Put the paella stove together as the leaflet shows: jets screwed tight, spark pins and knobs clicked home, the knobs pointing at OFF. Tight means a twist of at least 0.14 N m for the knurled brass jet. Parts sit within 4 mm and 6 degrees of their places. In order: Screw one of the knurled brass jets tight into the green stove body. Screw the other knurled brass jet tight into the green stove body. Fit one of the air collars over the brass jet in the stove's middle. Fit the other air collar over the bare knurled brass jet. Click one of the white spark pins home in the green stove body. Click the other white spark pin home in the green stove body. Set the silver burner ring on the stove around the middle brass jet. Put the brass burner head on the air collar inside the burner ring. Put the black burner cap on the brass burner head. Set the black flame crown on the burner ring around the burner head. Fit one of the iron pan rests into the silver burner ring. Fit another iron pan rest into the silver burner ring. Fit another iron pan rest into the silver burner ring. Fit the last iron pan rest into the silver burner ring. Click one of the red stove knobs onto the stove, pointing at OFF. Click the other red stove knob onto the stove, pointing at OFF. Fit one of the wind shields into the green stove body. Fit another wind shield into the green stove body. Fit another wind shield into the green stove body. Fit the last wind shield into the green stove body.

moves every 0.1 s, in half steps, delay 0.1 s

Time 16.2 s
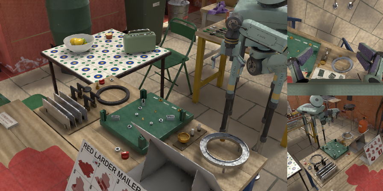C533 R601670571500600500592500461120e680642542

hold
B500499499
B502495498
B504490496
B505485494
B506481492
B508477490
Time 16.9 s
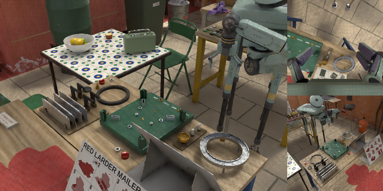C533 R596670572500600500592500460120e675642542

B510473488
B511469487
B511466486
B512463484
B513460483
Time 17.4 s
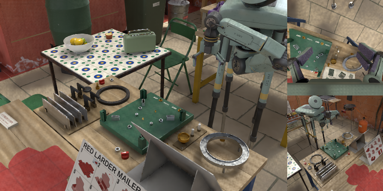C533 R576670577500600500590500456120e653642544

B514458482
B515457482
B515457482
B515457481
B514456481
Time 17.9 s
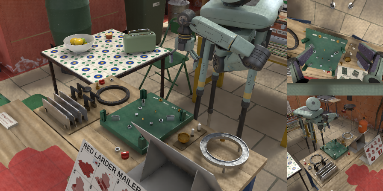C533 R546670586500600500587500451120e621642548

B514456481
B514457482
B514461483
B513463484
B512465485
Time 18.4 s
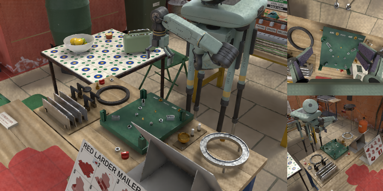C533 R516670598500600500583500445120e588642555

B511468487
B509471488
B508475489
B507480491
B506484493
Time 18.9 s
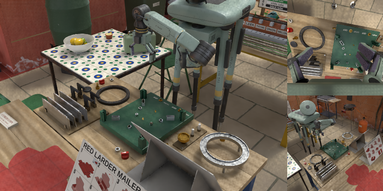C533 R495670608500600500580500441120e565642561

B504488495
B502493497
hold
hold
hold
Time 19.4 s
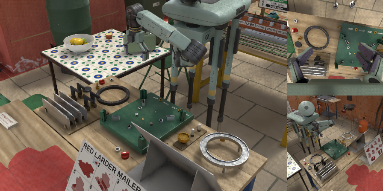C533 R489670611500600500579500439120e558642563

hold
R503486490500498500460
R510476473500494500460
R519488447500478500460
R529512422500458500460
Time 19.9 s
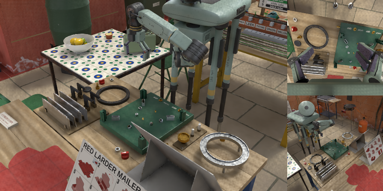C533 R490667609500600500581500441114e560641563

R536534403500438500460
R537548397500424500460e595516508
R536550401500416500460
R532546410498416500463
R530544412498414498500
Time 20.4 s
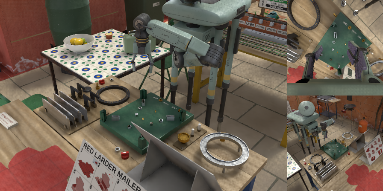C533 R498676584500600501600500495070e581646564

R531542416500416498500
R529540422498416500500
R529540422498414500500
R527538422498414500500e528514506
R527540422498414500500e522520501
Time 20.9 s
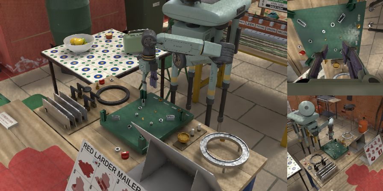C533 R506687562500600501573499568042e594646569

R527542420498414500500
R529540422498416500500e516516501
R529540420498416500500e511528491
R531544416500416500500e508522493
R532546412498416500500e504510498
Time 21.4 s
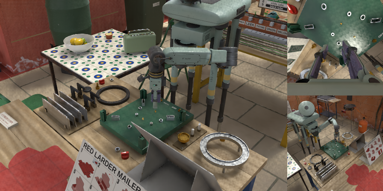C533 R514698541500600501502499600042e599651568

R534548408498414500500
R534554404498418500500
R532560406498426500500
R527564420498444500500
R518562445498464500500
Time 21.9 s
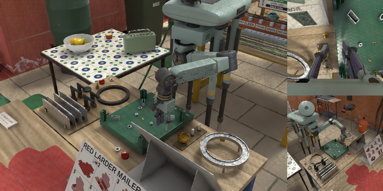C533 R523713516500600501432499574042e598656566

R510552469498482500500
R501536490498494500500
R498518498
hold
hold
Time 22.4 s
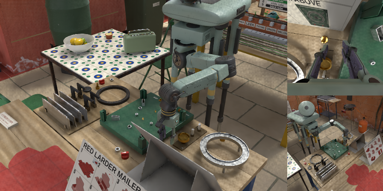C533 R526724508500600500420500560042e597661564

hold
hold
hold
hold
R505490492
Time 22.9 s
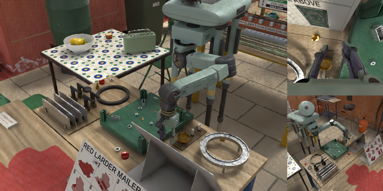C533 R526724508500600500421500561042e597661564

R515480481
R530480462
R541488449
R543500445
R539508451
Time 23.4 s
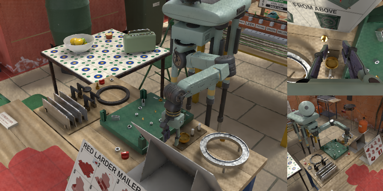C533 R531721501500600500421500561042e596661563

R526516468
R511520487
R502514496
hold
R500500500
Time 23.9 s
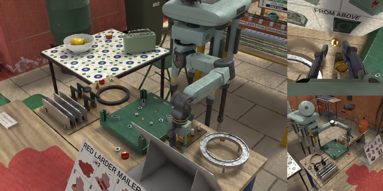C533 R537724493500600500421500561042e596664562

hold
R500504500
R500520500
R502538500
R502548500
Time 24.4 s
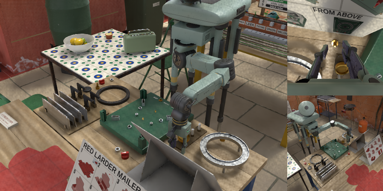C533 R537727493500600500421500561042e596665562

R500548502
R500538500
R500526500
R500512500
hold
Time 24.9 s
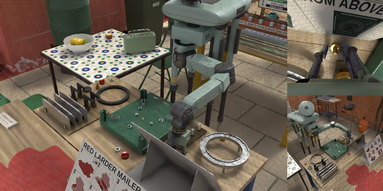C533 R537737493500600500421500561042e597670561

hold
hold
R500500500500502500460
R500500500500502500460
R500500500500500500460
hold
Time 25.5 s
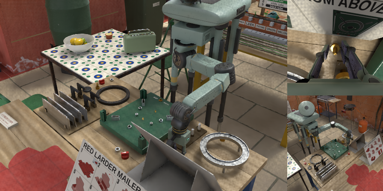C533 R537737493500600500421500561033e597670561

hold
hold
R500498500
R498484500
R496468504500498500500
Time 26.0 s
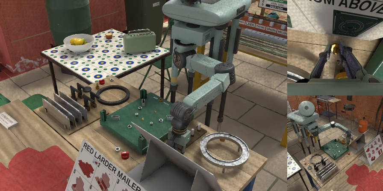C533 R537737493500600500421500561024e597670561

R485452521500490500500
R473446542500476500500
R456450565500454498500
R445460582500434500500
R442470588500424500500e501466512
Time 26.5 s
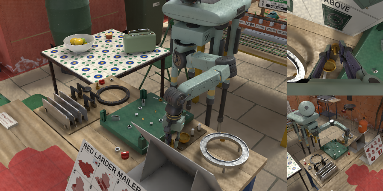C533 R530724504500600499408501539024e598662564

R443476586502420502500e500488504
R443480584502416502500e496494500
R445482580502416502500e492498497
R443482580502416500500e487512489
R441480584502416500500e479502489
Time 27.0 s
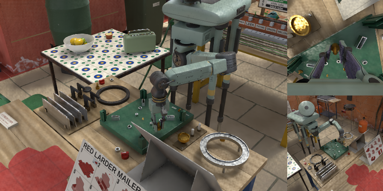C533 R515718526500600499406500466024e597656565

R440484590502418500500e475502488
R440488590500426502500e469496488
R445504580500444502500e467494488
R456520563502464500500
R474530536502482500500
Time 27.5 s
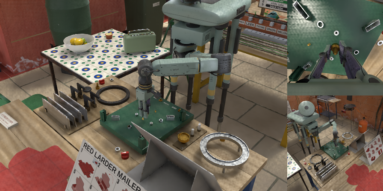C533 R500716549500600499444499417024e590656562

R491530513
R500518500
hold
hold
R500498500
hold
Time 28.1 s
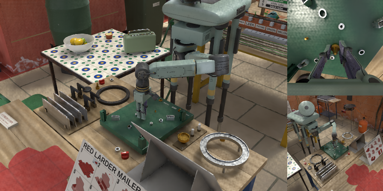C533 R498721552500600500448500414024e588657561

R500502500
R498504498
R498508498
R500510500
R500512500500500502500
R500510500
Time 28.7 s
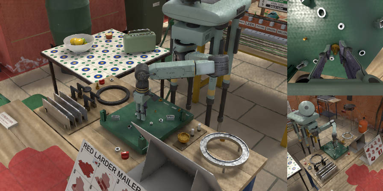C533 R498723552501600500448500414024e587657561

R500506500
hold
hold
R500502500500544500500
R500502500500590500500
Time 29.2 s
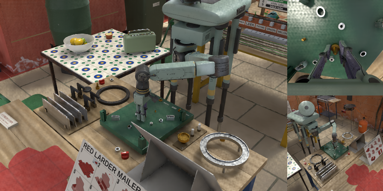C533 R498724552500600500445500416024e588658561

R500502500500610500500
R500502500500612500500
R500502500500612500500e499536490
R500504500500612500500
R500504500500614500500
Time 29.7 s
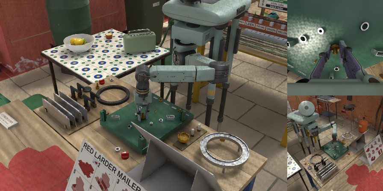C533 R498724552500600500400500500024e588665559

R500504500500612500500
R500504500500612500500
R498504502500612500500
R498504502500610500500
R498504502500610500500e496530494
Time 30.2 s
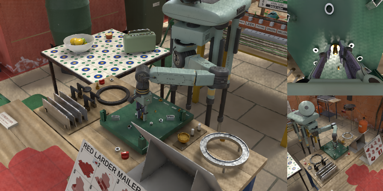C533 R498724551500600500449500586024e588672557

R500504502500612500500
R500504502500612500500
R500504502500612500500
R500504502500614500500e502492502
R500504502500612500500
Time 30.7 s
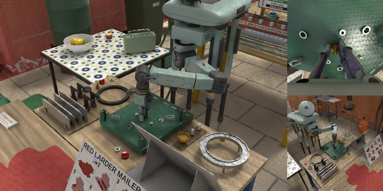C533 R498724551500600500548500588024e587678556

R500504502500610500500
R500504502500610500500
R500504502500610500500
R500504502500582500500e502504500
R500504502500552500500e502486502
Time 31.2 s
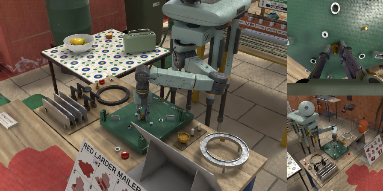C533 R497725551500600500600500509024e587679556

R500504502500540500500e502474504
R502504502500538500500
R502504502500538500500
R502504502500542500500
R500504502500566498500
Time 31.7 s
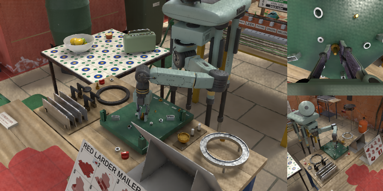C533 R497725551499600500596500471024e587676556

R500504502500596498500
R502504502500608500500
R502504502500604500500
R502504502500566498500
R502504500500524498500
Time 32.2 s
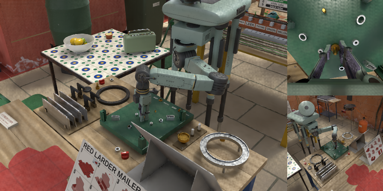C533 R497725552499600500543500410024e587680556

hold
hold
R500500500500500500500
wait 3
R500500500500500500510
hold
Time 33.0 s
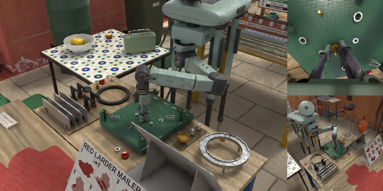C533 R497725552500600500539500408024e587680556

hold
hold
R500500500500496500500
R502502500502462500500
R502502500502418500500
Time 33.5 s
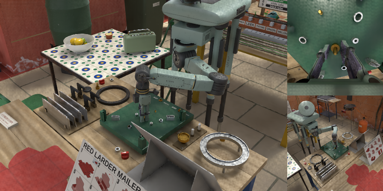C533 R497725552500600500542500409034e587680556

R502502500502392498500
R500500500500388498500
R500500500500386500500
R500500500500386500500
R502500500500386500500
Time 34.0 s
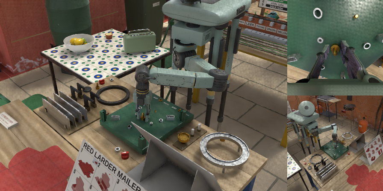C533 R498725552500600501599500485034e587675556

R500498500500386500500
R500498500500386500500
R498500500500388500500
R500500500500386500500
R500498500500388500500
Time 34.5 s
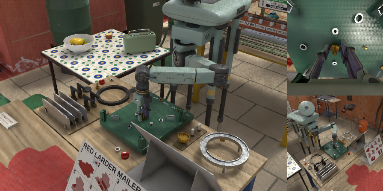C533 R498725552500600500562500578034e588669558

R500500500500388500500
R500500500500388500500
R500500500500386500500
R502500500502388500500e499476508
R500500500500386500500
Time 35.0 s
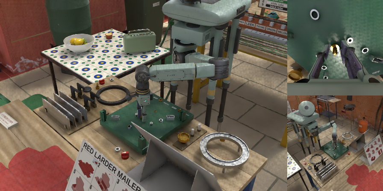C533 R498725552500600500464500593034e588661560

R500500500500386500500e498486504
R500500500500386500500e500504498
R500500500500386500500
R500500500500388500500e500500500
R500498500500390498500e500506498
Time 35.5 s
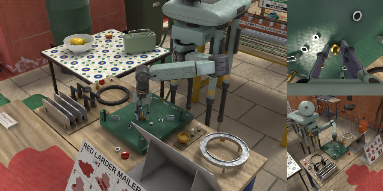C533 R498725552500600500401500514034e588657561

R500500500502388500500
R500500500500388500500e500502500
R502500500500388498500e500502498
R500502500500390500500
R500500498500424500500
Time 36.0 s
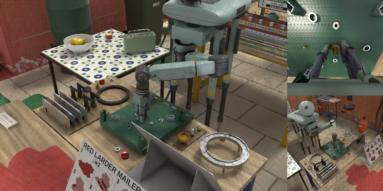C533 R498725552500600501437500423034e588658561

R500498500500468500500
hold
R500500500500500500500
R500500500500500500485
hold
hold
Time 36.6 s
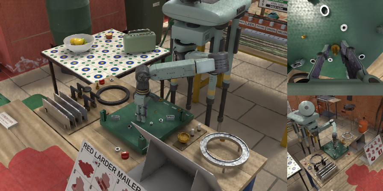C533 R498725552500600500458500409034e587654562

hold
hold
hold
R500500500500504500494
R500500500500538500500
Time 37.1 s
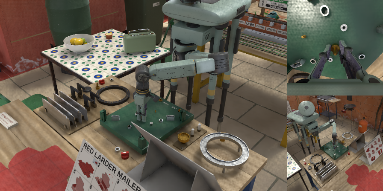C533 R498725552500600500457500410024e587654562

R500500500500580500500
R500500500500604500500
R500500500500614500500e503540488
R500500500500612502500
R500500500500612502500
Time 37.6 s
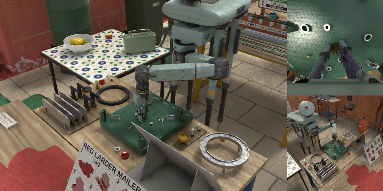C533 R498725552500600500405500468024e588661560

R500500500500614500500
R500500500500612500500
R500500500500612502500
R500500500500612502500
R500500502500614500500
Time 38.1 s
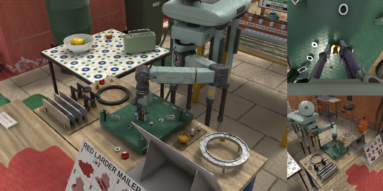C533 R498725551500600500425500566024e588668558

R500500502500614500500e498528494
R500500502502612500500
R500500502502614500500
R502500502500612500500
R502500502500612500500
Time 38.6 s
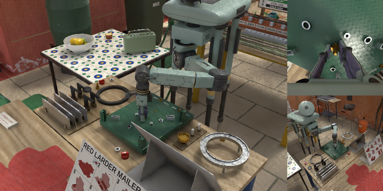C533 R498725551500600500519500598024e587675556

R502500502500614500500
R502500502502614500500e502492502
R502500502500614500500
R502500502500610500500
R502500502500612500500
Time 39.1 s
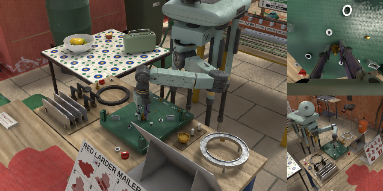C533 R497725551499600500595501532024e587677556

R502500502500612500500e500500500
R502502500500614500500e500482502
R502502500500614500500
R502502500500610500500
R502502500500608500500
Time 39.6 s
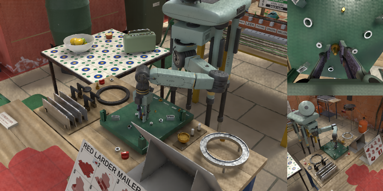C533 R497725552499600501576501435024e587677556

R502502500500576500500
hold
R502500500500506500500
hold
hold
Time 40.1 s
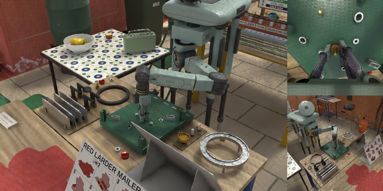C533 R498725552499600501540501408024e587679556

R502500500500498498510
R502500500500498498509
hold
hold
R500502500500496500500
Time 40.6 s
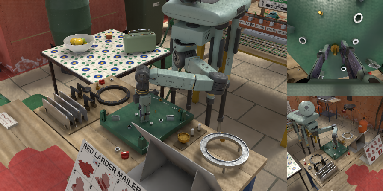C533 R498725552500600501540500408033e587679556

R500500500500462500500
R500500500498418500500
R500500498498394500500
R500500498500388500500
R500500500500386500500
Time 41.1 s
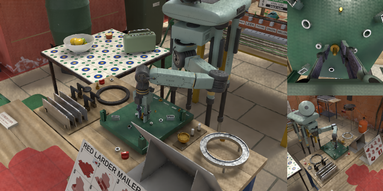C533 R498725551500600500585500447033e587677556

R500500500500386500500
R500498500500388500500
R500498500500388500500
R500500500500386500500
R500500500500386500500
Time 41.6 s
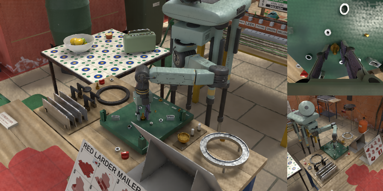C533 R498725551500600500588500547033e588670557

R500500500498386500500
R500500500500386500500
R500500500500388500500
R500498500500388500500
R500500500500388500500
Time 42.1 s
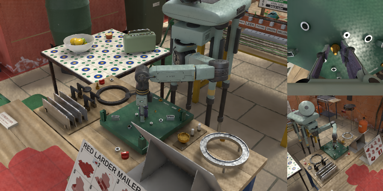C533 R498725551501600500503500600033e588663559

R500500500498388500500
R500500500498386500500e501478508
R500500500500388500500e500502500
R500500500500388500500
R500500500500390500500e502508498
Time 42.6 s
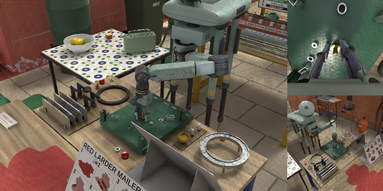C533 R498725551501600500415500553033e587658561

R500498500498388500500e502508498
R500500500500386500500
R500500500500386500500e500500500
R500500500500386500500e502502500
R500500500500386500500
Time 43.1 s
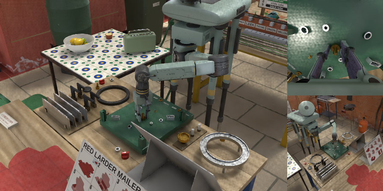C533 R498725552500600500412500453033e587657561

R500500500500390500500
R500500500500426500500
R502500500500468500500
R500500500500494500500
hold
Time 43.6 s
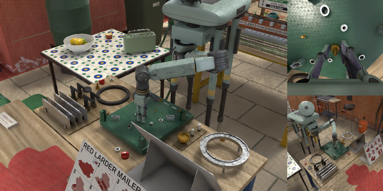C533 R498725551500600500459500409033e587652563

R500500500500500500486
hold
hold
hold
hold
hold
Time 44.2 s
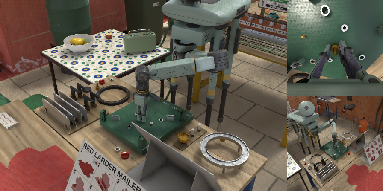C533 R498725551500600500459500409025e587652563

R500500500500504500493
R500500500500538500504e501520492
R500500500500582500500
R500500500500606500500
R500500498500610500500
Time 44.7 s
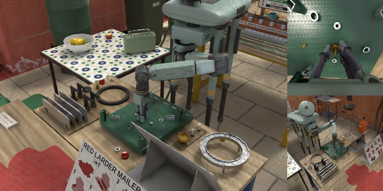C533 R498725552500600500427500432024e587656561

R500500498500614500500
R500500500500614500500
R500500500500610500500
R500500500500614500500
R500500500502612500500e501532492
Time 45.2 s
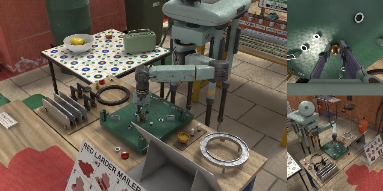C533 R498725551500600500404501528024e588664559

R500500500502614500500
R500500500500612500500
R500500500500612500500
R502500500502612500500
R502500500502612500500
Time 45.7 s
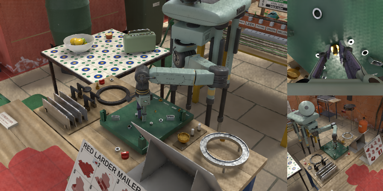C533 R498725551500600500477500597024e587671557

R502500502500614500500
R502500500500610500500e498524496
R502500500500612498500
R502500500500612498500
R502500500500612498500e500496500
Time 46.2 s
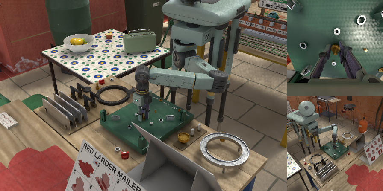C533 R497725551500600500573500568024e587677556

R502500500502612500500e500486502
R504500500500614500500
R504500500500612498500
R502500500500612498500
R502500500500612498500e502486502
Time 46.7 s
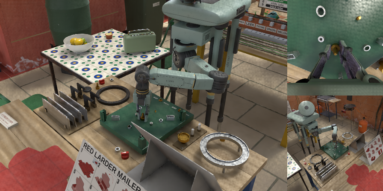C533 R497725552500600500596500472024e587678556

R502500498500614500500
R502500498500610500500e500500500
R502500498500576500500
R502500498500530500500
hold
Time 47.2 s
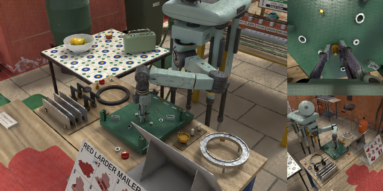C533 R498725552500600500542500409024e587677556

hold
R502500498500500500510
R502500498500500500509
hold
hold
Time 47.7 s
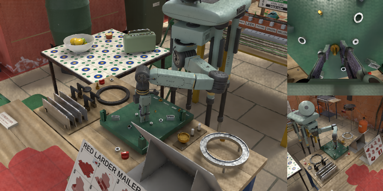C533 R498725551500600500541500409032e587678556

R500500500500482500500
R500500500498438500500
R500500500498404500500
R500500500500390500500
R500500500500386500500
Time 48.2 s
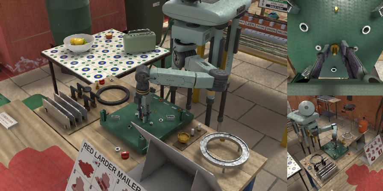C533 R498725551500600499579500439033e587675556

R500498500500388500500
R500498500500388502500
R500500500500390502500
R500500500500386500500
R500498500500388500500
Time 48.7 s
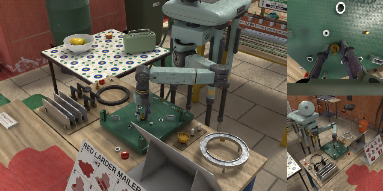C533 R498725551500600500592500538033e588669558

R500500500500388500500
R500500500500388502500
R500500500500388502500
R500500500500388500500
R500500500500388500500
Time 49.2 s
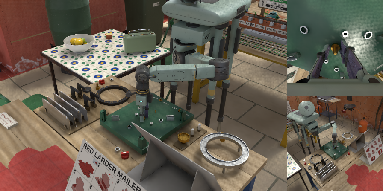C533 R498725551500600500514500599033e588662559

R500498500500388500500
R500500500500386500500e502498502
R500500500500386500500
R500500500500388502500e502504500
R500498500498386500500e502508498
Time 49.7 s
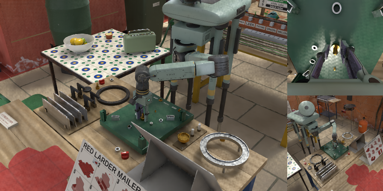C533 R498725551500600500421500562033e587657561

R500500500500386500500
R500502500500390500500e500504498
R502500500500388500500e502506498
R500500500500390502500e500496502
R500500500500386500500e500502500
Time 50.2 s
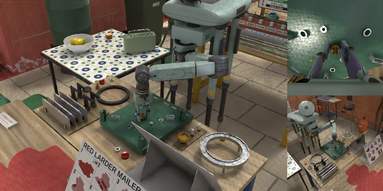C533 R498725551500600500407500463033e588658561

R500500500500388500500
R500500500500404500500e498488504
R500500500500448500500
hold
hold
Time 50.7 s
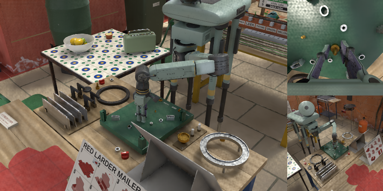C533 R498725551500600500458500409033e587656561

R500500500500500500485
hold
hold
hold
hold
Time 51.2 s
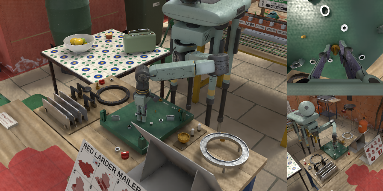C533 R498725552500600500458500409024e587656561

hold
R500500498500504500500
R500500498500536500500
R500500498500576500500
R500500498500600500500
R500500498500604500500
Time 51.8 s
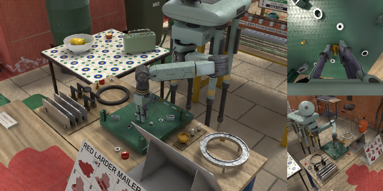C533 R498725551500600500435500424024e588658561

R500500498500606500500
R500500500500604500500
R500500500500604500500
R500500500500604500500
R500500500500606500500e499532492
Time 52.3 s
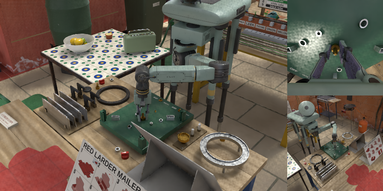C533 R498725551500600500400500510024e588665559

R500500500500606500500
R500500500500606500500
R502500500500604500500
R502500500500606500500
R502500500500606498500
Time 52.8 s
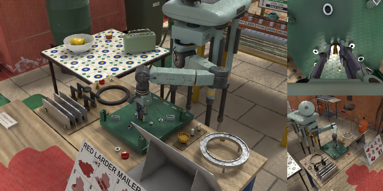C533 R498725551500600500452500588024e588672557

R502500500500606498500
R502500500500604498500
R502500500500602498500
R502500500500606500500
R502500500500604500500
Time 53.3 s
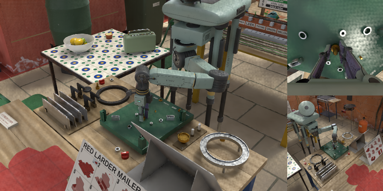C533 R497725551500600500547500588024e587677556

R504500500500602498500e502488502
R504500498498604498500
R504500498498604498500
R502500498500606498500
R502500498500604498500
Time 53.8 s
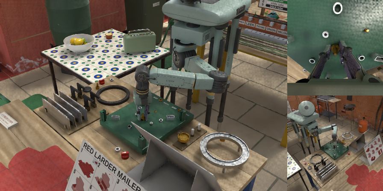C533 R497725552500600500599500511024e587678556

R502500498500606498500e506478504
R502500498500604500500
R502500498498606500500
R502500496498602500500
R502500496498570498500
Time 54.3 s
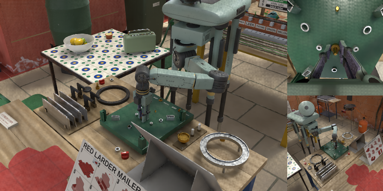C533 R498725552500600500566500424024e587678556

R502500496498530498500
hold
hold
R500500500500500500500
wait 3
R500500500500500500510
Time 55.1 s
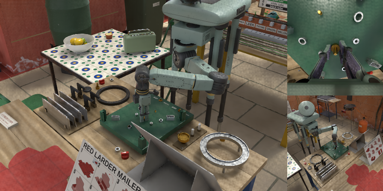C533 R498725552500600500538500408024e587679556

R500500500500500500509
hold
hold
R500500500500488500500
R502500498500446500500
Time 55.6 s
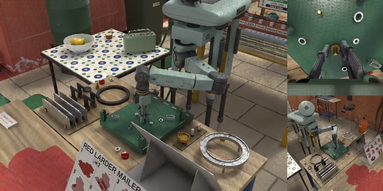C533 R498725552500600500538500408033e587679556

R502500496500404502500
R500498498500388502500
R500500500500384500500
R500500500502384500500
R500500500502386500500
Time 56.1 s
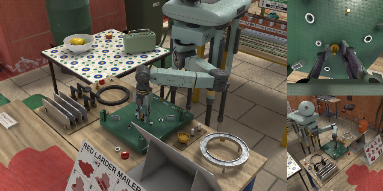C533 R498725551500600500593500464033e588675557

R500500500500386500500
R500500500500386500500
R500500500500384500500
R500498500500384500500
R500500500500384500500
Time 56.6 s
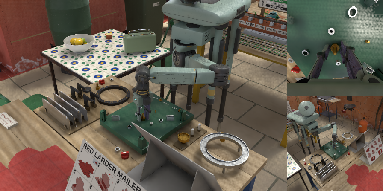C533 R498725551500600500577500564033e588668558

R500500500500384502500
R500500500500384502500
R500500500502384500500
R500500500502384500500
R500498500500384500500
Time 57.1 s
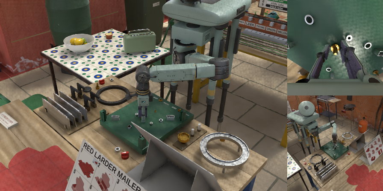C533 R498725551500600500481500598033e588660560

R500498500500386500500e502500500
R500500500500384500500e504508498
R500502500500386500500e500500500
R500500500500396500500e502508498
R500498500500436500500
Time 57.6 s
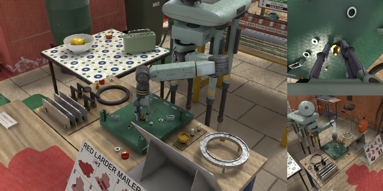C533 R498726551500600500405500531033e588657561

hold
hold
R500500500500500500467
hold
hold
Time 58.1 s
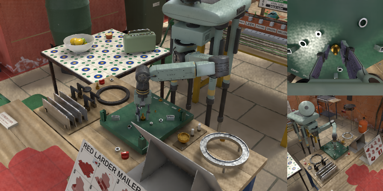C533 R498725551500600500400500503033e588658561

hold
hold
hold
hold
R500500502500528500500
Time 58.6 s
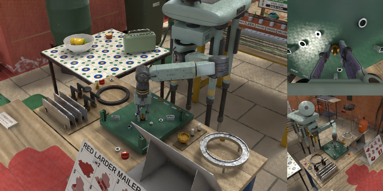C533 R498725551499600500400499503024e588658561

R500500502500570500500
R502500500500600500500
R502500500500606500500
R502500500500606500500
R502500500500608500500
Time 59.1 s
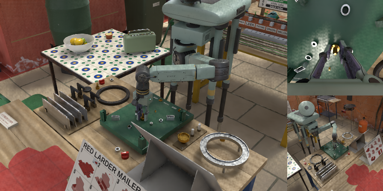C533 R498725551499600500421499561024e588663559

R502500500498606500500
R502500500498606500500e497534492
R502502498500608500500
R502502498500606498500
R502502498498608500500
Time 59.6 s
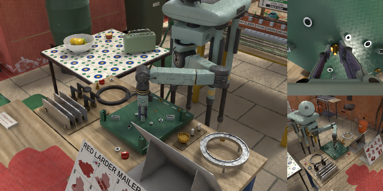C533 R498725551499600500508500600024e588671557

R502502498498608500500
R502502498498610500500
R502502498498606500500
R502502498498594500500
R502502498498578500500
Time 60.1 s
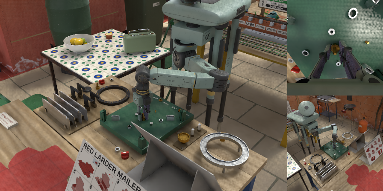C533 R498725552499600501588500547024e588676556

R502500498498566500500
R502500498498564500500
R502500498498562500500
R500500498498564500500e502490502
R500500498500548500500e504476504
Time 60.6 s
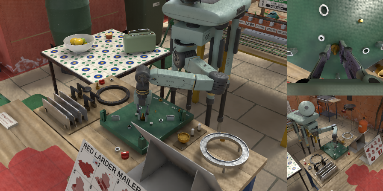C533 R498725552500600500599501485024e587679556

hold
R502500498498506500500
hold
R500500500500500500500
hold
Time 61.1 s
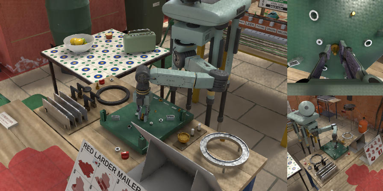C533 R498725552499600500594501465024e588676556

hold
hold
hold
R500500500500500500512
hold
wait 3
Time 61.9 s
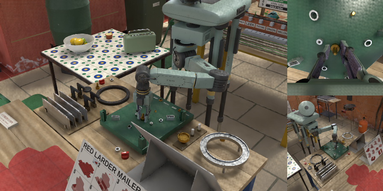C533 R498725552499600500594501465035e588676556

hold
R500492500
R500476498
R500454500
R496430506e492448507
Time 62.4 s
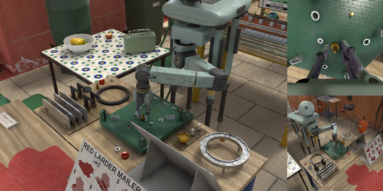C533 R498722551499600500594501465036e587675557

R480428527500494500500e481420511
R450446563500482500500
R430474591500470500500
R422494599500462500500e417476489
R422504601502454500500e411480492
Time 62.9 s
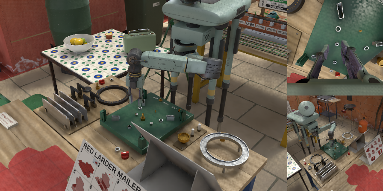C533 R486709566500600499598500480036e578659557

R423508603502450500500
R422508601500446500500e400478502
R421508605500442502500e388504501
R422510601502442502500e388512507
R421510603502440502500e385506517
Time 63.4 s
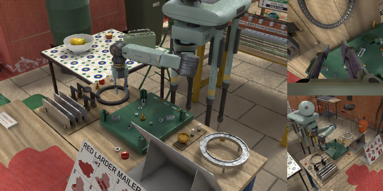C533 R466711594500600500596500529036e551655557

R420508601500440502500e383510526
R421508603500440502500e384502538
R421508603500442502500e391494549
R420506601500446502500e389512553
R419510603502450502500e392518561
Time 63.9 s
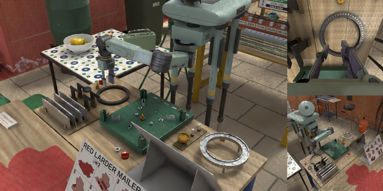C533 R444713622500600499567500574036e520655566

R424516597502458502500e406510566
R432522589500464502500e418504569
R443534574500474502500
R459540549500484502500
R479538521
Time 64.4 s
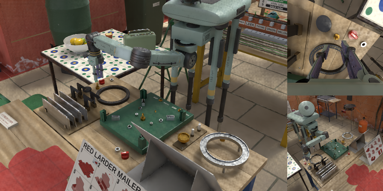C533 R427719646501600500540500592036e495658584

R492528505
hold
hold
R500500500
hold
R500510500500500500506
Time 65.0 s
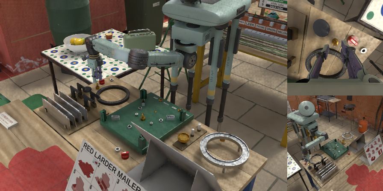C533 R425724647500600500538500592036e492661586

R500528498
R500544498
R500552498
R500546500
R500534500
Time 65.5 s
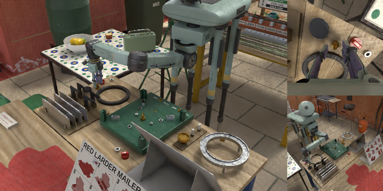C533 R425732647500600500538500592042e491665585

R502522500
R500508500
hold
hold
R500500500500500500460
R500500500500500500460
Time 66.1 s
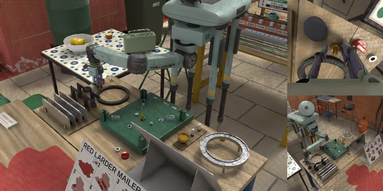C533 R425737647500600500538500592042e491667585

R500500500500500500460
R500500500500500500463
hold
hold
R500498500
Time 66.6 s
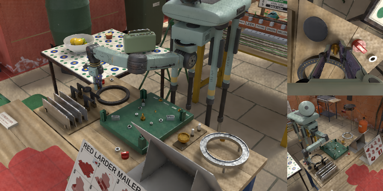C533 R425737647500600500538500592024e491667585

R502484500
R504468496500498500500
R521454481500488500500
R542450465500476500500
R562454444500456500500
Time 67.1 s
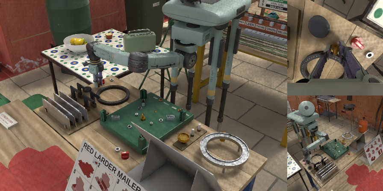C533 R427731645500600500535500594024e493664584

R582466429502436498500
R587478422502424498500e594496430
R587484422500418498500e594504436
R581488427500414498500e595498448
R576488433500414498500e589506456
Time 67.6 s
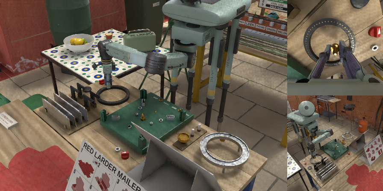C533 R448722627499600500477500597024e517658567

R574490435500414498500e592502464
R574490435502414498500
R570490437502414498500e595500476
R570488437500414498500e593514478
R570490437500416498500
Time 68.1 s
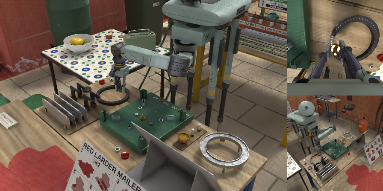C533 R468719609499600500414499551024e543657557

R572490437500414498500
R572488437502414498500
R574488433502414498500e605510505
R578488429500416498500e607520509
R581490427500418498500e610508523
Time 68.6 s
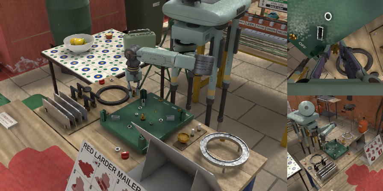C533 R487716592499600500404499474024e571656557

R589490422500418498500
R591494420500424498500
R580508431500442498500
R561526446500462500500
R536534468498482500500
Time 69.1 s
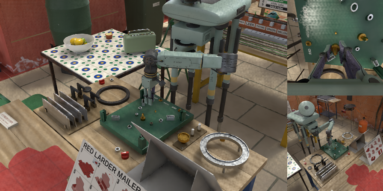C533 R509715572499600501442500418024e600657567

R513532487
R502518498498500498500
R500506500
R500500500
hold
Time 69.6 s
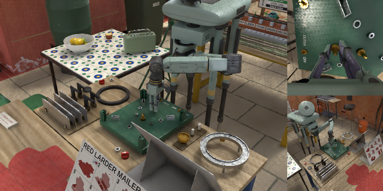C533 R514721568500600500449500414024e605659569

hold
R500502500
R502504500502500500500
R502506500
R500508500e500510496
R500508500e498510496
R500508500
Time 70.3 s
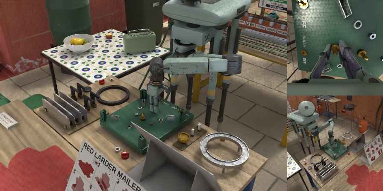C533 R514723568500600501449500414024e605661568

R500508500
R500508500
R500506500
hold
R500500500
hold
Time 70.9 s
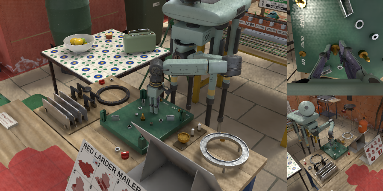C533 R514724568500600501449500414024e605662568

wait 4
R500500500500508500500
R500500500500544500500
R500500500500582500500
R500502500500600500500
R500502500500604500500
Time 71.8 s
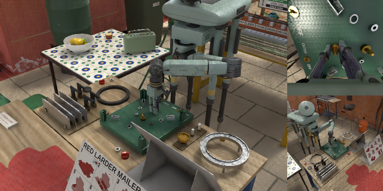C533 R514724568500600500425500434024e605664567

R500502500500606500500e497542488
R500502500500606500500
R500502500500604500500
R500502500500606500500
R500502502500604500500
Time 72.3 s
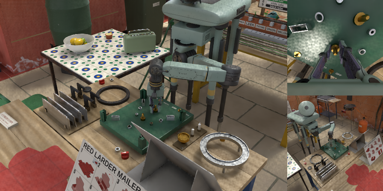C533 R514725568500600500403500524024e604674564

R502502502500604500500e500504500
R502502502502606500500e502496502
R502502502502604500500
R502502502502604500500e500504500
R502502502502606500500e504490504
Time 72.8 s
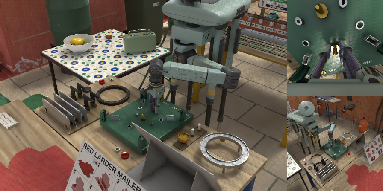C533 R514725568500600500465500594023e603677563

R502502502502606500500
R502502500502604500500e500512498
R502502500500606500500e500492502
R502502500500606500500
R502504500500604498500
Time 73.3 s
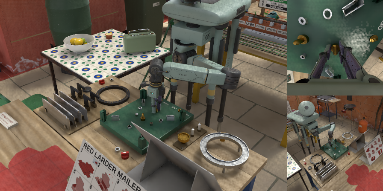C533 R514725568500600500558500581023e604676564

R502502500500606500500e500494502
R502502500500604500500e502486504
R502504500500602500500
R502504498500606500500e498500500
R502504498500606500500e504486504
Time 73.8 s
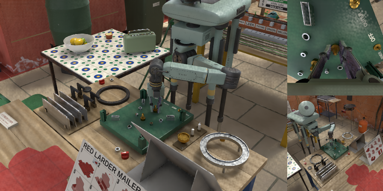C533 R514725568500600500600500498023e604677563

R502504498500604500500
R502504498500604500500
R502504498500606500500
R502504498500598500500
R502504498500564500500
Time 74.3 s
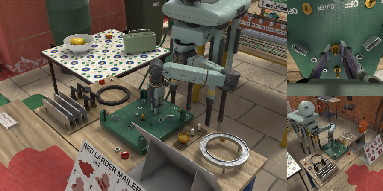C533 R514725568500600501555500417023e603679563

hold
hold
hold
R500500500500500500500
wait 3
R500500500500500500510
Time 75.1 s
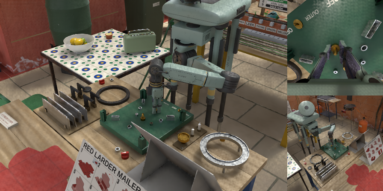C533 R514725568500600501529500404023e603681562

hold
hold
hold
R500500500500482500500e506472506
R500502498498438500500e515442513
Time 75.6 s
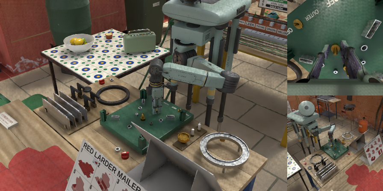C533 R514725568500600501530500405034e603681563

R502502498498402502500
R502500500500388502500
R500500500500388502500
R500498498500388500500
R500498500500388500500
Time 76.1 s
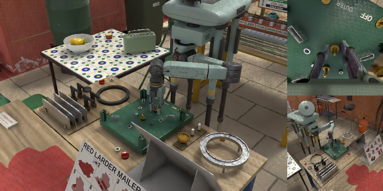C533 R514725568500600499594500466034e605670566

R500500500500388502500e501476508
R500500500500386502500
R500500500502386502500
R500498500502388500500
R500500500500390500500
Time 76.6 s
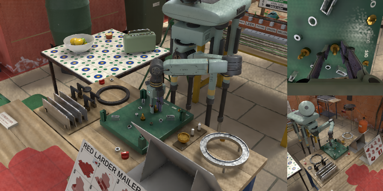C533 R514725568500600500577500564034e605661568

R500500500500386500500e499478508
R500500500500390502500e504512498
R500500498500386502500e502510498
R500500500500388500500e500504498
R500500500500388500500e498502498
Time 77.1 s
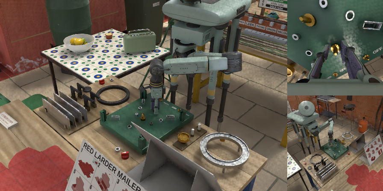C533 R514725567500600500483500599034e605657569

R500500500500386500500e498492502
R500500500502386500500e500504498
R500500502502388500500
R500500500500388500500e500504498
R500500500500386500500e502500500
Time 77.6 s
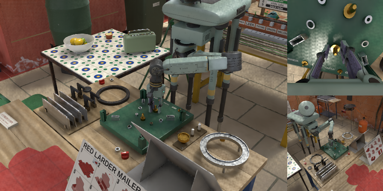C533 R514725568500600500406500534034e605657569

R500500500500388502500e504502502
R500500500500388500500e500500500
R500500500500390500500e498494502
R500500500500388500500e498502498
R500500500500406500500
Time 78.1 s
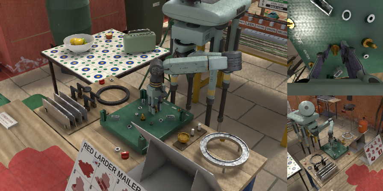C533 R514725568500600500423499436034e605657570

R500500500500448500500
R500500500
hold
hold
R500500500500500500485
hold
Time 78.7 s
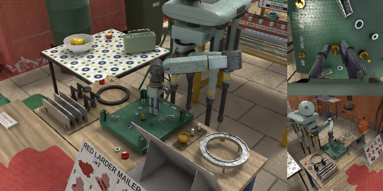C533 R514725568500600499448499414034e605655570

hold
hold
hold
hold
R500500500500518500494e502514496
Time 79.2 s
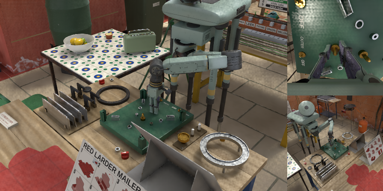C533 R514725568500600500449500414024e605655570

R500500500500560500500
R500500500500596500500
R500500500500612500500
R500500500500612500500e501544486
R500500500500612500500
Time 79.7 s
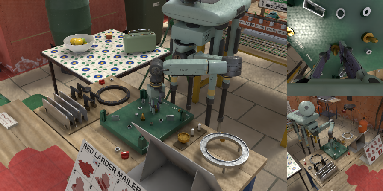C533 R514725568500600500405500468024e605662568

R500500500500612500500
R500500500500612500500
R500500500500612500500
R502500502500614500500e497540492
R502500502500614500500
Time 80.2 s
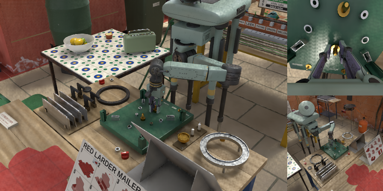C533 R514725568499600500424500565024e605672565

R502500500500614498500
R502500500500614498500e500494500
R502500500500612498500
R502500500498612500500
R502500500498614500500e500494502
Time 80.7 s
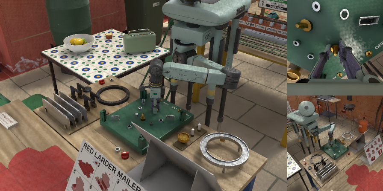C533 R514725568500600500519500598024e604677564

R502500500498610498500e502486502
R502500500498612498500
R504500498500612498500e498498500
R502500498500612500500e504488504
R502500498498614500500
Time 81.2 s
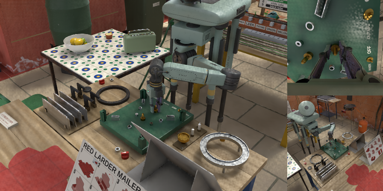C533 R514725568499600500595501532024e604678563

R502500498498612498500e500494500
R502500498498610498500e500484502
R502500498498612500500
R502500498498614500500
R502500498498612498500
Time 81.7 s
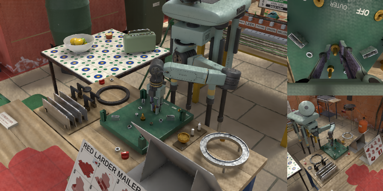C533 R514725568499600500576501435024e604678564

R500500498498594498500
R500500498500550500500
R500500498500516500500
hold
hold
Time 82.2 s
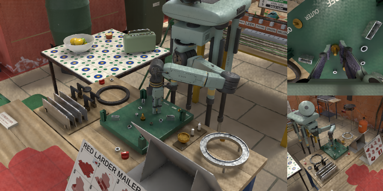C533 R514725568500600500530500405024e603682563

R500500498500498500510
R500500498500498500509
hold
hold
R500500500500482500500
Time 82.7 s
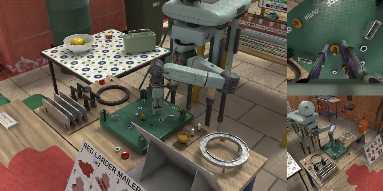C533 R514725568500600500531500405033e603682563

R500500500500440500500
R500500500500404500500
R500500500500392500500
R500500500500388500500
R500500500500388500500
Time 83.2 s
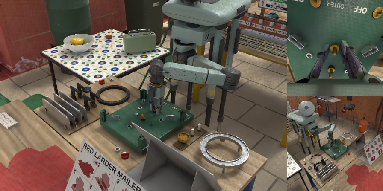C533 R514725568500600500585500447033e604678563

R500500500500386500500
R500498500500388500500
R500498500500388502500
R500500500500386502500e505458514
R500500500500386500500
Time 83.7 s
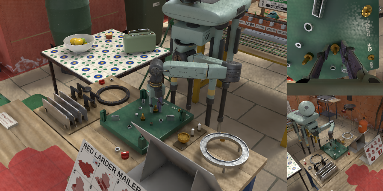C533 R514725568500600500588500547033e605669566

R500500500500386500500
R500500500500390500500
R500500500500388502500
R500498498500386502500e502490506
R500500500500386500500e502498502
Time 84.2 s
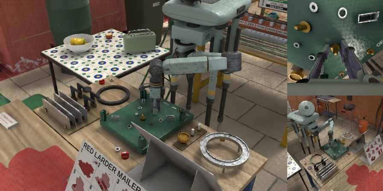C533 R514725568500600500504500600033e604657569

R500500500500386500500e500502500
R500500500500388500500e502500500
R500500500500390500500e500496500
R500500500500386500500e500504498
R500500500500388500500
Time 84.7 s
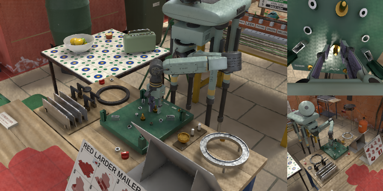C533 R514725568500600500416500553033e604657569

R500500500500388500500e500504498
R500500500500390500500e504500500
R500502500500388502500e500504500
R502500500500386500500e502498502
R500500500500390500500
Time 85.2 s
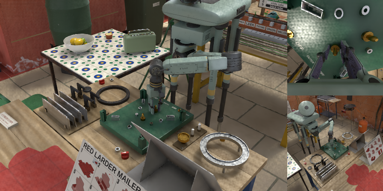C533 R514725568500600500412500453033e605657569

R500500500500404500500e497476508
R500500500500446500500
R500500500500484500500
hold
hold
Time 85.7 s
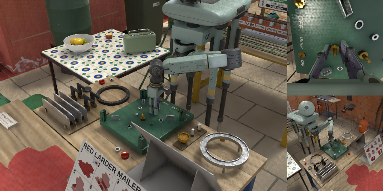C533 R514725567500600500449500414033e604654571

R498498500500500500486
hold
R500500500
hold
hold
hold
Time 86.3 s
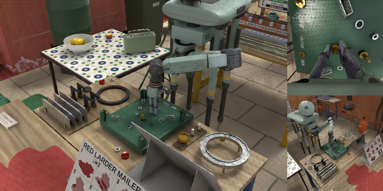C533 R514725568500600500449500414024e604653570

R500500498500518500494
R500500500500560500500
R500500500500596500500
R500500500500610500500
R500500500500612500500
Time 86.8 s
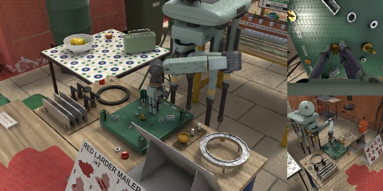C533 R514725568500600500420500441024e604657569

R500500500500612500500
R500500500500614500500e503544488
R502500500500614500500
R502500500500612500500
R502500500500610500500
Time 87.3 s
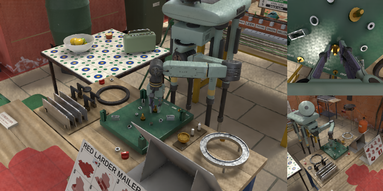C533 R514725568500600500408500540024e605668566

R502500500500614500500
R502500500500612500500
R502500500500612500500
R502500498500610498500e500504498
R502500498500610498500e502496500
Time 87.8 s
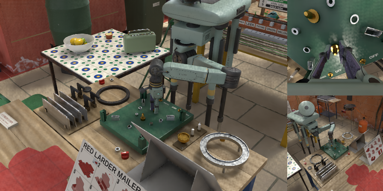C533 R514725568499600500488500599024e604677564

R502502498500612500500
R502502498500614500500e500502500
R502502498498612500500e504488504
R502502498498614500500
R502502498500610498500e498512496
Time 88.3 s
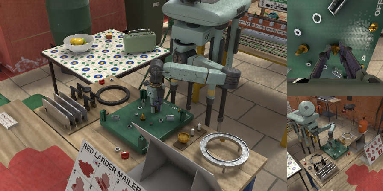C533 R514725568499600500580500560024e604676564

R502502498498612500500e498492502
R502502498498612500500
R502502496498612500500
R502500496500612500500e498490502
R500502498500612500500e502478504
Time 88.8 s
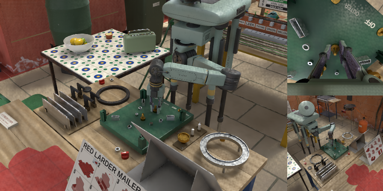C533 R514725568500600500592501462024e604679563

R500502498498610500500
R500502498498594500500
R500500498498552500500
hold
hold
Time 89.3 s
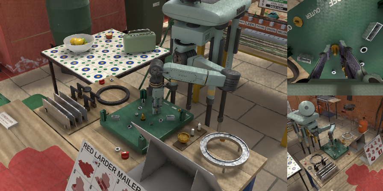C533 R514725568500600500533500406024e603679563

R500500498500500500510
R500500498500498500509
hold
hold
R500500500498498500500
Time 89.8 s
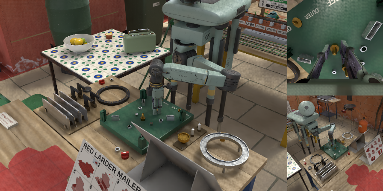C533 R514725568500600501532501405033e603679563

R500502500500464500500
R500500500500418500500
R500500500500392500500
R500500500500388500500
R500500500502388500500
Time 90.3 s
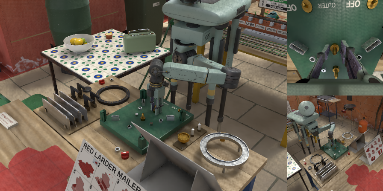C533 R514725568500600500574500432033e604675564

R500500500502388500500
R500500500500388500500
R500500500500390500500
R500498500500388500500
R500500500500388500500
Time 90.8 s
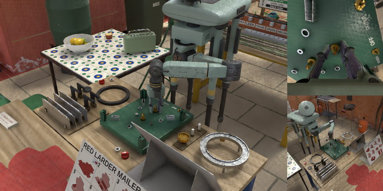C533 R514725568500600500596500530033e605666566

R500500500500386500500
R500500500500388500500
R500500500500388500500e500484506
R502500500500386500500e502494504
R500500500500388500500e502498502
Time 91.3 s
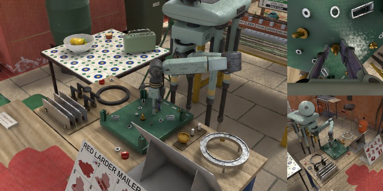C533 R514725568500600500523500597033e604657569

R500500500500390500500e502504500
R500500500500388500500e500496502
R500500500500388500500e502504498
R500500500500388500500
R500500500500388500500e500506498
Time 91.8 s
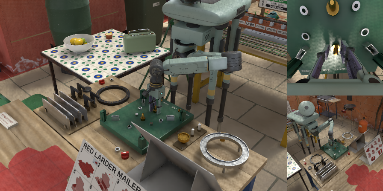C533 R514725567500600500428500569033e605657569

R500500500500390500500e502504500
R498500500500386500500e500500500
R500500500500386500500e498500500
R500500500502388500500e498494502
R500500500502388500500e500504498
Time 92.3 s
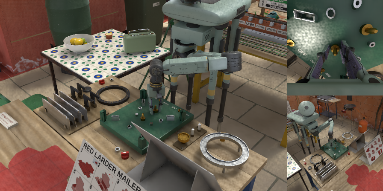C533 R514725568500600500404500472033e605657569

R500500500500390500500e500498500
R500500500500424500500
R500500500500470500500
hold
R500500500
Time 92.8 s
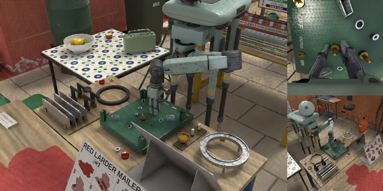C533 R514725568499600500449500414033e605656570

R500500500500502500486
hold
hold
hold
R500498500500502500500
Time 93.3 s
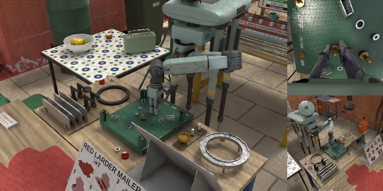C533 R514726568500600500449500414024e605656570

R500498500500536500500
R500500500500582500494
R500500500500608500500
R500500500500610500500e501544486
R500500500500612500500
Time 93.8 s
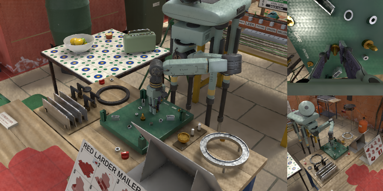C533 R514726568500600501414500449024e605660568

R500500500500612500500
R500500500500612502500
R502500500500614502500
R502500500500612500500
R502500500500612500500e493540490
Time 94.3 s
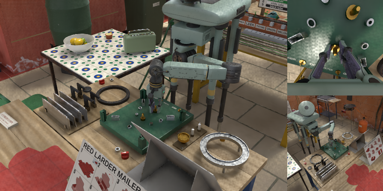C533 R514726568500600500412499548024e605671565

R502500500500614500500
R502500500500614500500
R502500500500612500500e502494502
R502500498500610500500
R502500498500610500500
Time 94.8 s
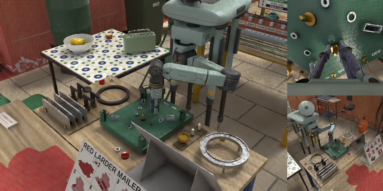C533 R514726568500600501499499600024e604677564

R502500498498614500500e502494502
R502500498498612500500e504482504
R502500498498614500500
R502500498500612500500e496508498
R502500498498612500500e504488504
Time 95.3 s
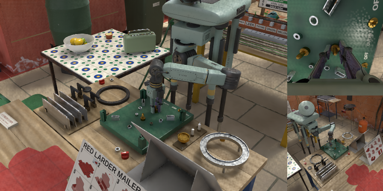C533 R514726568499600501586500552024e604678564

R502500498498610500500
R502500498498614500500
R502500498500612500500e500490502
R500500498498610500500
R500500498498612500500
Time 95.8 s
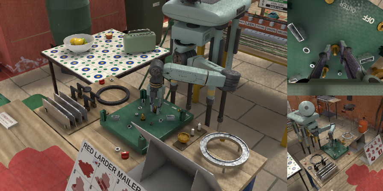C533 R514726568500600501588501452024e604678564

R500500498500610500500
R500500498500576500500
R500500498498532500500
hold
R500500498500500500500
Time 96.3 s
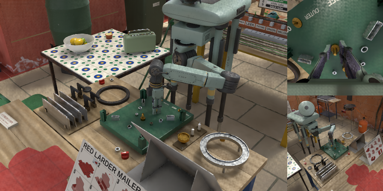C533 R514726568500600500531500405024e603682563

hold
R500500500500500500500
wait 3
R500500500500500500510
R500500500500500500509
hold
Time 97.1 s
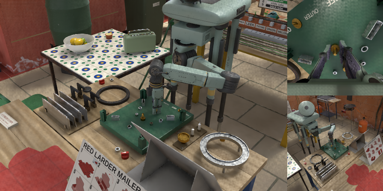C533 R514726568500600501530501405026e603682563

hold
R500500500500498500500
R500500500500468500500
R500500498500424500500
R500500498500398500500
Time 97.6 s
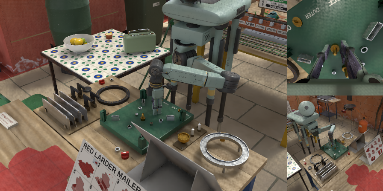C533 R514726568500600501540500408033e603681563

R500498500500390500500
R500498502500388500500
R500500500500388500500
R500500500500388500500
R500500500500386500500
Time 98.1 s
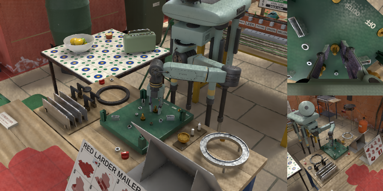C533 R514726568500600500599500483033e604673565

R502500500500386500500
R500500500500386502500
R500498500500386502500
R500498500500388500500
R500500500502386500500
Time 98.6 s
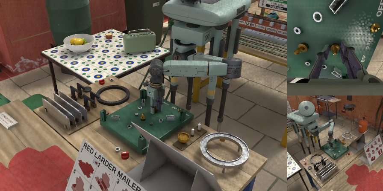C533 R514726568499600500563501577033e605664567

R500500500502386500500
R500500500500386500500e500494502
R500500500500386500500
R500500500500386500500e502508498
R500500500500386500500e502500500
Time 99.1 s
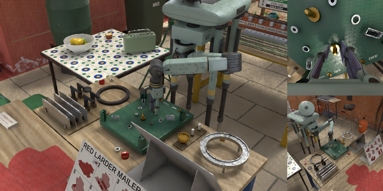C533 R514726568500600500465500594033e605657569

R500500500500386500500e502506498
R500500500500386500500e500500500
R500500500500416500500
R500500500500460500500
hold
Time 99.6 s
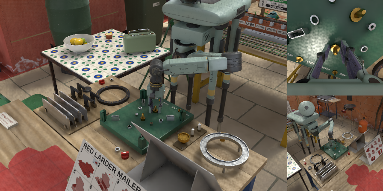C533 R514726568500600500403500523033e605657570

hold
R500500500500500500467
hold
hold
hold
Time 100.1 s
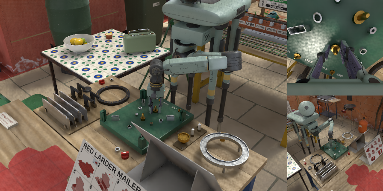C533 R514726568500600500402500519030e605656570

hold
hold
hold
R500500500500528500500
R500500500500570500500
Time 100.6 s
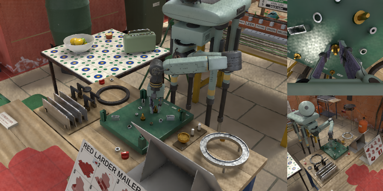C533 R514726568500600500402500519024e605656570

R500500500500594500500
R500500500500602500500
R500500500500602500500
R500500500500606500500
R500500500500604500500e499542488
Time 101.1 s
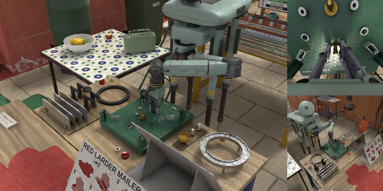C533 R514726568500600500446500584024e605665567

R500500500500606500500
R500500500500606500500
R502500500500604500500
R502500500500602500500
R502500500500602500500
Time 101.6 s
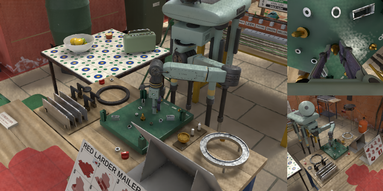C533 R514726568500600500539500592024e604674564

R502500500498604500500
R502500500498602500500e504496502
R502500500500592500500e504486504
R502500500500576500500
R502500500500566500500
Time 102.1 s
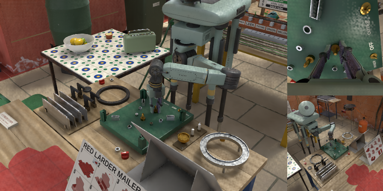C533 R514726568500600500597500524024e604677564

R502500500498564500500e502506500
R502500498498562500500e508480505
R502500498500560500500
R502500498500546500500
R502500498500522500500
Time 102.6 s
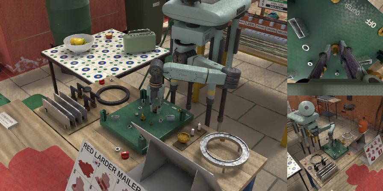C533 R514726568499600500594501466024e604677564

hold
hold
R502500498498522500500
R502500498498542500500
R500500498498532500500
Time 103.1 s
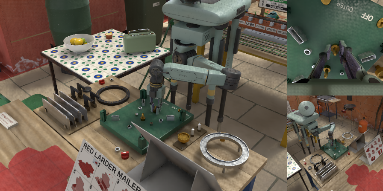C533 R514726568499600500587501451024e604678564

hold
hold
R500500498500500500512
hold
hold
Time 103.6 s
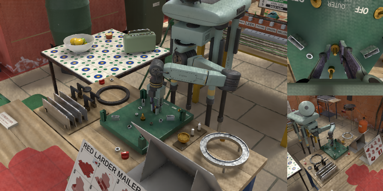C533 R514726568499600500580501440026e604679564

hold
R500498500
R500482500
R500464498e498466504
R496440494e497428510
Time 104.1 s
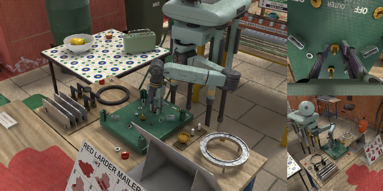C533 R514724568499600500580501440036e604678564

R489428485500498500500e489424509
R465444452500484500500
R439472418500470500500
R425500401500458498500
R423514397500448500500
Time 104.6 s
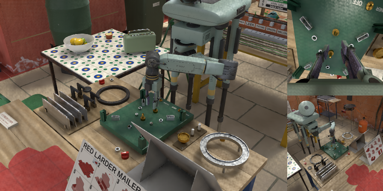C533 R507710558499600500586501449036e596664562

R423522397498440500500
R423524395498438500500
R421524395498438500500
R421524393496438500500
R425528397496444500500
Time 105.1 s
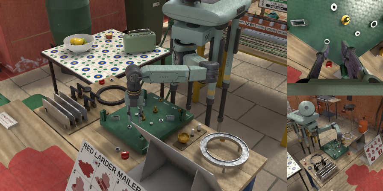C533 R486715530500600501600500499036e572664555

R430534402496452500500
R443544422496464500500
R456550441496476500500
R476546465496488502500
R489538485
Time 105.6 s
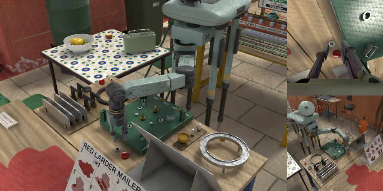C533 R469724508501600501593499537036e547670554

R500522496
hold
R500502500
R500502500
hold
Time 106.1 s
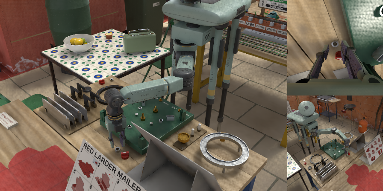C533 R468729506500600499592501538036e546672553

hold
R500512502502500500505
R498526502
R498532502
R500526502
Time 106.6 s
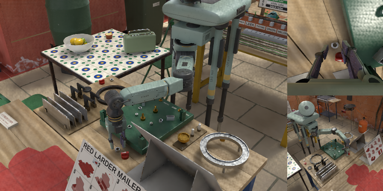C533 R468732506500600500592500538041e545674553

R500520500
R500516498
hold
hold
hold
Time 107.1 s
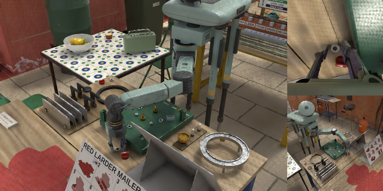C533 R468737506500600500592500538041e546676553

R500500500500500498460
hold
hold
hold
hold
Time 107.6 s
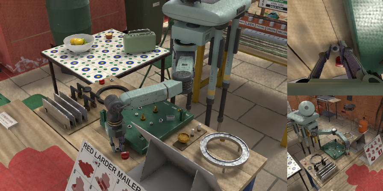C533 R468737506501600500592499538023e545676553

hold
hold
hold
R500492502
R500480502
R504462506
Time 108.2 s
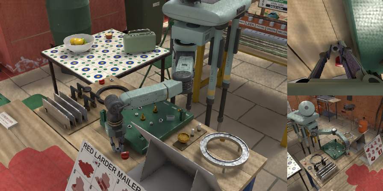C533 R468736506501600500592499538022e545676553

R511446515
R522438535500498500500
R536436556502496500500
R547440571502494500500
R556444585502492500500
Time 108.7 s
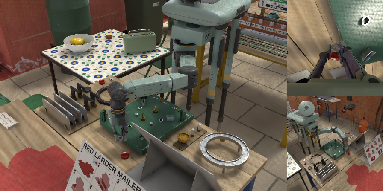C533 R472723514500600499592500540022e554668553

R560454590502492500500
R562460592504492500500
R560466592504492498500
R558472590502492498500
R551488579502494498500
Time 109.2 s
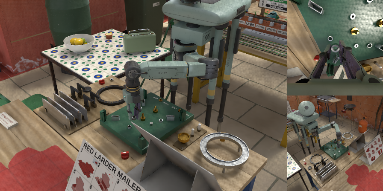C533 R488710537500600499589500546022e576658557

R542508563504496500500
R527522542
R513528521
R502522506
hold
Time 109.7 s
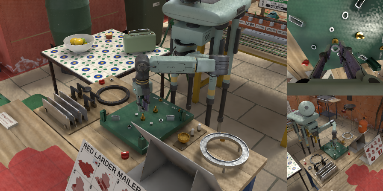C533 R498712551500600500587500549022e587657561

hold
hold
R500502498
R498506498498500500500
R498514498
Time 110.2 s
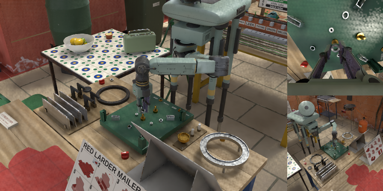C533 R498714551500600500587500549022e587658561

R500520500
R500524500
R500524500
R500524500
R500524500
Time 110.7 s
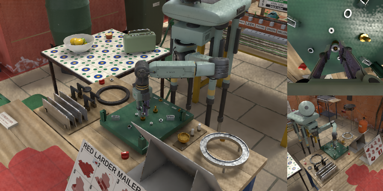C533 R497719551500600500587500549022e587660560

R500518500
R500510500
hold
hold
R500502500500500500519
hold
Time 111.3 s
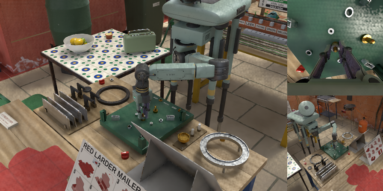C533 R497722551500600500587500549022e587662559

hold
hold
hold
hold
R500492500
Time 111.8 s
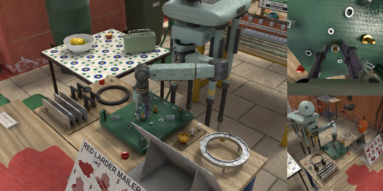C533 R497723551500600500587500549042e587662559

R500476500
R495462512
R484456537
R470464564e474466504
R460480591500502500500
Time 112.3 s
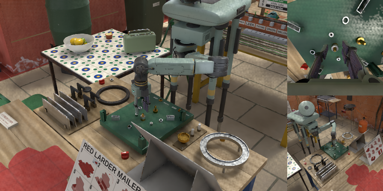C533 R495715557500600500587500549042e586658560

R455496605e447500485
R451504609502504500500e434516478
R449510614502504500500e423508483
R449510614500504500500
R451508613e407506490
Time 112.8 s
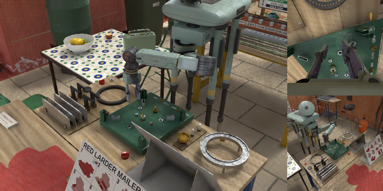C533 R483714585500600499588500547042e571656557

R451508611502504502500e397518493
R451510609502504502500e392506505
R451508611502504500500
R451508613502504500500e383508522
R449508612500504500500e377522526
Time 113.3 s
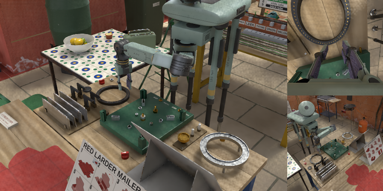C533 R470716615501600499590500544042e543655558

R449510614500504502500
R449508614500504502500
R451508611502504502500
R449508612502504500500
R451512609
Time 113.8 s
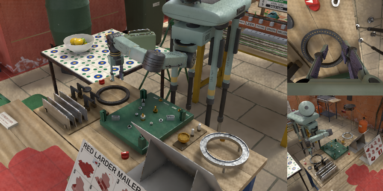C533 R457719646501600499591500540042e512656571

R451516609500502502500
R458524593
R467536572502502502500
R481540543502502502500
R491534519
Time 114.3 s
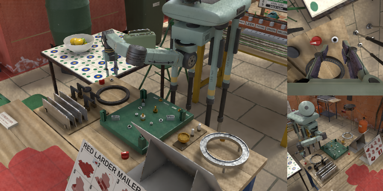C533 R446726670501600499592500539042e490658591

R496522504
R498512498
hold
hold
hold
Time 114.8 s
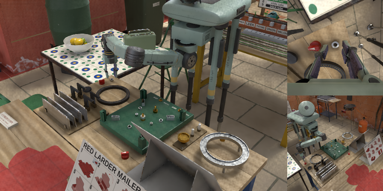C533 R445730671500600499592500538042e488661592

R500516500
R500532500
R502534500
R502524500
R500512500
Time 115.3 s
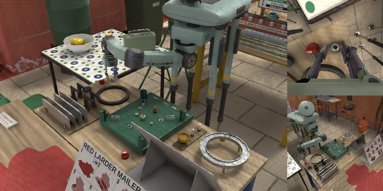C533 R445736671500600499592500538042e487663592

hold
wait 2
R500500500500500500460
R500500500500500500460
R500500500500500500460
hold
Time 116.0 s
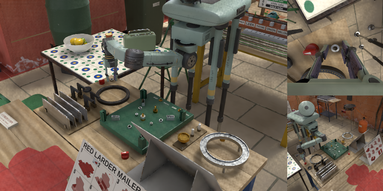C533 R445736671500600500592500538037e487664592

hold
hold
hold
hold
R500492500
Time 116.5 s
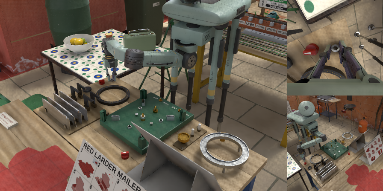C533 R445736671500600500592500538023e487664592

R502478500
R507462490
R518450473
R533450450
R547454427500498498500
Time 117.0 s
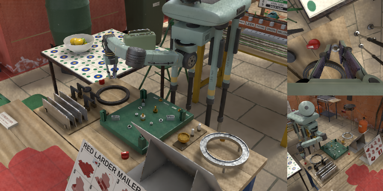C533 R447729669500600500592501538022e490660589

R558460412
R564466404500496498500
R568472401
R568474397500496498500e612504429
R568474397500496498500e616510436
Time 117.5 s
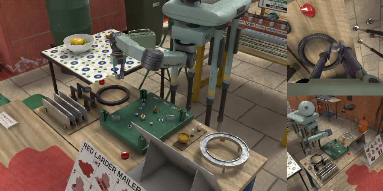C533 R462719646499600500591501540022e513655570

R568474399500496498500e621512446
R570474399498496498500e623512456
R568474399498496498500
R566474402500496498500
R566474402500496498500
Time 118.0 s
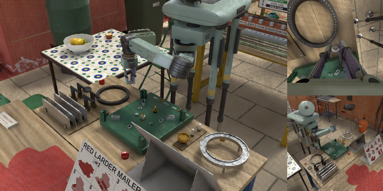C533 R480711619499600500590501544022e546659556

R568472397500494498500
R566474402e623502512
R568476399500496498500e622494524
R569480397498496498500e621478538
R566492402e603492537
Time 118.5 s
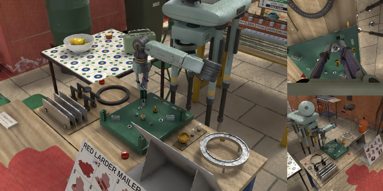C533 R498704592499600501588500547022e580662557

R562504404500498498500e591496538
R555522416500498500500e574502535
R540540439498498500500e552514523
R524548466e527524508
R509542485
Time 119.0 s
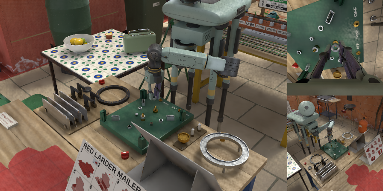C533 R513708570500600501587500549022e602662566

R502524496
R500510500
hold
hold
R498502500
R498506500
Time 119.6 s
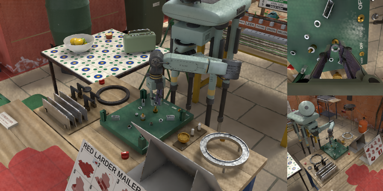C533 R514714568500600500587500549022e604665566

R498514500
R500520500
R500522500
R500522500
R500524500
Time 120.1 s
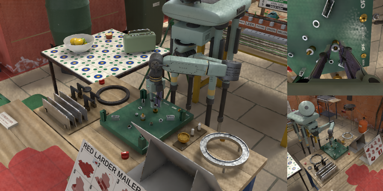C533 R514718568500600500587500549022e604667565

R500522500
R500516500
R500510500
hold
hold
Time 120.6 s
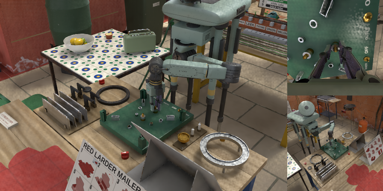C533 R514722568500600500587500549022e604670565

R500500500
hold
hold
hold
R500500500500500500512
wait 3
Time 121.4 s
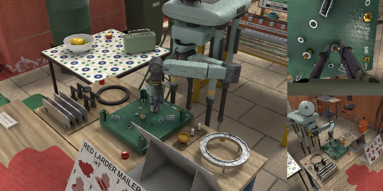C533 R514722568500600500587500549028e604670565

hold
hold
R500496500
R500482500
R506468496
R517454485
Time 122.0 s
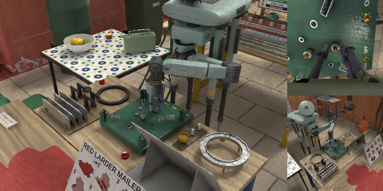C533 R514721568500600500587500549035e604669565

R536448470500502500500
R559456452502504500500e547472541
R576472437502506500500e560474552
R584486428500508500500
R589494426500508498500e553492551
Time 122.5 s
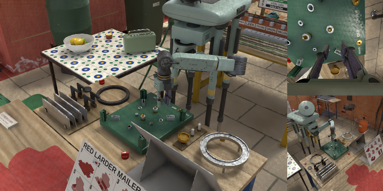C533 R526709558500600501588500547035e614663573

R591500424498508498500e545488549
R591504424498508498500e539506538
R586512428500508500500e532522526
R576520437
R559530452498502498500
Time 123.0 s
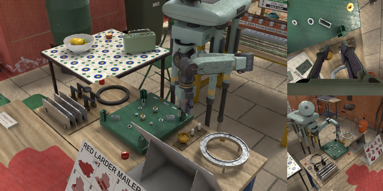C533 R549710538499600501592500540035e625665584

R538538467498502498500
R517536483
R506526494
hold
hold
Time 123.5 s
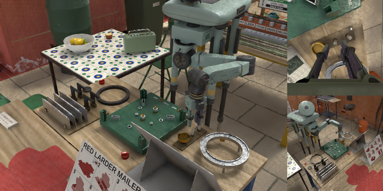C533 R559718530500600501592500538035e628671586

hold
R498518502498500500494
R498538502
R500548502
R500544500
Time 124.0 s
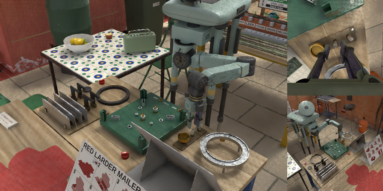C533 R559722530500600500592500538029e629673586

R500536500
R500524500
hold
R500502500
hold
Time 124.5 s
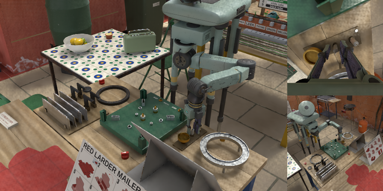C533 R559730530500600500592500538029e630677586

hold
R500500500500500500471
hold
hold
hold
hold
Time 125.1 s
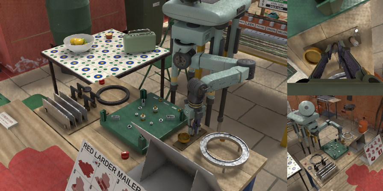C533 R559730530500600500592500538013e630677586

hold
hold
hold
R500492500
R500474500
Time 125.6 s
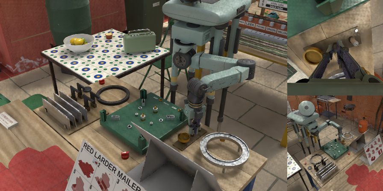C533 R559730530500600500592500538011e630677586

R490458503
R472448506
R445446512500498500500
R413452518500494500500
R391460523502492500500
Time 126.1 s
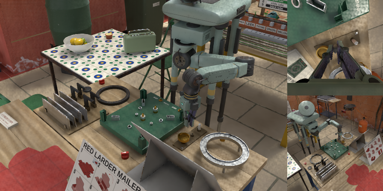C533 R550718532500600499592500539011e626671583

R381468526502490500500
R379474524500490500500
R381480524500490500500
R393494523500492502500
R413514518
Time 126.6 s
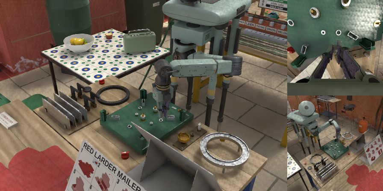C533 R519711539501600500588499547011e605662568

R441526512500498502500
R470530506
R492524503
R500512500
hold
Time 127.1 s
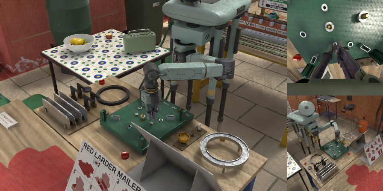C533 R508717541500600500587500549011e595663562

hold
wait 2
R500504500
R500506500
R500510500
R500510500
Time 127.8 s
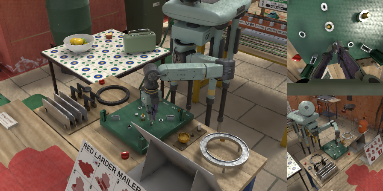C533 R508718541500600500587500549011e596663562

R500510500
R500510500
R502514500
R502514500
R502516500
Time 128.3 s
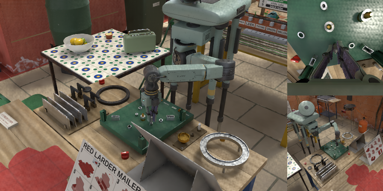C533 R508720541500600500587500549011e596664562

R500518500
R500520500
R502516500
R502516500
R502514500
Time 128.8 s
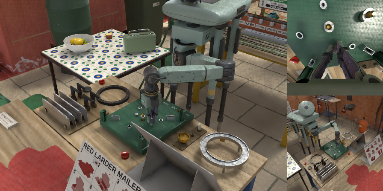C533 R508721541500600500587500549011e596665562

R502508500
R502504500
R502500500
R500498500
hold
hold
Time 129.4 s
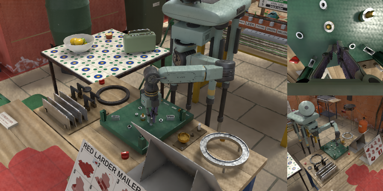C533 R508721541500600500587500549011e596665562

R502498500500500500518
R502500500
hold
hold
hold
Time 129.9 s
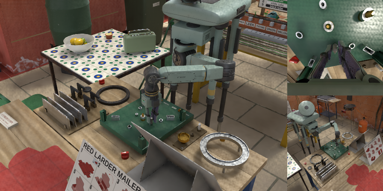C533 R508721541500600500587500549023e596665562

R500498500
R500484500
R500464500
R504442500
R516432501
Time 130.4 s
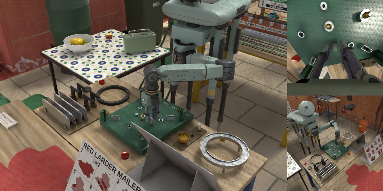C533 R508717541500600500587500549029e596663562

R556442500500502500500
R598464498500504500500
R620488498500506500500
R622504498500508500500
R624512498500510498500
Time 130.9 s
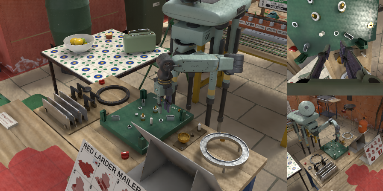C533 R526705540500600500589501547029e610660572

R626514498502508498500e582498583
R624518498502508498500e574490589
R618524498500506498500
R594534500500506500500
R568542500
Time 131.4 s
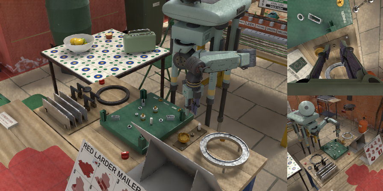C533 R559709540500600500592500540029e631664592

R538540500
R514532499
R502518500
hold
R500500500
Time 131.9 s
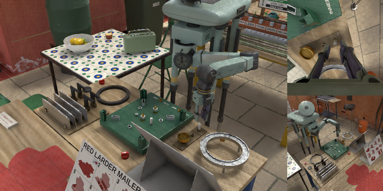C533 R569718540500600500592500538029e637670598

hold
R500502500
R500518500
R500536500
R500544500
R500544500
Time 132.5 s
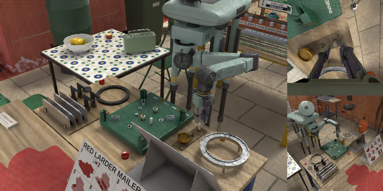C533 R569722540500600500592500538029e637672598

R500534500
R500524500
R500512500
hold
hold
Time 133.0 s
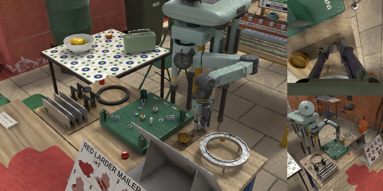C533 R569730540500600500592500538029e637676598

hold
R500498500500500500471
hold
R500500500
hold
hold
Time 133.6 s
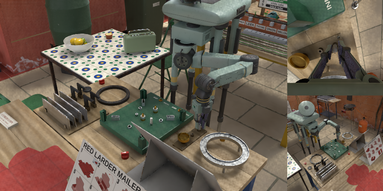C533 R569730540500600500592500538014e637676598

hold
hold
hold
R500490500
R500474500
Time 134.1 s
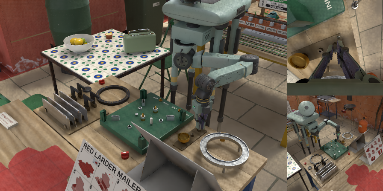C533 R569730540500600500592500538010e637676598

R500454500
R498434500
R482420503
R455412511
R423424519502498498500
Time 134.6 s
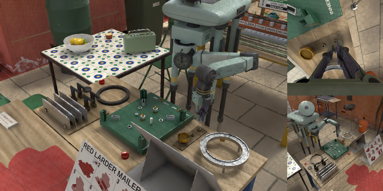C533 R567716540500600499592501539010e636669598

R399446525502496500500
R384468528500494500500
R376482530500494500500
R374494532500494502500e424460439
R374502532500494502500
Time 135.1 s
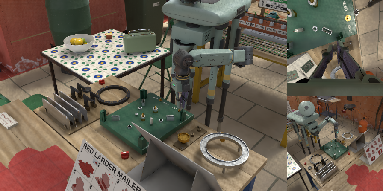C533 R541703547501600500591499542010e621656584

R374506532500492502500e410480438
R372508532500492502500e401508428
R378514530500494502500e402512436
R382524530500496502500
R397536525
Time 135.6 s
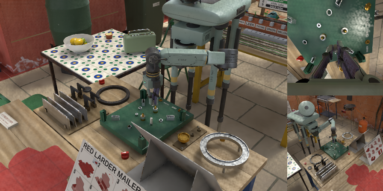C533 R507704555501600500588499548010e596652566

R425548517500498502500
R455550511
R480542505
R494528500
R500512498
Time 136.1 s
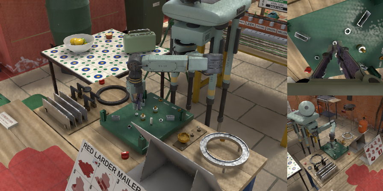C533 R489715560501600501587499549010e579655559

hold
hold
hold
R500504498
R500506498
R500508498
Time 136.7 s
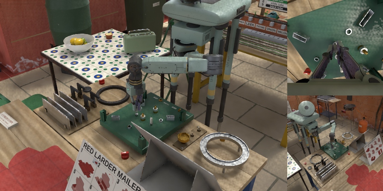C533 R489717560500600500587500549010e580656559

R500510500
R500510500
R500510500
R502512500
R502514500
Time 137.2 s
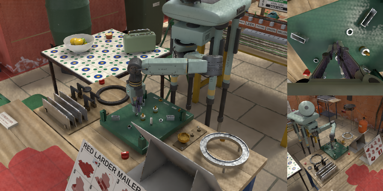C533 R489719560500600501587500549010e580657559

R502516500
R502518500
R502522500500500498500
R502518500
R502518500
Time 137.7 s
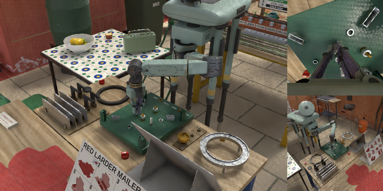C533 R489721560500600500587500549010e580657558

hold
R502514498
R502510498
R502504500
R502500500
hold
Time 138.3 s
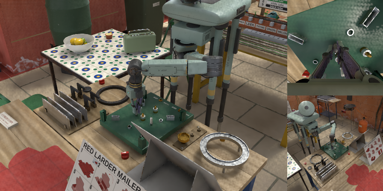C533 R489721560500600500587500549010e580657558

hold
R502498500
R502496500
hold
hold
R502498500500500500536
R502500500
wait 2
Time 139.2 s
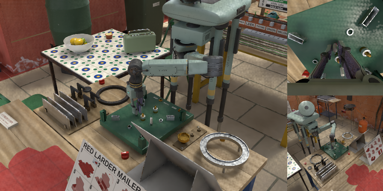C533 R490721560500600500587500549022e580657559

hold
R500498500
R500482500
R500464498
R504440496
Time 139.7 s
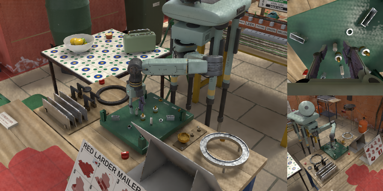C533 R489718560500600500587500549047e580657559

R515428487e510498503
R543440459500502500500e534516504
R574466429e559520512
R593488414500504498500e572506523
R596502412500506498500e572506527
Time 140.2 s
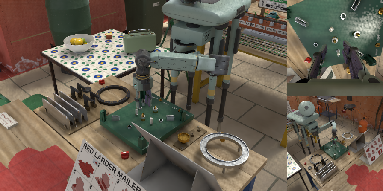C533 R500704549500600500588500548047e587657561

R598508409500506500500
R594510412500506500500
R596510410498508498500
R594510412498508498500
R598510409498508498500
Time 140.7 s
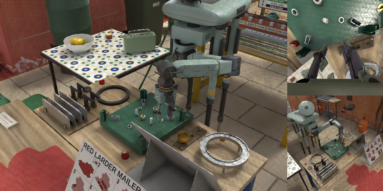C533 R526706525500600500591500542047e603661567

R596510412498508500500
R594510412498506500500
R592510412500506498500
R593514414500506498500
R589520416498504498500
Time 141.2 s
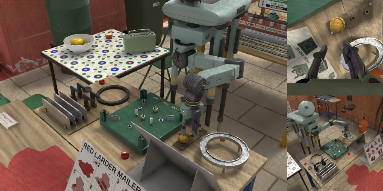C533 R552709501500600501593500536047e609666569

R574530429
R555538446498502500500
R528540470
R509534487498502498500
R500520496
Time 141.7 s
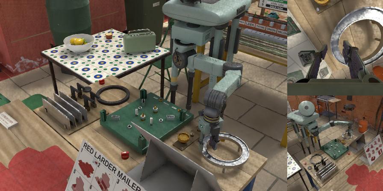C533 R567717487499600501594500534047e607671566

hold
hold
hold
R500514500
R500528500
R500532500
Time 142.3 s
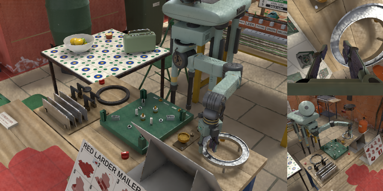C533 R567720487500600500594500533047e607672566

R498528500498498500500
R498524500
R500518500
hold
R500502500
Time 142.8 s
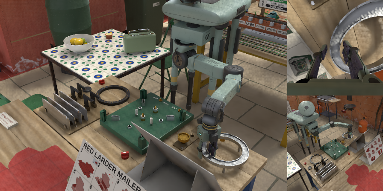C533 R567727487500600499594500534047e609676567

hold
hold
R500500500500500500460
R500500500500500500460
R500500500500500500460
R500500500500500500460
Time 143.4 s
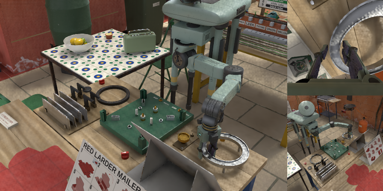C533 R567727487500600499594500534040e609676567

hold
hold
hold
hold
R500492500
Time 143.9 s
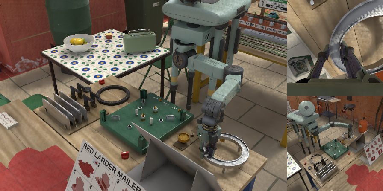C533 R567728487500600499594500533029e609676567

R500478500
R500468500502500502500
R500466502
R500476502
R500482500
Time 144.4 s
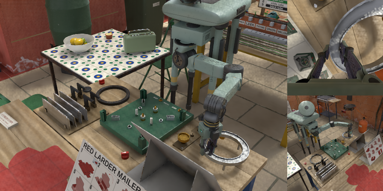C533 R567722487498600500594502533029e608674567

R500490500
R500494500502500496500
hold
R500496502502500494500
hold
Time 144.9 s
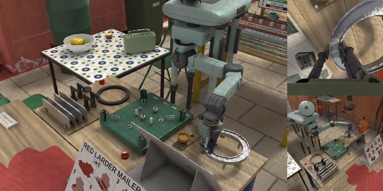C533 R567721487499600500594501533029e608673567

hold
R494478504
R485460513
R460452531502506496500
R437456550502510496500
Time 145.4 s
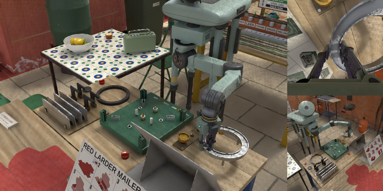C533 R564716489500600500594500533029e607671567

R418464563502514496500
R407472574502518498500
R399476579502522498500
R399478579502522496500
R399478581502524496500
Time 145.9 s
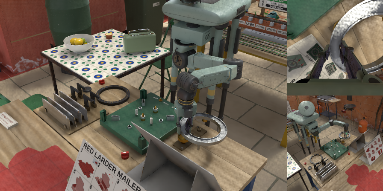C533 R541708507500600499598500518029e606666567

R399478581502526496500
R395478581502528496500
R397480579502526496500
R397480579502526498500
R397478581502526498500
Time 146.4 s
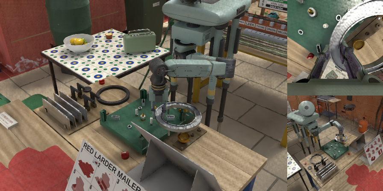C533 R514703528502600499600498495029e596662563

R397478581502524496500
R397480581500522496500
R399490577500518496500
R403502574500516498500
R422522561500512498500
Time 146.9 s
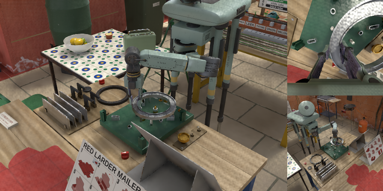C533 R486700550503600499597497476029e575657557

R443536546500508498500
R471538522
R490530507
R500516500
hold
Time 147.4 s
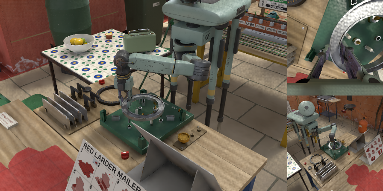C533 R476709558502600500596498471029e564660555

R502496500500500496500
hold
R500498500498500496500
R500500498
R500500498498498496500
R500504498498498496500
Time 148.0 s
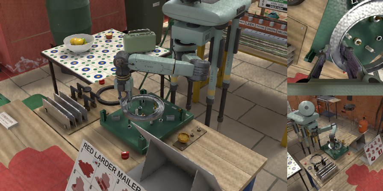C533 R476710558503600499596497471029e564660555

R500506500
R502508500
R502506500
R502506500
R500506500
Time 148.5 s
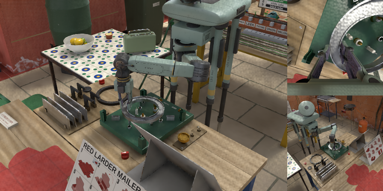C533 R476712557503600499596497472029e564661555

R500508500
R500506502
R502506502
R502506500
R500508500
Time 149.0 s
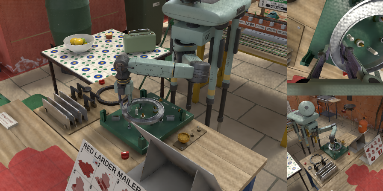C533 R476715558503600499596497472029e564662554

R500506500
R500502500
hold
hold
R502502500500500500525
hold
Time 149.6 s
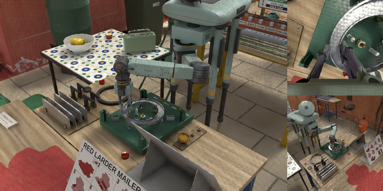C533 R476716558503600498596496472029e564663554

hold
hold
hold
hold
hold
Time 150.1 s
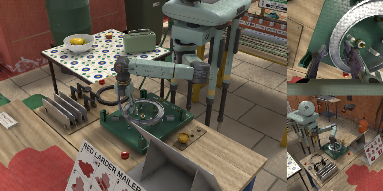C533 R476716558503600498596496472054e564663554

hold
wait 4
R500490500
R500474500
R510456495
R527444484500498500500
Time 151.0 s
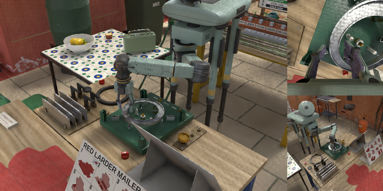C533 R476713557503600498596496472054e564662555

R556452468500494502500
R587472452500488502500
R606494441500484500500
R612504437500480500500e600508526
R616510434502478502500e600510532
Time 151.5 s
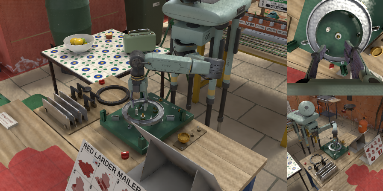C533 R496705546502600498598498481054e580660558

R612510439502476502500e588514532
R614510436500476500500
R610512437500478500500
R612518437500478500500
R610526439500480500500
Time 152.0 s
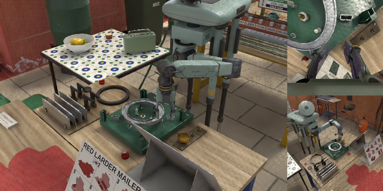C533 R527708529500600500600500503054e605664567

R593538448500486500500
R572550459500490500500
R542552475
R519542489
R506528498
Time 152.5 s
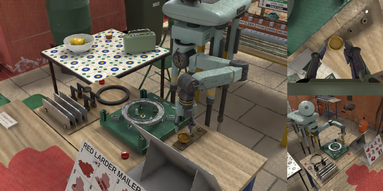C533 R546719518499600501599501513054e616671573

R500512500
hold
hold
R500500500500500500520
hold
hold
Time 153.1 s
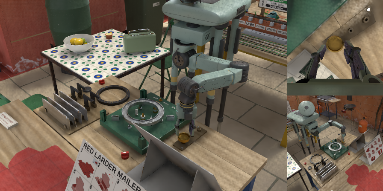C533 R547722518500600500599500513055e617673573

hold
hold
hold
hold
R500512500
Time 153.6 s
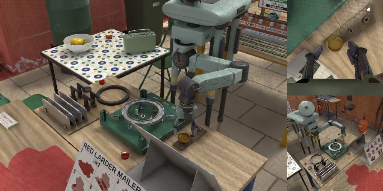C533 R547722518500600500599500513074e617673573

R498524500
R498528500500498498500
R500526502
R500520502
R500514500
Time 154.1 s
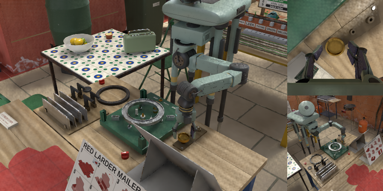C533 R546728518501600500599499513074e617675573

R500508500
hold
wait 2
R500500500500500500460
R500500500500500500460
R500500500500500500460
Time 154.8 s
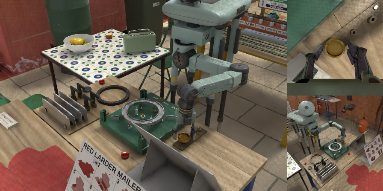C533 R546729518501600500599499513074e617676573

R500500500500500500460
R500500500500500500460
R500500500500500500490
R500500500500500500490
R500500500500500500490
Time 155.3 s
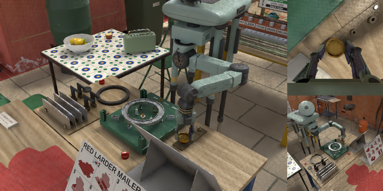C533 R546729518501600500599499513057e617677573

R500492500
R500476500
R500458500
R500448500
R496436502
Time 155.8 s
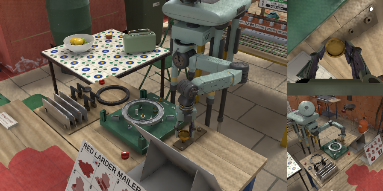C533 R546723518500600500599500513057e617674573

R489422509
R467416522e480428505
R440420540500496500500e470420502
R418436557500494500500e461440492
R406460564500494502500e459462485
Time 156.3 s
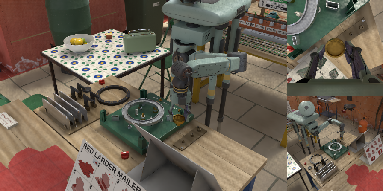C533 R537703524501600500599499515057e612660574

R400478569500492502500e452482475
R398488571500490500500e446490469
R400496569500492500500e440488470
R400500569502494502500e436482474
R416512560502494502500
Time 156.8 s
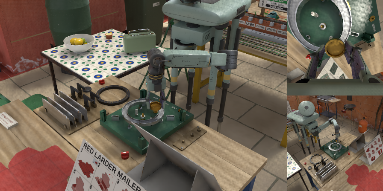C533 R510699543501600499597500522057e598653567

R433528546
R456534529500498502500
R481534513
R494522504
hold
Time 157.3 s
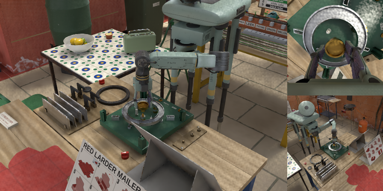C533 R498707552500600500597500525057e587653563

R500500498
hold
hold
R500500500
R500502498
R500504498
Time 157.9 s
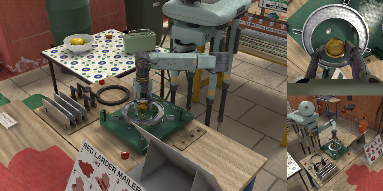C533 R498708552500600500597500525057e588654562

R500506500
R500508500
R500510500
R500510500
R500510500
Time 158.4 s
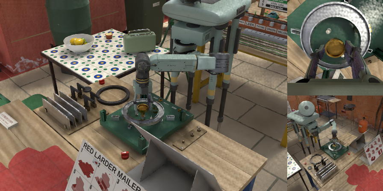C533 R498710551500600500597500525057e588655562

R502508500
R502508500
R500508500
R500508500
R500506500
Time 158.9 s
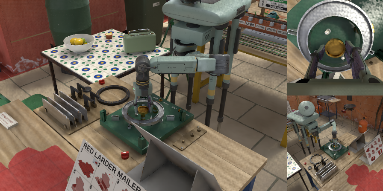C533 R498713551500600500597500525057e588656561

hold
R500502500
hold
R500498500
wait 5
R500500500500500500516
hold
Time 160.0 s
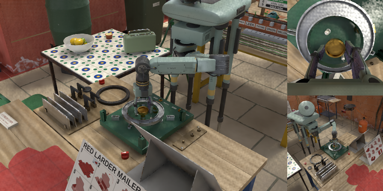C533 R498714551500600500597500525057e588656561

R500502500
hold
hold
hold
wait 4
R500496500
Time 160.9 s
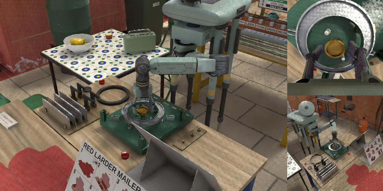C533 R498714551500600500597500525073e588657561

R500482500
R496464504
R479454521
R459456543500502498500
R434474566e432504478
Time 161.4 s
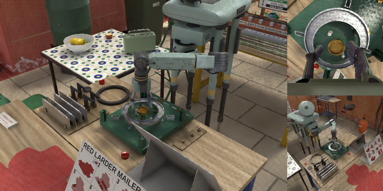C533 R495706554500600500597500525073e586654562

R417496582500502500500e416514473
R410514590500504500500
R410518592500504500500
R410518592500504502500e393516489
R412518590500504502500e387528493
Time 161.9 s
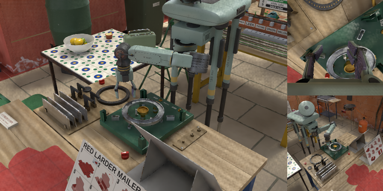C533 R472707577501600499598500522073e563652558

R410520592
R408518592500504500500
R410518592500506502500
R408518592
R408520592502504502500
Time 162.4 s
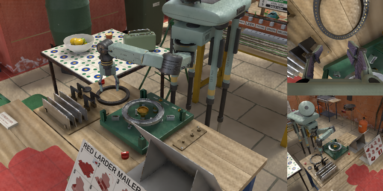C533 R448712602501600499598500518073e532656561

R410518590500504502500
R410518590500504502500
R410518590500504502500
R412524588500504502500
R415528584
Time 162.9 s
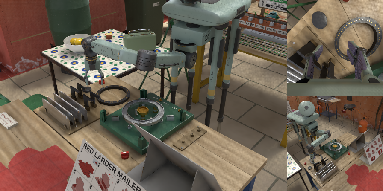C533 R424717627501600500599499514073e502658577

R430536569500502502500
R449544549
R469542524500502504500
R487534509
R498520500
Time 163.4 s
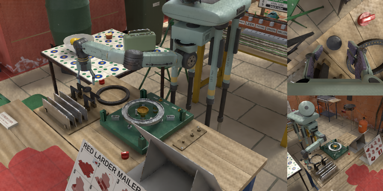C533 R410727641500600499599500513073e486665593

R500506498
hold
hold
R498518498
R496536496
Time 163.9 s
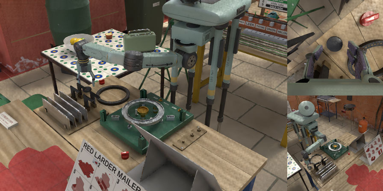C533 R410729641500600500599500513073e486666592

R496538496
R498526498
R500512500
hold
hold
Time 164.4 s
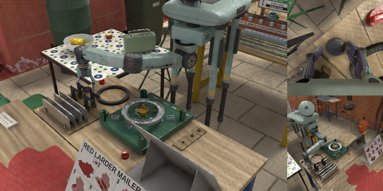C533 R409736641500600500599500513073e485670592

R500500500500500500460
R500500500500500500460
R500500500500500500460
R500500500500500500460
R500500500500500500460
R500500500500500500490
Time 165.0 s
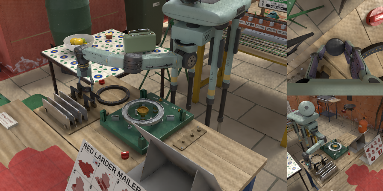C533 R409736641500600500599500513056e485670592

R500498500500500500490
R502484500500500500490
R506466496
R521450479500498500500
R539446459
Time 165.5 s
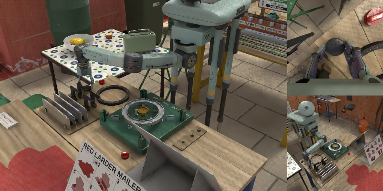C533 R410732641500600500599500513056e486668591

R562450438
R579458421502498498500
R587466412502496498500
R590470410500496498500
R592470408500496498500
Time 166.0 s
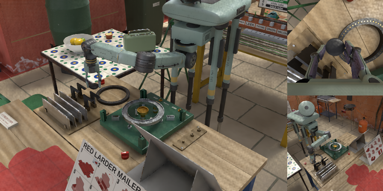C533 R427720623499600500599501515056e504660575

R594470408500496498500
R592472408500494496500
R592470408
R590470410500496498500
R590472408500496498500
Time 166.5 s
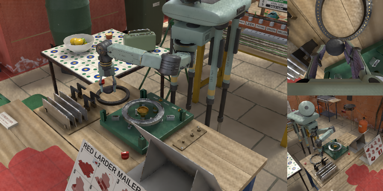C533 R451712599500600500598500519056e533656560

R592472408500494498500
R592470408
R592470408500496498500
R590472410502496498500
R590474408500496498500
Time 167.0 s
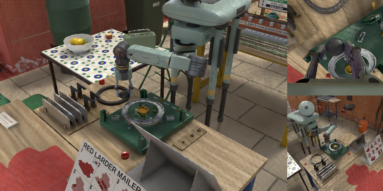C533 R475704574500600500597500523056e563656556

R587480412
R575498425500498500500
R558518440
R534530464500498498500
R513528487
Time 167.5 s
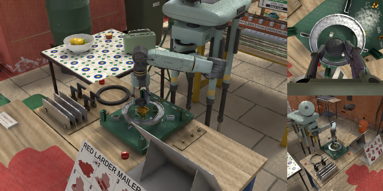C533 R496702553499600500597501525056e585661559

R502518498
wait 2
R500500500
hold
R500502498
R498504498498500502500
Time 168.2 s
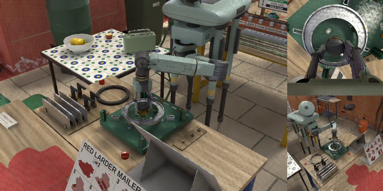C533 R498706552500600500597500525056e586663559

R498508498
R500508500
R500510500
R500510500
R500510500
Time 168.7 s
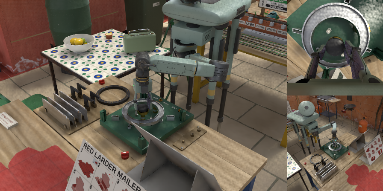C533 R498709551499600499597501525056e587664559

R500508500
R500506500
hold
hold
R500500500
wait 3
R500500500500500500511
hold
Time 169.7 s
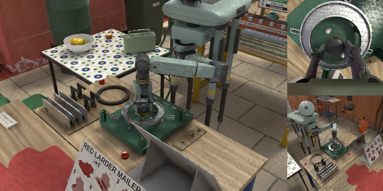C533 R498710551499600499597501525056e587665558

hold
hold
hold
hold
R500494500
R500482500
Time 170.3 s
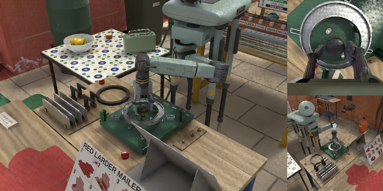C533 R498710551500600499597501525067e587665558

R493470509500498500500
R477466524500492500500
R459474543500482500500
R438496562500470500500
R427516575502456500500
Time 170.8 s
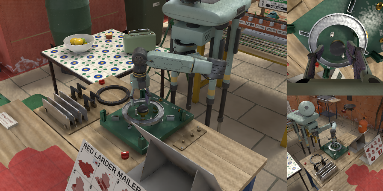C533 R493704556499600499595501532067e582660558

R421528581502444500500
R421534581500438500500
R421536581500434500500e409502492
R421534581500432502500e405512494
R423534579500434502500e406508502
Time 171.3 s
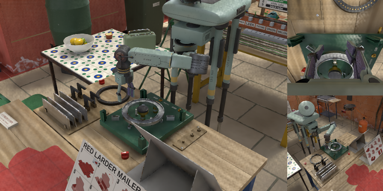C533 R472710578501600499567500574067e560655557

R423536579500438502500e402522504
R425542577502446502500e402526508
R436546564502458502500
R451550549500470502500
R470548532500484502500
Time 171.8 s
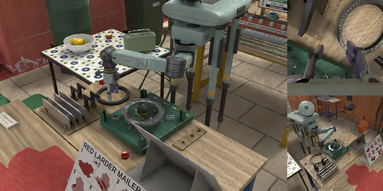C533 R453721598500600500521500598067e534658559

R485540515
R496526502
R500512500500500500500
hold
hold
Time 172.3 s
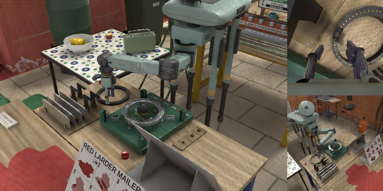C533 R449730602500600500513500599067e528662560

hold
R500512500500500502470
R498524500
R500530498
R500526500
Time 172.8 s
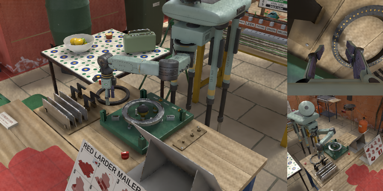C533 R449732602500600500513500599062e528663560

R500520500
R500514500
R500508500
hold
hold
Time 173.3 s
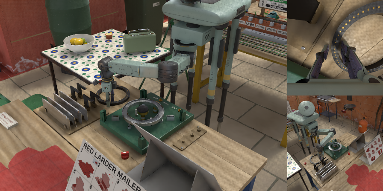C533 R449737602499600500513500599037e528665559

R500500500500500500463
hold
hold
hold
hold
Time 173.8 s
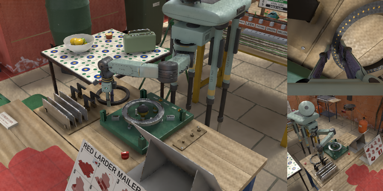C533 R449737602499600500513500599020e528665559

hold
R500498500
R500486500
R500472500
R500466502
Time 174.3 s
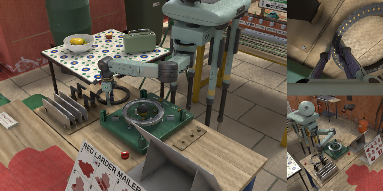C533 R449736602499600499513501599020e528665559

R500470502502500498500
R500478500
hold
hold
R500496500504500500500
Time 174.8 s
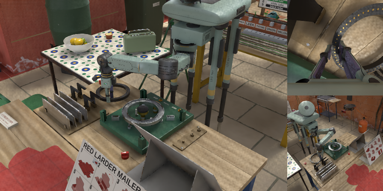C533 R449731602500600499513501599020e528661560

R500494500
R500478500506500500500
R502460498
R507436491504506500500
R513420479502516500500
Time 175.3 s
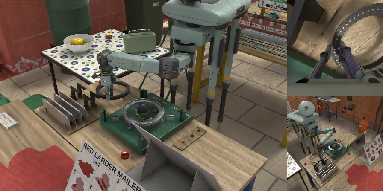C533 R449725602500600500514500599020e529660560

R523418460502540500500
R533426446504564500500
R538440437504576500500
R538458437504576500500
R538470435502578500500
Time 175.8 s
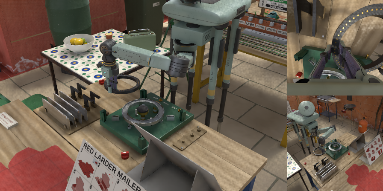C533 R456706589500600501561499579020e539657558

R540476435502576500500
R540480435502576500500e545516489
R542482431502578500500e548496497
R543484427502576498500e550488501
R547490425502572498500e550488503
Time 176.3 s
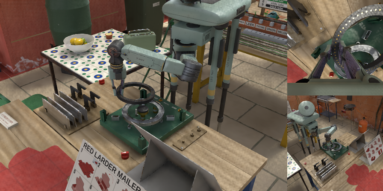C533 R467701571499600502598501517020e553661555

R544504431500556498500e544502499
R534520444500536498500e534516496
R520528467500516496500e516520495
R507526488500504496500e504512498
R502514500
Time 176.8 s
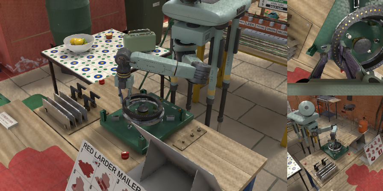C533 R475705557499600504598502480020e564664554

hold
hold
R500496500498500496500
R500498500498500494500
R500498500499500490500
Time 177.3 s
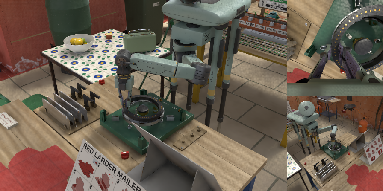C533 R475706557499600503598501480020e565664554

R500498498501500486500e478474505
R498498498501500488500e485466509
R498500500
R502504500498500496500e500490504
R502506500e502496502
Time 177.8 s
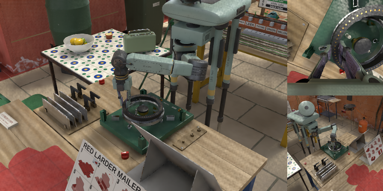C533 R475707556505600504598495480020e561660555

R500506500e500498500
R500508500e498498500
R500508500
R500508500
R500506502
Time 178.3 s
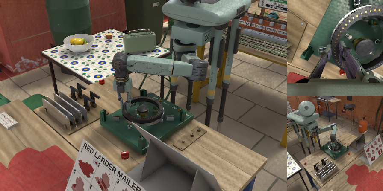C533 R475710556505600503598495480020e562660555

R502506502
R502502500
hold
hold
R500502500500500500511
hold
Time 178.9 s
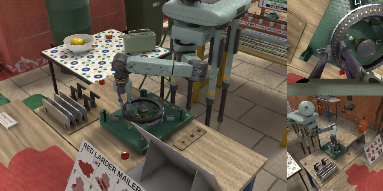C533 R475711556506600503598495480020e562661555

hold
hold
hold
hold
R500492500
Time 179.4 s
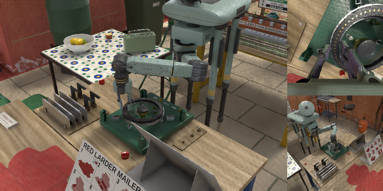C533 R475711556506600503598495480031e562661555

R500476500
R492460507500498500500
R479448515500494500500
R456452533498482500500
R431466555496466500500
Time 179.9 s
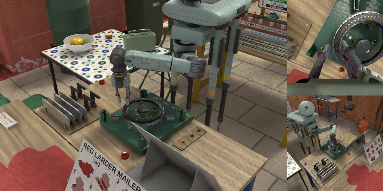C533 R472702559505600503599495484031e559657556

R414482568496450502500
R408494570496440502500
R408500572496436502500
R405502574496432504500e407500524
R404504572496434504500e407508526
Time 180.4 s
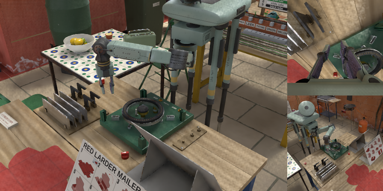C533 R449699577503600501594496534031e538649562

R412512568496444504500
R424520559496456504500
R441532546498470504500
R464536526500486502500
R483534511500496502500
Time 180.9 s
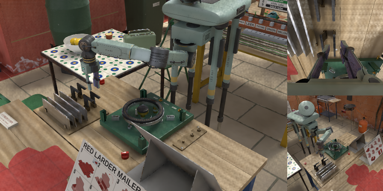C533 R429704593501600500572499569031e517651570

R496524502
R500510500500500502500
hold
R500500500
hold
R500508500500500500493
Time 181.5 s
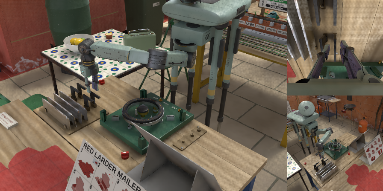C533 R428708594500600500572500570031e515653570

R500524500
R500534500
R500536498
R500530500
R500524500
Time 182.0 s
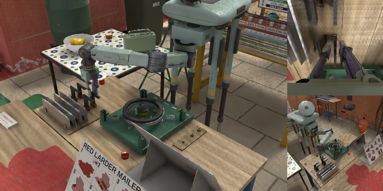C533 R428715594500600500572500570024e515656569

R500514500
R500506500
hold
hold
R500500500500500500476
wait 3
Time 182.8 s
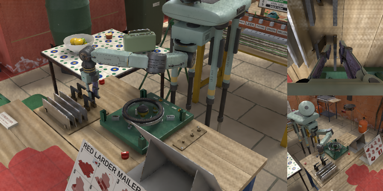C533 R428718594500600500572500570024e514657568

hold
hold
hold
hold
R500496500
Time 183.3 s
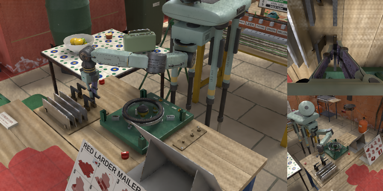C533 R428718594500600500572500570008e514657568

R500482500
R500466500
R502454498
R506448494500498500500
R519440479500488500500e520488495
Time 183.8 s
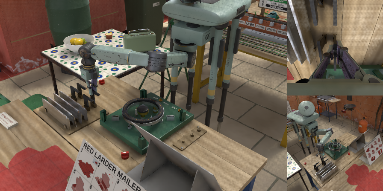C533 R428712594500600500572500570008e515655569

R536436462500476500500e535494484
R556442440500458500500
R571450423500440500500
R579460415500428500500
R579470417502420498500e579494477
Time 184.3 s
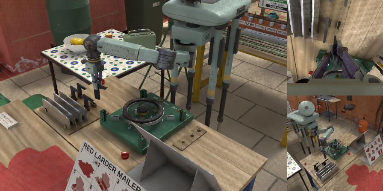C533 R439697581499600500547501588008e527650565

R573476421502418498500e571502479
R571478423500418498500e569492489
R569478427500420498500
R569478427500418498500e562498494
R565480428500418500500e556504492
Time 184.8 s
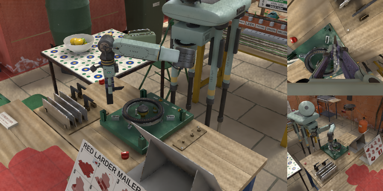C533 R459690560500600500474500596008e548647561

R565482426500418500500
R571482421500418498500
R575484421500420498500
R579492417498420498500
R581500415498426500500
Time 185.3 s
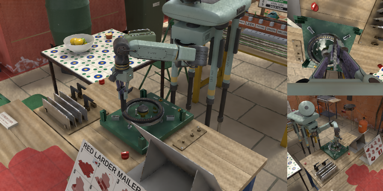C533 R478686539500600501414500551008e563645561

R579520415500434500500
R571540423500448500500
R547558451500472498500
R524566474
R507554491498500500500
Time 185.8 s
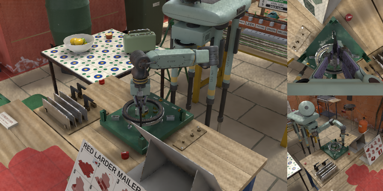C533 R497693519500600501400500501008e575647562

R502536498
R500514502
hold
hold
hold
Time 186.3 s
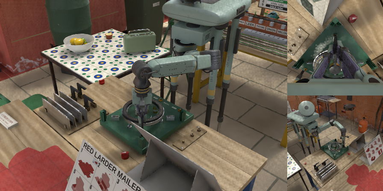C533 R498702518500600500400500501008e577650561

R500500500
R498502498502500500500
R498506498
R500508500
R500508500
R500508500
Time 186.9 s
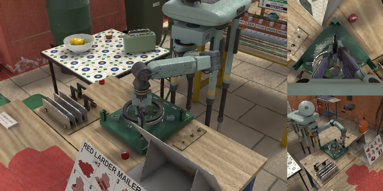C533 R497704518500600501400500501008e576651560

R500510500
R502510500
R502508502
R500508502
R500510500
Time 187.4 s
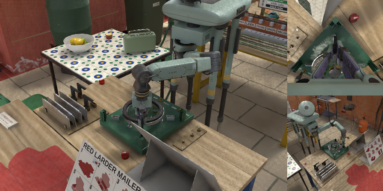C533 R497706518500600501400500501008e577652560

R500510500
R498510500
R498508500
R500506500
hold
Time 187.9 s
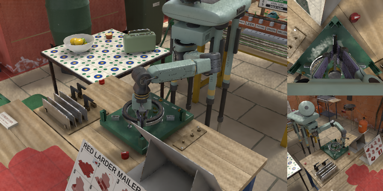C533 R497709518500600501400500501008e577654559

hold
hold
R500500500500500500500
hold
hold
hold
R500498500
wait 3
R500500500500500500516
hold
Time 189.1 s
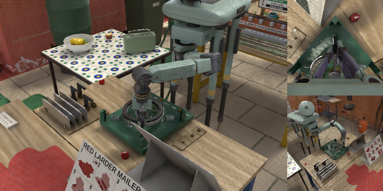C533 R497709518500600501400500501008e577654559

hold
hold
hold
hold
R500496500
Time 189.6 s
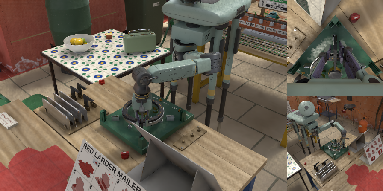C533 R497709518500600501400500501024e577654559

R500484500
R498466502500502500500
R489446513500504500500
R474438528500510500500
R447450556500524500500e468490498
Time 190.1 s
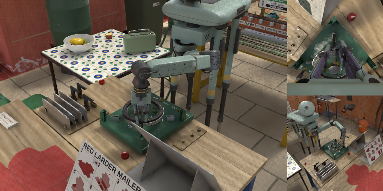C533 R496700519500600501400500503024e576651560

R425472581500540500500e455512487
R412492592500552500500e445516486
R410502594500558500500e435510488
R412504594500564500500
R412504594500570500500
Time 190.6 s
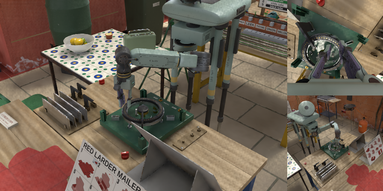C533 R475695542500600500410500544024e564651558

R412504594502574500500
R412506594502578500500
R410506596500580502500
R412504594500580502500
R410504596500582502500
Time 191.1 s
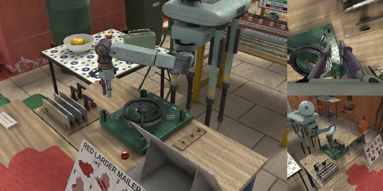C533 R451697567500600500461500592024e542653559

R412504594500580502500e406500532
R412504594500576502500
R414504592500572502500
R412506594500570502500
R414506592500564500500
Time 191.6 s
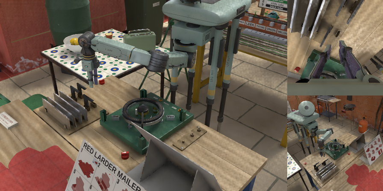C533 R428698592500600500532500595024e516655568

R414508592500558502500
R417514588500550502500
R432528571500536502500
R449538551500522502500
R472538526500510502500
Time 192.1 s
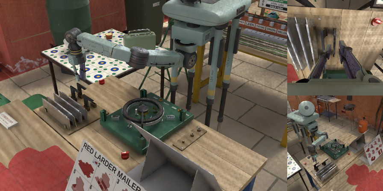C533 R408703615501600500570499571024e492659586

R491530509
R498518500
hold
hold
R500502498
R500516498
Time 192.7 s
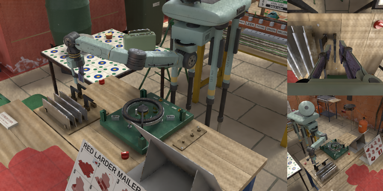C533 R405708617500600500572499570024e489663589

R500530498500498500500
R500536498
R500534500
R500528500
R500518500
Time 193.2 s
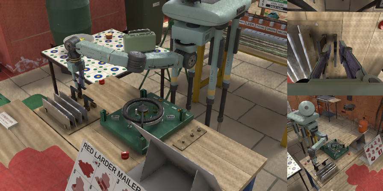C533 R405715617500600500571500570024e489666587

R500510500
hold
hold
hold
R500500500500500502476
hold
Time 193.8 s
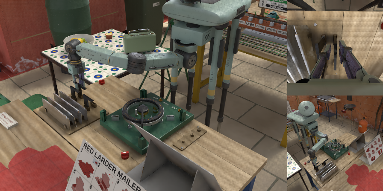C533 R405718617500600500571500570024e490667587

hold
hold
hold
hold
hold
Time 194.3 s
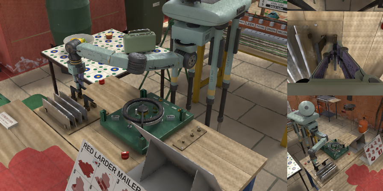C533 R405718617499600500571500570008e490667586

hold
R500490500
R500474500
R502458500
R504448498
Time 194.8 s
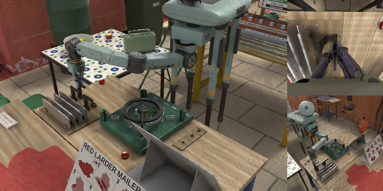C533 R405714617499600500571500570008e490666587

R517446481498496500500
R539448457500490498500
R562454432500482500500
R577466415500474500500
R584478408500466498500
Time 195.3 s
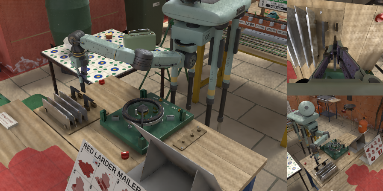C533 R415702606499600500564501577008e498659581

R588482406502462498500
R590484402502460498500
R590484404500460498500
R590484404500458498500
R590482404500458500500
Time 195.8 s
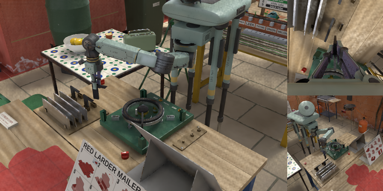C533 R438697581499600500533501594008e522655565

R590486404500462500500e592498472
R586490406500468498500e587504478
R579502413500474498500
R564518430500482500500
R543530453500490500500
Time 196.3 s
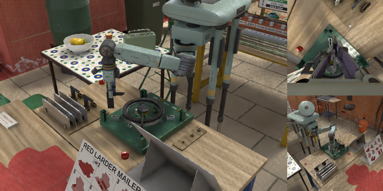C533 R460696556499600500504500600008e547655558

R519532481
R506524496
R500512498
hold
hold
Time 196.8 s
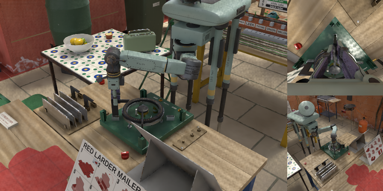C533 R464702552499600500501500600008e553659556

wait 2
R500500500500498498500
R498504500
R498508502
R500510500
R500510500
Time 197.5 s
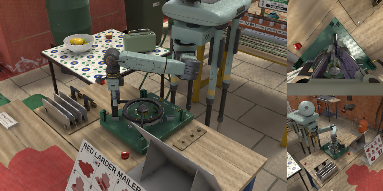C533 R464703552500600500500500600008e552659556

R500510500
R500510500
R502508500
R502508500
R500508500
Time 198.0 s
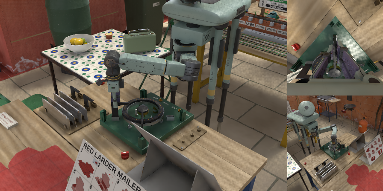C533 R464706552500600500500500600008e553660555

R500510500
R500510500
R500508500
R500506500
hold
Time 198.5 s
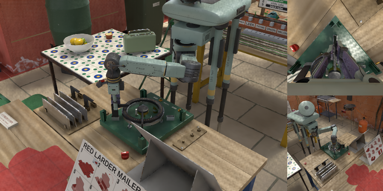C533 R464709552500600500500500600008e553662555

hold
R500498500
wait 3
R500500500500500500516
hold
hold
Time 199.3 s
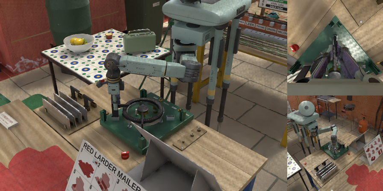C533 R464709552500600500500500600012e553662555

hold
hold
hold
R500494500
R500482500
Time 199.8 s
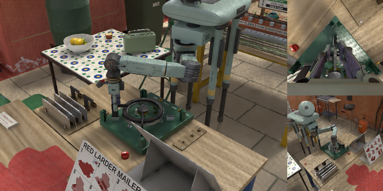C533 R464709552500600500500500600024e553662555

R496464504
R489444509498494500500
R475440520500480500500
R454458535500452500500
R443480544500428500500
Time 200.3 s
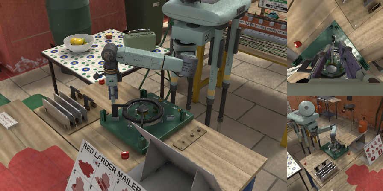C533 R460697555500600500489500599024e550656557

R445494542500420500500
R450500537500418500500
R454504535500418500500
R456504533500420502500
R458504533500418502500e458508509
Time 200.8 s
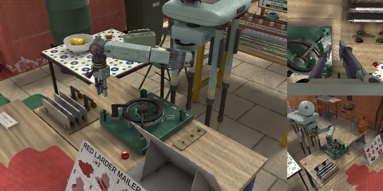C533 R446696566501600500424501565024e536649562

R458504533500418500500e456514509
R456508533500418500500
R456506533498416500500
R456504533498416500500e455508517
R454508535500418502500e453516515
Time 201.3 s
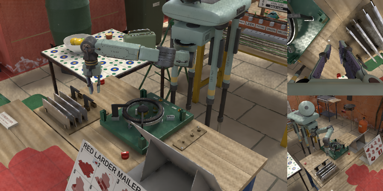C533 R435697574501600499400501495024e525649567

R450516537500418502500e453508521
R448520539500422500500
R452530537500438500500
R460540531500454502500
R477538518500478502500
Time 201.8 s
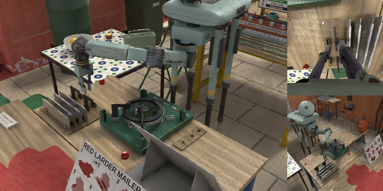C533 R422703585501600500425501434024e511651573

R492526507
R500512500500500500500
hold
hold
R500516498
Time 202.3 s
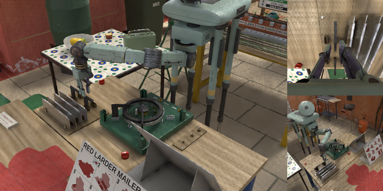C533 R420708586501600500429501430024e509654574

R500530498
R500538498
R500534500
R500528500498500502500
R500520500
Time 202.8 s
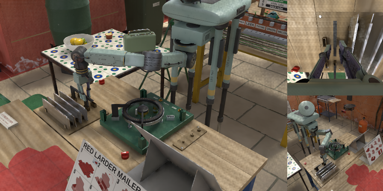C533 R420716586500600500429500430024e509657572

R500510500500500500500
hold
hold
hold
R500500500500500500476
hold
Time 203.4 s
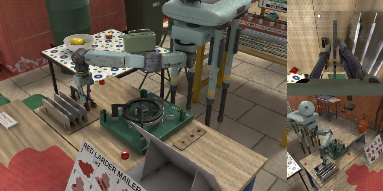C533 R420718586500600500429500430024e509658572

hold
hold
hold
hold
hold
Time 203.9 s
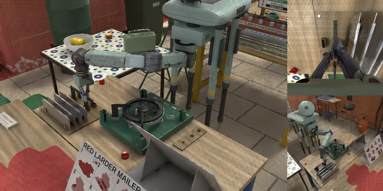C533 R420718586500600500429500430008e509658572

hold
R500490500
R500476500
R502460500
R504452500
R514446495500504500500
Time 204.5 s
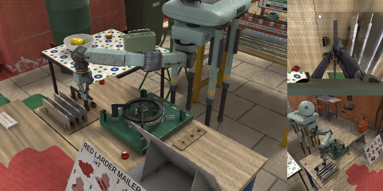C533 R420713586500600500429500430008e509656572

R535440490500512500500
R563438482500526500500
R589444474500542500500e580488461
R604454467500554498500e591508452
R612464463502564498500e599514453
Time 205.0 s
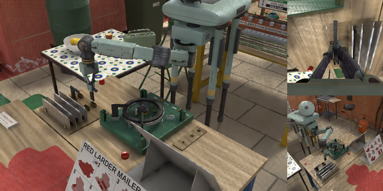C533 R432698582499600499417499444008e521649568

R616470464502572498500e604512461
R618472466500578498500e606510469
R614474467500580498500e605506479
R614476465500582498500
R612476465500582498500
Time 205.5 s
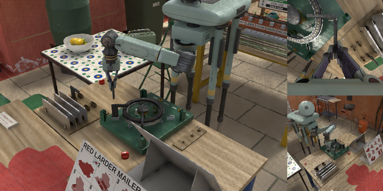C533 R462690573499600499400499507008e549652558

R610476467500582498500e596514498
R610476467502584496500e603494513
R612476467502582496500e612480527
R616478464500580498500e610492529
R618482464500578500500e610500535
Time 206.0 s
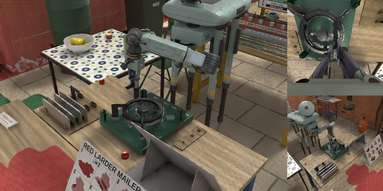C533 R492684564500600500432500573008e577653560

R620492464502574500500e609500545
R620502462500568498500e608498555
R610522467500556498500e598502558
R596548472500542498500e588512554
R565566480500526500500e565510546
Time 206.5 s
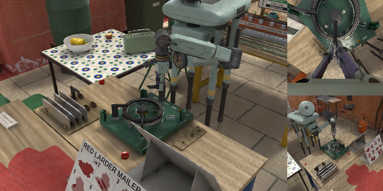C533 R523684554500600500489500599008e606653572

R531572490500512500500e536510526
R510562497e516516507
R500544500e508516499
R500526500500500500500
hold
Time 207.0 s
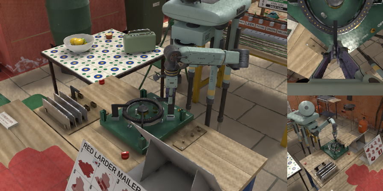C533 R531701551500600500501500600008e616658578

R500500500
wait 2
R500500500
R500502500502500500500
R500506500
R500508500
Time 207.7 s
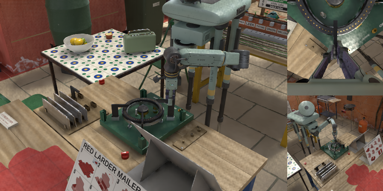C533 R531702551500600500501500600008e616658578

R500508500
R500508500
R500510500
R500510502
R500510500
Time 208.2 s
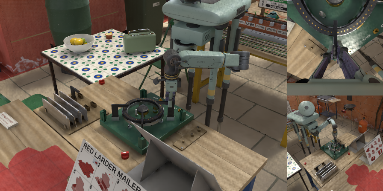C533 R531705551500600501501499600008e616660577

R500510500
R500508500
R500508500
R500510500
R500510500
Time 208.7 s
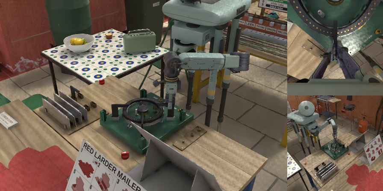C533 R531708551500600501501499600008e617661577

R500506500
R500498500
hold
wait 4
R500500500500500500516
hold
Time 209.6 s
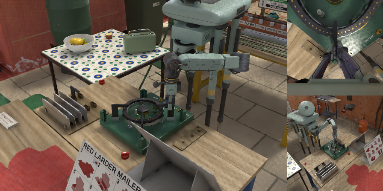C533 R531709551500600501501499600008e617661577

hold
hold
hold
hold
hold
R500488500
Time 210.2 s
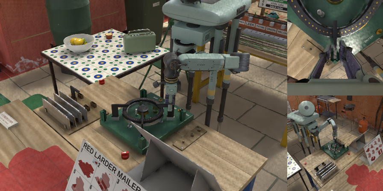C533 R531709551500600501501499600024e617662577

R500472500
R492452505
R479436509
R447444523500504500500
R412464536500510500500
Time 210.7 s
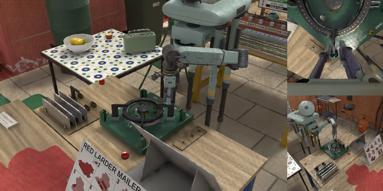C533 R528698553500600501501499600024e614657577

R391486545500514500500
R385498548500516500500
R385504550500518500500
R379504552500520500500e385502451
R383506550500522502500e381518454
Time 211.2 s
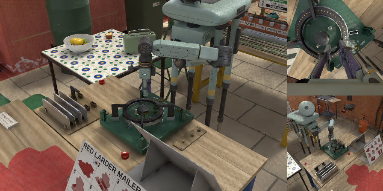C533 R499695565501600500516499599024e591648566

R385506548500524502500e382512468
R385506548500524502500
R383506550500524502500
R381506550500524502500
R381504550498524502500
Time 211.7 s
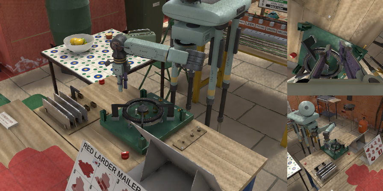C533 R467696579501600501537499593024e557650559

R381504550498524502500
R385506548500524502500
R383506548500524502500
R383506548498522502500
R381506550498522504500
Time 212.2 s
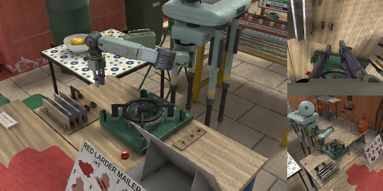C533 R436698592501600501556498583024e524651566

R383506548500520504500
R383510546500518502500
R387514545498516502500
R402526538498512502500
R426536529498508502500
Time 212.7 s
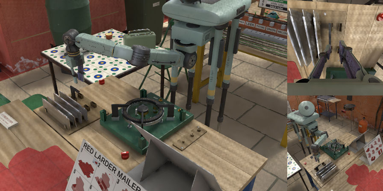C533 R405700606501600501569499572024e494656586

R455540515e468516538
R478536505498502504500
R494522496
R500510496
hold
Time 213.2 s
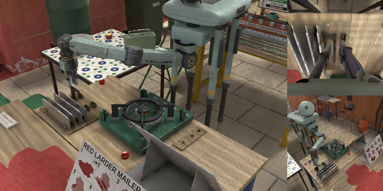C533 R397708609500600500571500570024e485661596

hold
hold
R500516498
R498530498
R500538498
R500534500
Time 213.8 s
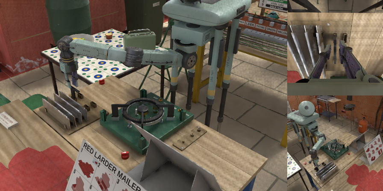C533 R397711609500600500571500570024e486662594

R500528500
R500518500
R500510500
hold
hold
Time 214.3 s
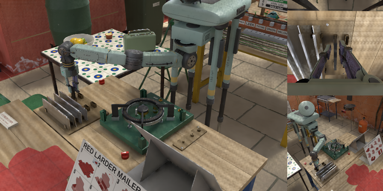C533 R397718609500600500571500570024e486665593

hold
R500500500500500500476
hold
hold
hold
hold
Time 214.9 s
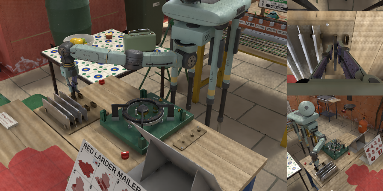C533 R397718609500600500571500570009e486665593

hold
R500490500
R500474500
R502456500
R506446500
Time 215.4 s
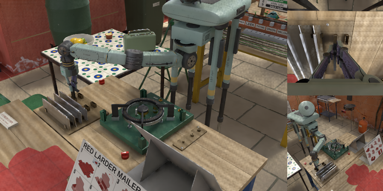C533 R397716608500600500571500570008e486664593

R528444494500504500500
R559450486500508500500
R591458478500516498500
R614468473500522498500
R626480470502528498500
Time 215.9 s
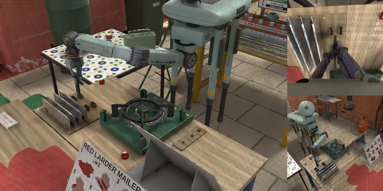C533 R408703606499600500576501565008e496656585

R632484469502530498500
R632484469502534498500
R630484472500536496500
R628486472500536496500
R632486471502536498500
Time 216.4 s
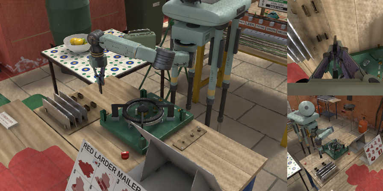C533 R442698598499600499591501542008e526651565

R628486470502534498500
R628486470500534496500
R628488472500532496500
R630492472502528498500
R616504472502522498500e625512506
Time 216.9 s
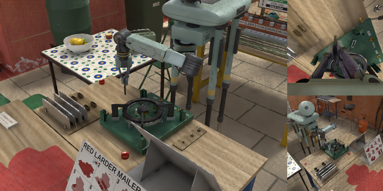C533 R476695590499600499599501511008e558655557

R595520478500514498500e607506515
R565530486500508498500e573518509
R530532494e534520502
R508524497502502498500
R502512500
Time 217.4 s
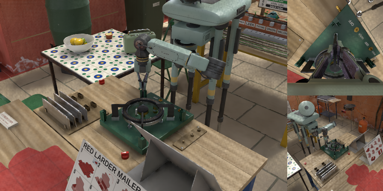C533 R498700585500600500600500499008e581660558

hold
R500498500
hold
hold
R500502500498500502500
R500506500
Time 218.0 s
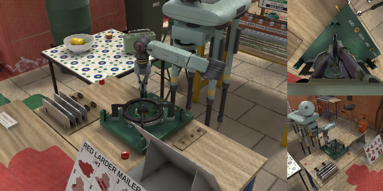C533 R498702585500600500600500499008e581661558

R500508500
R500510500
R500510500
R500508500
R500508500
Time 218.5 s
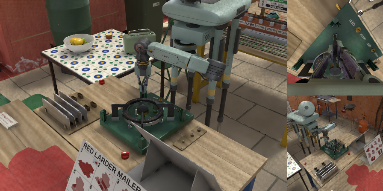C533 R498704585499600500600501499008e582662558

R500510500
R500510500
R500510500
R500510500
R500510500
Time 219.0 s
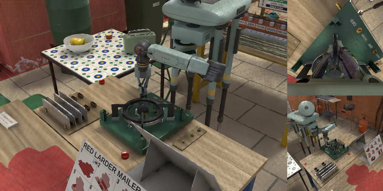C533 R498707585499600500600501499008e582664557

R500510500
R500508500
hold
R500498500
hold
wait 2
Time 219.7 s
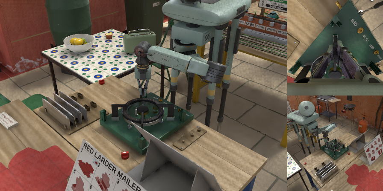C533 R498709585499600500600501499008e582665557

hold
hold
R500500500500500500522
hold
hold
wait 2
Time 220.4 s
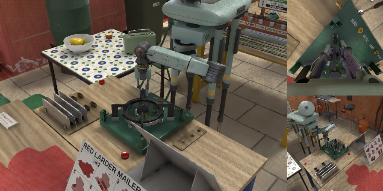C533 R498709585499600500600501499028e582665557

hold
R500494500
R500480500
R500460496500498500500
R497442486
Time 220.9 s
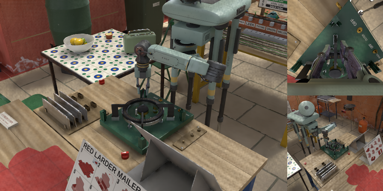C533 R498706585499600500600501499030e582664557

R492442462502488500500
R483462427502472500500
R475484395500454500500
R472502382500440500500
R472510378498430500500
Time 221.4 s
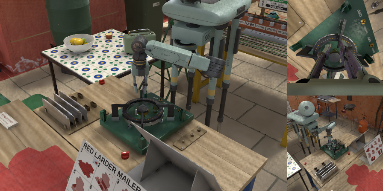C533 R494696567499600501597500524030e581659558

R474514377498424498500
R474514379498420500500
R472514380498418500500
R472518382498418500500
R472522382496418500500
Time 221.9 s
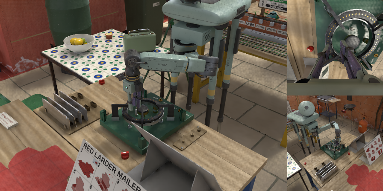C533 R486699536500600501558499581030e573656558

R474528379496420500500
R474536381496426500500
R475548389496436500500
R476564401496446500500
R481574419496460500500
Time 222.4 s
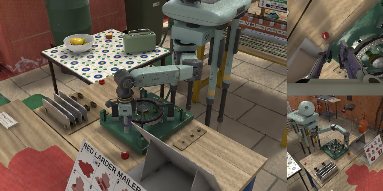C533 R479708505500600501495499600030e555660555

R489578451496480500500
R494570476
R497552490
R498532498
R500514500
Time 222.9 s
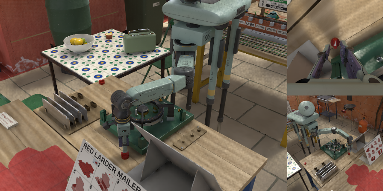C533 R477725496500600500482500598030e547670553

R500504500500500500500
hold
hold
R500512500500498500500
R502526500500496500500
R502530500
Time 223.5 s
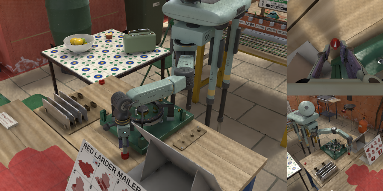C533 R477727496500600500482500598030e547671553

R502524500
R500520500
R500516500
hold
R500502500
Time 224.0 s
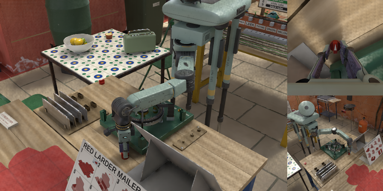C533 R477734496500600500480500598030e548674553

hold
hold
R500500500500500500470
hold
hold
hold
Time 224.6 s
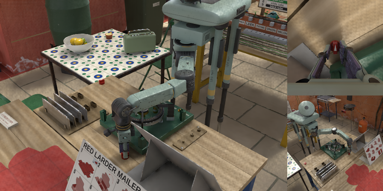C533 R477734496500600500480500598023e548674553

hold
hold
hold
hold
R500490500
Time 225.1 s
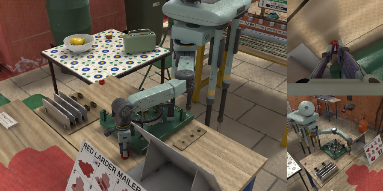C533 R477734496500600500480500598012e548674553

R500474500
R500450500
R500426500
R502402502
R504386506500504500500
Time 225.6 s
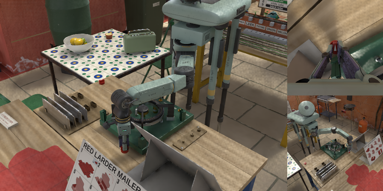C533 R477721496500600500480500598012e547669553

R519386521500512500500
R543402547502520500500
R565424568502526500500
R580444583502532500500
R586462593502534498500
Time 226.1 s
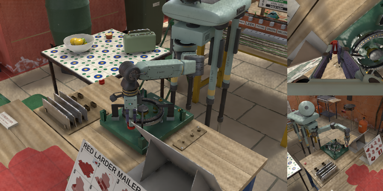C533 R488695507499600499497501600012e558655557

R588474594504536498500
R590484596504540500500
R591488598504542500500
R591492598504540498500
R588496596504540498500
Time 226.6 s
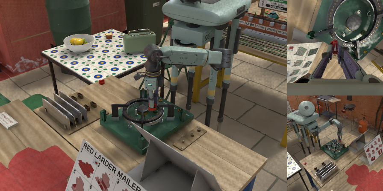C533 R511689532499600499532502595012e590651565

R590500596504538500500
R590506596504536500500
R590514596502536498500e595516570
R586526593502532498500e589510580
R578548583504526498500e584510587
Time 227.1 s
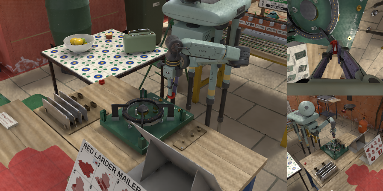C533 R535691558500600498561502579012e616655579

R563576568504520500500e569526576
R539590546504512500500e551540549
R517590521502506500500
R504574504
R500554500
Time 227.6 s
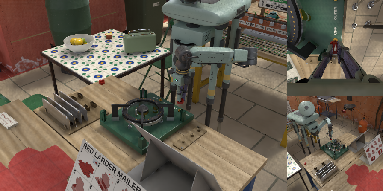C533 R547711570500600500571500570012e632663595

R500528502
R500510502
hold
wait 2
R500504498498500498500
R500508498498498496500
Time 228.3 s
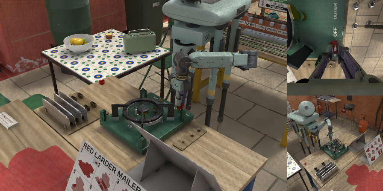C533 R547717570500600500571500570012e633666594

R500510500
R500510500
R500510500
R500510500
R500510500
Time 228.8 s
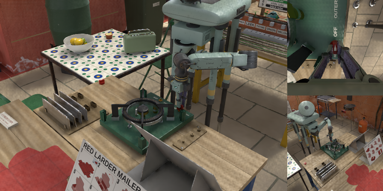C533 R547719570502600499571499571012e633666594

R500510500
R500510500
R500512500
R500512500
R500514500
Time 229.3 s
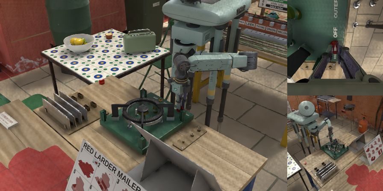C533 R547722570502600499571499571012e633668593

R500518500
R500520500
hold
R500516500
R500512500
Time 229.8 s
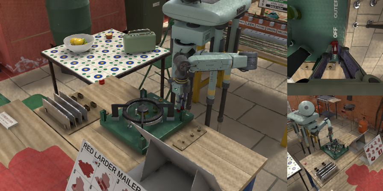C533 R547722570501600499571500571012e633668593

R500508500
R500502500
R500498500
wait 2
R500498500500500500518
hold
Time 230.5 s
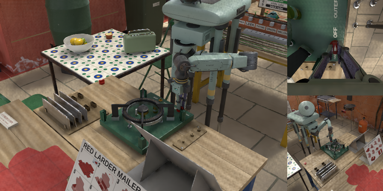C533 R547722570501600499571500571012e633668594

R500500500
hold
hold
hold
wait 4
R500494500
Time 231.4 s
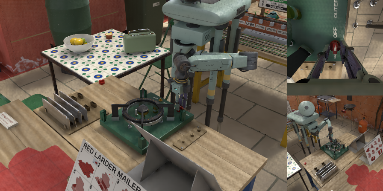C533 R547722570501600499571500571030e633668594

R500480500
R500458500
R498434500
R500418500502500502500
R500414500
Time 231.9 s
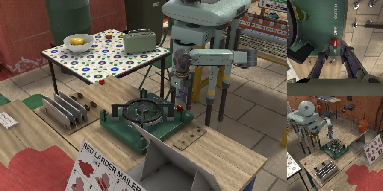C533 R547711570501600499570500571030e632664594

R500422500502500502500
R500442500e492470507
R500464498
R500484500
hold
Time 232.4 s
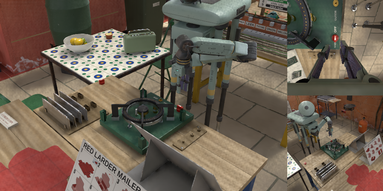C533 R547695570500600500570500571030e631656596

hold
hold
B496496500
B487488500
B477479499
B471473499
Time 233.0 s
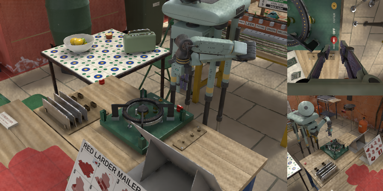C533 R546695574500600501570500571030e630656599

B472473499
R500500498 B477478500
B488488500
hold
hold
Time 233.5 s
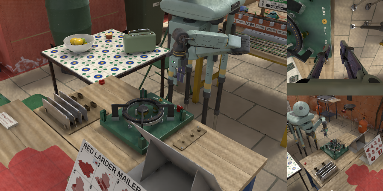C533 R544694591500600500571500571030e628656616

hold
hold
hold
hold
R492484505
R481470513500498500500
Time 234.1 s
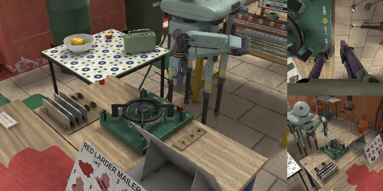C533 R544695590500600500571500571030e628656615

R456476527500492500500
R433490542500486500500e455466463
R413506554500480500500e438480436
R402518562500476500500e421490419
R398526565500472500500e408492416
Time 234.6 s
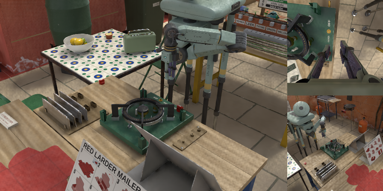C533 R530691599500600500563500577030e618649607

R398528565500468502500e392500415
R396528565502464502500e374514410
R396528565502462502500e363514423
R396528567500460502500e351520433
R396528567500460502500e346522450
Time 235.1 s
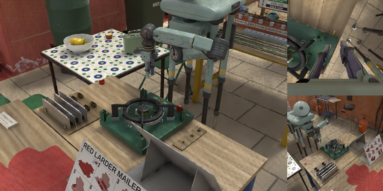C533 R503698616501600500538499593030e587648585

R394528567500460502500e346518468
R394528565500458502500e349516486
R394528565500458502500e356512499
R396528565500460502500e360522509
R396528567500462502500e367518523
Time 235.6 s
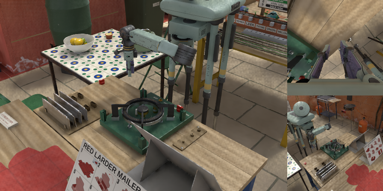C533 R476705634501600500501500600030e546652578

R396528565500464502500e382502538
R394528565500464502500e380518542
R396530563500466504500e385532546
R400534561500472502500e399528551
R404538558500476502500
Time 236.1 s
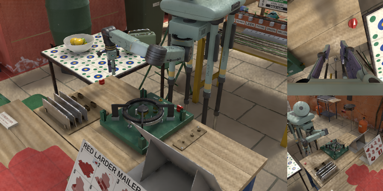C533 R448712652501600500468500595030e512657588

R423546549498482502500
R446550532498488504500
R469544516500494504500
R486536505
R496520498
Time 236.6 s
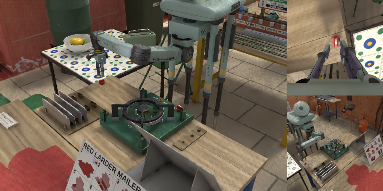C533 R431724663501600500455500589030e495662600

R500508498
hold
hold
hold
hold
R500512500500498500500
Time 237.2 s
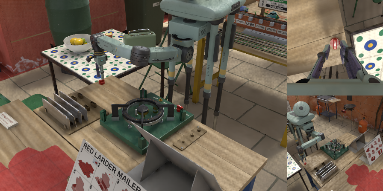C533 R430726663500600500455500589030e495663600

R500524498500496500500
R498528498500496500500
R500526500
R500520502
R500514500
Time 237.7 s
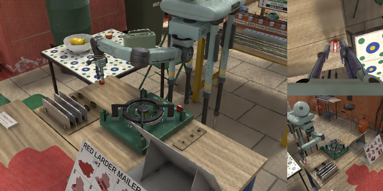C533 R430732663500600500452500588030e494665599

R500508498
hold
R500500500
hold
R500500500500500500470
hold
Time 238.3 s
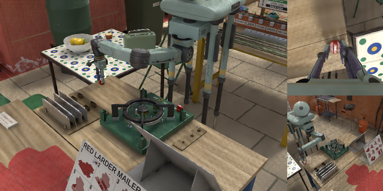C533 R430734663500600500453500588030e494666599

hold
hold
hold
hold
hold
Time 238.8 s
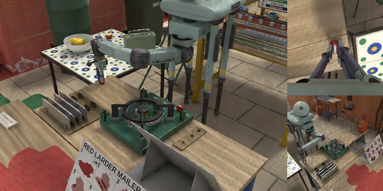C533 R430734663500600500453500588013e494666599

hold
R500498500
R500484500
R504468496
R521454485500504500500
R542450471500512498500
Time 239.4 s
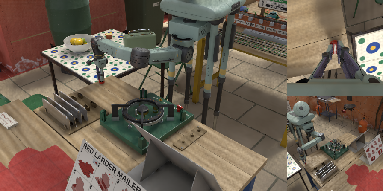C533 R430730663500600500452500588012e495665599

R565452452500520498500
R584458438500528498500
R594466432500536498500e596498438
R598470430500542498500e604508439
R598472430500544498500e607512447
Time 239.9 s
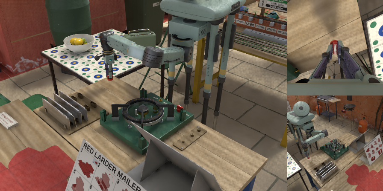C533 R448718649499600500472500596012e514660586

R600472429500546498500e613516453
R602472427500550498500e618522460
R600472427500550496500e618522470
R600472427500550496500e629502486
R598472428500550498500e640486501
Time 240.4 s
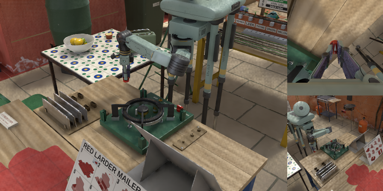C533 R475711630499600500515500599012e545665574

R600472427500550498500e647480515
R600476429500546498500e642482529
R600484427500542498500e643486541
R601490425500540498500e644488555
R600506429500534498500e630504560
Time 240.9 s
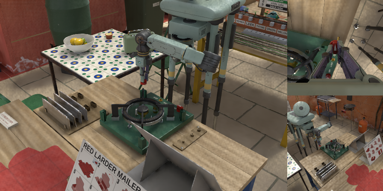C533 R501704611499600500555500584012e584661579

R590522436500526498500e610518557
R571542449500518498500e581530543
R542552469
R519548485
R506536494
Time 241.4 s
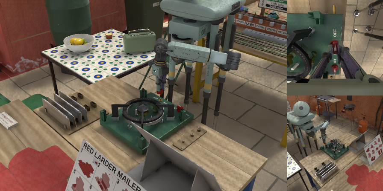C533 R522711596500600501571499570012e610667591

R502518500
hold
R500500500
hold
hold
hold
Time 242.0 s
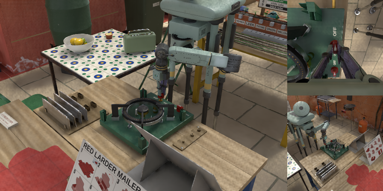C533 R523716595500600500571499570012e612670591

R498500500498500500500
R496504498498500498500
R498506498
R500510498
R500510500
R500510500
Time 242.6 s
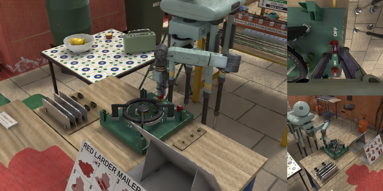C533 R522718595501600499571499570012e611670591

R500512500
R500512500
R498512500
R500510500
R500510500498500500500
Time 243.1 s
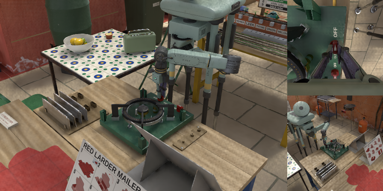C533 R522721595502600500571499570012e611671591

R500512500
R498514500
R498518500
R498520498
hold
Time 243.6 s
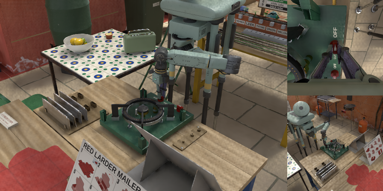C533 R522722595501600499571500570012e611672591

R498516498
R498512498
R498508500
R498502500
R498498500
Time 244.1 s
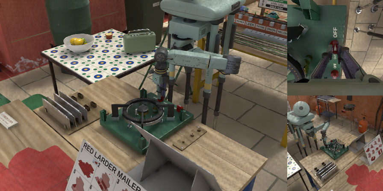C533 R522722595501600499571500570012e611672591

hold
hold
R498498498500500500512
R498500498
hold
hold
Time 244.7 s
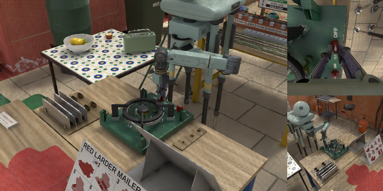C533 R522722595501600499571500570020e611672591

hold
R500498500
R500482502
R500462502
R500438500
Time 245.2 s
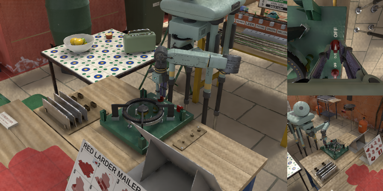C533 R522719595501600499571500570024e611671591

R500422500502500502500e501436522
R500416500e504428528
R500420500e497448518
R500440500e495470508
R500462500
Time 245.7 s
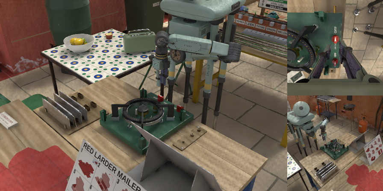C533 R522698595500600499571500570024e611657595

R500482500
hold
R500500500
hold
B501500500
B508495500
B519487500
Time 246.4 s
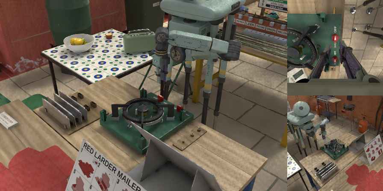C533 R522695595500600500571500570025e610655595

B532478500
R496502498 B542472499
B546470499
B543471500
B536475500
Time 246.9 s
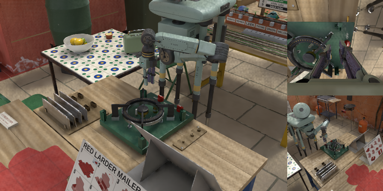C533 R502695588500600500571500570024e590655589

B526483500
B512492500
R504498500500500502500
hold
hold
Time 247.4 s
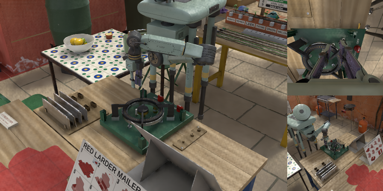C533 R489695584500600500571500570024e576655584

R500502500
hold
hold
hold
R490484501
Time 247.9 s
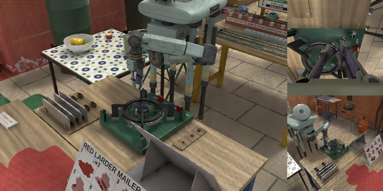C533 R489695584500600500571500570024e577655585

R478470501
R450474505
R420484507
R396500509
R382512510e384492445
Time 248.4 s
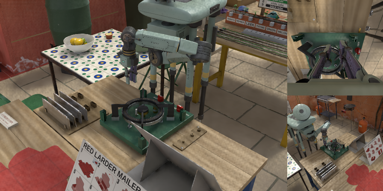C533 R479690585500600500571500570024e567649580

R379520512e376506448
R377524512e371518454
R375524512e369526462
R377522512e374518478
R377522512
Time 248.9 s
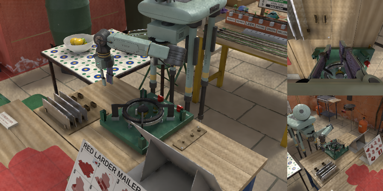C533 R447695588501600500571499570024e533649568

R377522512
R378522510
R378524510
R380528510
R386534509
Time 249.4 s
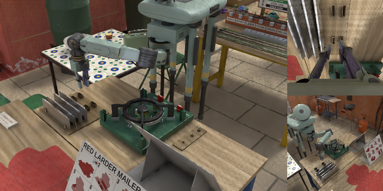C533 R414700592501600500571499570024e500652570

R408542508
R436548504
R464542502
R486534499
R498518498
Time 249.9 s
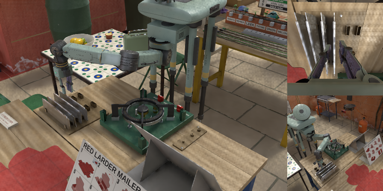C533 R393711594501600500571499570024e480658576

hold
R500500500
hold
R502502498
R509508489
R521512481
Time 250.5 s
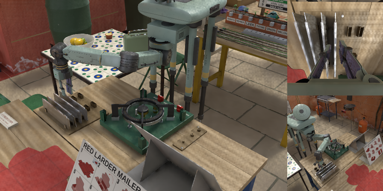C533 R392713593500600500571500570024e481659576

R530518470498500502500
R534520466
R528522470
R521524479
R509522491
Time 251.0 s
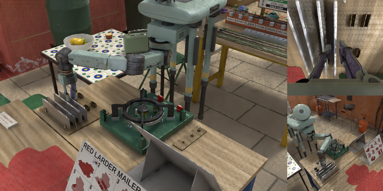C533 R399718586499600499571502570024e489661571

R504518498
hold
R500504500
hold
R500500500500500502500
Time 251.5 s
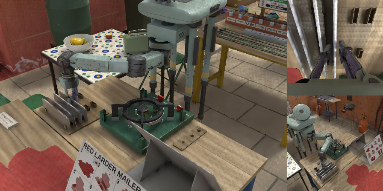C533 R401722585499600499571501570024e490663570

hold
hold
R500500500500500500476
hold
hold
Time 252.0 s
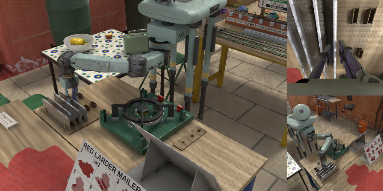C533 R401722585498600499571502570022e491663570

hold
hold
hold
R500498500
R500484500
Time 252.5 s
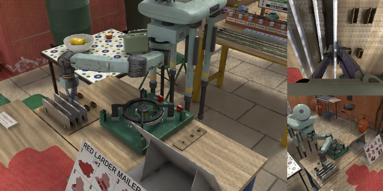C533 R401722585498600499571502570007e491663570

R500466500
R500454500
R504450498
R517444485
R536436470
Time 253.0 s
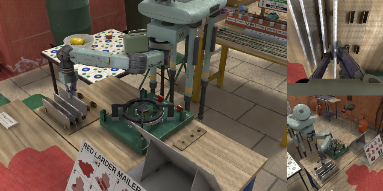C533 R401712584498600499571502570007e491659571

R559442450
R580450435500500498500
R591464424
R595472422
R595478422
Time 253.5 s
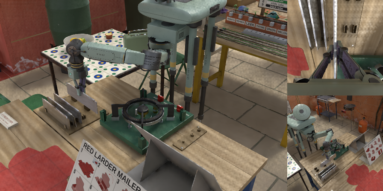C533 R420699568498600499571502570007e508653568

R593480422502500498500
R595480420
R597480420
R593480422500500498500
R595480420
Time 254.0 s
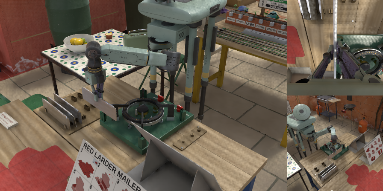C533 R446693547499600500571501570007e530654566

R593484422500500498500
R589492426
R576508437
R557524454
R532532474
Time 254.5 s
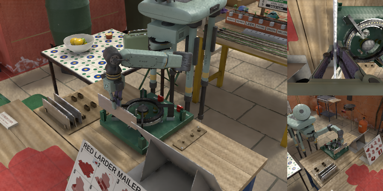C533 R468692528500600500571500570007e545655568

R511528489
R500516498
hold
hold
hold
R502502502
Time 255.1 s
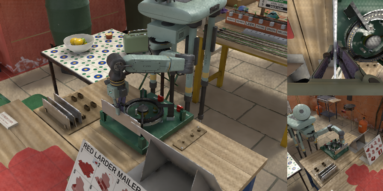C533 R471697525500600500571500570007e548658568

R502506502
R502514502
R500522502
R500526500
R500524500
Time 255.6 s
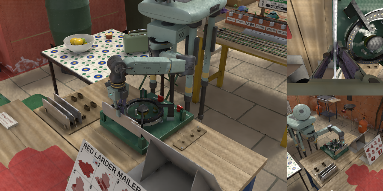C533 R471701526500600500571500570007e549660568

R500524500
R500526500
R500526500
R500526500
R500524500
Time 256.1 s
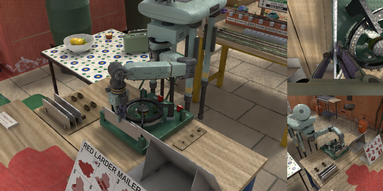C533 R471708526500600500571500570007e550663567

R500524500
R500516500
R500510500
hold
hold
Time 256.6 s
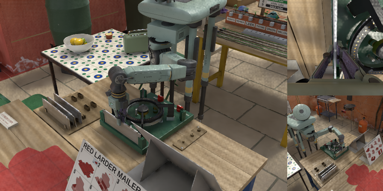C533 R471713526500600500571500570007e551666567

hold
R500502500500500498517
hold
hold
hold
hold
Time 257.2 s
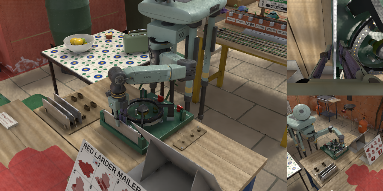C533 R471713526500600500571500570024e551666566

hold
R500490500
R500474500
R492456507500494500500
R477442516500484500500
R454446529500464500500
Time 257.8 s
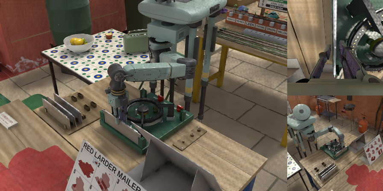C533 R471708526500600500570500571024e550663567

R435466542500438500500
R429488547500422500500
R433500542500416500500
R436504540500414502500
R440504538500414502500
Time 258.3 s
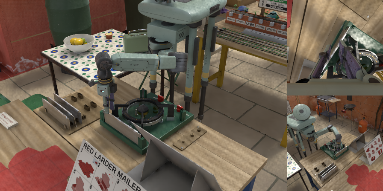C533 R455700536501600500521500598024e538655567

R444502536500414500500
R448504533500414500500e458496497
R448504533500414502500e462504494
R448506533500414502500e460498499
R448504533500414500500e456506497
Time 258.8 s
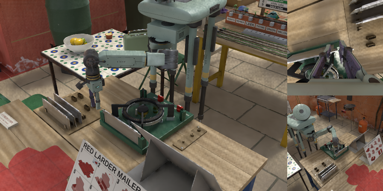C533 R440702546500600500445500584024e527652567

R450502533500414500500e456506499
R448504533500412500500e454494505
R448504533500416500500e454504501
R444502536500416500500e450508501
R442506536500414500500e448498509
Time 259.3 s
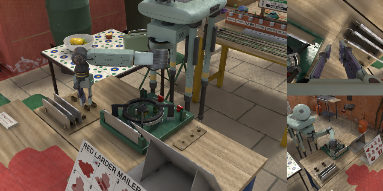C533 R426702555501600500402500519024e515652567

R436508540498414500500e445496514
R433510544498414500500e439510510
R435520542500424502500e440516508
R438534538500436502500e445516510
R454540529500458500500
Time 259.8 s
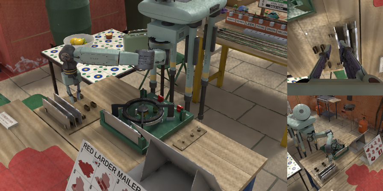C533 R409705566500600500417500445024e499654570

R475536516
R492526505500496502500
hold
hold
hold
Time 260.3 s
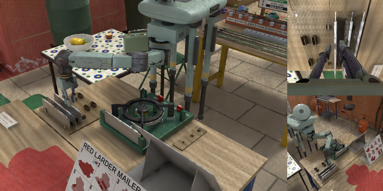C533 R403713570500600500429500430024e493657571

R491506509498500500500
R479514521
R470520532498500502500
R466522532
R472522528498500502500
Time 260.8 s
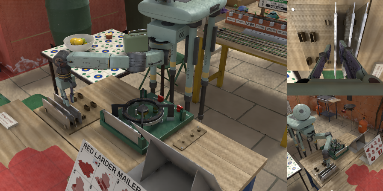C533 R399716574500600499429499430024e490658572

R481522517
R493520509
R498518502
hold
hold
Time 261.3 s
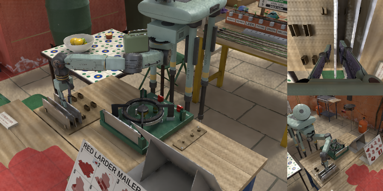C533 R395721578499600498429498430024e486660573

hold
R500500500
R500500500500500500476
hold
hold
hold
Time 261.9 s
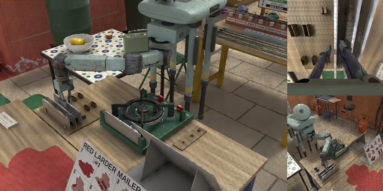C533 R395722578499600498429498430020e486660573

hold
hold
R500498500
R500484500
R500466500
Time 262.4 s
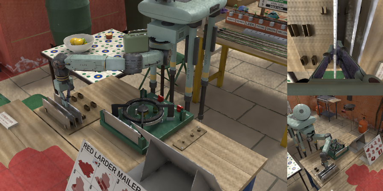C533 R395722578498600498429498430007e486660573

R500452502
R502446500
R510434497
R523422490500502500500
R553418477500512500500
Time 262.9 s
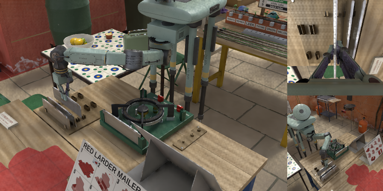C533 R395709578499600498429498430007e486654574

R582426467500522500500
R601440457500530498500
R609454455500536498500
R613468455502540498500e603502479
R617476454502542496500
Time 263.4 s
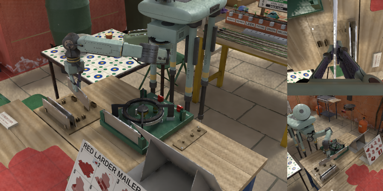C533 R417691569498600498415497447007e507646571

R621482450500546496500
R619484450500550498500
R617486452502550498500
R617488452502550498500
R619488452500552496500
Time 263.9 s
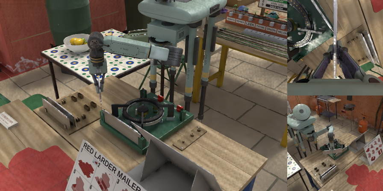C533 R448686556498600499401498487007e535650569

R619488452500552496500e589516518
R617488450500550498500e584506527
R621488450500550498500e584506533
R621490452500546498500e577496539
R619492452502544498500e571496542
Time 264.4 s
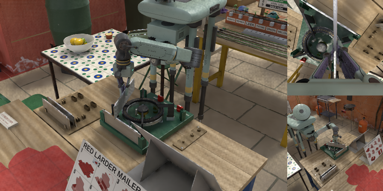C533 R480683543499600499406499534007e559654574

R615498452502540498500e563492544
R617506450500538498500e559504538
R615520452498534498500e557504540
R602536459500526500500e550510537
R576550469500516500500e538520524
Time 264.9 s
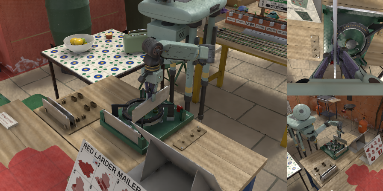C533 R511684530500600500425500566007e577654585

R549558479
R521550491500502498500
R508536497
R500516500
R500506500
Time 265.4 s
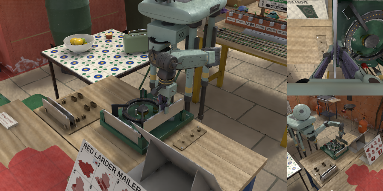C533 R523696525500600500430500571007e583659588

hold
hold
R500502500
R500504500
R500512500
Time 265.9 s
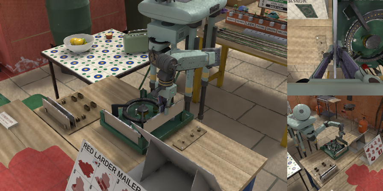C533 R523698525500600500430500571007e584660588

R498520500
R498526500
R500524500
R500524500
R500524500
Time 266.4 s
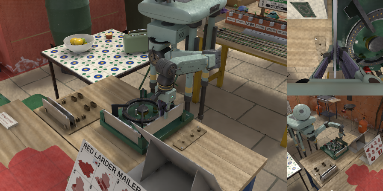C533 R523704525500600500430500571007e585663588

R500524500
R500524502
R500524502
R502524500
R502518500
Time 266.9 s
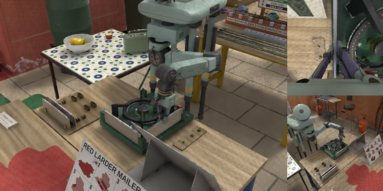C533 R523711525500600500430500571007e586666588

R500510500
hold
hold
hold
R500500500500500500511
hold
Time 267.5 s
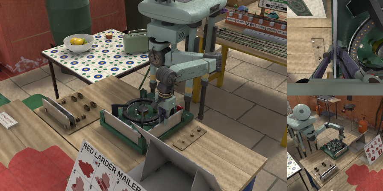C533 R523713525500600500430500571007e586667588

hold
hold
hold
hold
R500492500
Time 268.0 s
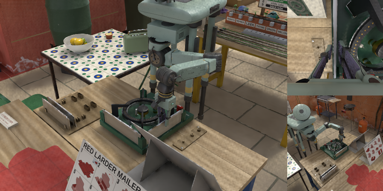C533 R523713525500600500430500571018e586667588

R500474500
R490456503
R474442508500496500500
R445446516500488500500
R409464526500478500500
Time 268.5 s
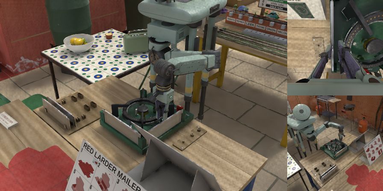C533 R519702526500600500428500569018e584663588

R386484531500470500500
R378496534500464500500
R380500534500458500500
R376502536500454500500
R378502536500452502500
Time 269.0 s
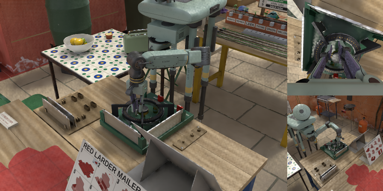C533 R489699535500600500410501543018e569654579

R376502536500448502500e414480468
R378500534500446502500e409504462
R376502536500444502500e401506464
R376502536500446502500e398502473
R378500534498446500500e394510477
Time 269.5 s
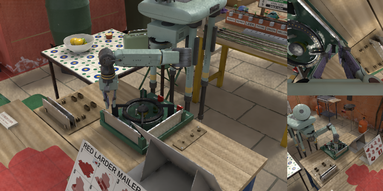C533 R456700545500600500400500496018e545651570

R376502534498446500500e389508485
R376504534500448502500
R380502534500452502500
R378502536498456502500
R376508534498460502500
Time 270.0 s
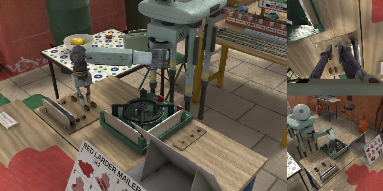C533 R423700555501600500413501451018e514651568

R384518532498466502500
R398532529500472502500
R423546521500482502500
R455548511498490502500
R478542503
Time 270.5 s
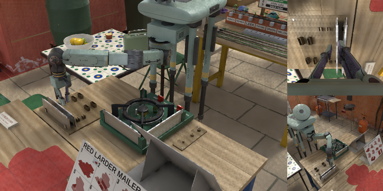C533 R396708563501600500428501431018e487655574

R494526498
hold
hold
hold
hold
hold
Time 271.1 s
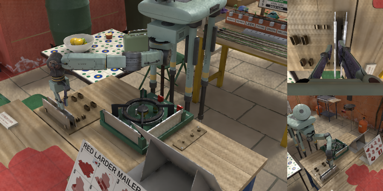C533 R395713563500600500429500430018e485658574

R491508511502500500497
R479514521502500498500
R470520530502500496500
R468522532
R472524528
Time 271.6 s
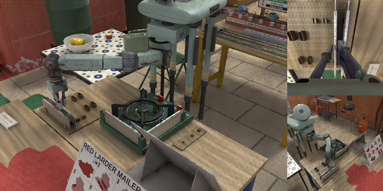C533 R390716567501600501429502430015e480659576

R481526517502500500500
R491522509
R498518502
hold
hold
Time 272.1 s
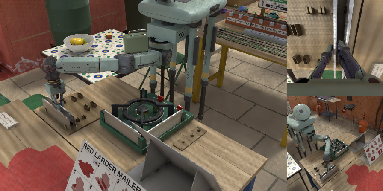C533 R387722571502600502429503430015e476663577

R500500500
hold
R500500500500500500485
hold
hold
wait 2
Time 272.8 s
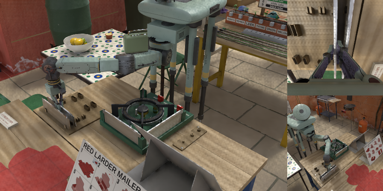C533 R387722571502600502429503430008e476663577

hold
R500498500
R500482500
R500464500
R502452500
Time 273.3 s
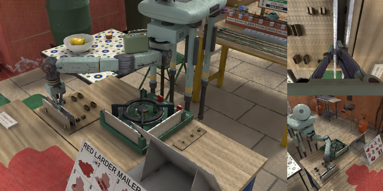C533 R387721571502600502429503430007e476662577

R508450501498502500500
R532446504500510500500
R561444506500524500500
R593450506500542502500
R615458509502558500500e614476461
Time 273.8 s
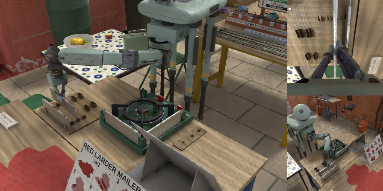C533 R394707571501600501423502436007e483655576

R627466510502570500500e622486464
R627472512502578500500e620494472
R629474512502582500500e619500480
R627472512502584498500e615512485
R631472512500584498500
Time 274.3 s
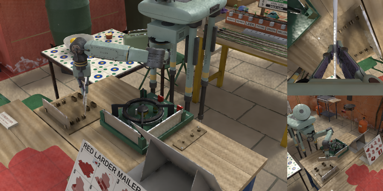C533 R426698574500600500400500496007e515651568

R627474510500578498500
R629476510500572498500
R627482510502564498500e620510522
R607500509502546498500e602508527
R583518509502530498500e584506529
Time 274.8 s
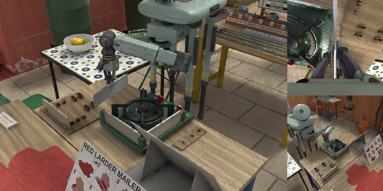C533 R460692577499600499420500560007e547655569

R548528505502516498500e556496524
R520530501e527494514
R504518500e508500503
R500506500e504502500
Re502500500
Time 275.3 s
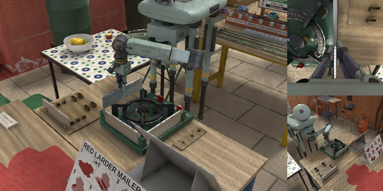C533 R472697578500600500430500571007e560656573

hold
R500500500
R500502500
R500504498
R500512498500500502500
R500520500
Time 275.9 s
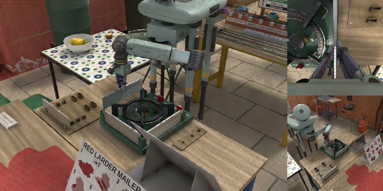C533 R472698577500600500430500571007e560656573

R500524502
R500526500
R500526500
R500524500
R500524500
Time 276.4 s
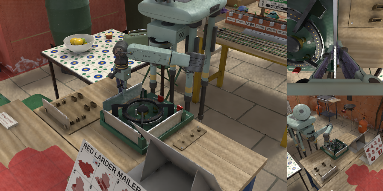C533 R472705578500600500430500571007e561659573

R500526500
R500524500
R500522500
R500516500
R500510500
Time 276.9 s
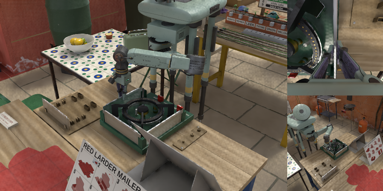C533 R472712578500600500430500571007e561662572

hold
hold
hold
R500500500500500500517
hold
hold
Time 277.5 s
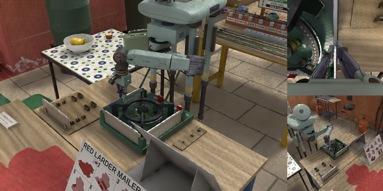C533 R472713578500600500430500571008e561663572

hold
hold
hold
R500492500
R500478500
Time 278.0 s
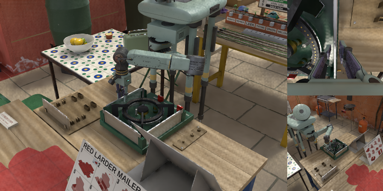C533 R472713578500600500430500571024e561663572

R494460498
R482446497500498500500
R455448489500486500500
R423466481500468500500
R398484475500452500500
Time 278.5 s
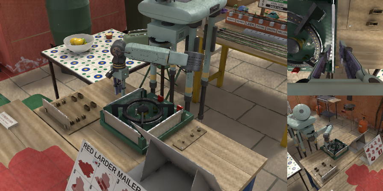C533 R467702576499600500427500568024e556656571

R386498471500438500500e388482477
R384504471498430500500e384506475
R382510472498424500500e385504485
R384510471498424502500
R386508471498422502500
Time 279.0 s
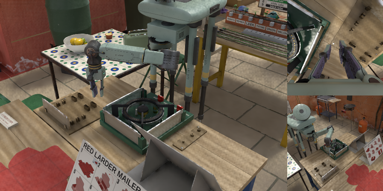C533 R437701569501600500401501517024e526652567

R384508469498420502500
R384508469498424502500
R386512471498432502500
R390518473498440502500
R402528474498452502500
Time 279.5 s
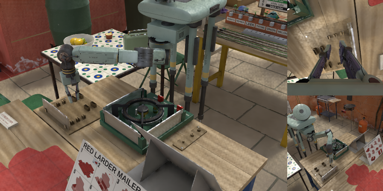C533 R407703562501600501413501451024e496651572

R427538481498470502500
R453542487498482502500
R478536493
R494524496
R500510498
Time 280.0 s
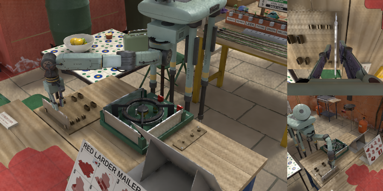C533 R390712558500600501429501430024e477659578

hold
hold
hold
R491506511498500500500
R479514521
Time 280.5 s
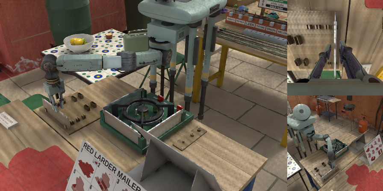C533 R390713558500600500429500430024e478659577

R470520530498500502500
R466524532498500502500
R474524528
R481526519498500500500
R491522509
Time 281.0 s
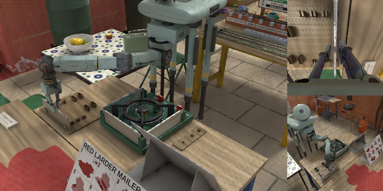C533 R382719565499600498429498430024e473661580

R496516502
R500510500
hold
hold
hold
R500500500500500502476
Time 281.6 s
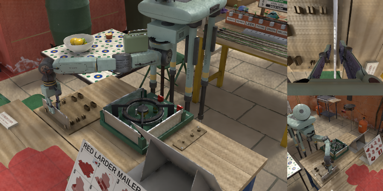C533 R382722566499600498429498430024e472663580

hold
R500498500500500500500
hold
R500500500
hold
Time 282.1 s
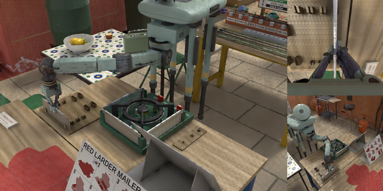C533 R382721566498600498429497430007e472663580

hold
hold
R500492500
R500476500
R500460500
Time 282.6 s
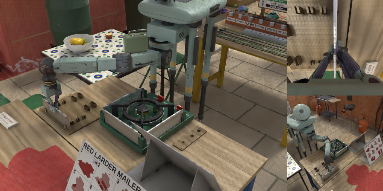C533 R382721566498600498429497430007e472663580

R500452500
R500440500
R500426502
R514410503
R540402505
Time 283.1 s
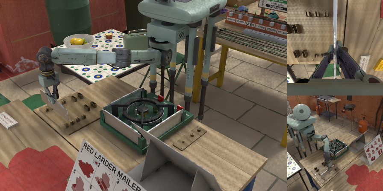C533 R382705566498600498429497430007e471657583

R572412503
R597432508e594460464
R613452509502500498500e611480455
R621466510e618484458
R625478510e618498462
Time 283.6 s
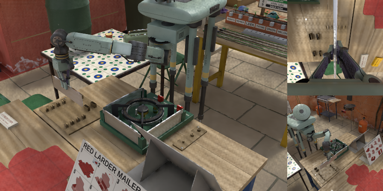C533 R405686568498600497429496430007e491646577

R627486510e614510467
R627490510504500498500
R627492510
R625492512
R627494512
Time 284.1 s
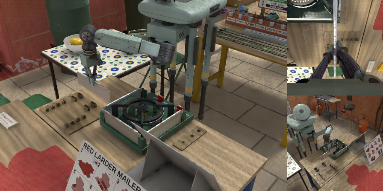C533 R438682570498600498429497430007e523645570

R629494512e617516512
R627494510504500496500e614510525
R627494510e615504539
R625494512e613514543
R627496512e609530543
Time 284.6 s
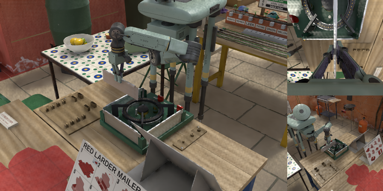C533 R472681573499600499429498430007e555647575

R627498510e610524559
R627504510e611514579
R623510512e604510593
R623522510e601510608
R617536510e589514612
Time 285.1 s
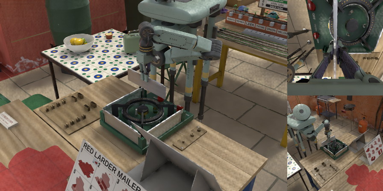C533 R505682576499600499429499430007e585652593

R595550508e568518598
R565560506e547526569
R534554504e525506550
R514542501e510492533
R504524500e503494514
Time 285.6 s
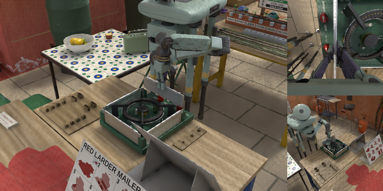C533 R524696577500600500429500430007e602657616

R500510500500500500500
hold
hold
R500500500
R500504500
R500516500
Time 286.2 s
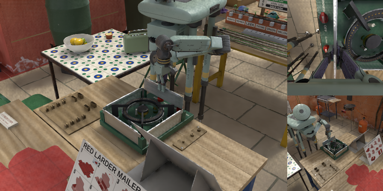C533 R524698577500600500429500430007e603656618

R498526500
R500530500
R500530500
R500530500
R500530500
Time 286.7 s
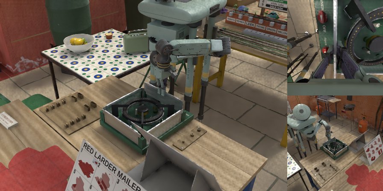C533 R524705577500600500429500430007e603659618

R500532500
R500530500
R500520500
R500510500
hold
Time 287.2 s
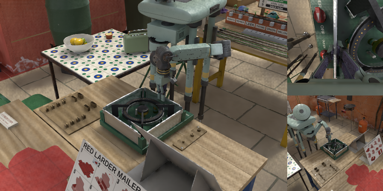C533 R524713577500600500429500430007e604662617

hold
R500500500
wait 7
R500500500500500500519
hold
hold
hold
hold
hold
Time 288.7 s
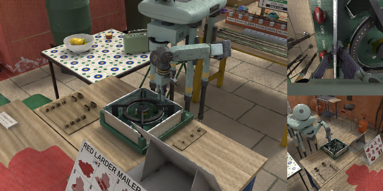C533 R524713577500600500429499430009e604662617

hold
hold
R500496500
R500486500
R500470502502500500500
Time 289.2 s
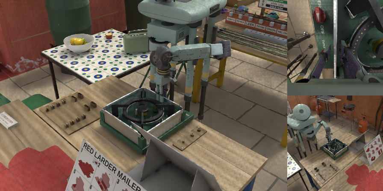C533 R524712577500600500429499430026e604662617

R500450502
R500432500
R500416498
R500408500
R500416500
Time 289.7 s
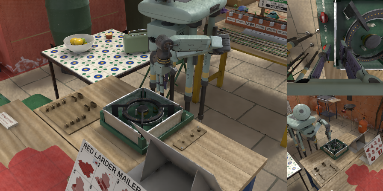C533 R524695577500600500429500430026e602655618

R500430500e486474495
R500450500e491490489
R500470500e495500486
R500486500e497502492
Re498502496
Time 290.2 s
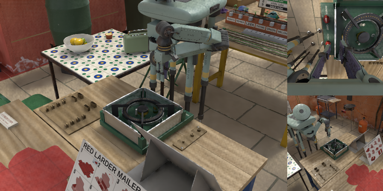C533 R524681577499600500429500430026e599650617

hold
hold
hold
hold
hold
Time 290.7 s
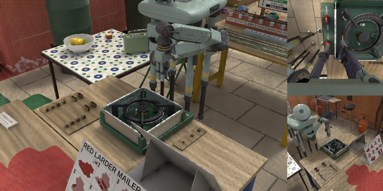C533 R524680577500600500429500430026e599650616

hold
hold
hold
hold
hold
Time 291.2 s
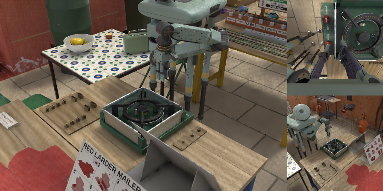C533 R524680577500600500429500430026e599650616

done
